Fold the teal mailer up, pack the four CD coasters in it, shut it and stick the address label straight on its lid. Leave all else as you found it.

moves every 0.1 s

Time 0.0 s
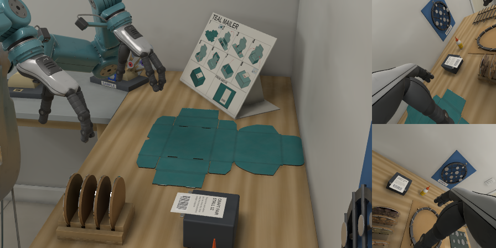C526 R445603455500600500585500447096t515488623i521606624m504606625e397551400 L473608528500600500415500553096t515512623i521394624m504394625e442613588

hold
R500497500 L500497500
R499489501e497491501 L499490501e499490501
R499480501e494482502 L499481501e497480502
R498474501e493476503 L498474501500500499500e496473503
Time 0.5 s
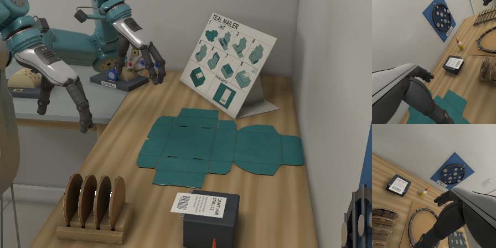C526 R444597456500600500585500447096t515488623i521606624m504606625e396548401 L472602528500600500415500553096t515512623i521394624m504394625e441609588

R499474500e493476503 L499473500e497470504
R501477499e493478502 L501476499e497471504
R502482499e495481502 L502481499e496476503
R501489499e497486501 L501489499500500501500e495485501
Le497495500
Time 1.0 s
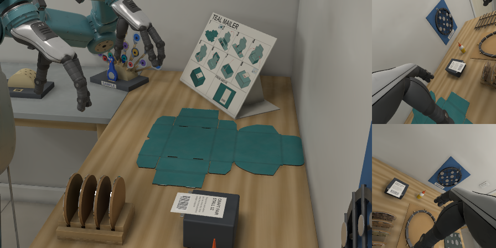C526 R445587455500600500585500447096t515488623i521606624m504606625e393537402 L473593528500600500415500553096t515512623i521394624m504394625e439596590

hold
R501501500
hold
hold
hold
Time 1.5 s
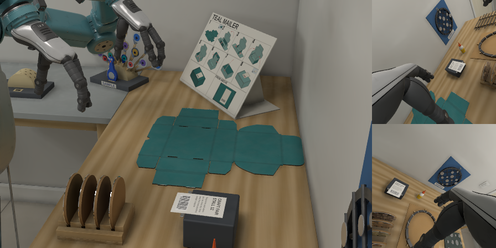C526 R445588455500600500585500447096t515488623i521606624m504606625e393537402 L473593528500600500415500553096t515512623i521394624m504394625e439596590

B497504504
B493512510
B487522518
B481530525
B476538532
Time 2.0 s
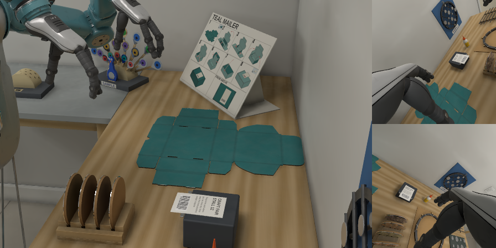C526 R447588474500600500588500452096t515488623i521606624m504606625e397537414 L470593548500600501412500548096t515512623i521394624m504394625e434595604

B471544538
B468549542
L500500502 B466552545
B464554547
B463555547
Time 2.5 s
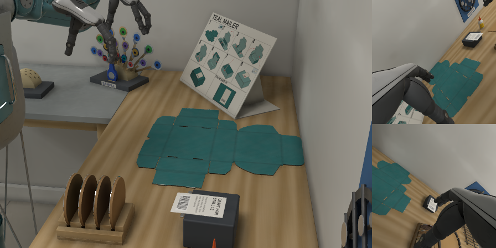C526 R446588524500600500595500468096t515488623i521606624m504606625e407537455 L457593601500600500405500532096t515512623i521394624m504394625e413596649

B464554546
B466551544
B469547541
B473542537
B477536531
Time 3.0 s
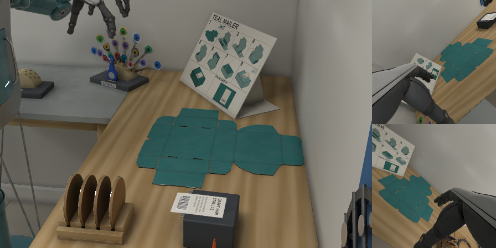C526 R438588571500600500599500483096t515488623i521606624m504606625e410537498 L436593648500600500401500517096t515512623i521394624m504394625e384596690

B482529524
B487520517
B493511510
hold
hold
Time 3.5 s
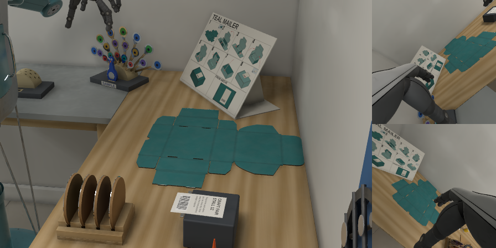C526 R434588584500600500599500488096t515488623i521606624m504606625e410537513 L429593661500600500401500512096t515512623i521394624m504394625e372596703

hold
hold
hold
B503500499
B514500497
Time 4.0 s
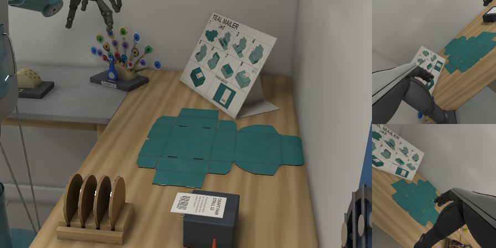C526 R435587583500600500599500487096t515488623i521606624m504606625e410537513 L430593660500600500401500513096t515512623i521394624m504394625e373596703

B527499495
B532499494
B525500496
hold
hold
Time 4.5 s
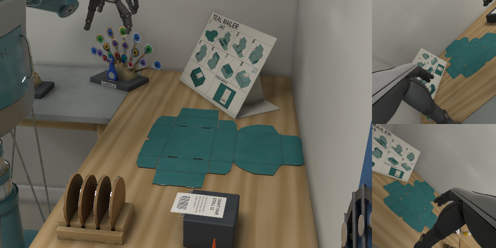C526 R447588580500600500599500486096t515488623i521606624m504606625e422537510 L443593657500600500401499514096t515512623i521394624m504394625e387595701

hold
hold
hold
hold
hold
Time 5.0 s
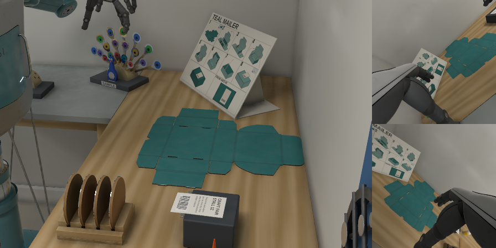C526 R446588580500600500599500486096t515488623i521606624m504606625e421537510 L442593657500600500401500514096t515512623i521394624m504394625e386596701

hold
hold
hold
R499501501501501501500
R497504503504502504500
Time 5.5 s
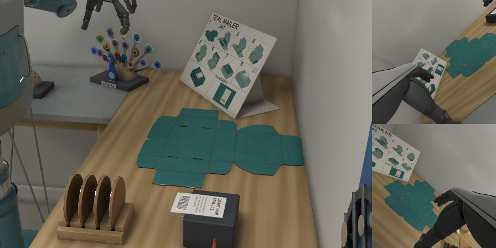C526 R446588580499600501599501485096t515488623i521606624m504606625e421537510 L442593657500600500401500514096t515512623i521394624m504394625e387596701

R495508506508504508500e502505497
R493512509512507512500e502505495
R491513512516511516500e502505494
R488513516519514521500e503508491
R486511519523518525500e504511492
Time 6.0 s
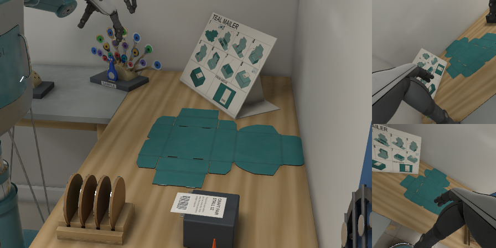C526 R441593587478594526592529474096t515488623i521606624m504606625e422540507 L442593657500600500401500514096t515512623i521394624m504394625e387596701

R486508523525522529500e505515490
R489502526527527533500e505517489
R493495528529532537500e505519489
R501488529529537541500e504518486
R512480527529541545500e503520485
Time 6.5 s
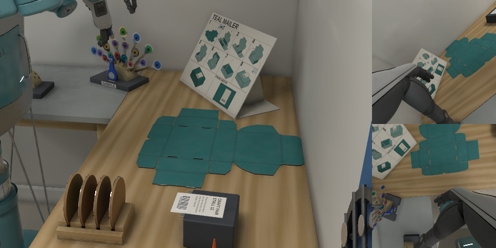C526 R437590604465538586527592471096t515488623i521606624m504606625e425548502 L442593657500600500401500514096t515512623i521394624m504394625e387596701

R525476523529544550500e503523485
R541473515529547555500e502524484
R557476504529550559500e501525483
R571483491528551561500e500523484
R581494477528551564500e498524483
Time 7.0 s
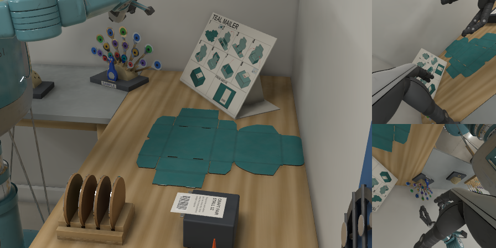C526 R467577607544489589435564540096t515488623i521606624m504606625e426560494 L443593657500600500401500514096t515512623i521394624m504394625e387596701

R587507463530551565500e498525485
R588521451531551564500
R584533442531551561500
R573542438530551556500
R559549436528550551500
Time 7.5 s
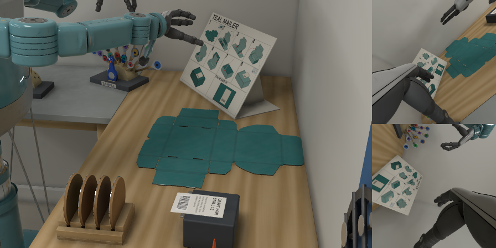C526 R508591580589533530479471594096t515488623i521606624m504606625e425572489 L443593657500600500401500514096t515512623i521394624m504394625e387596701

R544553437525548546500
R529556440523545542500
R515557444521543538500
R502556449518541535500
R492553455515538532500e501508504
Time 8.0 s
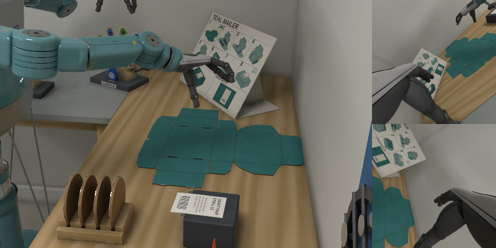C526 R520622548550586495575460552096t515488623i521606624m504606625e424579490 L443593657500600500401500514096t515512623i521394624m504394625e387596701

R486547462513535529500e501504504
R482540469510531525500e500504504
R479534475508527522500e500506503
R480527480506522519500e500505503
R483521486505518515500e499504502
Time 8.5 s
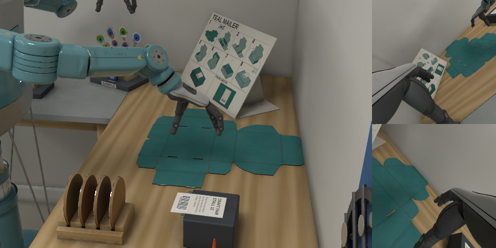C526 R509643532504600498600495498096t515488623i521606624m504606625e424582491 L442593657500600500401500514096t515512623i521394624m504394625e387596701

R486515491503513511500e500502502
R491510494502508507500
R496504497501504503500
R499501499
hold
hold
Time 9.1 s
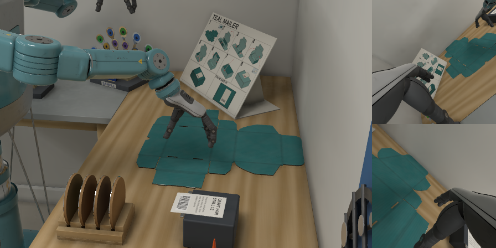C526 R505648529493600502598507484096t515488623i521606624m504606625e424583491 L443593657500600500401500514096t515512623i521394624m504394625e387596701

R500507500 L521516492e498489504
R500513500499499500500 L540531484500500501500
R500514500 L541533483
R500510500 L533526487500500500500
R500508500 L527522489e512482500
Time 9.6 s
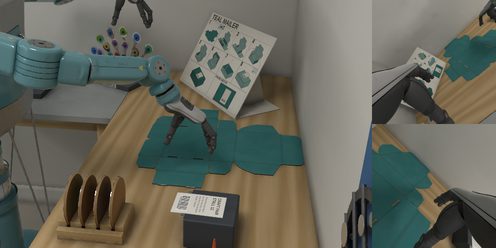C526 R505653529493600501599507485096t515488623i521606624m504606625e424585493 L457605651498600501401498514096t515512623i521394624m504394625e388584704

R500509500 L530524489499500500500e522511491
R501513500 L540531485e536539477
R501516500 L548537480500501501500
R501517500 L551540478
R501516499 L551540479
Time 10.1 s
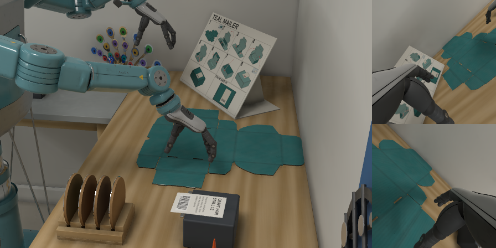C526 R505660529493600501599507485096t515488623i521606624m504606625e424589495 L478621643496600500401496515096t515512623i521394624m504394625e405599692

R501516500 L550541480501500500500
R501516500 L551541480501500501500
R501514499 L551541480
R501513500 L550541480500500500500
R501511500 L549542481500500500500
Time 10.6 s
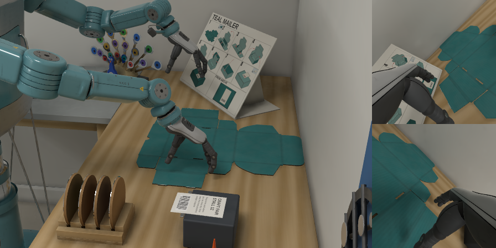C526 R505668529493600501599507485096t515488623i521606624m504606625e423594499 L505642632494600501401493515096t515512623i521394624m504394625e422608670

R501510500 L546545483500500500500
R500509500 L536553487
R500508500 L524557493
R501506500 L512551498
R501505500 L504539500
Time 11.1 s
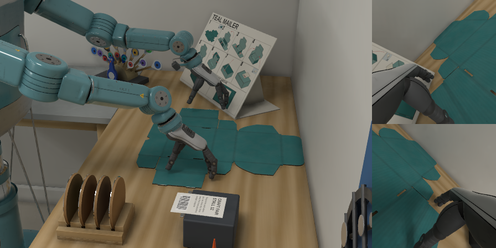C526 R506672528493600501599507485096t515488623i521606624m504606625e423596502 L521667626493600501402493516096t515512623i521394624m504394625e432609649

R500503500 L501522501
L500508502500500500500
hold
hold
hold
R500501500
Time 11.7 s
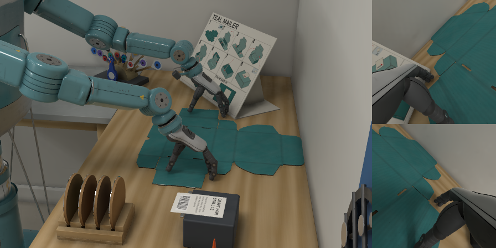C526 R506673528493600501599507485096t515488623i521606624m504606625e423597503 L521673626493600501402493516096t515512623i521394624m504394625e432610646

R499501500 L499501500
R492502497 L492502497
R482502493 L481502493
R472502488 L471503489
R466502486 L464503487
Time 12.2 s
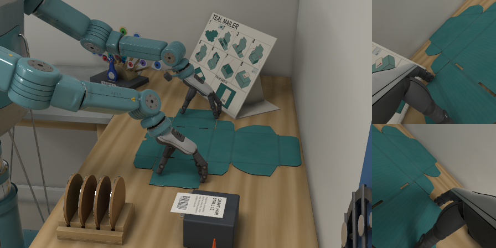C526 R497673525494600500599506485096t515488623i521606624m504607625e421596493 L513673623494600501401494516096t515512623i521394624m504392625e426615652

R463502485 L461502486500499501500
R462501485 L460501486
R462501485 L461501486m500502501
R463500485500499501500m500498500 L461501485
R463500485 L461501485m500502501
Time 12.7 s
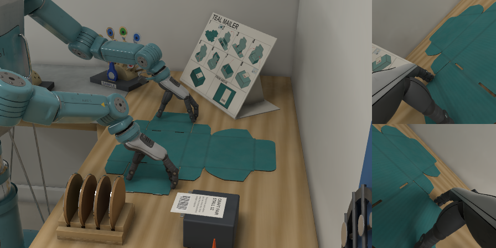C526 R478673518494600500599506486096t515488623i521606624m504606625e411596472 L493673616494600501401494515096t515512623i521394624m504393625e414624661

R463501485 L461501485m500503500
R463502485m500500501 L461501486
R463502485 L461501486m501502500
R463502485 L462500486500499501500
R464502486500499502500 L463500486
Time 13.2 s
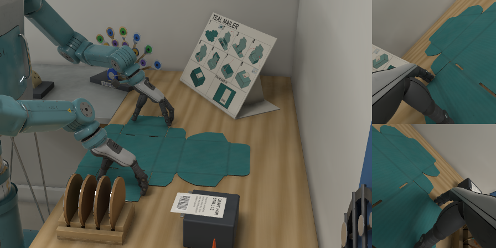C526 R459673510495600501599505486096t515488623i521606624m504608625e399596459 L473673608494600501401494514096t515512623i521394624m504395625e403629665

R468501487 L467501487
R473501489 L473501489
R483501493m499498500 L483501493m499500500
Rm499497500 L492501497
R499502500
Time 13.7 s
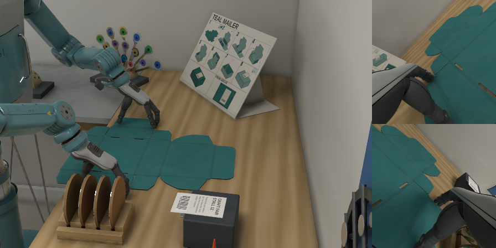C526 R449673506493600500599507487096t515488623i521606624m504607625e391595452 L463673604494600501401493514096t515512623i521394624m504393625e397632665

hold
Lm500501501
B498500500
Lm501501501 B488498500
Rm500497500 B475495500
L497501500 B468494500
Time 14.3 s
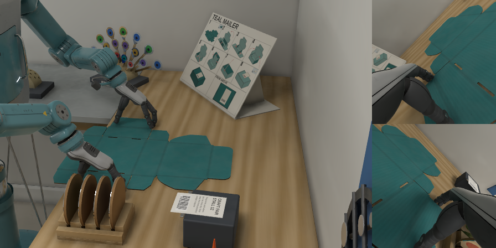C526 R445673506493600500599507487096t515488623i521606624m504608625e386595452 L458673604494600501401494514096t515512623i521394624m504391625e392631665

Rm500496501 Lm500504500 B473495500
Ri500499500 Lm500503500 B486497500
Rm501498501
hold
Ri500501500 Lm500499500
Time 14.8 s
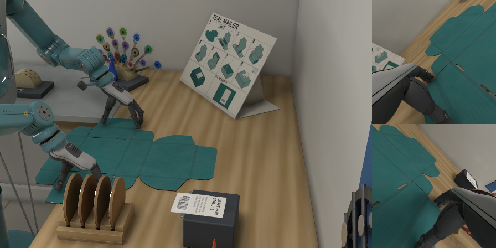C526 R437673506494600500599506487096t515488623i521605624m504603626e378595452 L450673604494600501401493514096t515512623i521394624m504397625e384631665

Rm501502500
Rm501503500 Lm500497500
Rm501504500
Rm500504500 Lm500496500
Rm500505500
Lm499496500
Rm500505500
R500493503500498500500t500504501i500495501m500497499 L502490500499502499500t500496501i500505501m500504499
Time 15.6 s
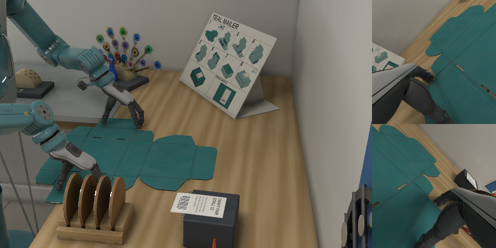C526 R437673506494600500599506487096t515488623i521606624m504605626e378595452 L450673604494600501401494514096t515512623i521394624m504394626e385632665

R498478510500495500500 L505470501498505497500t500490501i500510501m500511499
R496471521500490499500t500504501i500495501m500495500 L510462503495510494500t500489501i500512501m500512500
R493481536501483499500t500504500m500499500 L515477505492518490500t500487500i500512500m500512500
R491493546501478498500t500507502i500496501m500498501e515501511 L520494506490524488500t500488500i500512500m500513500
R490499549501476498500t500502500i500498500m500498500e518503514 L522503506489526486500t500488500i500512500m500512500
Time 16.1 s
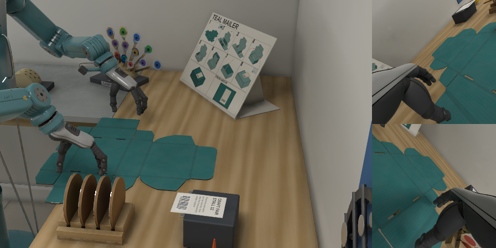C526 R434665519496600500599504510091t515495625i521599626m504602625e382593453 L456662605506599491408509538071t515496624i521411625m504410625e385625675

R490499546501477498500t500503500e518504515 L521504506488525486500t500487500i500512500m500512500
R490500540501480498500t500508501i500496501m500497500e515505515 L518505506489522488500t500488500i500512500m500512500
R492499536501482498500t500499500i500501500m500499500 L517504506491520489500t500489500i500506500m500511500
R493502531501485499500t500497499m500499500 L515503506492517490500t500498500i500505500m500505500
R495506525500488499500i500502499 L514503506493513492500t500498500i500503500m500503500e512488503
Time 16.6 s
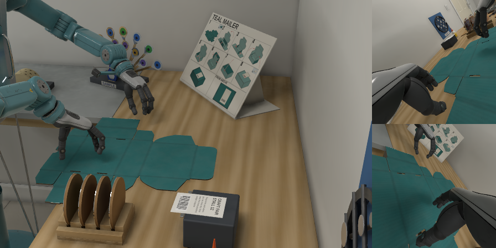C526 R429664540499600500590501544086t515498625i521597626m504599625e390595461 L466664607518593469433535566040t515481624i521425626m504427625e389612684

R496508521501490499500 L513503505494511493500t500501500i500501500m500500501e504505494
R496508519501491499500t500499500 L512502503495512493500t500494499i500504499m500503500e499518485
R496512516501492500500 L513503503494515492500t500497500i500501500m500501500e499526476
R498520509500496500500 L517505505492520489500t500494499i500505499m500503499e509527466
R499523503500499498500 L516505504491520488500t500500501i500499500m500499500e517518465
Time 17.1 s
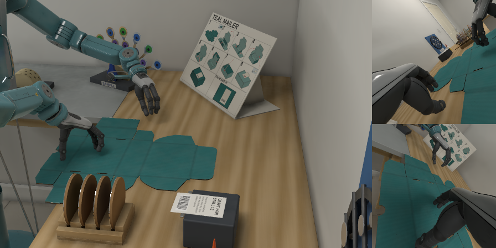C526 R428671549500600500583500556088t515495624i521598625m504599625e393600467 L474665609521586454458551575033t515477624i521429625m504429625e391621675

R499515500499500494500 L510501501494512492500t500501500m500499500e514507478
R497506500498500488500 Lm500499500
R495505499497500482500
R494506499497500478500
R494507499497500475500e479527503
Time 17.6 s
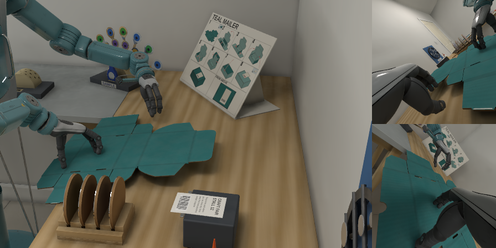C526 R427674549525597497580481557089t515495624i521598625m504598625e386609467 L476665609522582447469557576035t515478624i521428625m504428625e395623669

R495508499497501474500e480527506
R496509499496501474500t499501500e480526508
R497510499496500475500e482524510 L503501493
R498509499497500477500e485520511 L510504475500501500500
R500508499498500483500m500500501 L516506459500502500500
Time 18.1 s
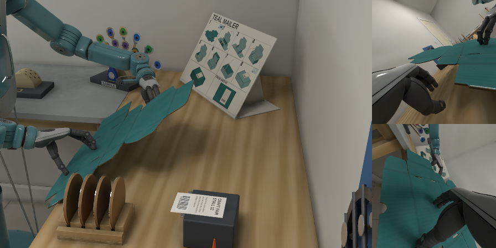C526 R426676550565576492565451559089t514495624i521598625m504599625e377622471 L478666605521582447470557576035t515478624i521428625m504428625e397623666

R502506499498500491500t501501500 L516506452500502500500
L511505451500502500500
Rt501502500 L505503450
R504503498500501503500t502502501m501500501 L500501457
R505502498500502508500 L499500476
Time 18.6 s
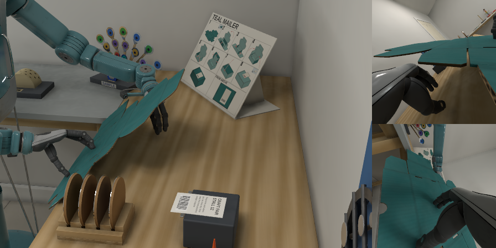C526 R425676550570571491561447559089t514495624i521598625m503599625e376624473 L482668580520582446472558577035t515478624i521428625m504428625e405625650

R506501498499503513500t502502501
R507501498497503516500m501499501
R507500499496504518500t503502500
R507501499495504519500m501500501e518489504
R507502499494504519500m501500501e520488507
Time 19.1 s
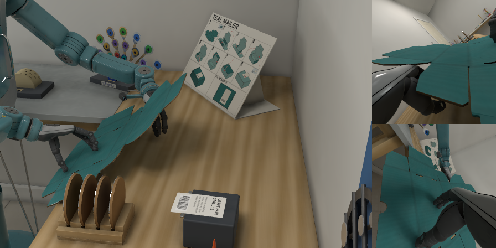C526 R426675550549586485575467558086t516497625i521597625m504597625e381620472 L482668578520582446472558577035t515478624i521428625m504428625e405625649

R507504498493504519500t499499500e521489508
R507505498492503519500
R507507497491503517500i501502500m502502500
R506507497491503514500i502502500 L498499497502502500500
R504508496493502509500m500501499 L491495492504508501500
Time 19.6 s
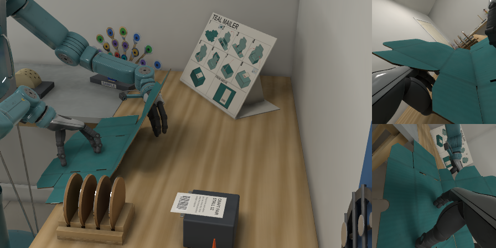C526 R427674551526593475582492557088t515496625i520597625m505599626e389615476 L481668578519582446473557577035t515478624i521428625m504428625e405625649

Ri503502500m499500499 L485492487505512501500
L483491486506514501500e511488501
Ri503502500 L482492486506515501500e512488500
L482491486506515501500
L481492488507513501500
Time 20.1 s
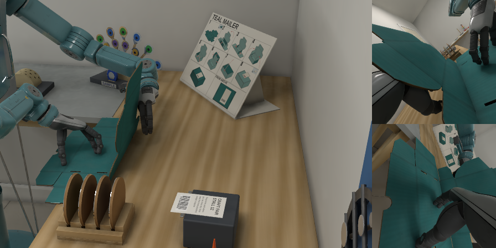C526 R427674550524593474582495557088t515496624i521598626m504599625e390614477 L472663571504587451492549587035t515478624i521428625m504428625e410620649

Rt500499500i502503500 L480492494507511500500
L477493499507510500500
L477493501507509500500
R501507497498501503500i502502499 L477494502507507500500
Ri502501499 L476498502506504500500
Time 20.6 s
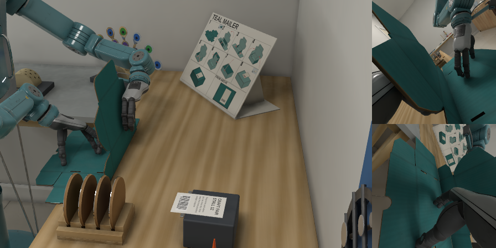C526 R427674550524593474582495557089t515495625i521599626m504599625e390614477 L461660570497592461507539592035t515479624i521428625m504428625e411617654

L477502502504501500500
Ri502500500 L481505502502500500500t501499501
Rt500501499 L487505502t503499501
L493504501t505499501
L504501499t506500500
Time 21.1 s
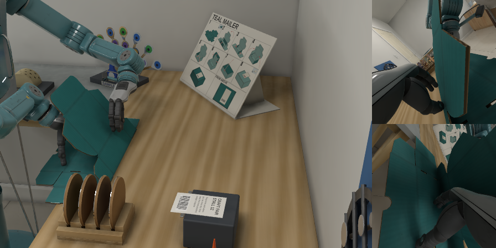C526 R427674550523594473582496557090t515494624i521600625m504599625e390614477 L451661572497594466510534593035t511478625i521428625m504428625e408618659

Ri502499500 L523496497499497501500t507500500
Rt501502501 L539494495498493501500t506500500e515492482
Ri502498500 L545501495496487500500
L545509496494482500500
Ri502498501 L544516497494478499500
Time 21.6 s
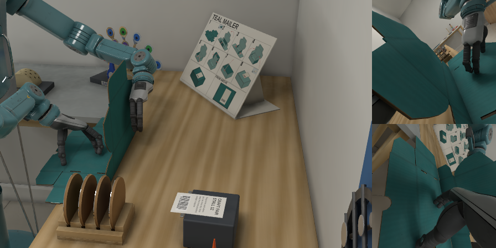C526 R427674550523594473582497557090t515494624i521600624m504599625e391614477 L469661569502592461494539592035t518478625i521428625m504428625e412617651

L537516498495480499500t499500500
Rt501503501i502497501 L521510499497488499500t498500500
Ri502497501 L508504500499495499500t497500500
L502502500
hold
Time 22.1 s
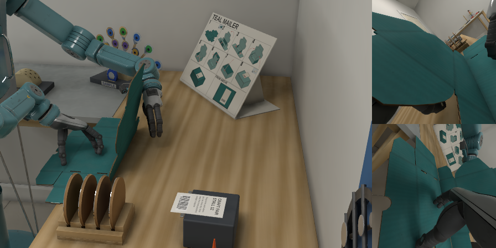C526 R427674550523594473582497557090t515494624i521599625m504599625e391614477 L479665569510590458478544587035t516478625i521428625m504428625e412619646

Rt501504501
Ri501496501
Rt502504501
L502501500
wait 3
Rt502505501i501495501 L503496527500498500500
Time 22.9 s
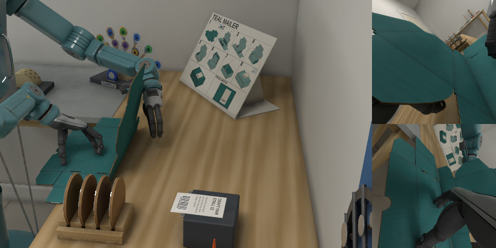C526 R427674550523594473582496557090t515494624i521599625m504599625e391614477 L479665569510590458478544587035t515478625i521428625m504428625e412619646

L505492554501496500500
L505490569502495501500e488491547
L503491568502495501500e486489544
L496491565502494501500e480490544
L484492559501493501500e471491546
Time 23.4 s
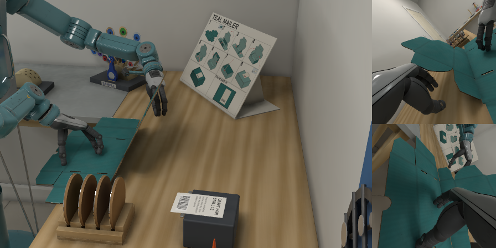C526 R427674550523594473582497557090t515494624i521599625m504599625e391614477 L480660601513591461470541586035t515478625i521428625m504428625e405616667

Rt502506501i501494501 L463495541501493501500e459490551
R500505496499500501500 L444499521501493500500e452486551
R503494496500494504500t503506501 L434500510501493500500
R507484496502487506500 L431500507501493501500
R512484497504481508500t500501500i500498500 L431499506501494501500
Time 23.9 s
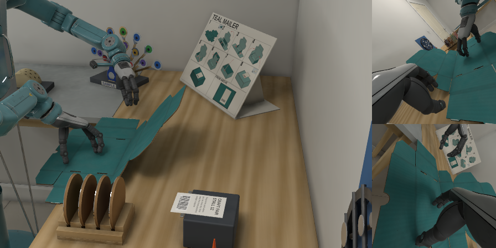C526 R429671550521595476577500564082t517499625i522594626m504599625e392610474 L453659614518592466458539582035t515478625i521428625m504428625e381606693

R513492498505478510500t498497499i499503499 L433500506501494501500
R513497498505480509500t498496499i499505499e509471488 L445501500500496501500
R510498499504484507500 L458502493499498501500
R508499499503487506500 L466503491500498501500
R507500499503487505500 L467504490
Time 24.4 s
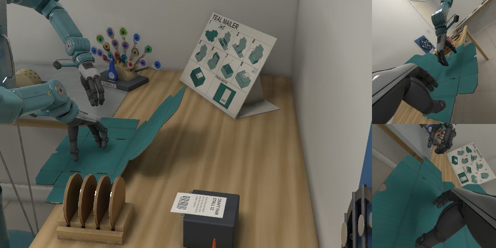C526 R434669549513598488552504585088t515496624i521598625m504599625e396597468 L426659614520593468452538579035t515478625i521428625m504428625e368594702

R508500499504485506500 L467508484501498501500e467526493
R509500499504484507500 L467512475e465536485
R512501499504483507500e515477511 L466514469
R512509499503483507500e510496514 L461515463501500501500
R510518500504485507500e504515514 L457518458502500501500
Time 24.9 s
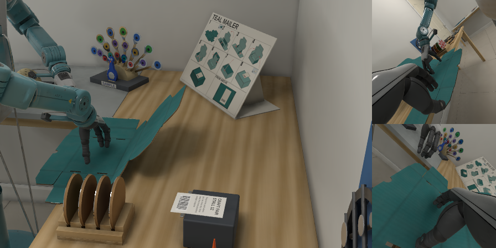C526 R438669549505600496528502596088t515496624i521598625m504599625e402587472 L410664602519593469450537579035t515478625i521428625m504428625e348613693

R505518501503490505500e501518510 L459525456
R500512501 L464534457501501501500
R498508500 L477546463
Rm499502501 L492556469
L501562472500499500500
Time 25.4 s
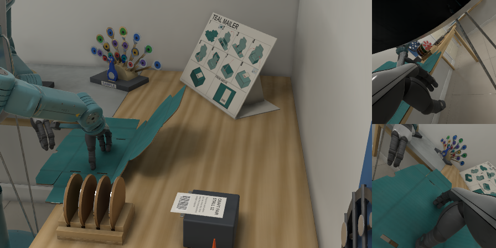C526 R441674550501600501517499599087t515495624i521598625m505597624e402592475 L393686580518594471450534580035t515478625i521428625m504428625e334630671

Rm499503502 L508559474500498500500
L522542480498495499500
L535520487497493498500
Rt500500501m499504502 L526493494498494499500
R498508498498500501500 L509474499498497499500
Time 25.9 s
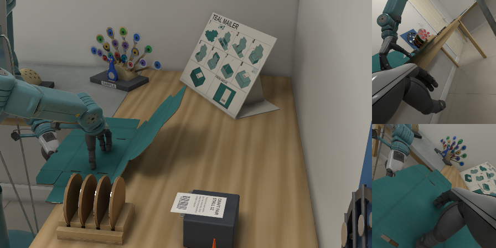C526 R441674550501600501517499599087t515495624i521598625m504597625e402592474 L403703571522593470445538575035t515478625i521428625m504428625e340639656

L503466503497499498500
Rm499505501 L507465504496500497500
L512464506495500496500
Rt500497499i500499500m501503500 L514465509494500496500
Rt499501500i500496501m501499500 L515465510495500497500
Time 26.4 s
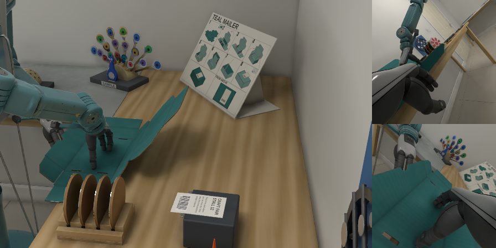C526 R441674550501600501518499598086t516497625i521598625m503598626e402592474 L407684573528589463446546571034t515478625i521428625m504429625e338636663

Rt500504501i500495501m501498500 L517465510
L519465508502500501500
Rt499503500i500499500 L522467505505500504500m499497501
L528473500510500508500m499496501
Rt499503500i500499500 L533480496514500512500
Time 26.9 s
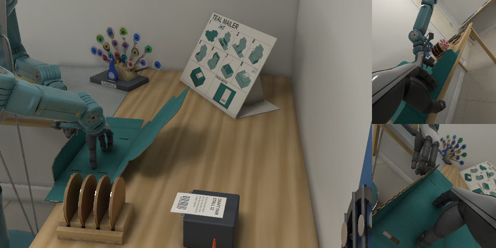C526 R441674550501600500518499598084t516498625i521594626m503599625e402592475 L416668576524592469445539574034t515478625i521428625m504430625e348637665

L532489495515500512500
Rt500502500i500501500 L526497496513499510500m499495501e540510473
Rt499500500m501498500 L515501497508499506500e522505481
Ri500502500 L504501501m499495501
Rt499499500m501499501 L484502514500500500500m499494501
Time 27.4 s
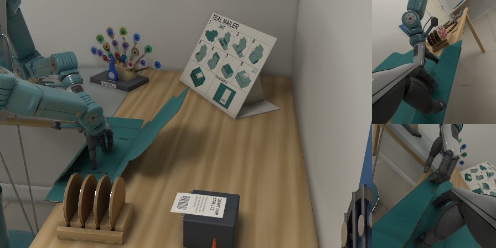C526 R441674550501600500518499598085t516497625i521595626m503599625e402591475 L425666575511598486440518578034t515478625i521428625m504429625e363641655

Ri500502500m501499501 L467504527499500499500
Rt499498500 L458508534499499500500
L462510537499496502500
Rt499500500 L477506540495488505500m500501500
Rt500503500i500497500m501498501 L493499544490480508500m501503500
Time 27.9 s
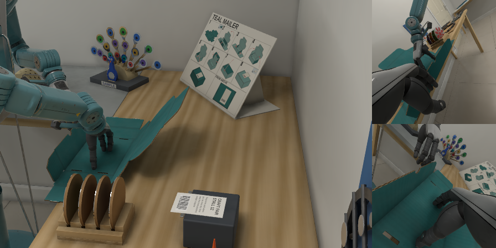C526 R441674550501600501518499598085t516497626i521597626m503598625e402592475 L409668592510598482434520573037t515478625i521428625m503424626e342630674

Rt500506501i500496501m501497501 L502494545488476509500
L507493542487475508500m501503500
Rt500504500i500498500 L516496536487475508500
L526501528487475508500
Rt500506500i500497500 L536507518489478507500
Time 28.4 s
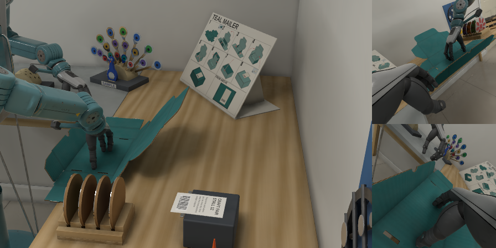C526 R441674550501600501518499598084t516498625i521595626m503599625e402592475 L415666612507592462407520532035t515478625i521428625m504428626e330622679

Rt500505501i500499501 L539510508491482506500e510527472
Rt500503500i500501500m501497500 L527507502495489503500e509521478
Rt499502501m501498501
Rt499501500i500502499 L501501500500499500500
Rt499500500
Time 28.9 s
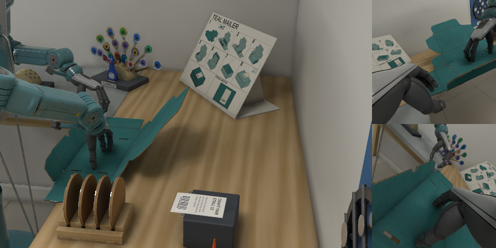C526 R441674550501600501518499598084t516498625i521594626m504598625e402592475 L425668613510589456402517514035t515478625i521428625m504428626e333629671

Rt500499500i500502500
Rm501500501 L502501493
Rt500499500i500501500 L505503482500502500500
L507504474
Rt500501500i500499500m501499500 L507503471500503500500
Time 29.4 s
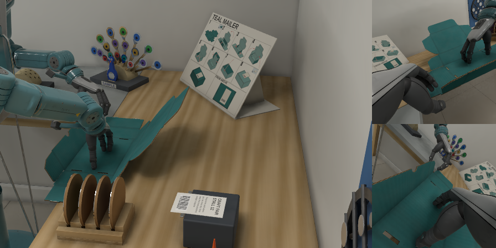C526 R441674550501600501518499598085t516497625i521597626m504598625e402592475 L427670607509589456403517515035t515478625i521428625m504428626e335633666

L515501474501502504500
L529496481502501512500
L535491482502500515500
Rt499500500 L532487477502500510500
Rt499499500i500501500m500500501 L521488469501500504500
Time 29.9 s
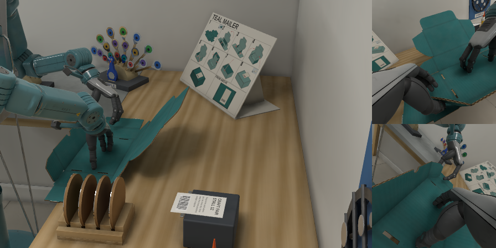C526 R441674550501600500517500598085t516497625i521596626m504598624e402591475 L439667595494591458401501517036t514479625i521428625m504428626e357641656

L510492463
L499498463
R496508498 L490502467500500500500t502498499
Rt499500500i500499500 L494503487e502499503
Rt500501500m501499501 L509501518e511493526
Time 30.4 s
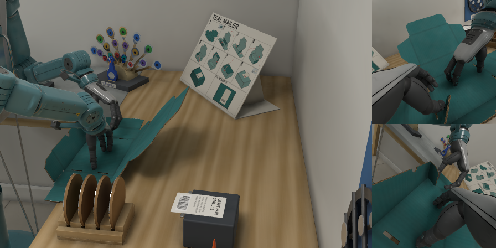C526 R441674550501600500517499598085t515498625i521597626m503598625e402591475 L439665580493591459401500517034t515477624i521428625m504428626e362644646

L523499541500499502500e518489534
Rt500501500i500499500 L528498546501498506500e522488528
L532499544502497510500t500501501e531488519
Rt499500500i500501500 L536500542504496515500
L541503531505495518500
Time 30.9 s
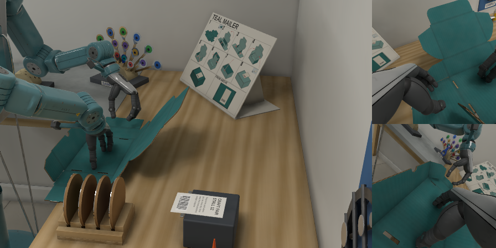C526 R441674550501600500518499598085t515497625i521596626m504598625e402592475 L453665602482590461402486513035t516478624i521428625m504428626e376638658

Rt500499500m501500501 L548507513504494518500
L548510496504495516500
L543510489503496512500
Rt499500500 L526508479503497508500
Rt499501500i500499500m500499501 L504505467
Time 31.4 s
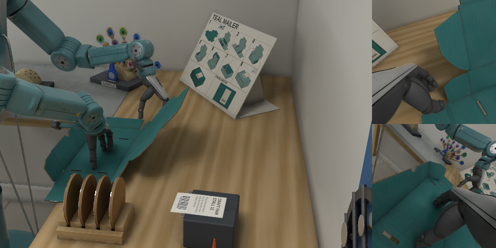C526 R441674550501600500518499598085t516497625i521597626m504598625e402591475 L473669601462585463408460504035t516478625i521428625m504428626e402629646

L483497467
L468486481
L464481486
L468483476
L477489463
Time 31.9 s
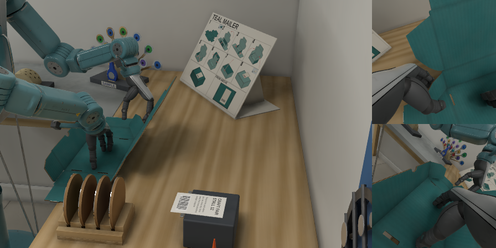C526 R441674550501600501517499598085t515497625i521596626m503598625e402592475 L461663590463586464408461502036t516478625i521426625m504428626e396634643

Rt500500499i500501500m501500501 L486495458i501502501e502501481
Rt500499500 L491498477496502495500i501503501e494503499
L494499513492505484500
L492500541489507476500i500501500
L487500550490509472500
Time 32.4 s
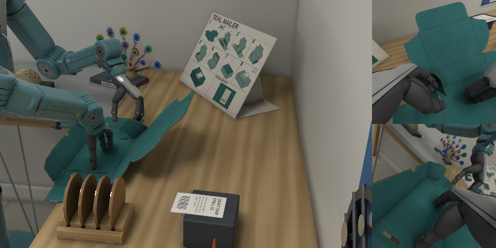C526 R441674550501600501517499598086t516497625i521597626m504598625e402592475 L454661586477588458403480511034t516478625i521429626m504428626e386637650

Rt500501500i500499500 L476502544498510474500i500499500
Rt500502500i500498500m500499500 L461506534510511477500
Rt500503500 L450509527519511480500
Rt500502500 L446511524523511482500
Rt500501500i500501500m501499501 L446514520520509484500
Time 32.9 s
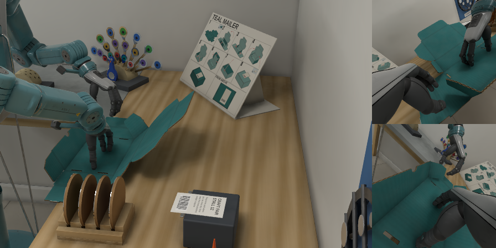C526 R441674550501600500517499598085t515497625i521596626m503598624e402591475 L435664604508597477406515531035t516478625i521428626m504428626e355633672

L445517514515507487500
Rt499500500m501500501 L447523508509505490500
Rt500499500i500501500 L451530503503502493500
L464541500500500495500
L483552498499500497500
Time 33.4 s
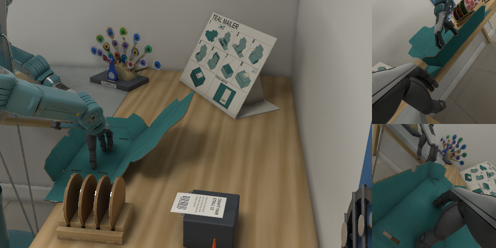C526 R441674550501600501518499598086t515497625i521597626m504598625e402592475 L411675609524597489412526540035t516478625i521428626m504428626e324625672

L504554496498500497500
L520547494
L531532493499500499500
L537513493
L531501495
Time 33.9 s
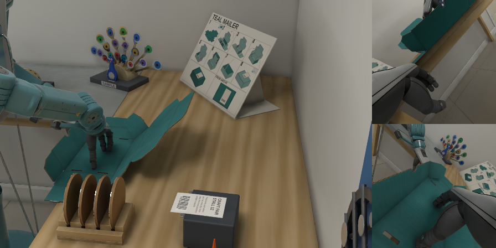C526 R441674550501600500518499598086t516497625i521597626m504598625e402591475 L420697606528595487414531540035t516478625i521428626m504428626e332634663

L516499498500500500500
hold
Li500500499
Rt500498500
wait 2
Rt499500500 L500500500
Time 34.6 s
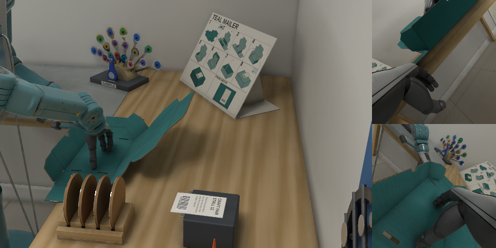C526 R441674550501600501518499598086t516497625i521597626m504598625e402592475 L424697605528595487414531540035t516478625i521428625m504428626e336635663

Rt500503500i500498500m500499501
Rt500504500 L500500500
Ri500498500
Rt500502500 L500500500
Rt500501500i500501500
Rm501499501 L500499500t500502500i500498501m500498500
Rt499500500i500502500 L501491501i500497500m500497499
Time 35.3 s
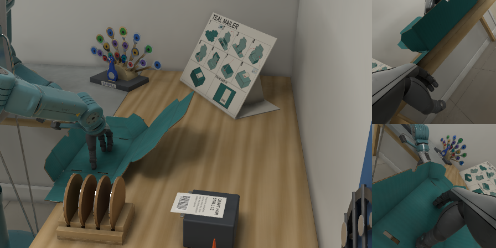C526 R441674550501600501517499598086t515497625i521596626m503598625e402592475 L424696605528595487414531540036t516479625i521427626m504428626e335635663

Rm501500501 L502480502500501500500
L505469504501506502500
Rt500499500 L508463504502512503500t500501500
L512461503501519503500m499498500
L514462501500524501500
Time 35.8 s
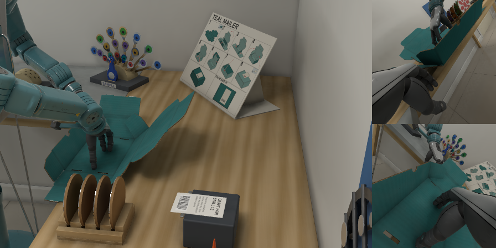C526 R441674550501600501518499598086t516497625i521597626m503598625e402592475 L427680607522596484423528557039t515480625i521426625m504427624e348627680

L517467501499527500500m499497501
L515475502498528499500m500499501
L513481504498523499500
L510485503498515499500m501501500e534466512
L507488500497511499500i500499501e522478505
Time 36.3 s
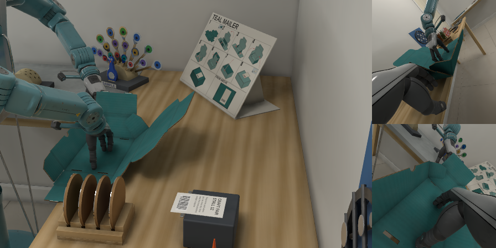C526 R441674550501600501518499598086t516497625i521597626m503598625e402592475 L432669607516595474451531581040t515481625i521426625m504425625e377604695

L506489499497511499500m500501500e520480503
L507489499498510499500e520480502
L507488500498510499500e516485500
L507484498496512499500
L508479496494514499500
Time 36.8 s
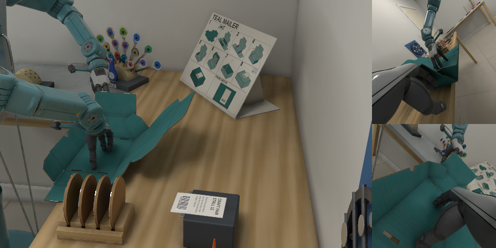C526 R441674550501600501518499598086t516497625i521597626m503598625e402592475 L436662607512593466468536588040t515481625i521425626m504426625e384596696

L509476493492516498500
L513476489490519498500
L519475483488521498500m500499500
L517479474489518498500e524520476
L509487465492511499500e523516477
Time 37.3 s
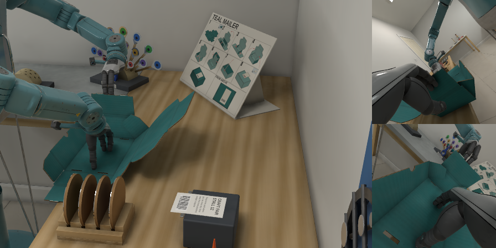C526 R441674550501600501518499598086t516497625i521597626m503598625e402592475 L442649597501585447498553585040t515481625i521425626m504427625e391605689

L500497462496505500500
L496504465i500500499
L497504477
L498503490
L500501498i500497500
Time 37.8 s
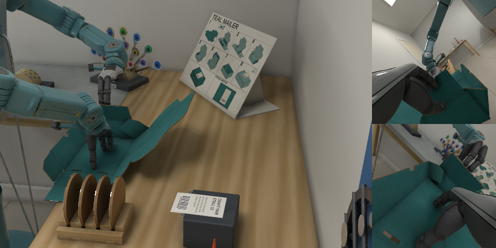C526 R441674550501600501518499598086t516496625i521597626m503598625e402592475 L441650585500584445500555584039t515481625i521428625m504426625e396610682

Li500496501
Li500496501
Rt499503500i500495500m501497500 L501497506501499500500t500503500i500492501m500497500
Rt500512502i500489501m501494501 L505484524501497500500t500509500i500486500m500491500
Rt500523502i500484501m501491501 L509476542503492500500t500514500i500479499m500486500
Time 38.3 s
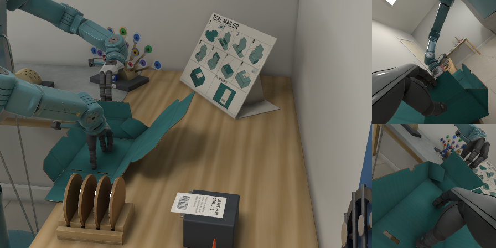C526 R441674550501600501518499598085t516497625i521594626m503598625e402592475 L442647589501584446498554584046t515483625i521421626m504422625e395608684

Rt501530500i500481500m501488500 L511481554506483501500t500518500i500475498m500483500e476462536
R496501498 L513493556509475502500t500515500i500479498m500486500e473458534
R496480499t501525498i500486499m500493499 L516508554511470504500i500495500m500491500e475461527
R496459501501503501500t502521495i500487497m500490499 L519519547509469508500i500504501e485472516
R492451501502512501500t499494500i500501500m500491501 L523521533502472517500i500507502
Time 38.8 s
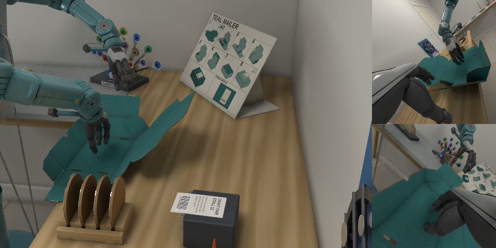C526 R440663549500600500521500598031t517530623i521571624m504581624e403585472 L451648619514592464453538579086t515503625i521401625m504404626e384589699

R485462501503521502500t499489500 L525518517495478524500i500504501
R487480501503518502500i500506501 L519511505494487520500
L508505501
Rt500498500 L501501500
hold
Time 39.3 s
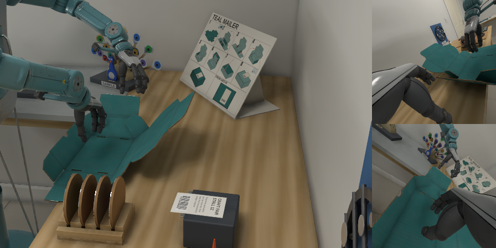C526 R436655550498600503539498592045t515517624i521577625m504577626e401576467 L457651621500592460433530568085t515503625i521403626m504403626e387591697

hold
R492499501501511501500e491516491 L508502498494497510500
R484498503503523502500e482529484 L516505495487494519500
R480497503504531502500e477537483 L522507492483492526500
R478496503505535502500e478539489 L524509492481491530500
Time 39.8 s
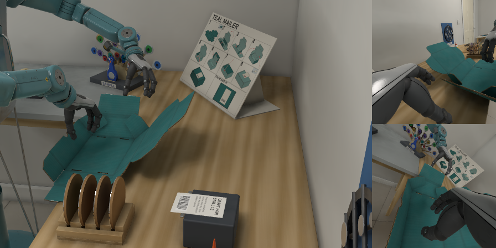C526 R429654551497600508567496574045t515517624i521577625m504577626e395586462 L463653618479579443420520557085t515503625i521403626m504403626e393597692

R477496503505538502500e481539496 L525510492480490532500
R477495503506539502500e486537504 L525512491480490532500
R477495503506539503500e492535512 L525512490481490532500
R476497503506538503500e496536520 L524513490481490532500e526525451
R480509503504533502500e495536523 L517515486485492525500e519523453
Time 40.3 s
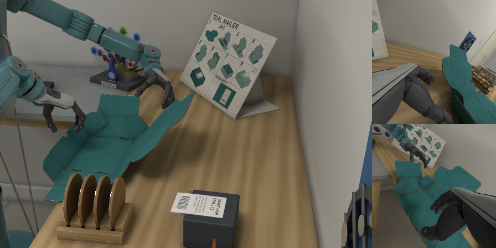C526 R417652553502598519599495514045t515517624i521577625m504577626e388605465 L475657612458534416409487540085t515503625i521403626m504403626e407610671

R485525502503526502500e491535522 L507518480491495516500e512517462
R491534501502516501500e488526514 L502513485496497508500e506508479
R497534500e490516506 L501506494e502503492
R500523500500501500500 L501501500e500500499
hold
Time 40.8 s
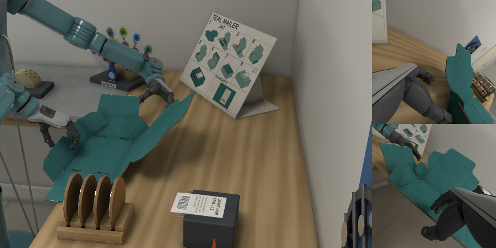C526 R414666553505598521600496494045t515517624i521577625m504577626e384617471 L476661607457524413410480538085t515503625i521403626m504403626e410615660

hold
hold
R501500500
Rt500502500i500498500m500498500
Rt500505500i500495500m500495500
R501501500t500505500m500495500
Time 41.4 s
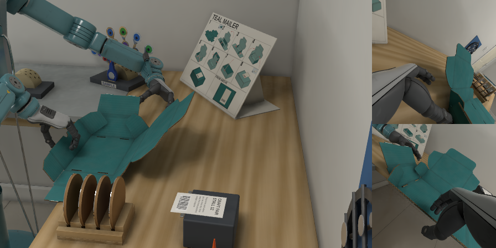C526 R414666553505598521600497494042t515518624i521575625m504575626e384616471 L476661607458525413410480538085t515503625i521403626m504403626e410615661

R502501500t500504500i500495500m500495500
R502501500t500504500i500495500m500495500
R502501500t500504500i500495500m500495500
R502501500500501500500t500504500i500495500m500494500
R502501500t500504500i500495500m500494500
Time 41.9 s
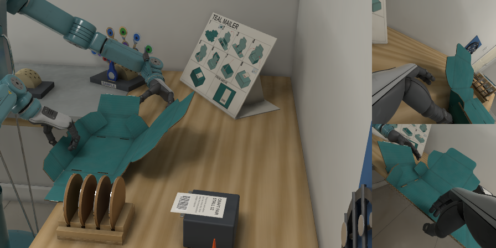C526 R415666553505598521600497494026t515525624i521566625m504566626e384616471 L476661607458525413410480538085t515503625i521403626m504403626e410615661

R502501500t500504500i500495500m500494500
R504500499500499502500t500504500i500495500m500494500
R507499498500498505500t500504500i500495500m500494500
R509498497500497506500t500505500i500495500m500494500
R510498498500497506500t500499500i500494500m500494500
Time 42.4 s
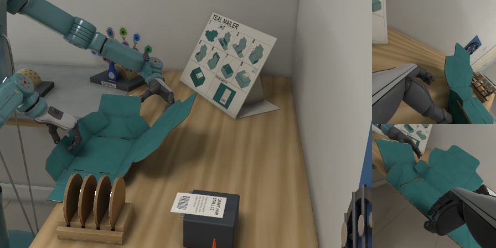C526 R418666552498598521600503497013t516530624i521559626m504557626e385614470 L476661607458525413410480538085t515503625i521403626m504403626e410615661

R510498498500497507500i500494500m500494500
R509498497500498507500i500494500m500494500
R509498497500498506500t500501500i500495500m500498500
R509498498500497506500t500512498i500495498m500498498
R507498499501498504500t502522493i499490494m500496496
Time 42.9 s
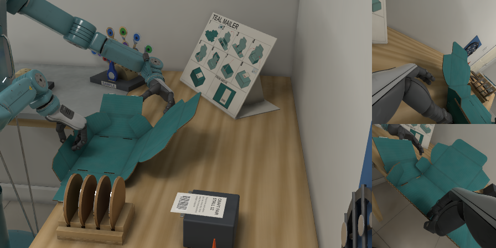C526 R422665551486597520599514501006t515531624i521552625m504552625e388610469 L476661607458525413410480538085t515503625i521403626m504403626e410615661

Rt503529489i499485491m500492495
R500500500500500501500t502522491i499485492
R499500500i498484493m501491496
hold
Rt500520492i494486493
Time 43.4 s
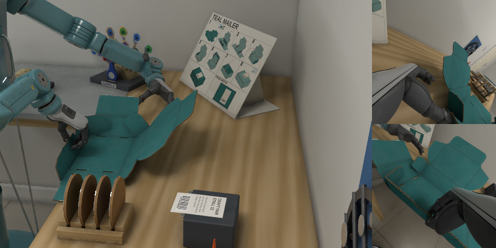C526 R423665551485597521599515501000t517536623i522550624m505550624e389609469 L476661607458525413410480538085t515503625i521403626m504403626e410615661

L499502502500499497500
L498506509498497490500
L497509507497495486500
L498506490498496490500
L499502473
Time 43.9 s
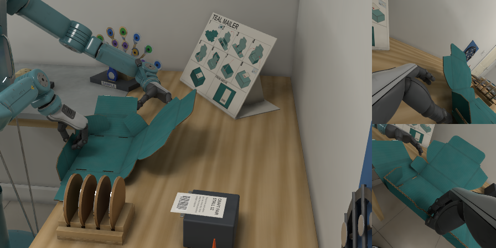C526 R423665551485597521599515501000t517536623i525549624m505550624e389609469 L475663606466528410406495534085t515503625i521403626m504403626e406618662

L500500466
L500501467
L500500471
L497496478501500498500
L489488490502499493500
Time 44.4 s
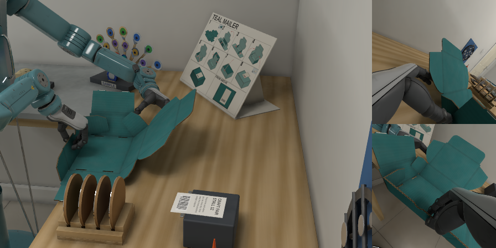C526 R423665551485597521599515501000t517536623i525549624m505550624e389609469 L475663592466529410406495534085t515503625i521403626m504403626e405621659

L481480500503498491500t500500499
L477477504504497492500t500502500i500499500
L476477504504497495500t500497501i500502501m500501500
Rt502521492i495486493 L475479503504497498500t501495501i500504501m500502500
L473482502504496500500t501493501i500505501m500503500
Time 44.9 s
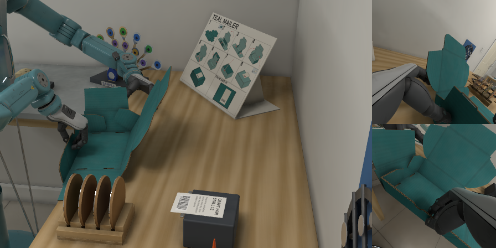C526 R423665551485597521599515502000t516536623i523549624m505550624e389609469 L463652593475540412404503528080t514500625i521405626m504405626e394617677

L470486500503492501500t501491501i500506500m500504500
L471491497501488501500t501495500i500504500m500502500
L478494493500484501500t501499500i500501500
L485496490500481501500e512471512
L492497489500478500500t501504499i500500499e518479503
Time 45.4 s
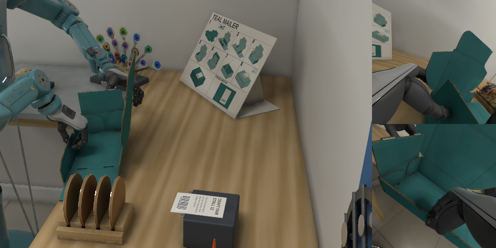C526 R423665551485597521599515502000t516536623i521549624m505550624e389609469 L452648591495541409400502506072t515495626i521408626m504407626e390604690

L497502488502474498500t501504499i500499499
Rt503521491i499487493 L501507486502475493500t501504499
L507510486501477486500t501502500i501500500m500501500
L510513487499482480500i500501500
Ri501487494m499495497 L510515490497488477500
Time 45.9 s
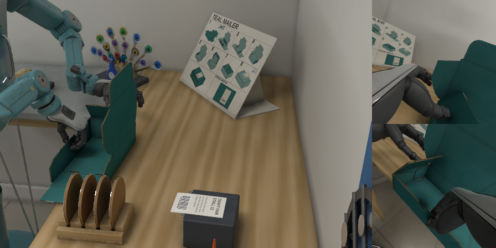C526 R422665551484597521599516501000t515536623i518550624m505548623e389609469 L457651585542535416409522464073t517495625i521407625m504408626e393614681

L505513493498494482500
L502509496499497491500t497503499
Ri498484491m501497498
hold
hold
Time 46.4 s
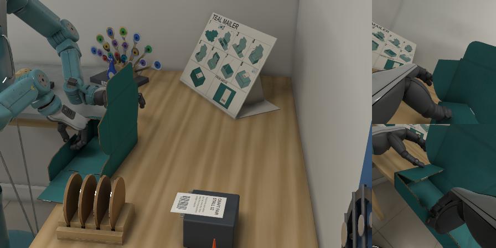C526 R423665551485597521599515501000t517536623i520550624m505547623e389609469 L458653585549528417414531460075t519497625i521406625m504408626e391621675

Rt501515495i500489495m500498499
R501498500t501504499i501497499m500499500
R501497500t501499500i501501500m499500500
R500493501500499499500t500499500i500501500m500501500
R500474502500497497500t500499500i500502500m500502500e507486497
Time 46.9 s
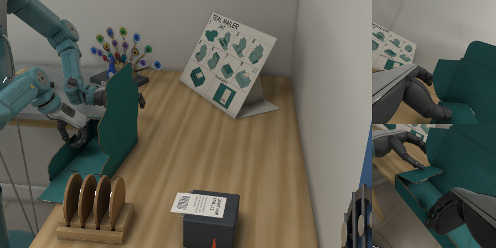C526 R423663552485597521599514503002t517534623i522552624m504548623e389609469 L458653584549528417414531460075t519497625i521406625m504408626e391621675

R502456503499493493500t500498500i500502500m500503500 Lt496502500
R503459505498485485500t500494500i500509500m500510501
R503474508498477478500t499488501i500515501m500514501
R504483510498473475500t498484501i500517501m500518502
R505486511499472474500t498486501i500516501m500519502e492492487
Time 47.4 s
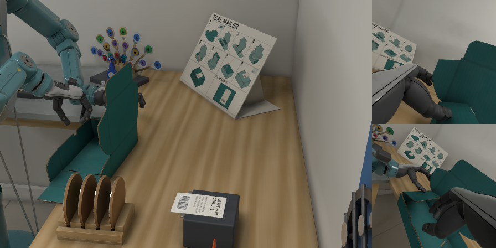C526 R425646555512598517591482536031t516521624i522568625m504565625e390601465 L458653585549528417414531460075t519497625i521407625m504408626e391621675

R507488515503471475500t499492500i500511500m500514501e491492486
R510490519507470478500t500498500
R514493524512469483500
R516494529516468487500t500501500
R518495531518468489500
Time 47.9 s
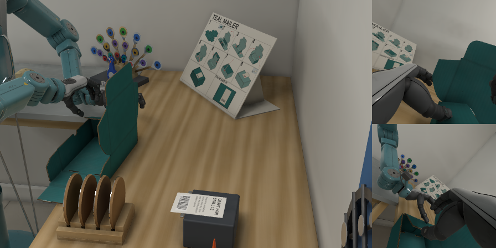C526 R432641567528586542553449568045t515516624i522577625m504576625e388599461 L458653585549528417414531460075t519497625i521407625m504408626e391621675

R518496530517469489500
R515502525515473491500
R511507519512480494500
R505506511507489497500
hold
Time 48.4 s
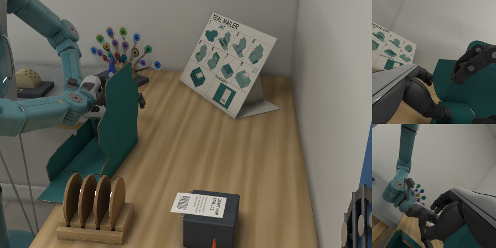C526 R438642580516570570515428568045t515517624i522577625m504576625e393605471 L458653585549528417414531460075t519497625i521407625m504408626e391621675

hold
R501500500500500500500
R501500500
hold
R499506498
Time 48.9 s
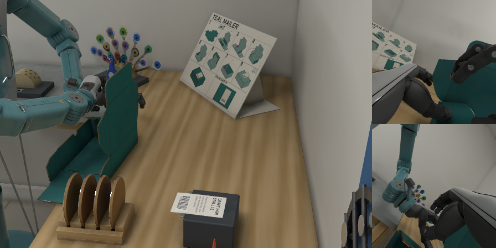C526 R438642580516570570515428568045t515517624i522577625m504576625e393605471 L458653585549528417414531460075t519497625i521407625m504408626e391621675

R498516494
R498524492501500500500
R498526492502500499500
R498521494 L504501507
R499511498501500500500 L509494522501500499500
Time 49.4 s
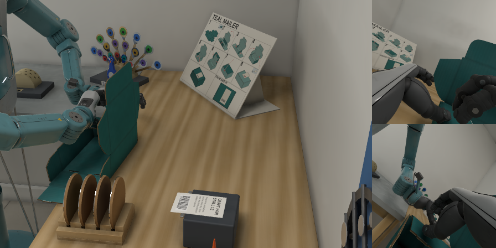C526 R437652576516568571515427567040t516521624i522577625m504576625e389612472 L459653586549528417414532460076t516499625i521408625m504408626e391621676

R501505502494500502500t499495500 L513490534503503498500t499503500i500498500m500497500
R501503507483500504500t499493501 L513490539507508497500t500504500i500495500m500495500
R501503510474499506500 L512491538511513495500
R501504510471500506500t500492501 L509492536515518494500t500502500
R502506509471500506500 L506495528514516495500
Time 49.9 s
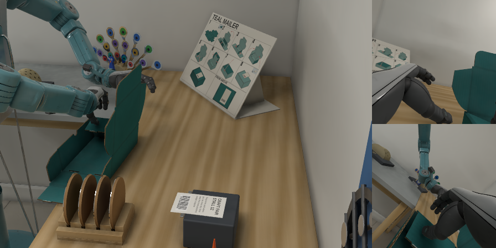C526 R437654579510588547519452586043t514519624i522577625m504576625e404591477 L463649603536538415411543481085t515503625i521403625m504403626e390606689

R502507508471500507500t501493500 L503499515508508498500
R502508506470500507500
R502509505470500506500
R502507504474500505500
R502505504482500503500t500499500e493475558
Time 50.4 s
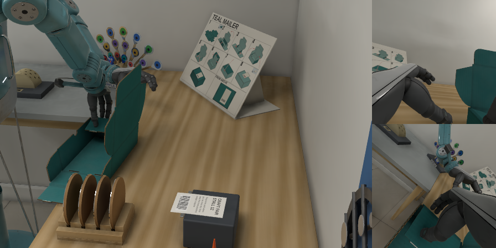C526 R438658581499600495522505598049t516513624i522577625m504576625e414555516 L464649607531543415411545490085t515503625i521403625m504403626e390602691

R500504503488500503500t499500500e495493531
R500504502490500502500t499502500e497500519
R500505502490500502500e497501516
R501504503490500502500t499503501e498505516
R500510500497501501500e502511502
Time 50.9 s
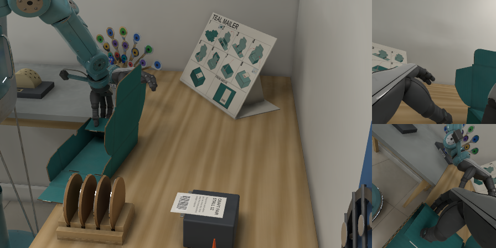C526 R438660581495597477521524595049t515513625i522577625m504576625e412554529 L464648607531543415411545490085t515503625i521403625m504403626e390602691

R499518498507501498500t499504500e507519482
R498522496514501497500t500504500e510527468
R497520496516502497500t500503500e508528463
R498513497512502498500
hold
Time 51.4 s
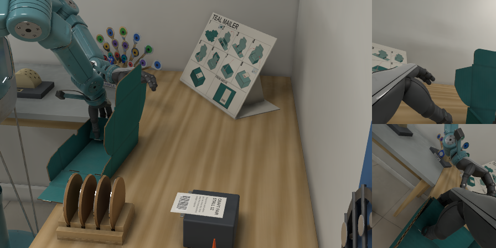C526 R437669580499600496524504597044t514517625i522577625m504576625e416565516 L464648607531543415411545490085t515503625i521403625m504403626e390602691

hold
Rt501501499
hold
R500502501i500496500m500496500 L500499499503504499500t500496500i500505500m500504500
R500504503t501500500m500495500 L499497498510512496500t500491500i500510500m500510500
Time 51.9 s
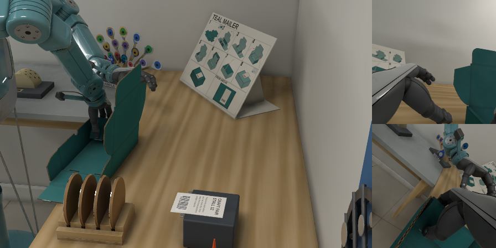C526 R437669581499600497524504597043t514517624i522575625m504575625e416566515 L464648607528545415412546496081t515501625i521406625m504405626e390602691

R500507505i500495500 L499496497516519493500t500489500i500512500m500511500
R501508505499499500500i500495500m500501500 L499495496518522493500t500490500i500512500m500512500
R501507504t501500500i500496500 L499496496519522493500t500490500i500512500m500512500
R501503503i500496500 L498496496519522493500t500490500i500512500m500512500
R501501502i500496500 L498496495520523493500t500491500i500505500m500506500
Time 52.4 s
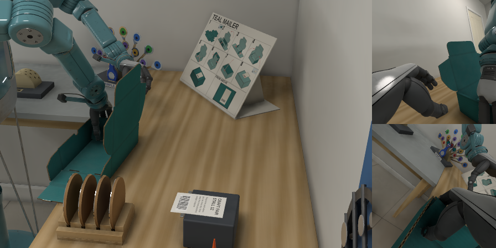C526 R438672583499600496523505597041t515516624i522569625m504575625e416569518 L462647605505570428426551544046t515486625i521424625m504424626e398590691

R501501502499501500500i500496500e500502500 L498496494520523493500t500491500i500505500m500506500
R501501502i500495500e500503501 L498496495519523492500t500497499i500504499m500503499
R501501502499500500500t500509499i499496499m500497499 L497496495519523492500t500501500i500501500m500502500
Rt501520497i499491497m500494498 L497496493520522493500t500500499i501500500m500501500
R500501502t502529494i499486495m500491498 L497497490520522493500t500490498i500505499m500503499e523469477
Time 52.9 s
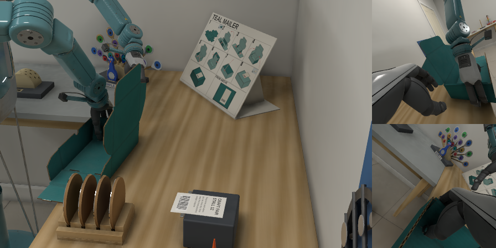C526 R438672583499600494523506597033t515520624i521565625m504572624e416570518 L460646604493589454455538581039t515482624i521427625m504427625e412572683

R501500502t502525494i499485495 L496498486519523493500t500499500i500501500m500501500e522475474
R501500502499500500500t502519495i499483495m500492499 L494500481519523493500t500498500i500502500m500501500e522481471
R501500502t502517495i499482494m500494499 L493501476520522492500t500502501i500498501m500499501e522483467
R501499502499500500500t502517495i500481494m500494499e500503499 L492503471520522492500e522483461
R500499502t503518494i500482494m500495499e500504498 L492503469518521493500e521486457
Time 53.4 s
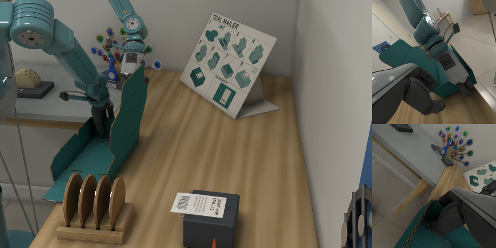C526 R438672585499600493523507597010t515533622i521556624m505560622e415570519 L457647593496600494500506600034t515478624i521429626m504428626e423562667

R501500501499500500500t503518494m500496500 L492504471516519494500e517491460
R501501501t502518494i498485494m500496500 L494503478512514495500e512496469
R500500502t503518493i498485494m500496499 L497502489506507497500
Rt504519493i498485494m500495499 L499500497
Rt505520493i499484494m500495499
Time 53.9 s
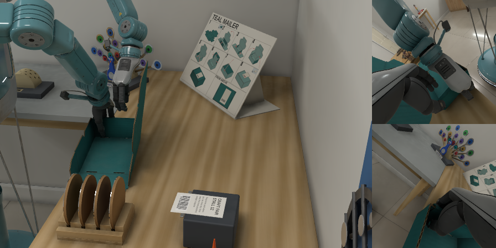C526 R439672585499600492523508597005t513535623i520553624m504557623e415571520 L455648586502600509516491598035t515478624i521428626m504428626e428559654

Rt505521492i499484493m500494498
Ri500485494m500495498 L500501501
Rt505517495i500489496m500496499 L501511505500490500500e499506506
R500501500t505514496i500490496m500497499 L502522511500479500500e497509512
Rt506512497i502491497m500498500e500504496 L502521509500481500500e498508508
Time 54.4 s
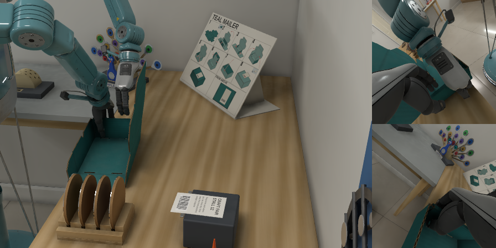C526 R439672585499600492523508597005t513534623i521552625m504556623e415571519 L456654589500600509498491600035t515478624i521428626m504428626e428561657

Rt505511497i500492497 L501511504
R500501499t504510497m500499499 L500505500500498500500
Rt504509497 L500504500
Ri499493497 L500504500
Re501506496 L500506500
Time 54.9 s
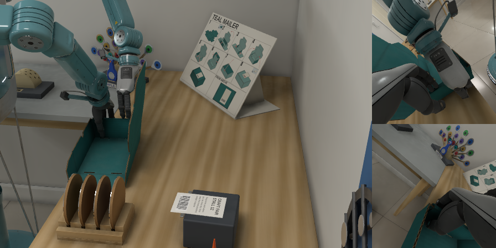C526 R439672585499600492523508597006t514534624i521553625m504557623e415572518 L456656589500600508494492599034t515478624i521429625m504428626e427563657

Rt504508498 L500508501
L500509502i500498500
L500511502i500496501m500499500
L500512503
Ri499494498 L499512503i500495501
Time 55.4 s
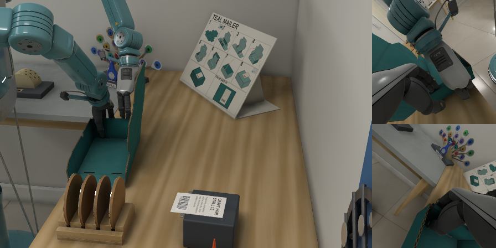C526 R439672585499600492523508597006t514534624i521553625m504557623e416573517 L456656588500600507494493600032t515478624i521432624m504430625e428564658

Li500494502m500497501
Rt504507498 Li500493502
Li500492502m500496501
Li500491502
Lm500496501
Li500491502
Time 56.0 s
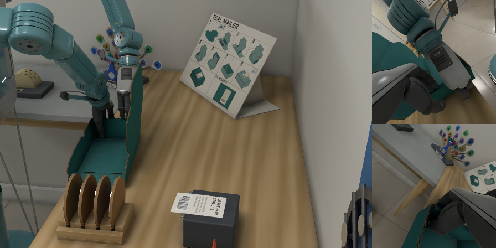C526 R438672585499600492523508597006t514533624i521553625m504557623e416573517 L456656588500600506494494600033t515478624i521431624m504429625e427564658

hold
Rt504513496i500491496m500496498 L499510503i500490502
Rt505521492i499485493m500494497 L499504503i500490503
Rt505524491i499484493m500493497 L499498503
Ri498484493m501492497 L499493501i500491502
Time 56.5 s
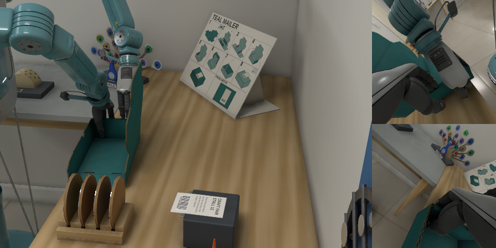C526 R439672585499600492523508597005t515534624i522552625m504555623e416573517 L456656589499600508494492600037t515478624i521426626m504426626e427563658

R499500502t505525490m501493497e500503499 L499490501i500494501m500501500
R498500508500502501500e499500507 L499490507501502500500i500505499m500502500
R497500514500503501500i492488494e498494519 L498493512500503500500i500507498e494501514
R497500516500503500500e497490526 L497495514500503500500i500507498e493505516
R497500516i495486493e496490526 L497496514500503500500e493504515
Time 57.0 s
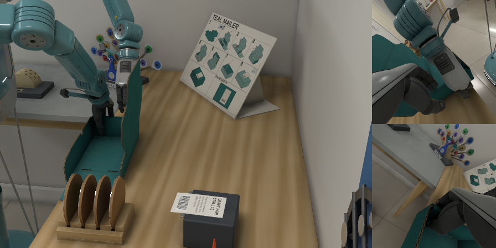C526 R437672590497600492526508596004t514534624i518552625m505554622e415571523 L455652593500600509497491600035t515478624i521427626m504428626e425562663

R497500515500503500500e495492524 L498496513500503500500e494502513
R497500515500503500500e495494523 L497496513500503500500e494501513
R498500515500503499500 L497496514500503500500e493502513
R498500513500502499500 L498496511e494502511
R498500508 L499498506e496502507
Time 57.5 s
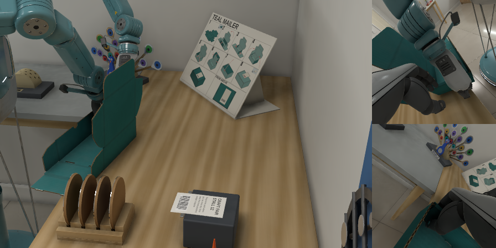C526 R436672597498600492531508595004t514534624i517552625m505553622e412568534 L454649600501600508502492600035t515478624i521428625m504428626e422563670

Ri503483492m500496498
hold
hold
R500500500500497500500
R500500500500494500500
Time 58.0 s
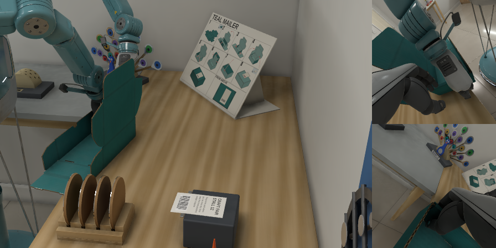C526 R436672598498600492529508595004t514534624i517552625m504553622e412569534 L453649600500600508502492600035t515478624i521428625m504428626e421563670

R500500499500493500500 L500500500
R500500499500493500500
R500500499500493500500e503515483
R500500499499493500500
R500500499499493500500
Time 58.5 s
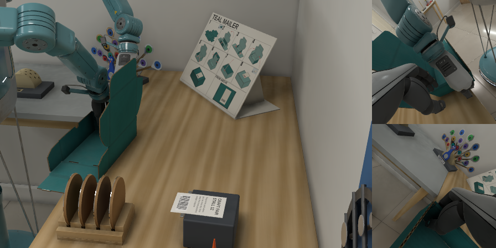C526 R436672597499600492517508598004t515534624i517552625m504552622e414576527 L453649600500600509502491600035t515478624i521428625m504428626e421563670

R500500500500493500500e500515489
hold
hold
Rt503525490i502482491m500497498
hold
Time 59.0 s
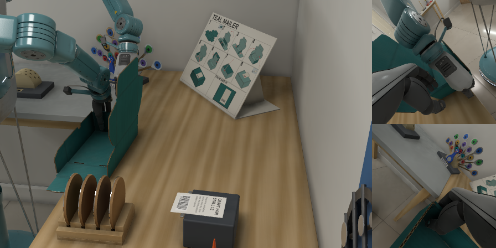C526 R436672597499600492511508599004t515534624i518552625m504552622e414580524 L453649600500600508502492600035t515478624i521428625m504428626e421563670

R500500500
Rt501513496i499491496m500498499
Rt501500500i498500500m500499500
Rt501499500i498502500m500499500
Rt501499500i498502500m500501500
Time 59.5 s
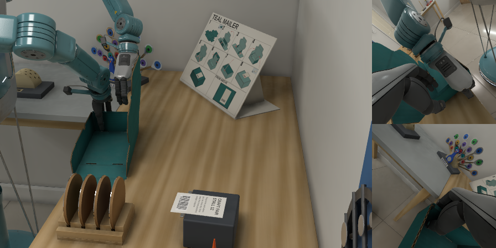C526 R436672597499600492511508599006t514532624i520553625m504554622e414580524 L453649600500600508502492600035t515478624i521428625m504428626e421563670

Rt501499500i499503500m500502500
Rt501498500i499503500m500503500
Rt501492499i500512500m500511501
Rt501488499i501516500m500515502
Rt500492500i502514500
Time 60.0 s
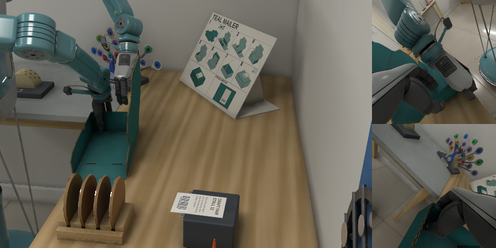C526 R436672597499600492511508599024t515525624i519564625m504564623e414580524 L453649600500600508502492600035t515478624i521428625m504428626e421563670

Rt500497501m500507502
Rm500503501
hold
R501488495504501500500e503494485
R503467488512505498500i501500500e506482461
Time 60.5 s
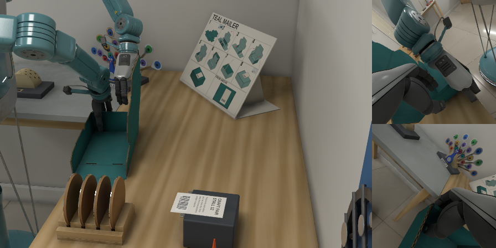C526 R436671597499600494512506599035t515522625i520572625m504571625e415579522 L453649600500600508502492600035t515478624i521428625m504428626e421563670

R503449480519507497500e505462450
R497442474523508497500e499444455
R492448465518511498500e492430474
R489461454506517500500e485427489 Le500500500
R489473444497523502500e481438490
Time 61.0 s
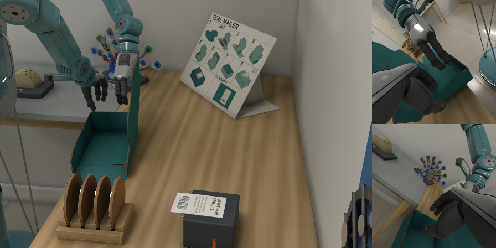C526 R434645582506597522530478593035t515522625i521572625m504572625e413549505 L453649600500600508502492600035t515478624i521428625m504428626e421563670

R489481438494527504500e480457472
R486489435495527507500e481481449 L496500491500502500500
R482500434499528511500e480505428 L489501475498504500500
R480507434502528512500e474523419 L484501461496506500500
R478511434504528512500e463534417 L481502456496507501500
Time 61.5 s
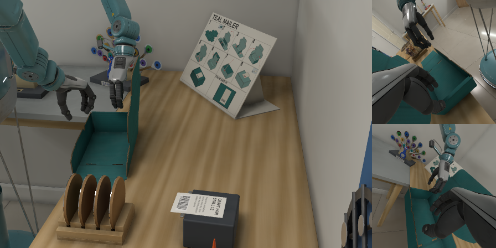C526 R426641549501599516573488567035t515522625i521572625m504572625e401543476 L450650591501600506507494600035t515478624i521428625m504428626e424563666

R478514438505529511500e453541421 L481505457496507501500
R478519442507532510500e441552429 L483512461496507500500
R480526454509532506500e440561444 L487522471497505500500
R484533473509530500500 L494530485498502500500
R487537488509529495500 L498535496
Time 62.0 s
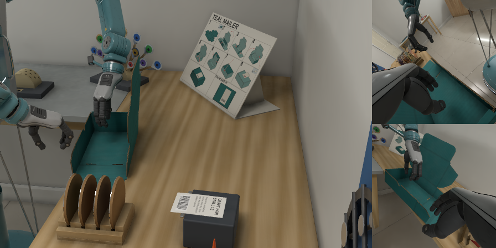C526 R416650525499596529597494523035t515522625i521572625m504572625e375571445 L442656574500600501517499599035t515478624i521428625m504428626e429570653

R489537497509528493500 L500537501499500500500
R489537500510526492500e497554510 L500537501
R492526502507518493500 L500531500
R496512502503508496500 L500522500
R499502501501502499500 L500511500
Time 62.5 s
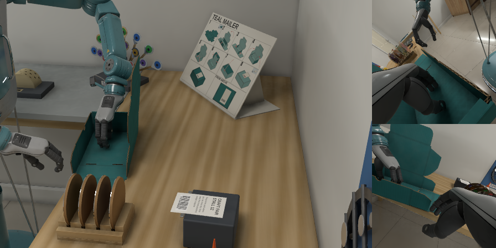C526 R412666524524589538597482481035t515522625i521572625m504572625e372593447 L442673574500600500517500599035t515478624i521428625m504428625e429583650

R500501500 L500509501
Lt499499500
Lm499500500
L499509502t499495500i500503500m500501500
Lt499493499i500504500m500502500
hold
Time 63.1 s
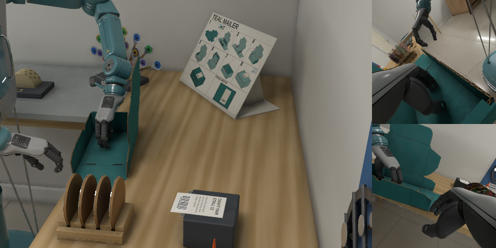C526 R412667524524589538596482480035t515522625i521572625m504572625e372593447 L442674574500600500517500599035t516479624i521429625m504430625e429582650

Lt499494499i500503500m500501500
Lt499496500i500502500m500499500
R501500500 Li500501500
Lt499499500i499500500
Lm500499500
hold
R509501498500497500500 Lt499500500
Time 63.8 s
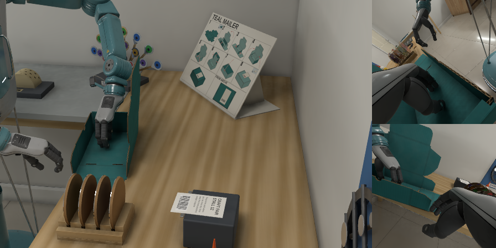C526 R412666524524589538596482480035t515522625i521572625m504572625e372593447 L442674574500600500517500599033t515477624i521430625m504429625e429583650

R532501492500488501500e490489492 Li500499500
R548501493500483501500e496487494
R538500513500488500500e516498507
R526501531500495502500e534505520 Lt500499500i500501500
R530505526500499510500e542494524 Lt500498500
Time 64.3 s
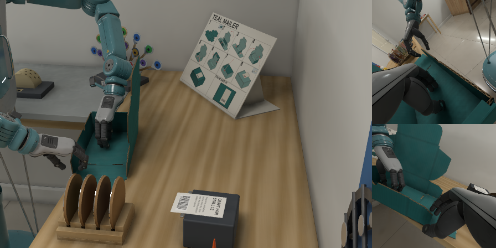C526 R427667528515589542599484498035t515522625i521572625m504572625e377591449 L442674574500600500517500599033t515477624i521429625m504429625e429583650

R541505515500500515500e544481526 Lt500497500
R542501517500500512500e541482528 Li500502500m500501500
R534499526e535491530
R520499536500501502500
R507499540t501503499 Lt500498500i500501500
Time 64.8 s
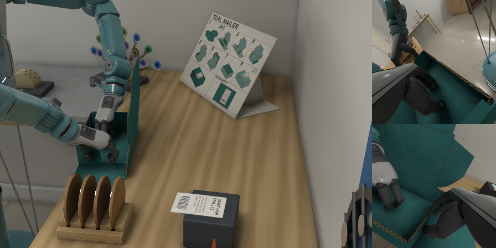C526 R443668539501591542600500498037t514520625i521572625m504572625e397585464 L442674574500600500517500599033t516477624i521429625m504430625e429583650

R494501538 Lm500499500
R488502530e510510518 Lt500499500
R491502516
R498500498
R504495471 Lt499498500
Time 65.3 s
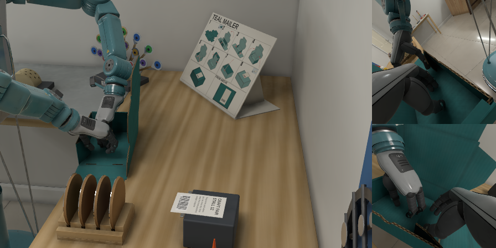C526 R441668552501591542600500497033t515524624i521572625m504572625e401589471 L442674574500600500517500599033t516477624i522429625m504429625e429583650

R510491450t501499500e479480466
R515491441t500498500e477476466 Lt500497500m500501500
R521494443e480478473 Li499502500
R529499448e488483484
R536503458e500487498
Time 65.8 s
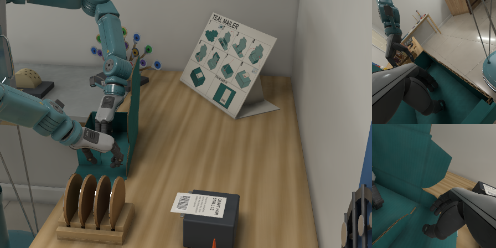C526 R448665527501591542600500497035t516522624i521572625m504572625e391579457 L442674574500600500517500599032t516477624i521429625m504430625e429583650

R542506479e515494514 Lt500498500i500501500
R539507502e523500524 Lm500499500
R521506526e520506524 Lt500499500
R498504536e511509515
R476502528e497510499
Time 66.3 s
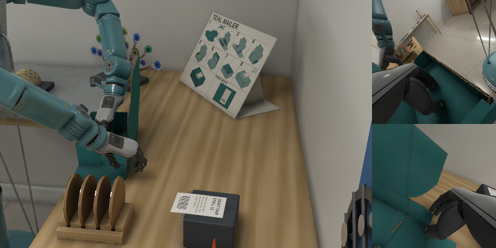C526 R462667528501591542600500498035t515522624i521572625m504572625e399579466 L442674574500600500517500599033t516477624i521429625m504429625e429583650

R466501517e489509489 Lt500498500
R468499518e492509492 Lt500497500i500502500m500501500
R474500528i500499500e500510502
R483500536e508510513
R491500539i500500501e514509521
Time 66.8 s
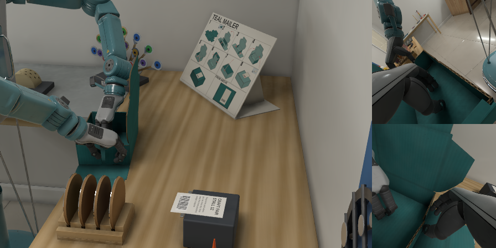C526 R448667540501591542600500497036t515522624i521573625m504572625e398584465 L442674574500600500517500599032t516477624i522429625m504430625e429583650

R498501538t500503500i500498500m500499500e516507524 Lt499498500
R504501531t500507499i500496499m500498499e514505523 Li499501500m500499500
R505500517 Lt499499500
R503498499501499500500t500503500i500498500
R505492473503499500500t500499501m500501501
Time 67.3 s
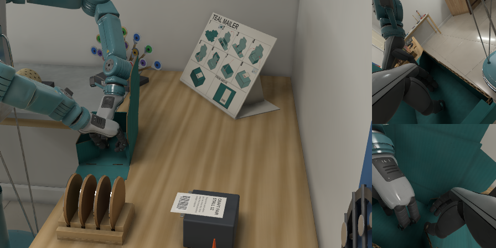C526 R448667552501590543600500498026t515528623i521569625m504569624e403586473 L442674574500600500517500599033t515477624i521429625m504429625e429583650

R510487452504500500500t500497501i500501501e479481464 Li500501500
R513486444501500502500e481472468 Lt500498500
R514490449495499505500t500497500i500501500e493464485
R518498460484498508500t500496500i500502500m500501500e513458512 Lt500497500i500502500m500501500
R522506470474497511500e529460537
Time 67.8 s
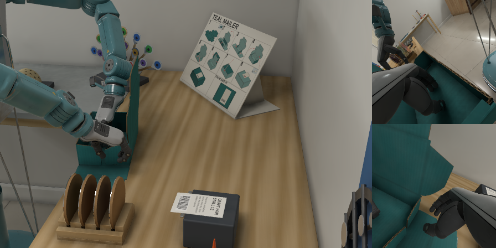C526 R453661529497591541600504498031t515524624i521570625m504571625e398572464 L442674574500600500517500599033t516477624i521429625m504429625e429583650

R523513475469497513500i500502500e531475546
R518518480472497512500m500501500e524497540
R508524489483498507500e511519519 Lt500498500i500501500m500499500
R499525496494500503500e501529501 L499508502500501500500
R492517497499503501500e494524490 L499508502500503500500t500499500
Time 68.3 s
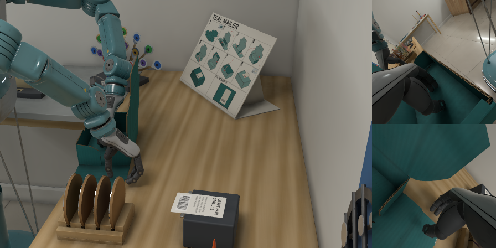C526 R459671518479598501598521498035t515522624i521572625m504572625e407572477 L442674574500600500517500599033t516477624i521429625m504429625e429583650

R488506497500505500500e491516485 L499508502500505500500
R485501498500506499500e490512484 L499508502500506500500t499498500
R484501498500506500500e490512485 L499508502500507501500i500502500
R484502498500506501500e490511487 L499508502501507500500t498497500m500501500
R484502498500506501500m500497499e492508490 L500508502501506500500
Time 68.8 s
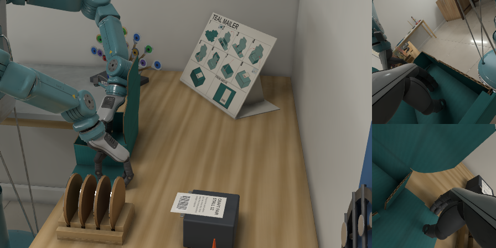C526 R453672517480598503597520488037t515522624i521572625m504575626e402579470 L442674574500600500527500596032t518476624i521429625m504429625e429585650

R484502498500506500500m500496499 L501508502500506500500
R485502498500505501500m500495499 L501508503500506500500t498499500
R491502499500503501500i500499500m500494499 Lt497500500i499501500m500499500
Lt497501500
Rm500493499 L502508502500500499500t497502500
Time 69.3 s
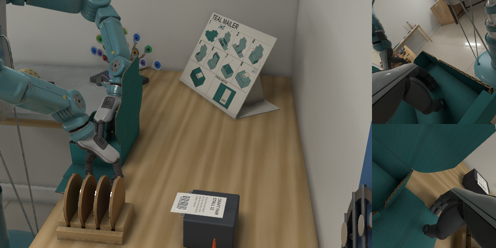C526 R447673516481598504596520481037t515522624i521572625m504575626e400580467 L442674574499600500534501594031t518475623i521429625m504429625e428587649

Ri500499500
R498502501m500493499 Lt497500500
R491492503500498498500m501493498 Li500501500
R479478507500495494500 Lt497498500i500502500
R463479511500491488500m501493498 Lm500501500
R450490514499487484500i500501500m499500500e481510481
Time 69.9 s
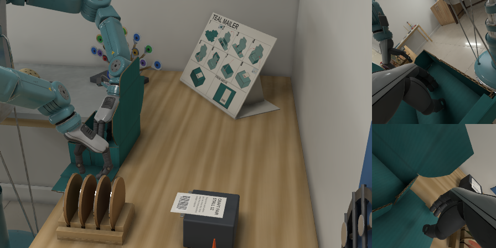C526 R442667518487599503598513485033t515522624i521571625m505568624e396578461 L442674573499600499534501594031t518475623i521429625m504429625e428587649

R442501517499485482500m499504501e476529483
R441502518500485481500e471540485
R442507518501488483500m500503501e466550489 Lt497500500i500501500m500499500
R444513518500491486500e466553497
R449522517500495490500e467554505
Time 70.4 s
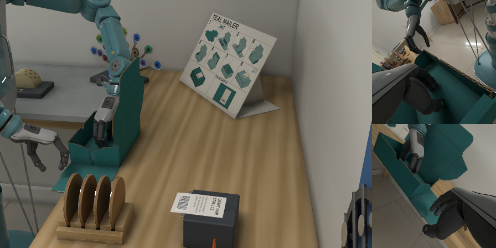C526 R411668527520598502597480510035t515522624i521572625m504571625e381599455 L442674573499600499534501594031t518475623i522429625m504429625e428587649

R455531516501498493500e472549512 Lt497500501
R472543512501500495500
R491553507501500496500e483532516
R510552501500500497500e489522514
R523544498500499498500 Lt497501500
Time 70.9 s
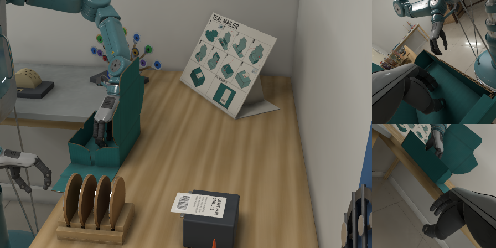C526 R400690532530595503595470511035t515522624i521572625m504572626e370619463 L442674574500600500534500594031t518475624i522429625m504429625e428587649

R533527496 Lt497502500i499500500
R537510495
R528500496
R513499498 Lt497500500i500501500
Lt497499500
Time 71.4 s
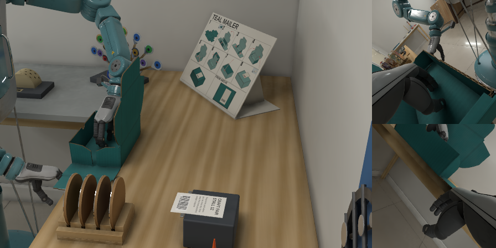C526 R413697530531595504594469511035t515522624i521572625m504572626e374618465 L442674573500600500534500594031t518475623i521429625m504429625e428587649

hold
Li500502500m500501500
hold
R501497500500501500500t500498500i500502500m500503499
R500488500m500504499e504495496
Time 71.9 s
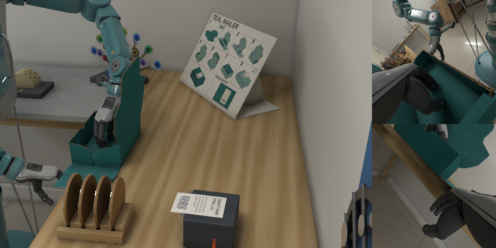C526 R413696530531595503594469511036t515521624i521573625m504572625e374618465 L442674573500600500533501594031t518475623i521430625m504430625e428587649

R500477499500500501500e505487490 Li500501500
R503466496500494504500m500503500e505474481 Lt497500500m500499500
R507459495500487504500e504462473
R511459494500479503500
R514463493500472500500m501501501
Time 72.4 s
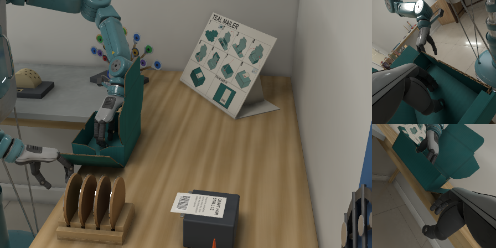C526 R415680528526596508592472526040t515520624i521574625m504575625e376604454 L443674573500600500533500594030t516475623i521431624m504429624e428587649

R515468492501468498500 Lt499500501
R515470493503467497500m500499500
R516467496505468495500
R516463500507469494500i500502500m499498500
R514463502508471494500m500499500 Lt499501501i500499501
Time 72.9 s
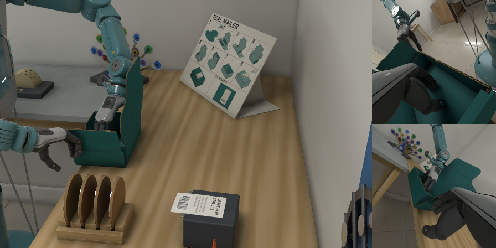C526 R422664526525594525566465566040t515520624i521573625m504575625e368586444 L443674574500600500534500594030t516475624i521430625m504429624e429587649

R513465503508474494500 Lt499502501m500500501
R511472510508477495500
R510480520508480496500
R510488528507484498500 Lm500499500
R509495530505488499500i500499500 Lt499502500i500498500
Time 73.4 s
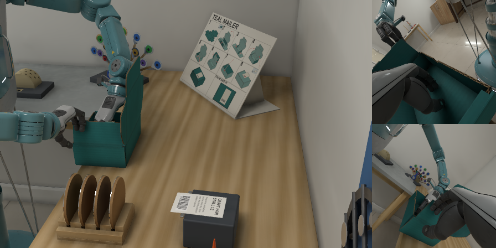C526 R428649533518586547530450581040t515520624i521575625m504574625e369593446 L443674573500600500534500594030t516475624i521431625m504429625e429587649

R508503529504492499500
R507510527502495499500
R505519521499498500500i500503500
R504525514495499501500
R504526505485500504500e527485511
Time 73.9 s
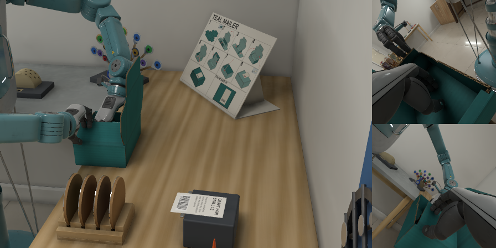C526 R431655547512586550520448583040t515520624i521575625m504574625e378599454 L443674573500600500534500594030t516475624i521431625m504429625e428587649

R506523501475500507500i500501500e543459515
R505523505471500507500e557442531
R504523506472499506500t501504500i500498500m500498500e560436548
R502525504479498505500t501507499i500496499m500498500
R502524502486498503500i500496500
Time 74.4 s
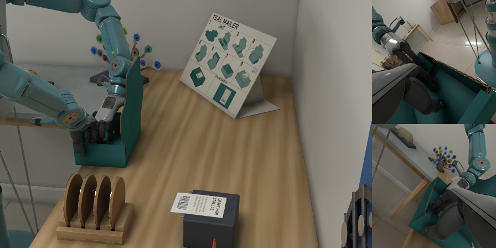C526 R432667547502599510522490597040t515520624i521574625m504575625e403576470 L443674574500600499534500594030t516475623i521431625m504429625e428587649

R501515502493499502500
Rt500506500i500498500m500497500
R500502501t500504500i500499500m500498500
R500502501500500500500t500503500i500501500m500499500
Rt500501500
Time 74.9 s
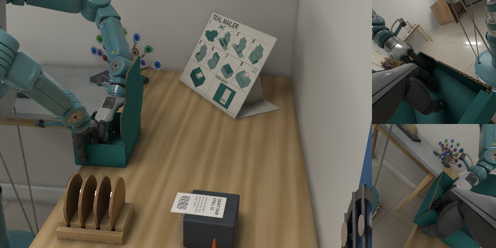C526 R432670547501600503521497598036t515521624i521572625m504573625e407573476 L443674573500600500534500594030t516475623i521431625m504429625e428587649

Ri500502500
R500502500t500507499i500498500m500499500
R500503498t501514498i500493499m500496500
R499504497501500500500t501515497m500496499
R499504497t501515497i500492498m500494499
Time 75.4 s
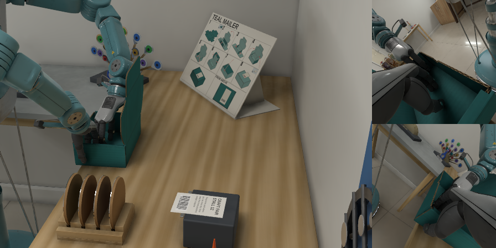C526 R432671547501600503521497598032t515524624i521570625m504572625e406574475 L443674573500600500534500594030t516475623i521431625m504429625e428587649

R499504498502500500500t501514497i500492499m500493499
Rt501513497i500491498m500493499
R499502500t501513497i500492499m500494499
R499501499502500500500t502515496i499491498m500493498
R499502498t502516496i499490498m500492498
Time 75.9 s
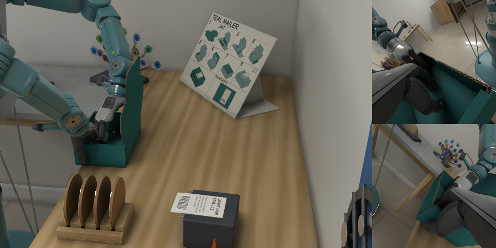C526 R432672545502600505521495598022t515530623i521565625m504568625e404576472 L443674574500600500534500594030t516475623i521431625m504429625e428587649

R499502498t502517495i499489497
R499502497501500501500t502518495i500487496m500490497
R499502497502500500500t502518494i500486495
R499502496t502519494i500485495m500489496
R499502496
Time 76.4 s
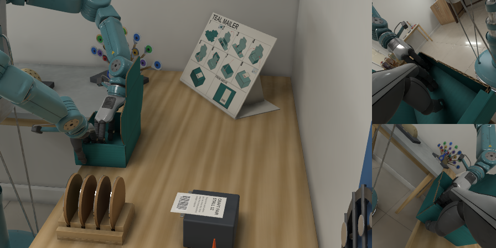C526 R432672545502600507521492598018t515533623i521565624m504567625e402579470 L443674573500600500534500594030t516475623i521431625m504429625e428587649

R499502497501500501500t502520493i499484495m501488496
hold
R499500500i499486495m500490496
hold
Rt502516494m500494498
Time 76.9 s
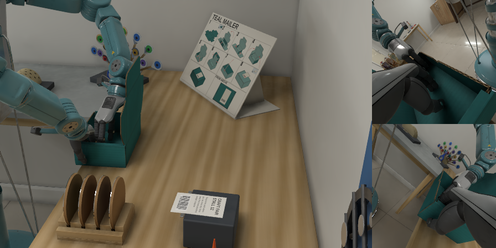C526 R432672543502600508521492597005t515538622i521557623m504559623e401580469 L443674573500600500534500594030t516475623i521431625m504429625e428587649

R500498501t502517494m501493498 Lt499501501
Ri499490497
Rt502518493i499489496m500492497
R500499502i499488496m500491497
Lt499502500
hold
hold
Lt499502501
Lt499501501
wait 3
R500498501
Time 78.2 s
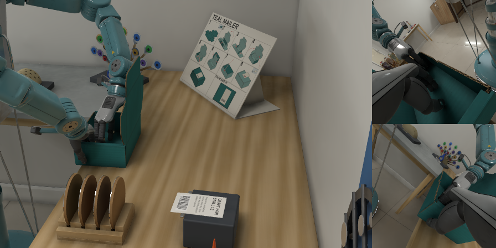C526 R432672543502600508521492597004t514538622i520556624m504558624e401579469 L443674574500600500534500594030t516475624i521431625m504429625e429587649

R500496501 Lt499502501
R500495501t503520492i500487495m500491496
R501495501
R501495501
hold
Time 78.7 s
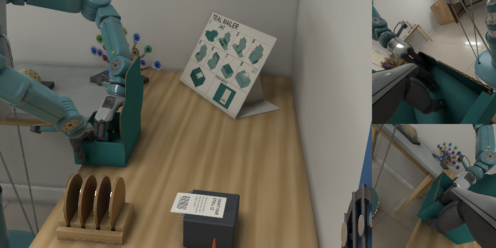C526 R431671544502600508521492597004t514538623i520556624m504558624e401579468 L442673573500600500534500594030t516475624i521431624m504429625e429586649

Rt503522491m501490495 Lt499502500i500498501
hold
hold
Rt502517494i501490496m500491496 L504490502
Rt501514496i501492497m500492497 L508471501
Rt501511497i500493498m500493497 L511457493501498499500t500502500i500498500
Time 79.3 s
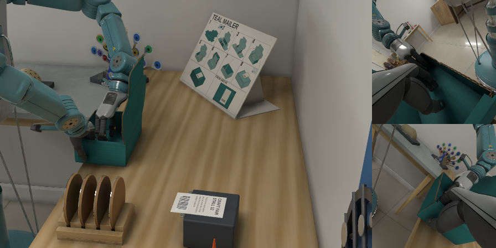C526 R432670544502600508521491597004t515538623i521556624m504558625e402578468 L444668574500600500534500594033t515477624i521429625m504428625e429583650

Rt500510497i500494498 L510457484502495499500
Rt500508497i500495498m500494497 L507470479502493500500
L503487486
Rt500507498i499496498
R500501500
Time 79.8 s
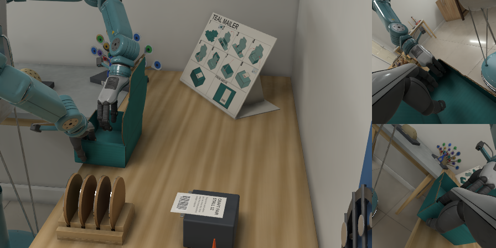C526 R432670544502600508521492597005t515537624i521557624m504558625e402578468 L447656567500600502527498596035t515478624i521428625m504428625e431574646

Rt500507498m500495497
R500500500i500497499 L500500499
L501496490501497500500
R499500500t500506498 L503492478502492499500
R499500499 L504489465504488499500
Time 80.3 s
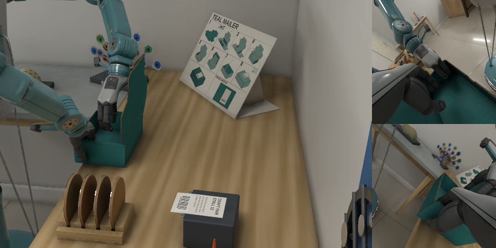C526 R431670544501600508521492597006t515537624i521557624m504558625e402578468 L448653561501600504520496598035t515478624i521428625m504428625e432571642

L504488457504485499500
R500501499 L503496462504487499500
L502509476502491499500
R500502500 L501513489
L500510497500499500500
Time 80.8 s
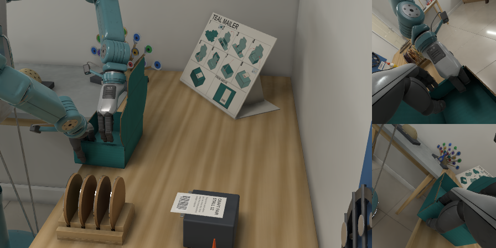C526 R431671544501600508521492597006t515537624i521557624m504558624e401578468 L449655548500600509503491600035t515478624i521428625m504428625e432566625

R500502500 L500505499
L500504500
R500502500 L500505501
L500506502
L501507503
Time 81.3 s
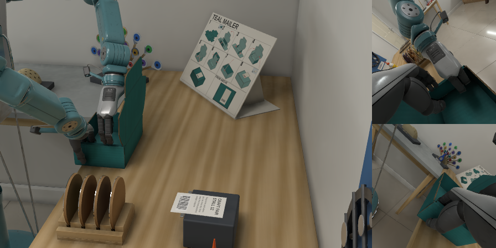C526 R431671543502600508521492597006t515537624i521557624m504558625e401579468 L449656548500600508504492600035t515478624i521429625m504428625e432567624

L501509504i500499501
L501510505
L501512506i500498501
hold
R501500500 Li500497501
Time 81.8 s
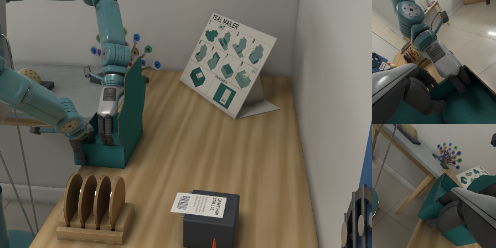C526 R431671544502600508521492597006t514537624i521557624m504558625e401579468 L449656548500600506503494600034t515478624i522430625m504428625e432568625

hold
hold
Li499497501
Rt500510497i500494498m500493497 L500507507i499496501
Rt501519493i499488496m501490496 L501491511i499496502
R501499500t502522491i499486495m501489495 L501477520
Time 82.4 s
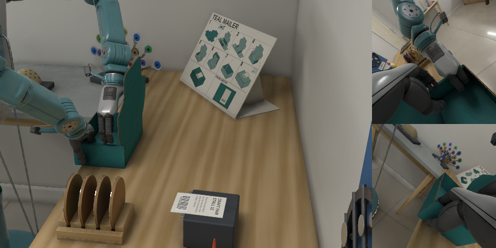C526 R431671544501600508521492597005t514538623i521557624m504558625e401579468 L449655550500600508504492600037t515478624i521425626m504428625e432567627

R500498500i499486494 L501471533i500502500
Rt502523490m500489494 L500475547i500503499
R500499501 L501481554
R502499499 L500484556500499500500
R506499492 L497486556499497500500
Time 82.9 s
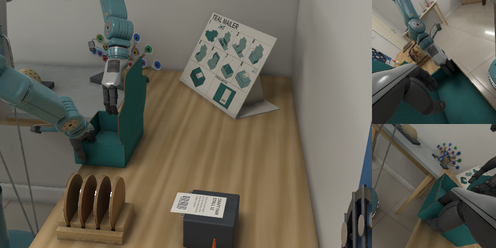C526 R431671544501600508521492597004t514538623i520556624m504557625e401579468 L450644570501600508503492600035t515478624i521428626m504428625e429555649

R511500485500499500500 L495488555498496501500
R515501479 L494490556498496501500
R518501477500499500500 L493491556497496501500e467510558
R515502480 L492491556497495500500e460521561
R510503487 L493491556498495500500e457521554
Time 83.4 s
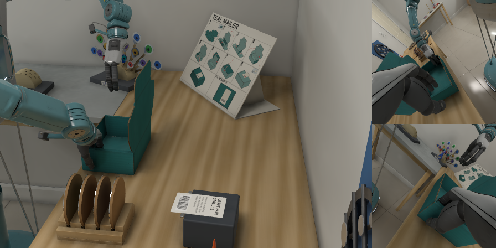C526 R439671534501600508519492598004t514538623i520556624m504557625e396585463 L446637602500600503495497600035t515478624i521428626m504428625e414558680

R505502493 L494491553498495500500e456519545
L494493544498496501500e462516533
L497497525
L500499508
R500501500
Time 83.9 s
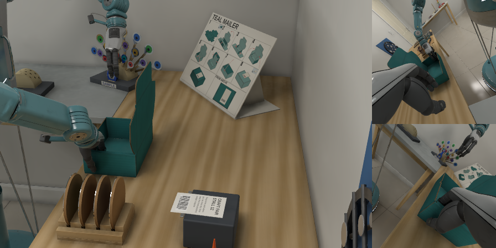C526 R440671532501600508519492598004t514538623i520556624m504557624e395586462 L444634620500600500490500599035t515478624i521428626m504428625e399564694

hold
L500500500
hold
hold
R500501501
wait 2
Rt502520492i500488495m501490495
Rt501509497i500494498m501495498
Rt500499500i499500500m500501500
R499501500i499501500
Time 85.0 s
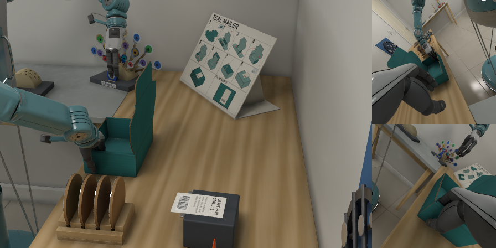C526 R440671532501600508519492598007t514536624i520557625m504558625e396586463 L444634620500600500490500599035t515478624i521428626m504428625e399564694

Rt500499500i500502500m499502500
Rt500499500i500502500m500502500
Rt500497500i500504500m500504500
Rt501493500i500506500m500505500
Ri501506500
Ri501503501
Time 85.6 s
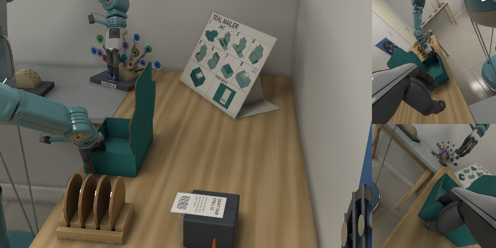C526 R440672532501600508519492598019t515530624i520564625m504564625e396586462 L444634620500600500490500599035t515478624i521428626m504428625e399564694

Rt500498501i501501501m500501501
hold
hold
R500483500
R500459500i500501500
R499445495505503498500
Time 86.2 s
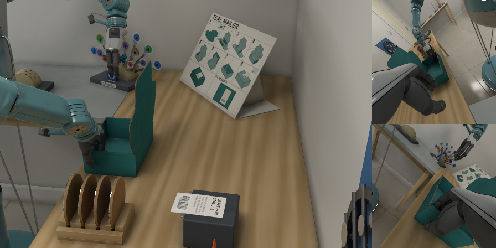C526 R440667532501600508519492598022t515528625i521565626m504565626e395580461 L444634620500600500490500599035t515478624i521428626m504428625e399564694

R496443490513508496500
R493453483521514493500
R491466478527519492500
R491476468524525493500
R491480459517531497500
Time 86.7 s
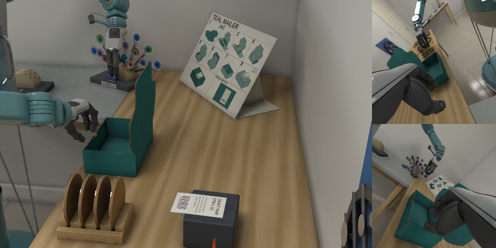C526 R437641524519590539542457580022t515528625i521566626m504565626e369582443 L444634620500600500490500599035t515478624i521428626m504428625e399564694

R492484461510530501500m501501500
R494489470505524503500
R497492476503519504500
R497492478502517504500
R498493478501517504500
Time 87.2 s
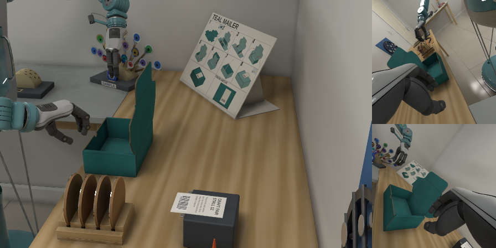C526 R435635508532587537572452550023t515528625i521566626m504566626e352574437 L444634620500600500490500599035t515478624i521428626m504428625e399564694

R500495478499518504500e492478498
R502498477498518504500e493486499
R501500477497518505500e491493499
R503501473496521506500e492498499
R507504466493527509500e499498500
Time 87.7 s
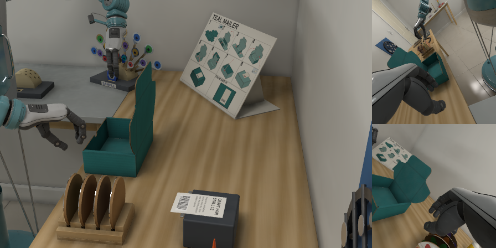C526 R436633495535591522588460524023t515528625i521566626m504566626e347568437 L444634620500600500490500599035t515478624i521428626m504428625e399563694

R509505462491531510500e509497501
R508506463491530510500e515497502
R506504472493523508500e514500502
R504501486496512504500
hold
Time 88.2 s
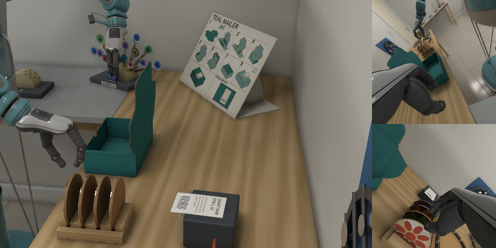C526 R438636479525597497596474488023t515528625i521566626m504566626e352567437 L444634620500600500490500599035t515478624i521428626m504428625e399563694

hold
hold
hold
hold
R500511500t501503499i500498499m500499499
R500522500t501507498i500495499m500497499e506511501
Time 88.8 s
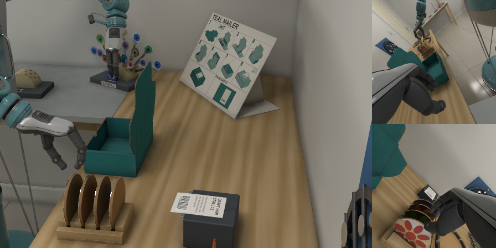C526 R439639478526597496596474488021t515530624i521565625m505565625e353568437 L444634620500600500490500599035t515478624i521428626m504428625e399563694

R500526499t501503500i500498500m500499500e506513501
R500522499500499500500t500505499i500497500m500498500e504512501
R499517500t500507498i499496499m500498499e503509501
R499513500t500497500i500501500m500499500
R500507500t500495501
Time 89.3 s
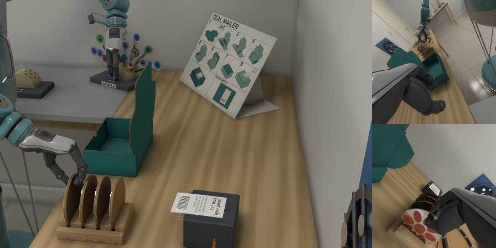C526 R439648478526597497596474489012t515535623i521561625m505563625e356573438 L444634620500600500490500599035t515478624i521428626m504428625e399563694

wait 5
R500499499
hold
hold
hold
Rt500505500i500496500m500495500
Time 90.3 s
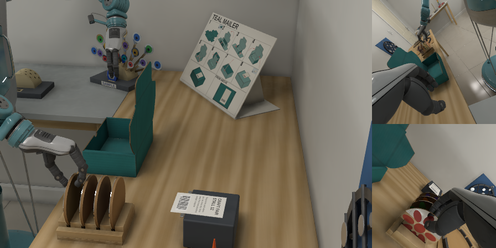C526 R439648478526597497596474489018t515530624i521563625m505563625e356573438 L444634620500600500490500599035t515478624i521428626m504428625e399563694

hold
Ri500496500m500495500
Rt500504500i500495500m500495500
Rt500503500m500495500
Rt500504500i500495500m500495500
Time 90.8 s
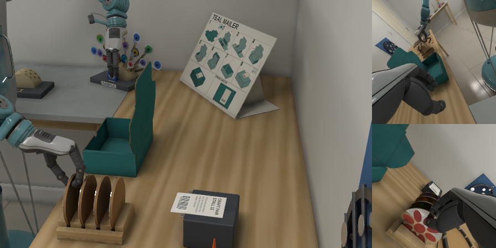C526 R439648478526597497596474489005t515536624i521557625m505556626e356573438 L444634620500600500490500599035t515478624i521428626m504428625e399563694

Rt500499500i500495500m499500500
Rt500501500i500497500m500499499
Rt500505499i499498499m500498499
Rt501510497i499497498m500496499
Rt501512496i499495497m500496498
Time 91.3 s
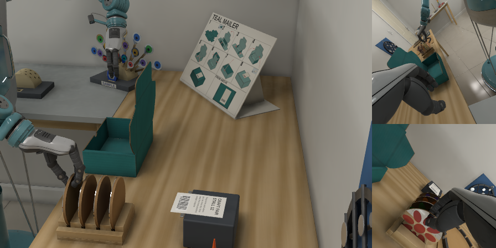C526 R439648478526597497596474489003t515537625i521555626m504555626e356573438 L444634620500600500490500599035t515478624i521428626m504428625e399563694

Ri500494497
R501500500500500504500i500493498m500495498
R502500500501500510500e506497501
R502490500502500511500
R501474501
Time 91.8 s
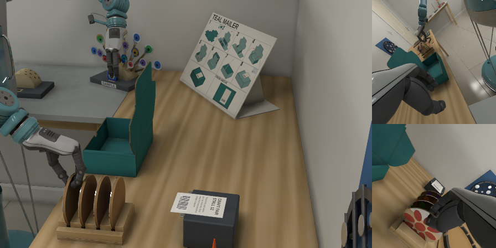C526 R439647478515599498598485488002t515537624i521554625m504554626e357572438 L444634620500600500490500599035t515478624i521428626m504428625e399564694

R498460506499494503500
R494456515497484503500
R492460523497475505500
R490468527496471506500
R491476531496469506500
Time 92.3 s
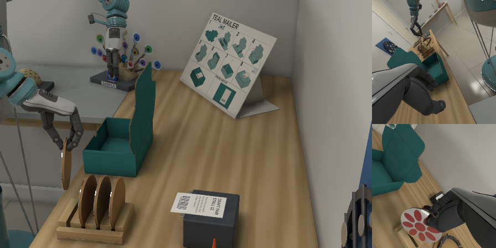C526 R435627486509600497598492519002t515537624i521554625m504554625e352566437 L444634620500600500490500599035t515478624i521428626m504428625e399564694

R493482536496468506500
R499487542496468506500
R504493549496468506500e545477517
R509497555496469506500
R512499559496469506500
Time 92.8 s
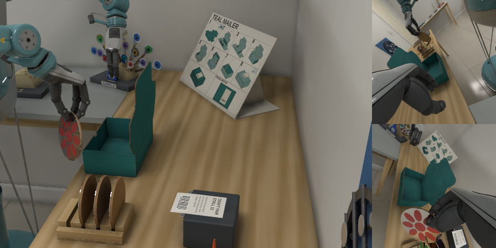C526 R435621509501600492572505569002t515537624i521554625m504554625e371556444 L444634620500600500490500599035t515478624i521428626m504428625e399563694

R513501560496469506500
R515502560496469505500
R520506557497472505500e553503548
R527513552497476504500e549510553
R531523545496482503500
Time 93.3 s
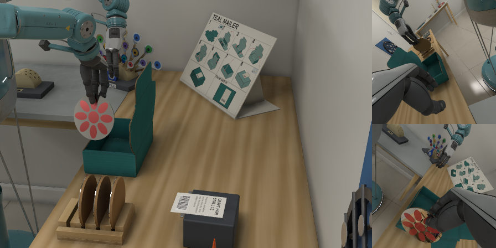C526 R445624539497599484527516595002t515537624i521554625m504554625e400556468 L444634620500600500490500599035t515478624i521428626m504428625e399563694

R529535538494487503500
R522546530490493502500
R512555524485497502500e522522556
R506554519481499502500e516519558
R504545517480500502500e510520559
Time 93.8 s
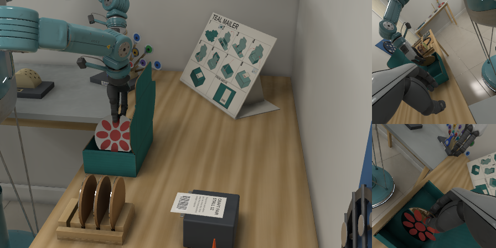C526 R454647554493593464513537592002t515537624i521554625m504554625e415569498 L444634620500600500490500599035t515478624i521428626m504428625e399564694

R503531516485500501500e504522546
R502519514e500522526
R502514512e498521512
R502514512e497520510
R502515511501500499500e497520509
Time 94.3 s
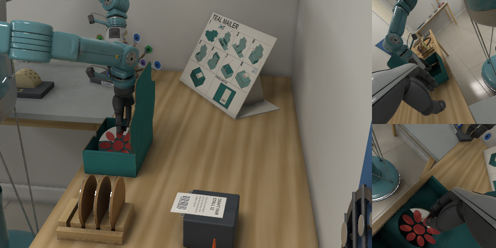C526 R455659561492587452512549586002t515537624i521555626m504554626e415580513 L444634620500600500490500599035t515478624i521428626m504428625e399563694

R502515510502500499500e496519507
R501512506e497515504
hold
hold
R501501500
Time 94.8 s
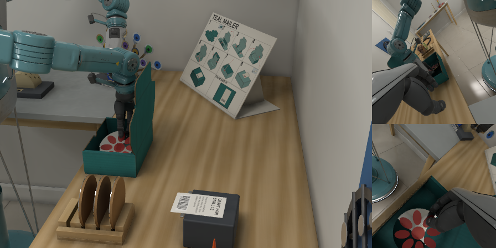C526 R456663564493588453513548587003t515538624i522557626m503555626e414586516 L444634620500600500490500599035t515478624i521428626m504428625e399564694

hold
hold
R500505500503500499500t500507498i499493497m501495497
R500509500505500499500t500502499i500498499m500498499
R500512499507500499500t500499500i500500499m500501500e496514488
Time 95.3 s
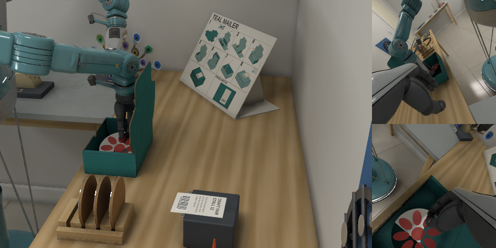C526 R456664564493589454513546588004t515538624i521558626m504556627e414587515 L444634620500600500490500599035t515478624i521428626m504428625e399564694

R500513498508500499500t500498500i500500499e495516485
R500513497509500499500t500498500i500499499m500501499e496515483
R500511497510500499500t501498500i500499500m500501499
R500508498511500498500t501495500i500503499m500506499
R500506500512500498500t501489500i499508499m501509499
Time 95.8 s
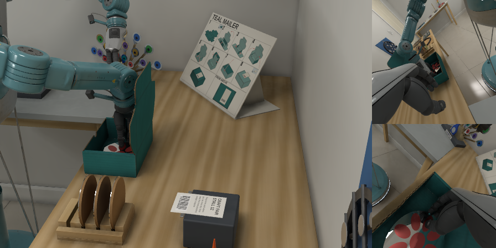C526 R456671564495595469514531594016t515532624i522562627m503562628e412594507 L444634620500600500490500599035t515478624i521428626m504428625e399564694

R500504501512500498500t501484500i499513498m501514497
R500502502512500498500t500490500i499509499m501509498
Rt500497500i500504500m500504499
R500500501503500500500m500499500
Ri500499500
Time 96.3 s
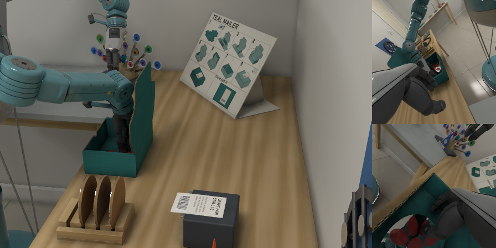C526 R456672565498599484514516598039t515520624i521573625m504574625e410598500 L444634620500600500490500599035t515478624i521428626m504428625e399564694

Ri500499500
hold
R500488498501501500500t500505500i500495500m500495500
R500467496503502500500t500509500
R498450489506505498500t500504500i500495500m500495500e499476464
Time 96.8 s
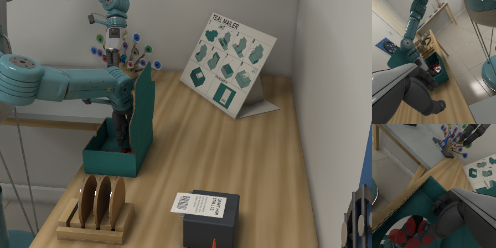C526 R456666565498599486516514598029t516525624i521569625m504569625e410595497 L444634620500600500490500599035t515478624i521428626m504428625e399564694

R495445478511509497500t500503500i500496500m500495500e491475447
R490452464512513497500t500503500i500496500m500496500
R485465451509517497500t500502500i500499500m500500499
R481475444505520497500t500507498i500496499m500499499
R479480442503521497500t499499500i500501500m500501500
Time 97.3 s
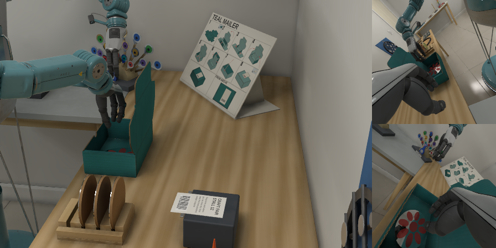C526 R451644545504600502541497591020t516530624i521565625m504565624e398585466 L444634620500600500490500599035t515478624i521428626m504428625e399563694

R479482441503522497500t500502500i500498500m500499501
R480484440503523497500t500504499i500497499m500498500e448486455
R485488439503526497500t501508498i500494498m500496499e447489463
R493492440503530496500t500499500i500501500m500500501
R500496441503533495500t500500501i500500501m500500501
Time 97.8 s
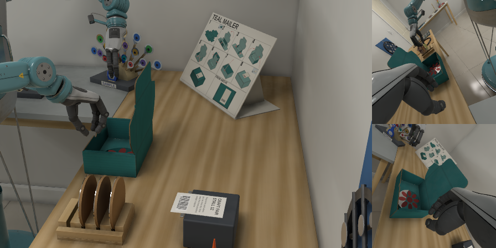C526 R443636514512599504576488564011t516536623i521560624m504563625e371580443 L444634620500600500490500599035t515478624i521428626m504428625e399564694

R505498443504535495500t499495502i500504502
R507500444504536495500t500502500i500499500m500498499
R507501445504536494500t500497501i500501501m500500499
R507501449503533494500
R506500457503528495500i500501500m500501500
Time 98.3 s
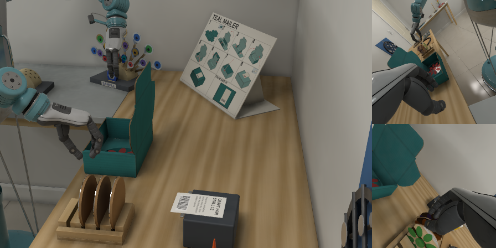C526 R446636485523597499597477506017t515532624i521563626m504563625e355581438 L444634620500600500490500599035t515478624i521428626m504428625e399564694

R504500470502519497500
R502500486501509499500
hold
hold
hold
hold
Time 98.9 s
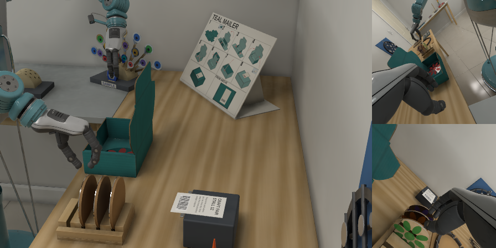C526 R447636477525597497596474489018t515530625i521563625m504563625e353581438 L444634620500600500490500599035t515478624i521428626m504428625e399563694

hold
R500511500
R500521500
R500525500
R500523500
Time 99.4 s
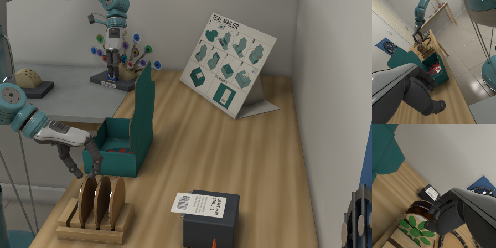C526 R447644477525597497596474489018t515530625i521563625m504563625e354583439 L444634620500600500490500599035t515478624i521428626m504428625e399563694

R499518500e504504502
R499513500
R500506500
R500503500
hold
hold
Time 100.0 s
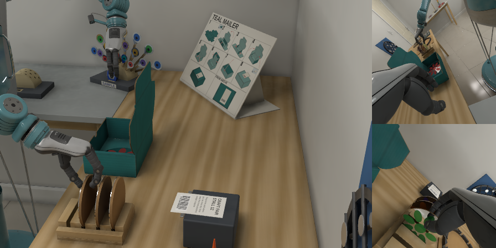C526 R447648477525597497596474489018t515530625i521563625m504563625e355585439 L444634620500600500490500599035t515478624i521428626m504428625e399563694

Rt500504499i500498500m500498500
Rt500506499i500496500m500496500
Ri500496500
Rt500504500i500495500m500496500
Ri500495500m500496500
Rt500502500i500495500m500496500
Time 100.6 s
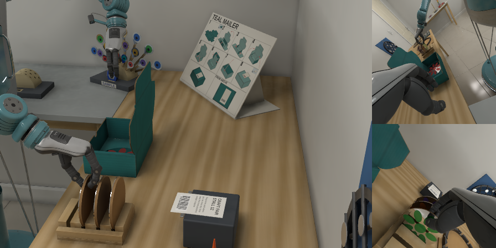C526 R447648477525597497596474489007t516536624i521558625m504558625e355585439 L444634620500600500490500599035t515478624i521428626m504428625e399563694

Rt500503500i500495500m500496500
Rt500499500i500499500m500496500
Rt500501500i500498499m500501500
Rt500505498i500496498m500500499
Rt501510497i499494498m500499499
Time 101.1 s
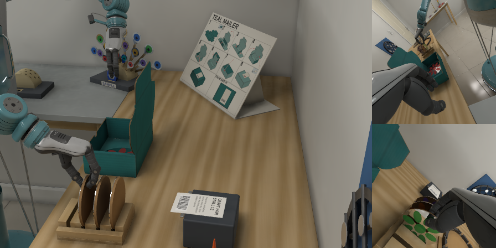C526 R447648477525597497596474489005t515536624i521555625m504556625e355585439 L444634620500600500490500599035t515478624i521428626m504428625e399563694

Rt501511497i499493498m500497499
R500500500500500501500
R502500500500501506500
R503497500501501511500
R502483500501500510500i500493497
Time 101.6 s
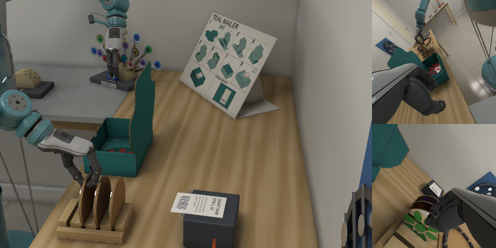C526 R447648477520598497597480488003t515538624i521555626m504556625e358584440 L444634620500600500490500599035t515478624i521428626m504428625e399563694

R499466502500497505500
R494456509499489503500
R490455518498480503500
R488461524496473505500
R487470527496469506500
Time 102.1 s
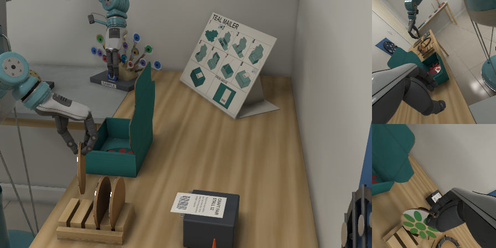C526 R444628483510599498599491513003t515537624i521554625m504555625e356577438 L444634620500600500490500599035t515478624i521428626m504428625e399563694

R488477531496468506500
R491482537496468505500
R496488546496468506500e534496510
R501494552496469506500e545496516
R504498557496469506500
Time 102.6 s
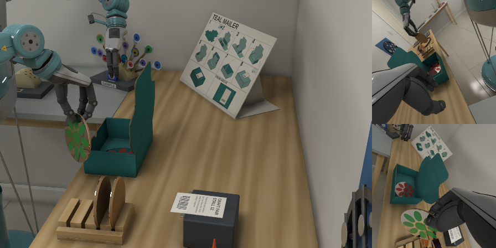C526 R440620502503600494579502561003t515537624i521554625m504555625e369574442 L444634620500600500490500599035t515478624i521428626m504428625e399563694

R505500560496469506500
R507501561496469506500
R510503561496470505500
R518509557497474504500
R525517552497479504500e544505554
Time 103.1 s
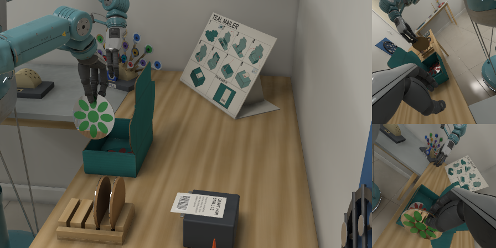C526 R444621532498599486535514593003t515537624i521554625m504555625e397576463 L444634620500600500490500599035t515478624i521428626m504428625e399564694

R526530544495485503500
R523540537492490502500
R514551529487495502500
R507556522483499502500
R504550519480500502500
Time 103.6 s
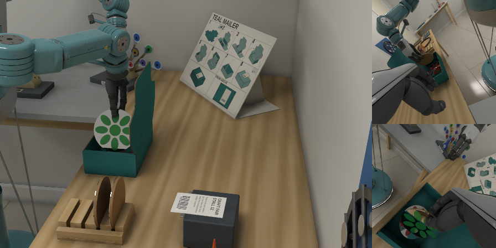C526 R454643553494594467513534593003t515537624i521554625m504555625e412582491 L444634620500600500490500599035t515478624i521428626m504428625e399563694

R503539518481500502500
R502525516
R502516513e500504520
R502513511
R502514511501500499500
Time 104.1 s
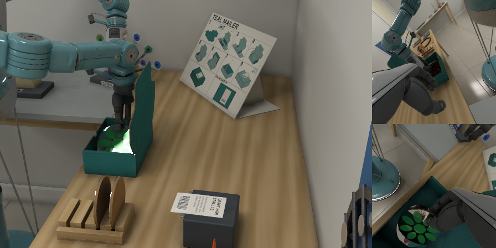C526 R455656560492587451513549586003t515537624i521554625m504556625e414586510 L444634620500600500490500599035t515478624i521428626m504428625e399563694

R502515511502500499500e496516511
R502514509502500499500m500496498e496516508
R500509505
R500504502
R500501500501500500500
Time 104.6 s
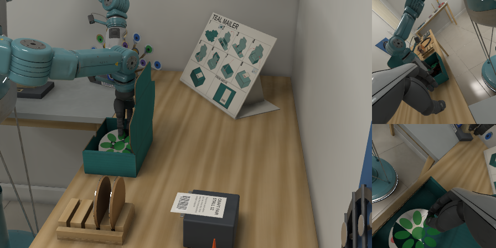C526 R456661564493588453513548587004t515538624i522556626m504557626e413591514 L444634620500600500490500599035t515478624i521428626m504428625e399564694

hold
hold
R500505500502500500500t500505499i499496499m500497499
R501509500505500499500t500499500i500499500m500499500
R501512499507500499500i500501500m500501500
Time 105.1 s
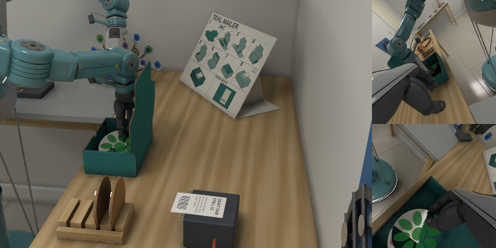C526 R456663564493589455513545588006t515538624i522559627m503558627e412592513 L444634620500600500490500599035t515478624i521428626m504428625e399564694

R500513498508500499500t500498500m500501499
R500512498509500499500t501499500i500500499m500502499
R500511498510500498500t501498500i500500499m500502499
R500509498511500498500t501492500i499505498m501507499
R500507499512500498500t501485499i499511497m501510498
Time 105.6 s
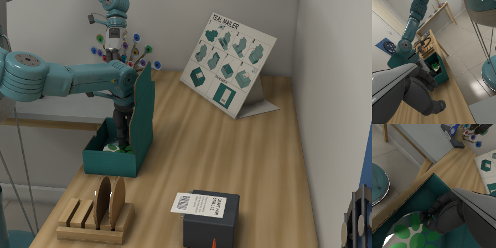C526 R456669564495595468514533594016t515533625i522563627m503563627e410598505 L444634620500600500490500599035t515478624i521428626m504428625e399564694

R500503501512500498500i499511499m501511499
R500501502511500499500t500493500i500507500m500506499
R500501502507500499500i500501501
hold
hold
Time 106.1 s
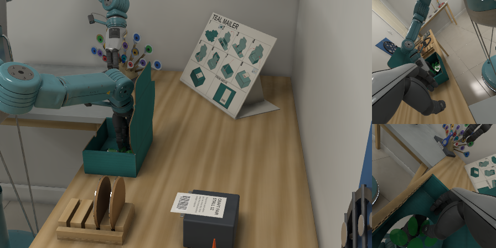C526 R456670565498599484515516598037t516521624i521573625m504573625e408602500 L444634620500600500490500599035t515478624i521428626m504428625e399564694

R500500500
hold
R500487499501500500500t499505500i500495500m500495500
R499465496504502500500m500491500e502484480
R497447488507505499500t500505500i500495500m500496500e499478463
R493441477511508498500t500504500i500495500m500496500e490481448
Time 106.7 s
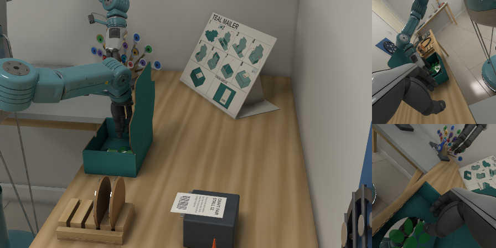C526 R456658563499599490518511598027t515525624i521568625m504566625e408597492 L444634620500600500490500599035t515478624i521428626m504428625e399563694

R486447465511511497500t500504500i500496500m500497500e480485439
R479456455508513497500t500504500i500497500e471485436
R477468447505516498500t500503499i500497499m500499500e463486439
R481479440503519498500t500501500i500499500m500499500e456488443
R489488434503523497500t500502500i500498500e451490449
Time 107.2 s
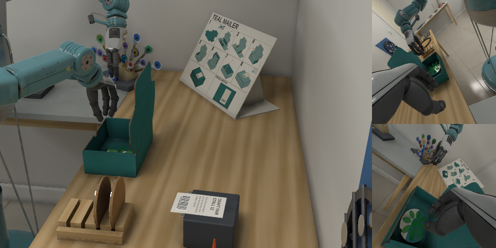C526 R447638543503600502539497592018t515530624i521563625m504564625e392589460 L444634620500600500490500599035t515478624i521428626m504428625e399563694

R495496432503526496500t500505499i500496499m500498499
R498500432503528496500t500501500i500501500m500500501
R499501432503528496500t500499500i500502500
R502500433503530496500m500501501
R505500435503532495500
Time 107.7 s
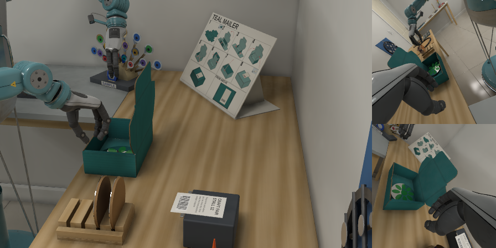C526 R446636504513599504581487558017t515531624i521563625m504563626e365585442 L444634620500600500490500599035t515478624i521428626m504428625e399563694

R510500442503534495500
R515501451504536494500
R519501460504536494500
R520500466503533495500
R515500476502525496500e508505503
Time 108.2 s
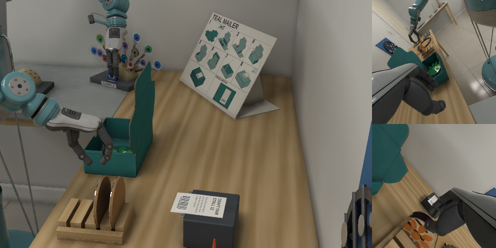C526 R452636481523597500597477505018t515530624i521563625m504563626e357586440 L444634620500600500490500599035t515478624i521428626m504428625e399563694

R508500489501513497500e505502502
hold
hold
hold
hold
hold
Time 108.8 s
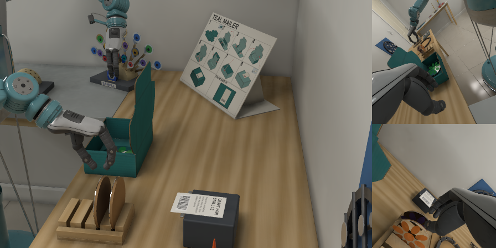C526 R456636476526596497596474489018t515530624i521563625m504564626e358587440 L444634620500600500490500599035t515478624i521428626m504428625e399563694

R499511501
R500522500
R500526500
R500522500
R500517500
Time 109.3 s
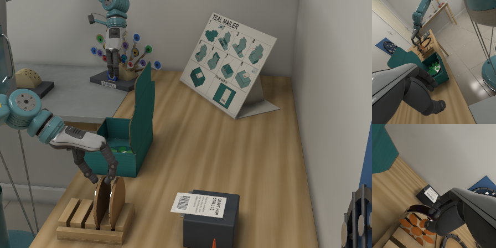C526 R455646476526597497596474489018t515530624i521563625m504564626e359590442 L444634620500600500490500599035t515478624i521428626m504428625e399563694

R500513500
R500507500
hold
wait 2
Rt500502500i500498500m500496499
Rt500504500i500496500m500494499
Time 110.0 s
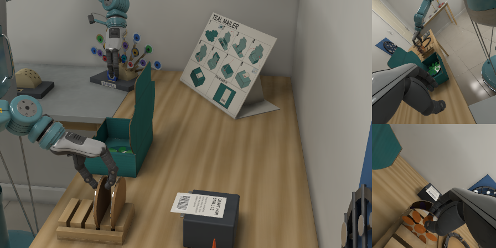C526 R455648476526596497596474489018t515531624i521563625m504563626e359592442 L444634620500600500490500599035t515478624i521428626m504428625e399563694

Ri500496500
Rt500504500i500496500m500495500
Rt500503500i500495500m500496500
Rt500503500m500496500
Rt500503500i500495500m500495500
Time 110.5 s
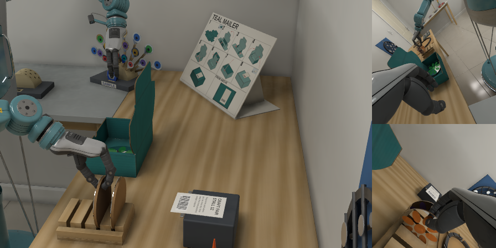C526 R456648476526596497596474489006t515536624i521556625m504555625e359592442 L444634620500600500490500599035t515478624i521428626m504428625e399563694

Rt500499500i500495500m500501500
Ri500495500m500501500
Rt500504499i500498499m500498499
Rt501510498i499497498m500496499
Rt501513496i499496497m500495498
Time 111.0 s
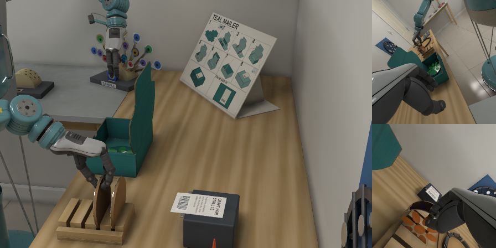C526 R455648476526596497596474489004t515536624i521554626m504554625e359592442 L444634620500600500490500599035t515478624i521428626m504428625e399563694

R500500500500500502500i499494497
R501500500501500507500i500493497
R503497500502500512500t501510497
R502482500501500509500
R499466502500498504500
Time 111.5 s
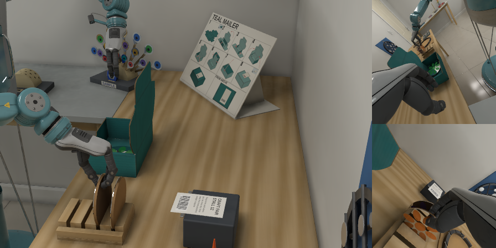C526 R456646476514599498598486488002t516537624i521554625m504554625e362590442 L444634620500600500490500599035t515478624i521428626m504428625e399563694

R493456509498489503500
R488453516497480504500
R485459522497473505500
R484467525496470506500
R485474530496468506500
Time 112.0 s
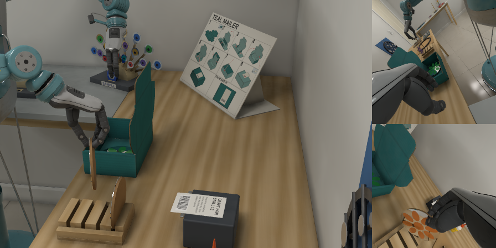C526 R449624485508600497597493524002t516537624i522554625m504554625e361581440 L444634620500600500490500599035t515478624i521428626m504428625e399563694

R487480536496468506500e515491503
R491487545496468506500
R495493553496468506500
R497498559496469506500
R498500561496469506500
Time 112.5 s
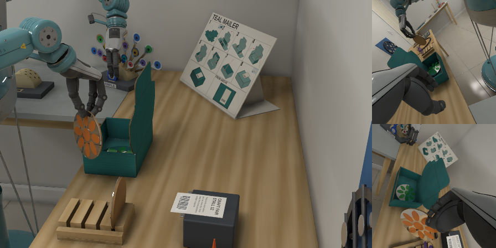C526 R445618509501600492568506573002t516537624i522554625m504554625e377580447 L444634620500600500490500599035t515478624i521428626m504428625e399563694

R500501562496469506500
R503503562496470505500
R511509559497475504500e546501548
R518517554497479504500
R521529547495485503500
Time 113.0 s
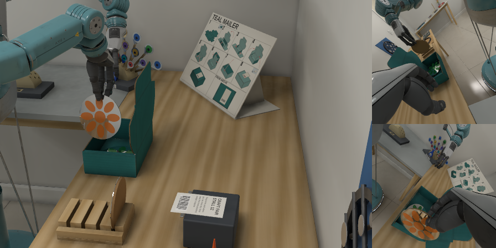C526 R449622540497599484524516596002t516537624i522554625m504554625e402581470 L444634620500600500490500599035t515478624i521428626m504428625e399563694

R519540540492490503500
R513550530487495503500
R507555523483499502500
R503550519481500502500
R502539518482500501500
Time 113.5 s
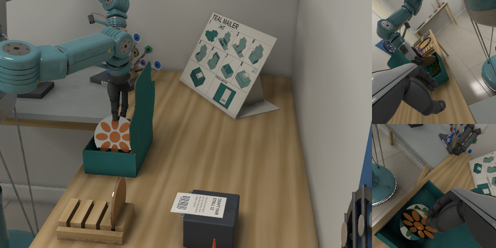C526 R454646554493591460513540591002t516537624i522554625m504554625e412588497 L444634620500600500490500599035t515478624i521428626m504428625e399563694

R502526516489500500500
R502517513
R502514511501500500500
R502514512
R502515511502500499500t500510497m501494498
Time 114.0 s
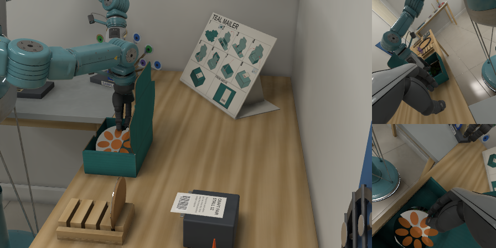C526 R455656561492587452512549586003t516538624i522555625m503555626e413591511 L444634620500600500490500599035t515478624i521428626m504428625e399563694

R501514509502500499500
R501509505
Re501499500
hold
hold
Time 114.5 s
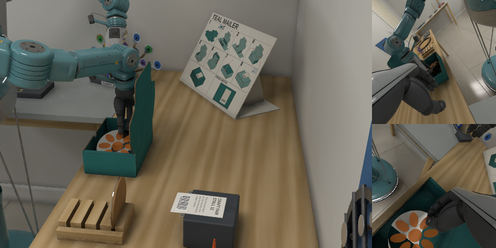C526 R456660564493588453513548587003t515538624i522556626m504556627e412592513 L444634620500600500490500599035t515478624i521428626m504428625e399564694

R500500500t500508498m500492496
R500502500502500500500t500504499i499495499m500496498
R500507500504500499500t500501500i500501500m501500500
R500511500505500499500t500499500m501501500
R500512499507501499500t500498500i500501499m500501499
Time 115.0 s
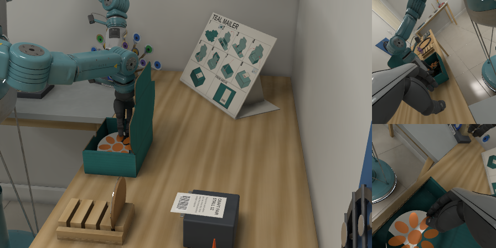C526 R456662564494589456513545588006t515538624i522559627m504558628e412594512 L444634620500600500490500599035t515478624i521428626m504428625e399564694

R500512498508500499500t500497500i500500499m500501499
R500511498509500499500t500497500i500501499m500502499
R500509499510500499500t500491500i500507500m500510499
R500506499511500498500t500486501i500512500m500511499
R500505500512500498500t500488500i499512500m500512499
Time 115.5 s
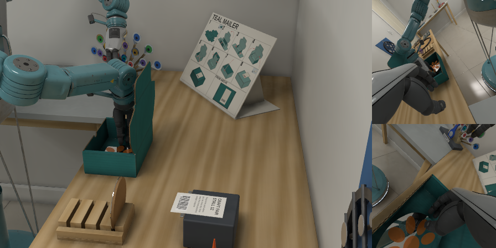C526 R456668564496596472514528595022t515528624i522565626m504566626e409600504 L444634620500600500490500599035t515478624i521428626m504428625e399564694

R500503502512500498500t500493500i499507500m500507499
R500502502509500499500
Rm500501500
hold
hold
hold
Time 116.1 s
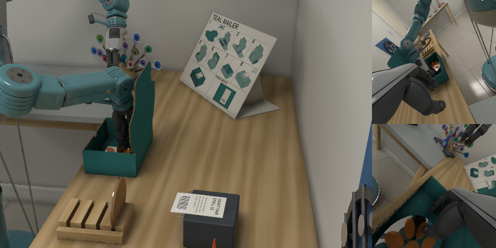C526 R456669565497599484514516598036t515521624i521572626m504573625e407603500 L444634620500600500490500599035t515478624i521428626m504428625e399564694

R500477497502501499500t500505500i500494500m500495500
R499454493505503499500e501482472
R497443481510507498500i500494500m500495500e494480454
R492447469513512497500t500504500i500495500m500495500
R486460454510516496500t500504500m500495500
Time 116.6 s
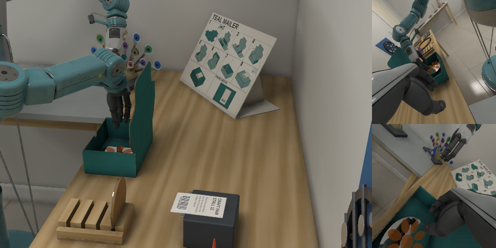C526 R455648558500600497525503597025t515526624i521565626m504567625e404597482 L444634620500600500490500599035t515478624i521428626m504428625e399563694

R481475443506519497500
R478484438504520497500t500503499i500497499m500499499
R478487438503520497500t500501500i500500499m500499500
R480488438502521497500i500501500
R484490437502523497500
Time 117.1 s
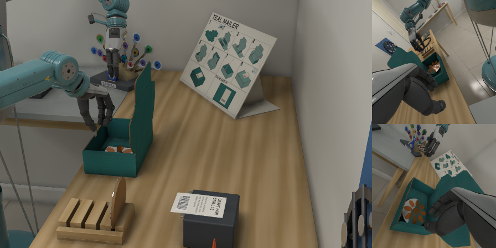C526 R445639531507600503554494584018t515530624i521562625m504564625e380593452 L444634620500600500490500599035t515478624i521428626m504428625e399563694

R498492437503528496500
R513495439504532496500e463487479
R524498442504535495500
R530500445504536494500
R532501446504537494500
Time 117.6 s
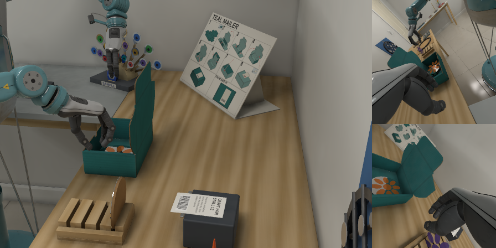C526 R451636496518598503591482537019t515530624i521564626m504563625e363588442 L444634620500600500490500599035t515478624i521428626m504428625e399563694

R531501448504536494500
R527501455503531495500
R522500465502524496500
R513500481501514498500
R505501493
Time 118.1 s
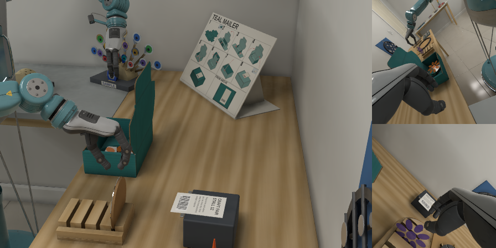C526 R463635476525597498596475491019t515530624i521564626m504563625e364592443 L444634620500600500490500599035t515478624i521428626m504428625e399563694

hold
R500500501
hold
R500506501
R500516500
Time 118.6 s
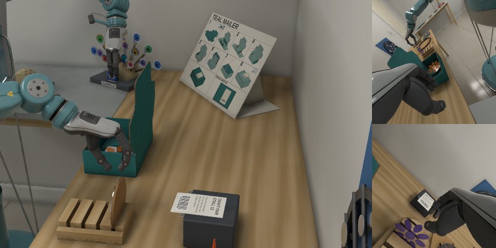C526 R464636475525597497596474489019t515530624i521564626m504563625e364592444 L444634620500600500490500599035t515478624i521428626m504428625e399563694

R500523500
R500524500
R500520500
R500516500
R500510500
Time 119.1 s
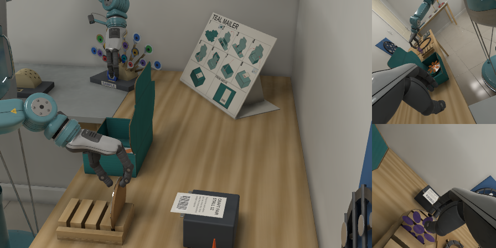C526 R464647475525597497596475489019t515530624i521564626m504563625e364597445 L444634620500600500490500599035t515478624i521428626m504428625e399563694

R500505500
R500501500
hold
hold
Rt500505500i500495500m500495500
hold
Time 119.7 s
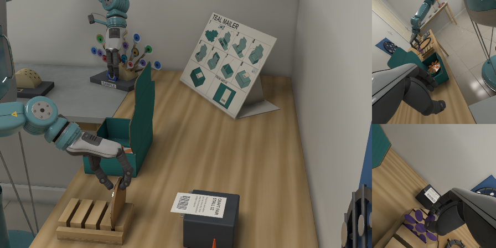C526 R464648475525597497596475489017t515531624i521563626m504562625e364598446 L444634620500600500490500599035t515478624i521428626m504428625e399563694

Ri500494500m500495500
Rt500504500i500494500m500495500
Rt500504500i500494500m500495500
Rt500504500i500494500m500495500
Rt500501500m500499500
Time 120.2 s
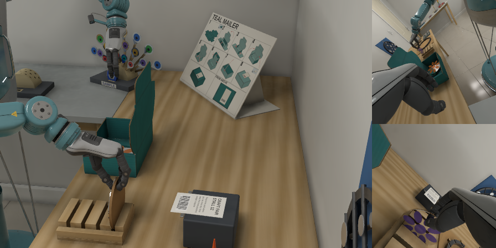C526 R464648475525597497596475489004t515536625i521555626m504555626e364597446 L444634620500600500490500599035t515478624i521428626m504428625e399563694

Rt500505498i500496498m500499499
Rt501509497i500495497m500498498
Rt501512496i499494497m500497498
R501500500500500503500t501510496
R502500500501501509500t501510497i499493498m500496499e513492502
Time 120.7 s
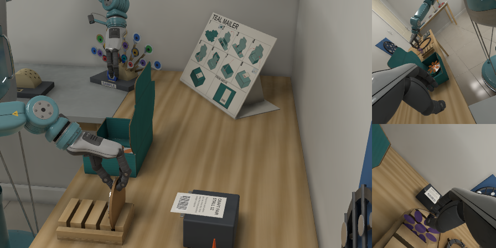C526 R464648475522597497597478489002t515537624i521554626m504555625e364597446 L444634620500600500490500599035t515478624i521428626m504428625e399563694

R502490500501500511500i500492497
R501474500501499507500
R496463507500494503500
R490460519498484503500
R486466529496475505500
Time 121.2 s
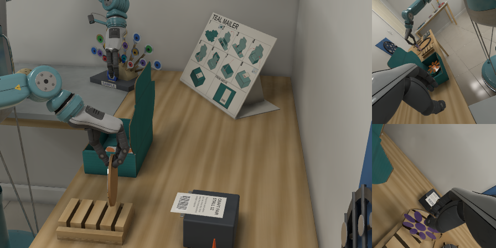C526 R461633480512599498599489504002t515536624i521553625m504554626e368590444 L444634620500600500490500599035t515478624i521428626m504428625e399563694

R484477534496471506500
R483485536496469506500t501512496i499495498
R483488537496469506500
R484488539496469505500
R484490542496469506500
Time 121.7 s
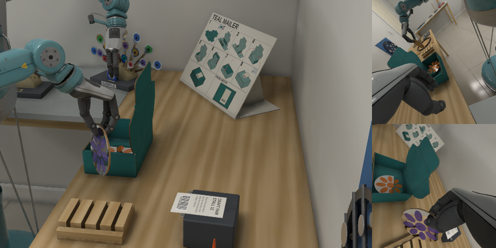C526 R453626497504600495586499551002t515537624i521554625m504554626e372585445 L444634620500600500490500599035t515478624i521428626m504428625e399563694

R486493548496469506500
R488496554496470506500e534499521
R490498559496472505500
R491499560497473505500
R494500561497474505500
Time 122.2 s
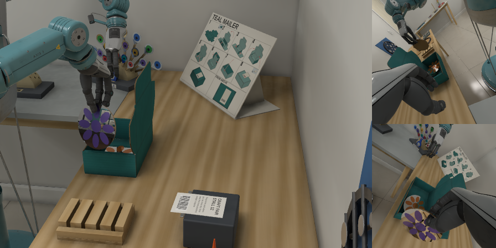C526 R447624525499599488547511587002t515537624i521554625m504554626e390586457 L444634620500600500490500599035t515478624i521428626m504428625e399563694

R500500560497474505500
R510507554495478505500
R522519542493485504500
R523535530490492503500
R515548523485497502500e518506547
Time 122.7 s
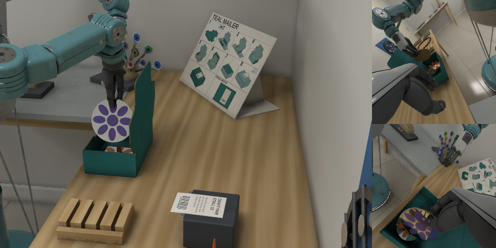C526 R454634551495596473514527595002t515537624i521554625m504554626e408587484 L444634620500600500490500599035t515478624i521428626m504428625e399563694

R506551519482499502500e514506547
R504544518480500502500
R502532517485500501500
R502520515
R502514512
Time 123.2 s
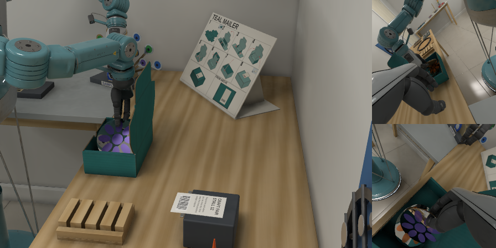C526 R455652559493587451512549586002t515537624i521554625m504554626e413590507 L444634620500600500490500599035t515478624i521428626m504428625e399563694

R502513512
R502515512502500500500
R501515510503500499500
R501512506t500509497i500492497m501495497
R500506503
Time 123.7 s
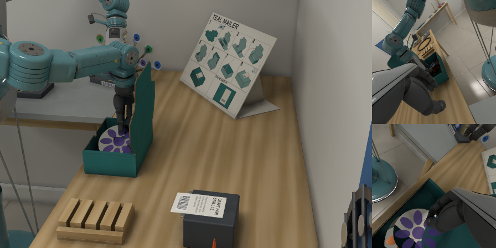C526 R456658564493588453513547587003t515538624i521556626m504555626e412593512 L444634620500600500490500599035t515478624i521428626m504428625e399563694

hold
hold
R501505500503500500500t501507498i499493498m500496498
R501509500505500500500t500502499i500498499m500498499
R500512499506500499500t500499500i500501500m500501500
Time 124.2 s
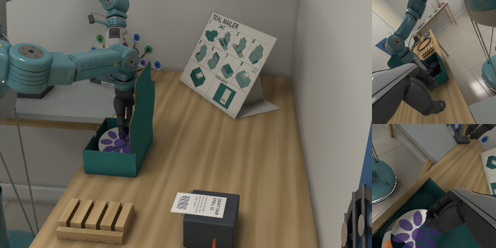C526 R456660564493590456513544589006t515537623i522559627m505557627e412595512 L444634620500600500490500599035t515478624i521428626m504428625e399563694

R500513498507500499500
R500513498509500499500t500498500i500499499m500501499
R500511498510500499500t500498500i499499499m500501499
R500509498512500498500t501494500i499504499m500506499
R500506499513500498500t501489501i499511499m500509499
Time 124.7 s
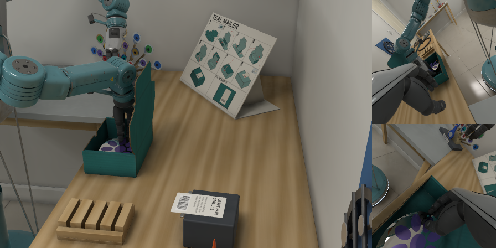C526 R456666564496596472514529595018t515531624i522563626m505563627e409600505 L444634620500600500490500599035t515478624i521428626m504428625e399563694

R500504500512500498500t501484500i499513498m500514497
R500502502511500498500t500490500i500508499m500509498
R500501502507500499500t500497500i500502500m500504499
R500500500503500500500t500502500m500499500
Ri500499500
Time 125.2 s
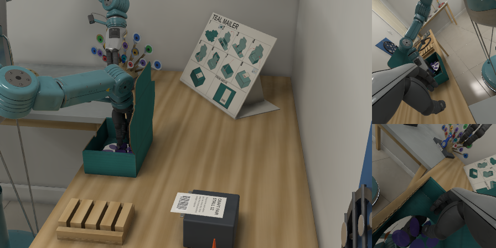C526 R456667565498599484514516598038t515520624i521573626m505573625e406604500 L444634620500600500490500599035t515478624i521428626m504428625e399563694

hold
hold
R500478498502501500500t500496500i500505500m500504500e503489489 L507492486496509498500t500505500i500495500m500495500
R499456495504502499500e503482476 L515484471493519495500
R497445485509503498500e497483461 L520479462491525494500
R491446476513503497500i500501500 L520478459491527494500
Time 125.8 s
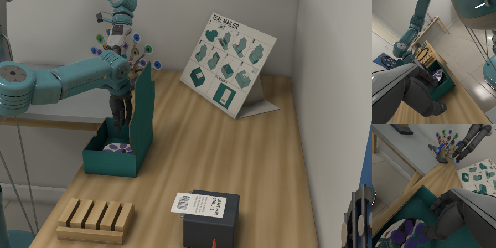C526 R455653563499600491517509598044t515518624i521577625m505576625e407599490 L449629610504600492512508599044t515483624i521423626m504424625e407563687

R482451467513497496500 L520477459490527494500
R473458460511489495500 L519478461490526494500
R474464454509483494500 L517482468492521495500
R481465450508480493500 L513487476494516496500
R494467448508480494500 L507493487497509498500
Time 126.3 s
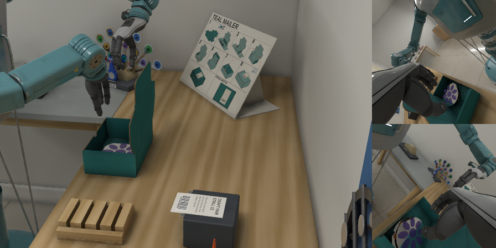C526 R446632545508599509501490600045t515517624i521577625m505577625e394595465 L458619592506597476550518585045t515483624i521423626m504423625e421565670

R505469449508481494500
R511474457507484495500
R510481467505488496500
R506490481502493498500
hold
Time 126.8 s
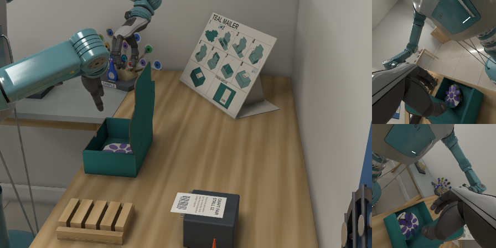C526 R448618523513596524472480594045t515517624i521577625m505577625e391592460 L459618590506596474554519582045t515483624i521423626m504423625e422566669

L500500500
hold
R501500500500500500500
hold
R500500500
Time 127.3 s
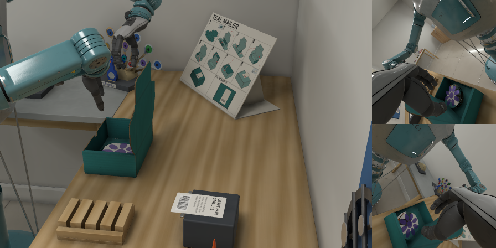C526 R449618523513596524472480594045t515517624i521577625m505577625e391592460 L459618590506596474554519582045t515483624i521423626m504423625e422566669

R509500501501497499500 L508500497498503499500
R525501502503491497500e521494521 L523501491495509498500
R537502504505487496500 L534503487494513498500
R540503505505486495500 L537504486494513497500
R534509504504488496500 L531508488494511497500
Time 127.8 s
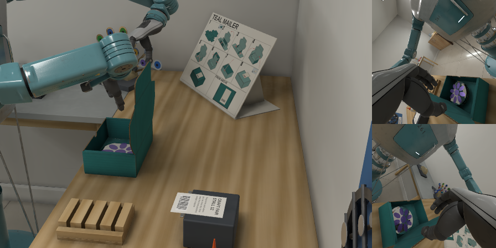C526 R460619524513594531459477588045t515517624i521577625m505577625e402589473 L469619586504594467565523572045t515483624i521423626m504423625e429570653

R525520503503491496500 L522520491496508498500
R515529502502494497500 L514529495498505498500
R507529501 L507528498
R502521501499503499500 L502520500500497499500
R498511502498510499500 L498511500501490498500
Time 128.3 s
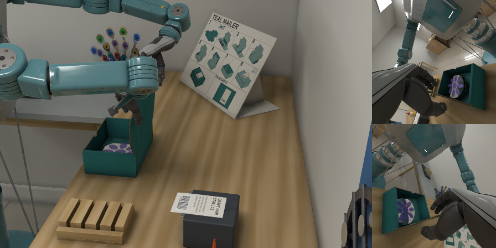C526 R469630526514592537448475582045t515517624i521577625m505577625e409589486 L477630582503592461572525564045t515483624i521423626m504423625e432579638

R495503502498516498500 L496503499501485497500
R493500503499519497500e472517459 L493499498500481497500
R493499504499523496500 L492499498500477497500
R492500505499526497500 L491500498500474497500
R492499506500527498500 L491499497500473497500
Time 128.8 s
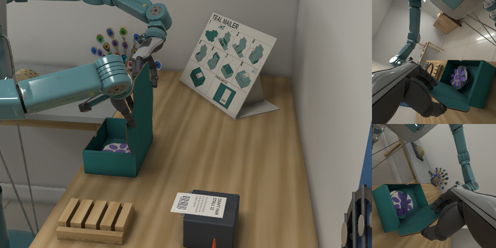C526 R467631527530592525481481596045t515517624i521577625m505577625e395597467 L474631582521592467546520586045t515484624i521423626m504423625e426575661

R492499508500527499500m499500500 L491499495500472498500
R493499509500527500500 L491499493500472500500t501499501
R493499512501527500500m499501501 L490499490500473501500m499499501
R494499514501525501500t503501500m499502501 L490499487500475502500t503498501m499498501
R496499516501523502500t504502500m499503501 L490499484499478502500t504497500
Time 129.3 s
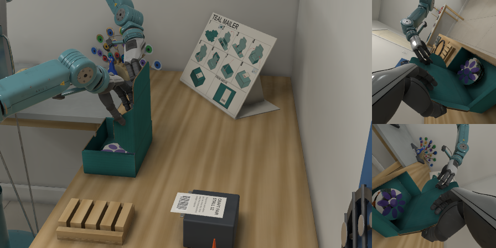C526 R463631532538592508527481595047t513514624i521577625m504575625e386598459 L470631578534592481501519598048t513486625i521423626m504424625e424557665

R499499520501518502500m499504501e507501507 L494498482499483501500t504495500e505442447
R501499524501512501500t505504500 L496499480500487501500e503467456
R500490512501503500500 L499491492501496500500t503494500
R498477489501493499500t505505500m499504501 L502477512500507499500t503493499
R496466476505490497500 L502467522494511498500
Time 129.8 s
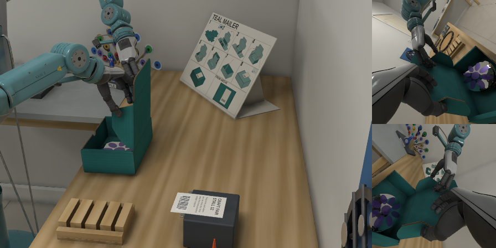C526 R462627536539592504539480590048t517515624i521577625m504579626e388596460 L468627574536592485488520597046t516484625i521423626m504423626e423542654

R495464479512493495500t501505500m500501500 L501465521487508498500
R495470487519501494500t499501500m501498499 L499471515480499499500t500499500
R496478491524509493500t498499500 L498478510475490500500t499503500
R496483493526514493500t498498500 L498483506473486501500
R497485495526515493500t498498500m500499500 L499485505472485501500t498503500
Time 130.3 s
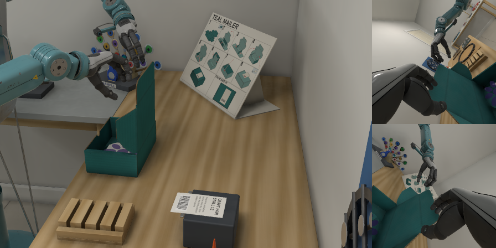C526 R460612530551580531539447575044t516518624i521577625m504578625e375597450 L468612580540581456484553583044t516482624i521423626m504423626e413562681

R503489498524512494500 L504489501475488501500
R511495501520508494500 L511494496479492500500
R518499502517505494500 L516498492482495499500
R517500502513503495500 L515501493485496499500
R509500502507502497500 L509501497491497499500
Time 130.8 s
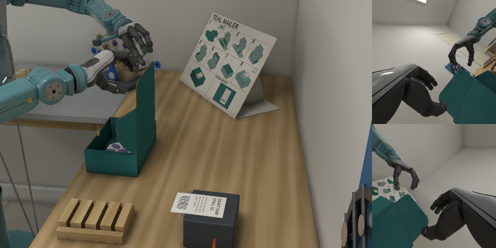C526 R466608531563561548541421546045t515517624i521577625m504577625e370605452 L473608578547561437474578557045t515483624i521423626m504423626e407593683

L503500499
hold
hold
hold
hold
R503506505499501501500t500495500i500504500m500504500 L502505494t500505500i500496500m500496500
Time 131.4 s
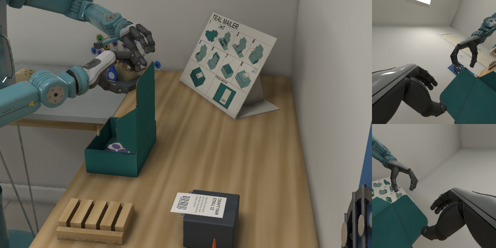C526 R467608531564559549540420544045t515517624i521577625m504577625e370607453 L474608578548559435474580554045t515483624i521423626m504423626e406596682

R506511509499503501500t500492500i500507500m500507500 L505511489501500501500t500508500i500493500m500493500
R508514511500503501500i500507500 L506515486t500507500
R508514511500504501500m500504500 L506514487501500501500
R507513511499504501500 L506514487501500501500
R506513511 L505512488501501501500
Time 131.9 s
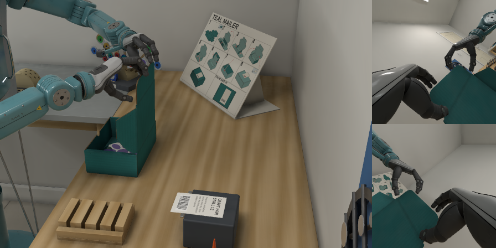C526 R470614536566561544544421543060t515510624i521584625m504584625e371619464 L477614572547561436473579555059t515490624i521416626m504416626e410600676

R501508509499497499500 L500508491500505499500
R496503507500492497500 L497504498500508497500e489528490
R494501503500490496500 L495503502500509497500e486530490
R495502500500491496500e520441471 L495502503499509497500e488526490
R496503496500492497500e521440479 L495502502498510497500
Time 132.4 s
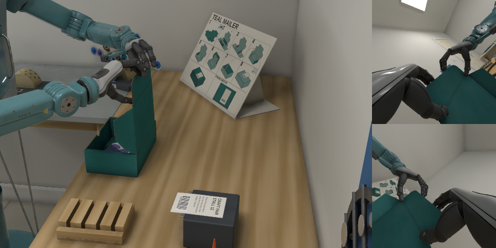C526 R469617540563558551535419548060t515509624i521585625m504584625e378604456 L475617570541559431483580558059t515491624i521416626m504416626e406612671

R493503497500487496500e522443489 L493502502498514495500
R490504498500482494500e521454498 L490503503498519493500
R488506500497479491500e517471504 L489505503498519490500i501500500
R488508502494482488500e513485506 L490506502500517487500
R490509504491484487500t498500500 L490507501502515484500
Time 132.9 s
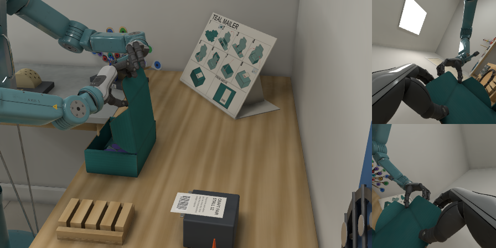C526 R464618539555551566508418557060t517510624i521585625m504584625e387584454 L470618571527552419512581557060t516491624i521414625m504416626e405619663

R491509504489485486500 L491507500504515483500i501502500
R493509505486484487500i500498500 L492508499509516483500
R493509506482482489500t497499500 L492508498514517483500t497501501i501503500
R494508507477480493500i501497500 L493508497519519485500
R495507507473479498500t497498500 L494507496524521489500
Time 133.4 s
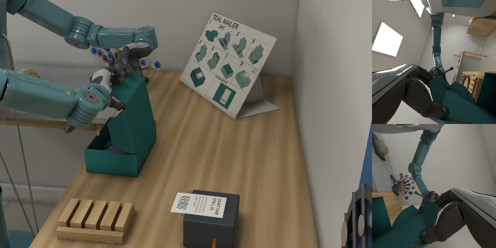C526 R459622541545560566473438574060t515510624i521584625m504584625e394574459 L465622571519560422551561560059t516490625i521415625m504416626e412613659

R498505505478484501500 L496505497521516494500t497501500i501502500
L499503498511508498500t498501499m500501500
Rt497501500 L499501499t499496499i500504500m500502499
R499500502499499500500 Lt499490499i500507500m500504499
R500500502 L500500500501500499500t499489500i500507500
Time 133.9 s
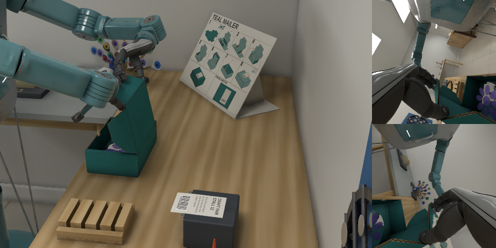C526 R458624542535572559463453580062t516507625i521583625m504584625e399566465 L464624570512572432563548561058t517491624i521417625m504418625e419606656

Rt497503500i501500501 Lt499493500i500505500m500501500
Ri500501501 Lt499497500i500503500
Rt499502500i500498500m500499500 Lt498501500i501501500m500498501
R499501501499501501500t500506500i500495500m500498500 L499500499501499500500t498502500i501500500
R493504501497506504500t500510500i500493499m500497500 L494504502505494503500i501499500
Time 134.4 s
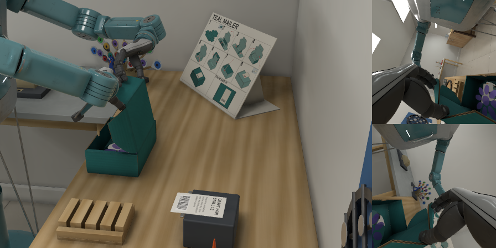C526 R458624542535573559464453580061t515507625i521583626m504583625e399566465 L464624571512573432563547562057t517491625i521419625m504418625e419606656

R488507500494510507500i500493499 L488507506509488505500t498501500m500499500
R485508500493512509500m500497499 L486508509510486506500t499499500i500499500m500498500
R486509500493513510500i500494500m500497500 L486508509509486507500
R486509500497513510500t500501500m500497500 L487508506505486509500t499500500i500499500
R488509501501513509500t500497500i501501501m500501501 L488507503501487509500t499500500
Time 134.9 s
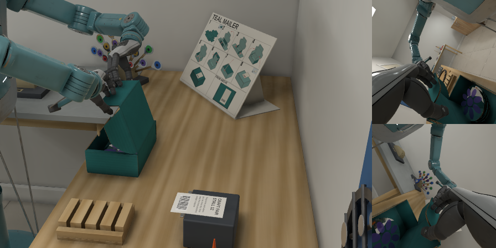C526 R451628542533583544492456589047t515516625i520578625m504579625e395561460 L457629575517583448537544582059t515490625i521416625m504416625e412605668

R492507501t500493500i501507500m500505500 L492504501500492505500t500501500
R497503500501503502500i501508500 L497502500500497502500
Ri501506500
Ri500504500
hold
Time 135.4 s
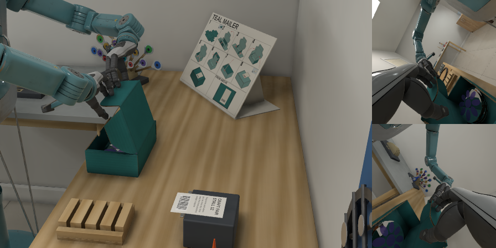C526 R449629542533584544498454589061t515510625i521587626m504584625e393562458 L455629575517584448532545583060t515491625i521415625m504416625e410605671

R500500500500500500500i500501500 L500500500
R498502500501503502500i500499500 L498502500500497502500i500501500
R494505502502508505500i500497500 L494506501500492505500
R491508503503512507500 L490509501500487508500
R488509503503514509500i500497500 L488509501499486510500i501501500
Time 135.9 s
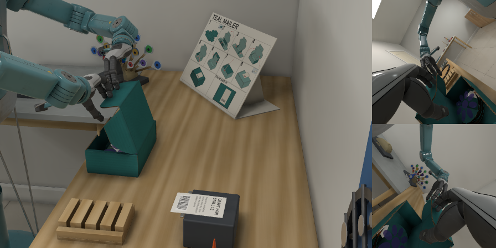C526 R447631543532585542512452587061t515509625i521585626m504585625e391565456 L452631576516585450517548586061t515491625i521416625m503415625e408606674

R490509502502516510500i500499500 L489510501501484511500m501501500
R493512502500518512500 L492512500504482512500
R500511502499515509500 L500511499504485508500
R509507499499508501500 L509507498502492500500m500503500
R512504498499502497500 L512504498500498496500
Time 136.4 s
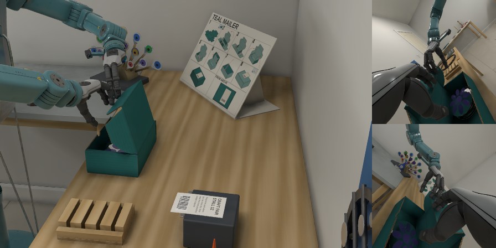C526 R446636543531588536537454581061t515509625i521584626m504585625e387573453 L452636575518588456492546589061t515491625i522416625m504414625e406603678

hold
R502494500500500501500 L503494500500500501500
R501481500501500504500m500498501 L501480500501500504500
R506472500501500504500 L506471499501500505500m500502499
R513471498 L514471498
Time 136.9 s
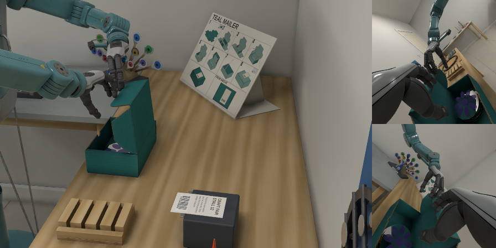C526 R449628543528589536538455581060t515509625i521584626m504584626e389565454 L454628575514589457491545589060t515491625i522416625m504417625e408601677

R519474497500500501500m500499500 L520474496m500499500
R522476496 L521475496
R520480492502502500500 L522480501502495501500i499500500
R516486483506506498500m500501500 L523489508505488502500
R511493477509509496500 L521499513507483503500
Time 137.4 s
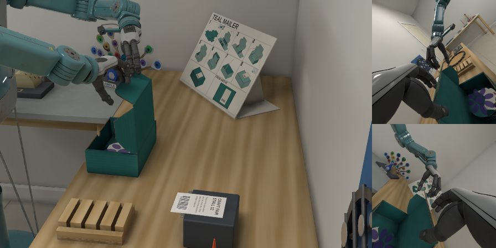C526 R459618537531586540542450576060t515509625i521584626m504583626e390555457 L466619577516591462480540589060t515491625i521416625m504416625e414595674

R507499476509510496500 L517503515507482503500
R504501478509510496500 L514504513507484503500e498505499
R503502480509510497500 L513504512506485502500e494535485
R504502480508509497500 L512505512506486502500e490557470
R504502482507508497500 L512507514505486503500e489555464
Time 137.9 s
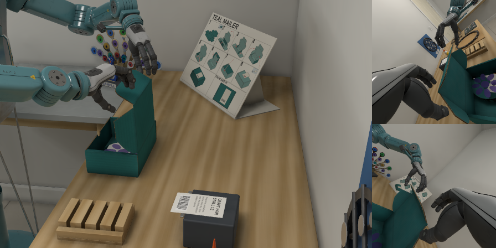C526 R461618528542578545550438561060t515509625i521584626m504584626e378573447 L473621583520595477456530585060t515491625i521416625m504416625e412605669

R502501488505505498500 L509505511504489502500e492534473
R500501495502502499500
hold
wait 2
R500500500
Rt500498500i500502500m500502500 L500501500t500502500i500498500m500498500
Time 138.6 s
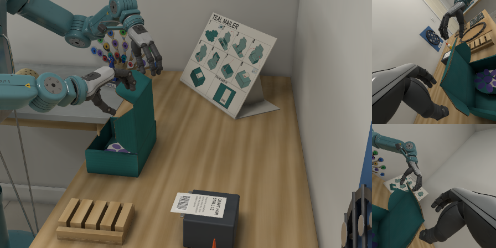C526 R462618524546576547551435556060t515509625i521584626m504584626e375578445 L475622586521596482448526581060t515491625i521416625m504416625e410614662

R503506499499501500500t500496500i500504500m500504500 L502507499501500501500t500504500i500496500m500496500e500505493
R507514498499502501500 L506515497502499502500t500503500e499511485
R509519497499503502500 L508519496503499502500e499513480
R510518498499503502500 L508520496504499503500e499512480
R508513504499501501500 L504514491503502502500e502507482
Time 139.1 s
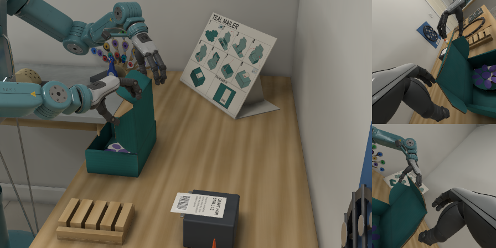C526 R465625523546577544554437555067t515506625i521588626m504588626e377582447 L478629585517598486446521581067t515494625i521412625m504412625e410618655

R506505513499498500500 L499505484501506500500
R504500518499497500500 L497500480501509499500
R504500519500497500500 L496500479501509500500
R503501523499497501500 L494500476500506500500
R501501527498498502500 L491500474499503499500
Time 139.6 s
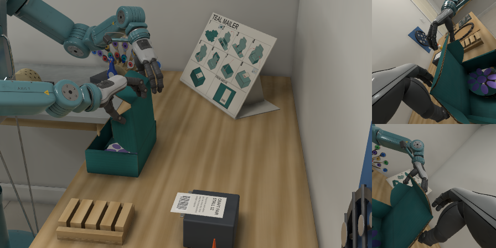C526 R467626532543578545552438558069t514504624i521588626m504588626e383583451 L476631575515598486456519588069t514496624i521412625m504412625e413618647

R494502523499495501500 L487501482496503498500t501499500
R488505512501491499500 L484503495494505497500
R485506505502488498500t503504500 L483504502492506496500t503496500
R484507503503487499500t504504500 L484505504492506496500t504495500
R482510503504485499500t504504500 L482508505491507496500
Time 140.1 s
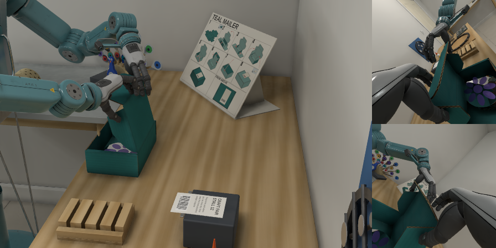C526 R462628538537578551542437565070t513503624i521588626m504588626e387579453 L469632571519595475466530589070t513497624i521412625m504412625e407623650

R479513502504482498500t504505501 L480510507490508496500t504495500
R478516502504479498500t504504501 L478513507489509496500t504495501
R479518503503478499500 L479516506489510496500
R482515503499475499500t503503500 L485513504492510498500t504496501i501500500
R486510503496472497500 L492508502497508499500
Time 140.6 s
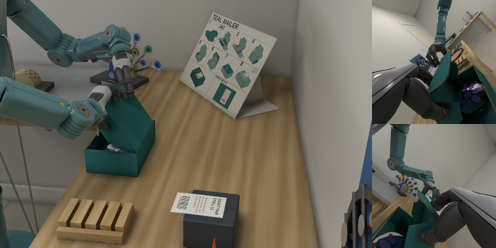C526 R451636540517575564514433573068t516505625i521589625m504588626e393577458 L459638573520588456483547587068t516495624i521412625m504412625e395629658

R489505503494470495500i500499500 L496505500499508500500e503496504
R489505504494470495500 L496505499500507500500e506494505
R489505503492471495500t498504500m501501500e521499530 L498504500500505500500t499496500e505495504
R490506502490472494500t495504500e518500528 L498503500500504500500
R490506502490473493500t493504500m502500499e515501526 L499502500499503500500t497495500
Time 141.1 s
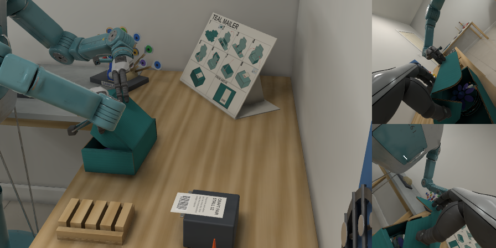C526 R445638541495581559474442577069t521505624i521588625m503590626e404575472 L457640573516587454492548588068t518495625i522412625m504412625e397627660

R490507502490475492500t494504500 L498502500499502500500t498495500
R492508503488485491500t494505500 L498502500499502500500
R495508504487498489500t495505500m501498500 L498502500t499495500
R495509505487506487500t495505500m501497500e492483484 L498502500499502500500
R495509506488508487500m500497501 L498502500499502500500
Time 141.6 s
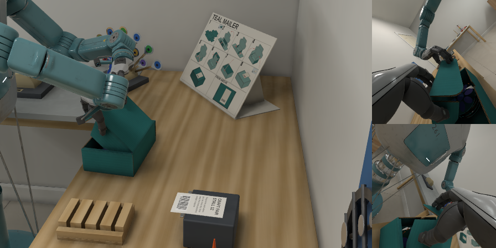C526 R442642542499593537448468579069t515505624i521588625m505590625e406570475 L456641574514587452496549587068t514495624i522412625m504412625e396628660

R497512508486512484500 L497504500499503500500t501495500
R498516509484517481500m499497501 L496506500499505500500
R499517508485519483500 L495507500499506500500t502495500
R500515506488518487500t500504501 L495508500499506500500t503495500
R501513504492513492500 L496509500499506500500
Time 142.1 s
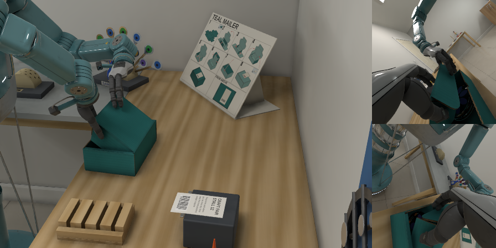C526 R441650544532594508469502595068t512505624i521588625m505588625e405555476 L453645574510586449503551586068t513495624i522412625m504412625e396628659

R501511502496508497500t501504501m498498500 L496511501500507500500t504495501
R501508499499503501500t502504500 L496510500502509500500i500501500
R501506497500499503500t502502500i500499500 L496510500505510500500
R501505496500497503500t503504500i500496500m499497499 L496509500509510500500
R501504496500496502500t502506500i500494500m499495499 L497508500513510499500i501503501
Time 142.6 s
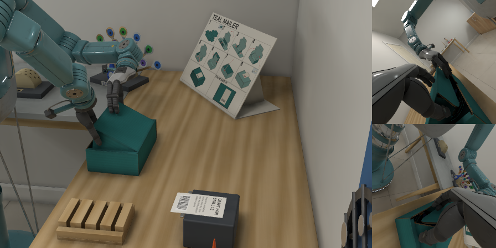C526 R441654544532595504472505596067t514506625i521587625m505589626e406555478 L452649574503588453516546587068t518493625i520409625m504412625e399627657

R500502495499494501500t501504500i500497500m499496499 L498506500515510498500t499497500
R500500494498492500500i500498500m499495500 L498506501516509497500i502506501
R501499496498494500500 L498505501512506498500t497498500i502505501m500501500
Lt497494500i502507501m500502500
R503499499t499500500 L499502501t498490500i502510501m500504500
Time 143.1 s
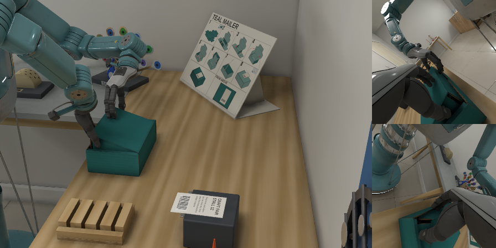C526 R440655542530595504463507592061t516509625i521583625m505587625e407557478 L451651575502595470527529592071t517495625i519406625m504412625e406622655

Rt499499500i500501500 Lt499485500i502512501m500504500
Lt499486499
Lt499489499i501510500
Lt499492499i501508500
Lt499496500i501505500m500499500
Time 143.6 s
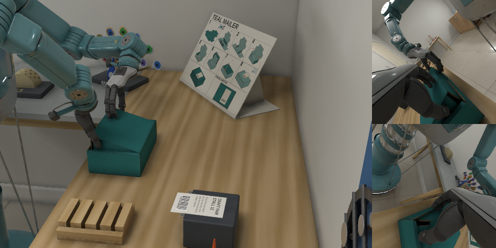C526 R440655542530595504462508592063t515507625i521584625m505586625e407557478 L451651576501595470527529592063t516492625i519410625m504416625e406622655

Rt500501500 Lt499498500i502503500m500498500
Lt499499500i502502500
Lt499499500m500498500
Rt500501500 Lt499500500i501501501m500498500
hold
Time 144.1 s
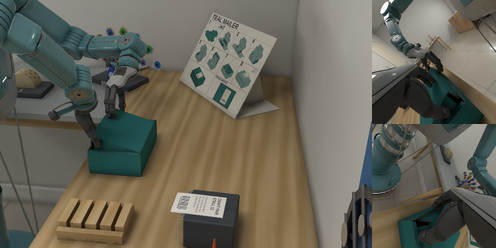C526 R440655542530595504462508592064t516506625i521584625m505586625e407556478 L451651575502595470527528592067t516494625i520411625m504414625e406622655

R500495498 L497503499506499501500t499500500i501500500
R495486494 L492505499516494503500t499500500
R494477488500503502500 L489506498524491504500
R498471480501510509500t499498500i500504500m500504500 L492505497523494501500t500501500i501501500m500499500
R505468475501517515500e484486481 L497505496520498498500i501502500
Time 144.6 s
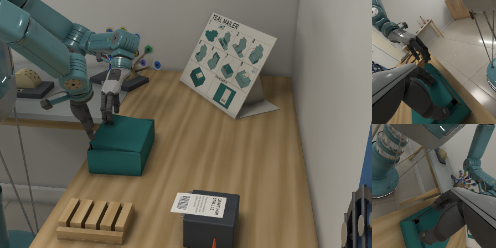C526 R438645536523597503471504596065t515506625i521586625m504586625e403550474 L448653575500600499518501598068t515494625i520410625m504413625e410619653

R509468473501519517500e483492479 L498505497519500497500i501502501m500499500
R508470475500518516500e484494481 L498505498516500497500i501503501m500499500
R506475479500515513500i500501500e488497486 L499507499
R504482485500511509500e492500490 L500507500i501503500
R501493492500505505500 L500506501501500500500
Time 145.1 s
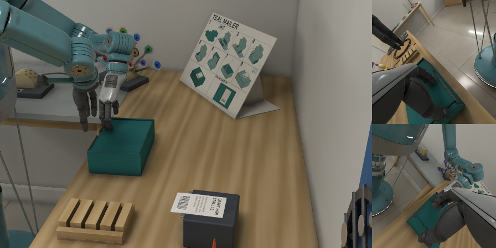C526 R440632525500600500497500600068t515505625i521588625m504588625e395547465 L447656575503599516517483597067t515494625i522413626m504412625e414617648

L502494503500499500500i500501500
R501500500 L505473507499498500500
L511453512496495501500i499499500
L517447519494491501500
L518457521494491501500
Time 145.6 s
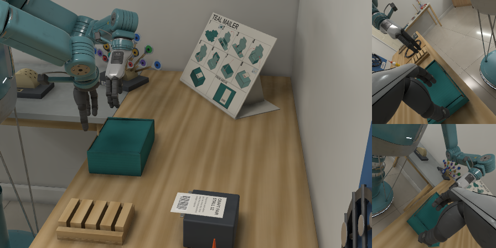C526 R440632525500600500497500600068t515505625i521588625m504588625e395547465 L452638581501599511508489599067t515495625i521413626m504411625e417612652

L511477513496495501500i500499500
hold
L500500500
hold
R500500500i500499500m500498500 L500500500t500499500m500502500
R508504489494491493500t500506500i500493500m500493500e501504499 L504500496501500500500t500496500i500506500m500505500
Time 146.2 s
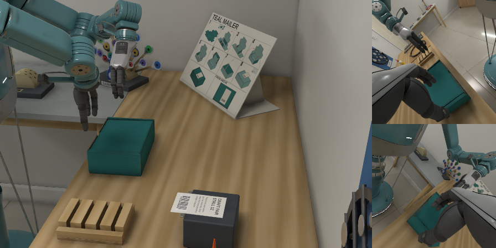C526 R440632525500600500497500600068t515505625i521588625m504588625e395547465 L454634583500600509506491599068t515494625i521412626m504412625e417610654

R517509475487480485500t500511500i500488500m500488500e502511497 L508500492502499499500i500509500
R523512466482474481500i500488500m500488500e500518493 L511501490503499499500t500496500i500503500m500505500e504499493
R524513463481472480500t500510500i500488500m500488500e499521491 L511501490503499500500t500496500i500504500m500505500e507496484
R525512463481472479500t500509500i500495500m500495500e499514494 L511500490503500500500t500496500
R524513463481472479500t500510500i500494500m500495500e497510494 L510500490503500500500t500496500
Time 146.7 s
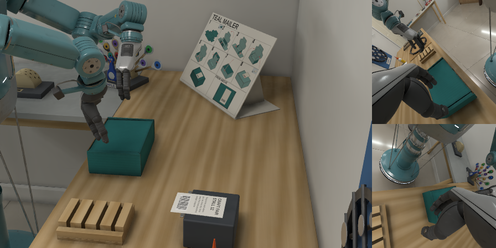C526 R453637508536591480461534585039t515518625i521572626m504572625e395555462 L459634579501599513505487599054t515489625i521420626m504419625e421607647

R524515463481473479500t500501499e496510493 L510501490503499500500t500498500
R525514462481473479500t501508498i500490498m500494499e492513489 L511500491503499500500t500493499i500505499m500503499
R524514461481472479500t500501500i500499500m500499500e491515488 L509501491t500501500i500501500m499500500
R525514461481472479500t501509499i500496499m500498499e487519485 L508500492502500499500t499500500i500499500m500500501
R525515461481472479500t500498501i500503501m500501500e489520487 L507500493t500502500m500499500
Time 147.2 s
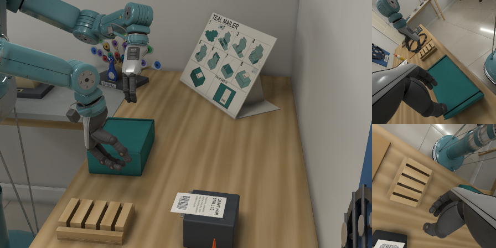C526 R467644488576562482448575542027t515526624i521566625m504568625e391563456 L464635574500598518504482598049t515486624i521422626m504421625e424604640

R526515461481472479500t500499500e488519488 L507500494502499500500
R530519463483474480500e493525493 L506501495
R534525467485477483500e501528501 L505500495
R532528479490485489500e511526511 L505500496501500499500
R527525493495494495500e518521518 L505500497
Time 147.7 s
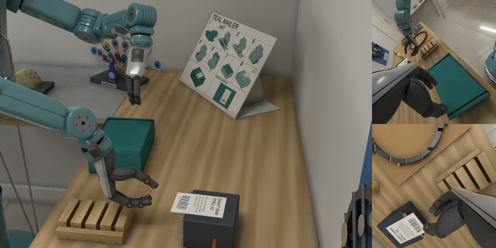C526 R484654471594534505466594499028t515525624i521568626m504569625e390575455 L467635572500598520503480598050t515486624i521421626m504421625e425602636

R517516500499499498500e514513515 L503500498501500500500
hold
R501501500
hold
hold
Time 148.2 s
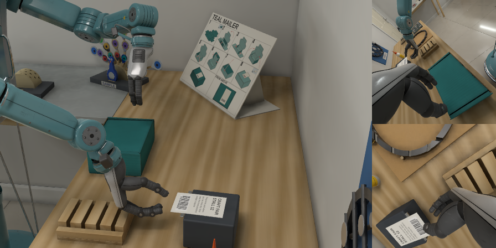C526 R488658471594533506468595498028t515525624i521568626m504569625e394578459 L468635571500598521503479598050t515486624i521421626m504421625e426601635

R510501501t500504500i500495500m500496500
R520502501
R525503501t500504500i500494500m500496500
R522502501t500504500i500494499m500496500
R513501501i500494500m500496500
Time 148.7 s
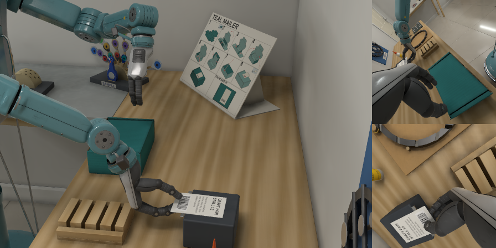C526 R497659472594533506467594498019t516529624i521562625m504564625e399583466 L468635571500598521503479598050t515486624i521421626m504421625e426601635

Rt500503500i500495500m500496500
R501500500t500503500i500496500m500496500
Rt500504500i500494500m500496500
Ri500495500m500496500
Rt499504500i500495500m500495500
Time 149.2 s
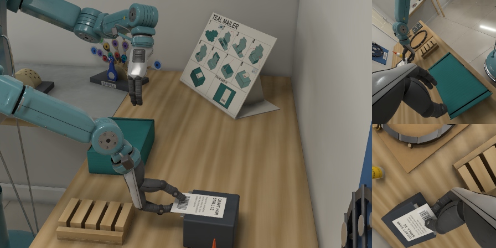C526 R498659472594533506467595498008t516534624i521555626m504558625e400584467 L468635571501598521503479598050t515486624i521421626m504421625e426601635

Rt499504500m500495500
Rt500504500m500495500
Rt500504500m500496500
R499498500t500501500i500497499m500500499
R497487500t501505498i499494498m500500499
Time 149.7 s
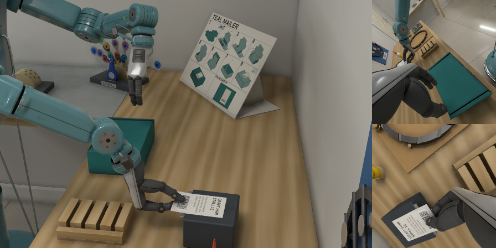C526 R498658472594532506468595498000t515538625i521552626m504552625e400584467 L468635571500598521503479598050t515486624i521421626m504421625e426601635

R494474502t501508497i499492497m500499499
R488462508t501509496m500498499
R483456517t501509497i500494498m500497499
R477467531501499500500t501509497
R472481543502499500500e492478492
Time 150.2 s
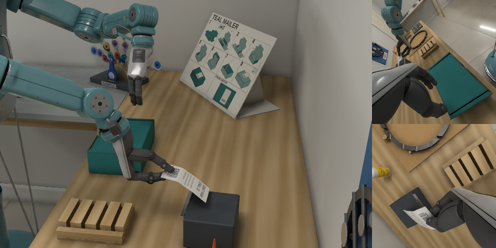C526 R491641479594532506468595498000t515539624i521549625m504552624e394569459 L468635571500598521503479598050t515486624i521421626m504421625e426601635

R470492550502499500500i499494497
R470496552502498500500
R470498552502498500500
R470499552502498500500
R471498552502498500500e509502509
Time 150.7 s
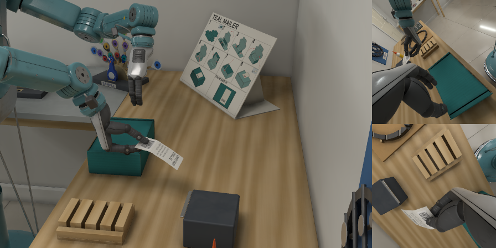C526 R475639506594532510468595500000t515539624i521549625m504552625e394567459 L468635571500598521503479598050t515486624i521421626m504421625e426601635

R471498552502498500500e513502514
R471498552502498500500e515503517
R470498552e517506521
R470498552502498500500e518507524
R470499551e519508528
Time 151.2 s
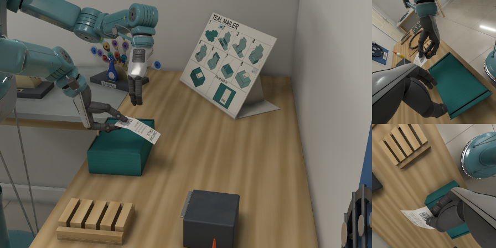C526 R459637533594531514468595502000t515539624i521549625m504552625e402569469 L468635571500598521503479598050t515486624i521421626m504421625e426601635

R471502550502498500500e519511532
R473506547e518513534
R482516532501499499500i499494498m500497498e512517526
R491522515
R498517503
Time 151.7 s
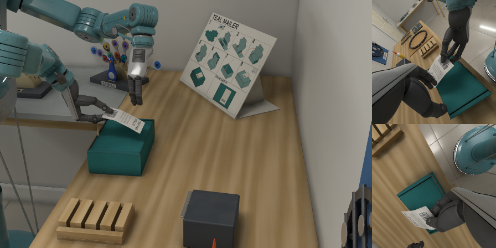C526 R448643553594530516469595503000t515539624i521550625m504551624e410577483 L468635571501598521503479598050t515486624i521421626m504421625e426601635

R500507500
hold
hold
hold
R500507500502501500500 L498510488
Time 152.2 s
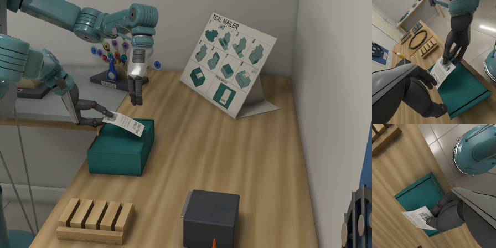C526 R448645553594530516469595503000t515539624i521550625m504551624e410578483 L468635571500598521503479598050t515486624i521421626m504421625e426601635

R499513500503501500500 L496519477
R499517500504502500500 L495525472
R500516500503502500500 L496526475
R500510501502501500500 L498530484
L499532492
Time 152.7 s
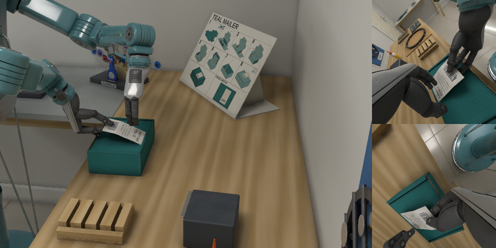C526 R448651553594529515469595509000t515539624i521550625m504551624e408585482 L466647560500598521503479598050t515486624i521421626m504421625e424605626

R500501500 L499524497
L500513499
L500507500
L500506500
L500504500
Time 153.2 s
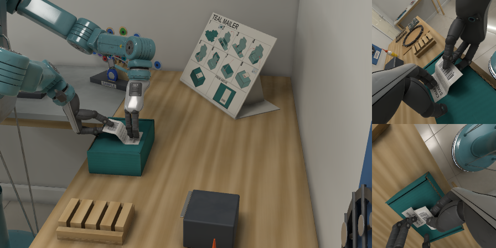C526 R448652553594529515469595509000t515539624i521550625m504552624e408585482 L466655559500598521503479598050t515486624i521421625m504421625e422607625

hold
hold
R500499500500500501500t500504499i500497499m500499500 Lm500500501
R500497500t501500500i500501500m500499500
R500497500500500502500t500499500m500501500 Li500498500
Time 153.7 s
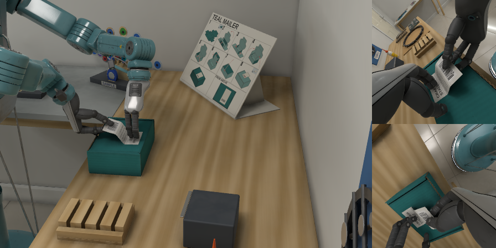C526 R448651553594530515469595509000t515539624i521550625m504552624e408584482 L466655559501598520503480598049t515486624i521422625m504421625e422607625

R500497500500500503500t500498500i500502500m500502500e502493500
R501497500501500503500t500498500i500502500m500503500e502492500 Li501497500
R501497500t500497500i500503500m500503500 Lm500499501
R500499500500500501500t500493500i500513500m500508500
Rt500495500i500515500m500508501
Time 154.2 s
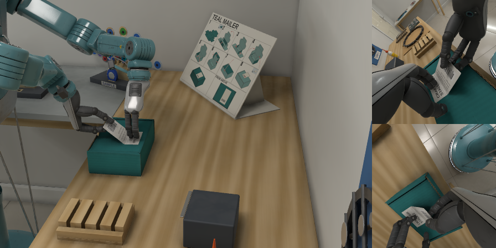C526 R448650553593533515465593510006t515534624i521555625m504556624e409582482 L466655558501598520503480598050t515486624i522421625m504421625e422608625

Ri500513499
R501500500i500509499 Lm500498500
Ri500501500m501501501 Li500499500
Ri500496501 Li499499500
R500500500m500501500 Lm500498501
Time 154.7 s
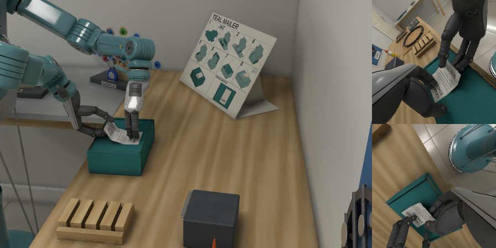C526 R448650553593533515465593510019t515531624i521567625m504563626e409582482 L466655559501598520503480598050t515486624i522420625m504421625e422608625

R498500500i500496500
R497500500
R497500500
R496500500i500499500 Li500500501
R495500500
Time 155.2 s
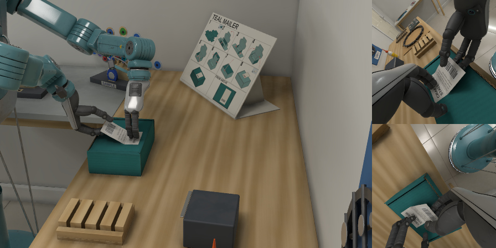C526 R447650553593533515465593510018t515531624i521564625m504564626e409582482 L466655559501598520503480598050t515486624i521420625m504421625e422608625

R495500501
R496500501
R496500501m500498499
Ri500498499
hold
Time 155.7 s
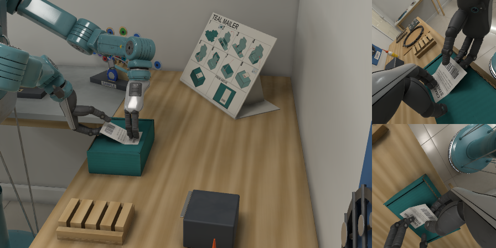C526 R446650553593533515465593510018t515531624i521563626m504564625e409583482 L466655558501598520503480598050t515486624i521421626m504421625e422608625

Li500499499
Rm501498500
Lm499498500
R499500500m500500501
Ri500501500m500501500 Li500501500
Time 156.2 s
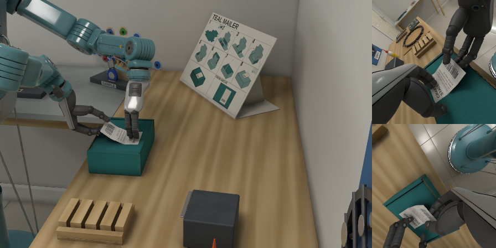C526 R445650553593533515465593510016t515531624i521562625m505562625e409583482 L466655559501598520503480598051t515486624i521420625m504421625e422608625

R499501500
R499501500 Lm500498501
Li500501501
R499500500
R498500500
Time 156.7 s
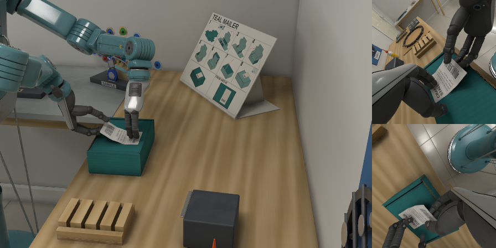C526 R444650553593533515465593510017t515531624i521563625m505563625e409583482 L466655559501598520503480598050t515486624i521421626m504421625e422608625

hold
hold
hold
R488495499501500510500t500494500i500506500m500507500
R476488496502500521500
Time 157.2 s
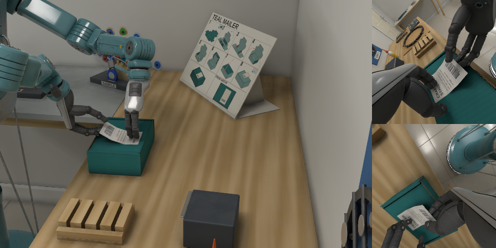C526 R443650553593535515464593510018t515531624i521563625m505563625e408582481 L466655558501598520503480598050t515486624i521421626m504421625e422608625

R473479487502498528500e493465478
R477474476502495530500 Li500500499
R484473463502491527500
R491476455501487522500 L499502501
R494479453500485517500 L494495502
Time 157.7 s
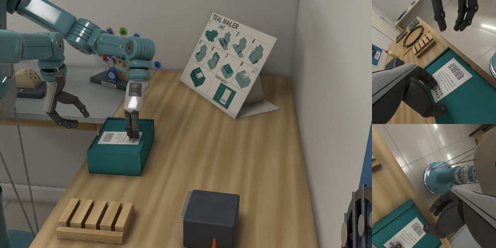C526 R430639539562574526423564505029t515525624i521569625m505570625e399566465 L466655559501598520503480598050t515486624i521421625m504420625e422608625

R495482459500486514500 L487490503
R497489475500491509500 L480491503m501500500
R499496491500496504500 L477499503m500501499
R500500499500499501500 L484509502
L493513502m500501500
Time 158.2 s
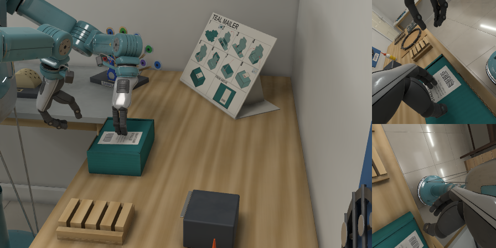C526 R428635528548581534415552493030t515525624i521569625m505570625e393565458 L457653560501598521503479598051t515486624i521421625m504420625e420611631

L497510500
L498503500
L494495502i500499501
L488489502
L481490502
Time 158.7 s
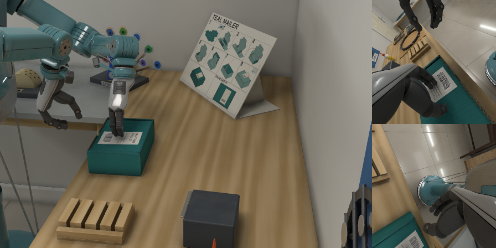C526 R428635528548581534415553493030t515525624i521569625m505570625e393565458 L454653560501598521503479598050t515486624i521420626m504421625e419613632

L477499503
L483509502
L492514501
L497510500
L499501501
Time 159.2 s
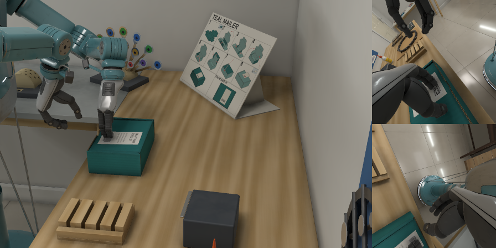C526 R428635528548581534415553493030t515525624i521569625m505570625e393565458 L447656561501598520503480598050t515486624i521421626m504421625e417616636

L500486504500500500500
L502469510499499500500
L504465526497497500500
L506473544495495500500
L507481554494495500500
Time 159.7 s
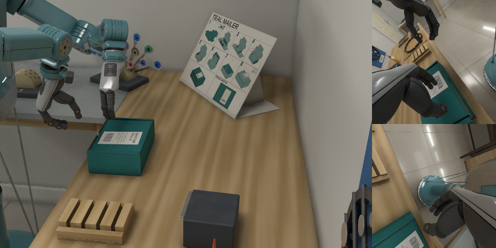C526 R428635528548581534415553494030t515525624i521569625m505570625e393565458 L448644571500599516499484599050t515486624i521420626m504421626e417613646

L508485556493495500500
L507487555493494500500
L507488555493494500500
L507488556494494500500
L507488552494495500500
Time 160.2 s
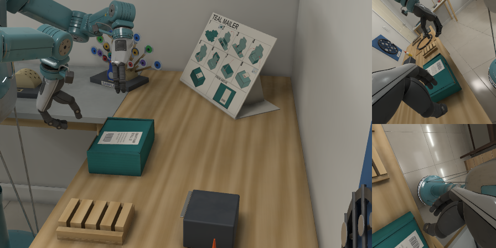C526 R428635528548581534415553493030t515525624i521569625m505570625e393565458 L452636600500600503488497599050t515486624i521420626m504421626e406611671

L505492533496497500500
L502497512
hold
hold
hold
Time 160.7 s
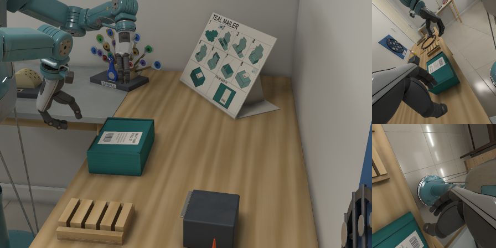C526 R428635528548581534415553494030t515525624i521569625m505570625e393565458 L453634608500600500486500599050t515486624i521420626m504421626e403609677

hold
hold
hold
hold
hold
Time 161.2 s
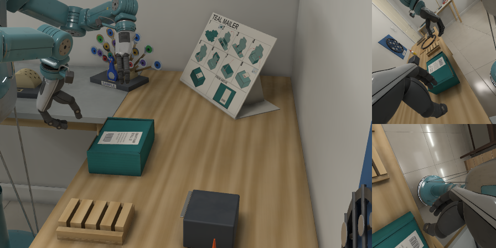C526 R428635528548581534415553493030t515525624i521569625m505570625e393565458 L453634608500600500486500599050t515486624i521420626m504421626e403609677

hold
hold
hold
hold
hold
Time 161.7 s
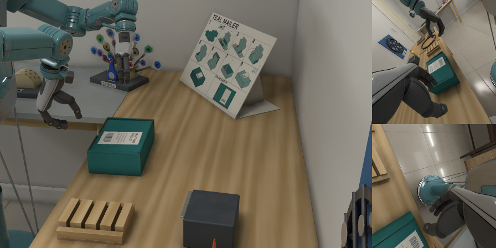C526 R428635528548581534415553493030t515525624i521569625m505570625e393565458 L453634608500600500486500599050t515486624i521420626m504421626e403609677

done
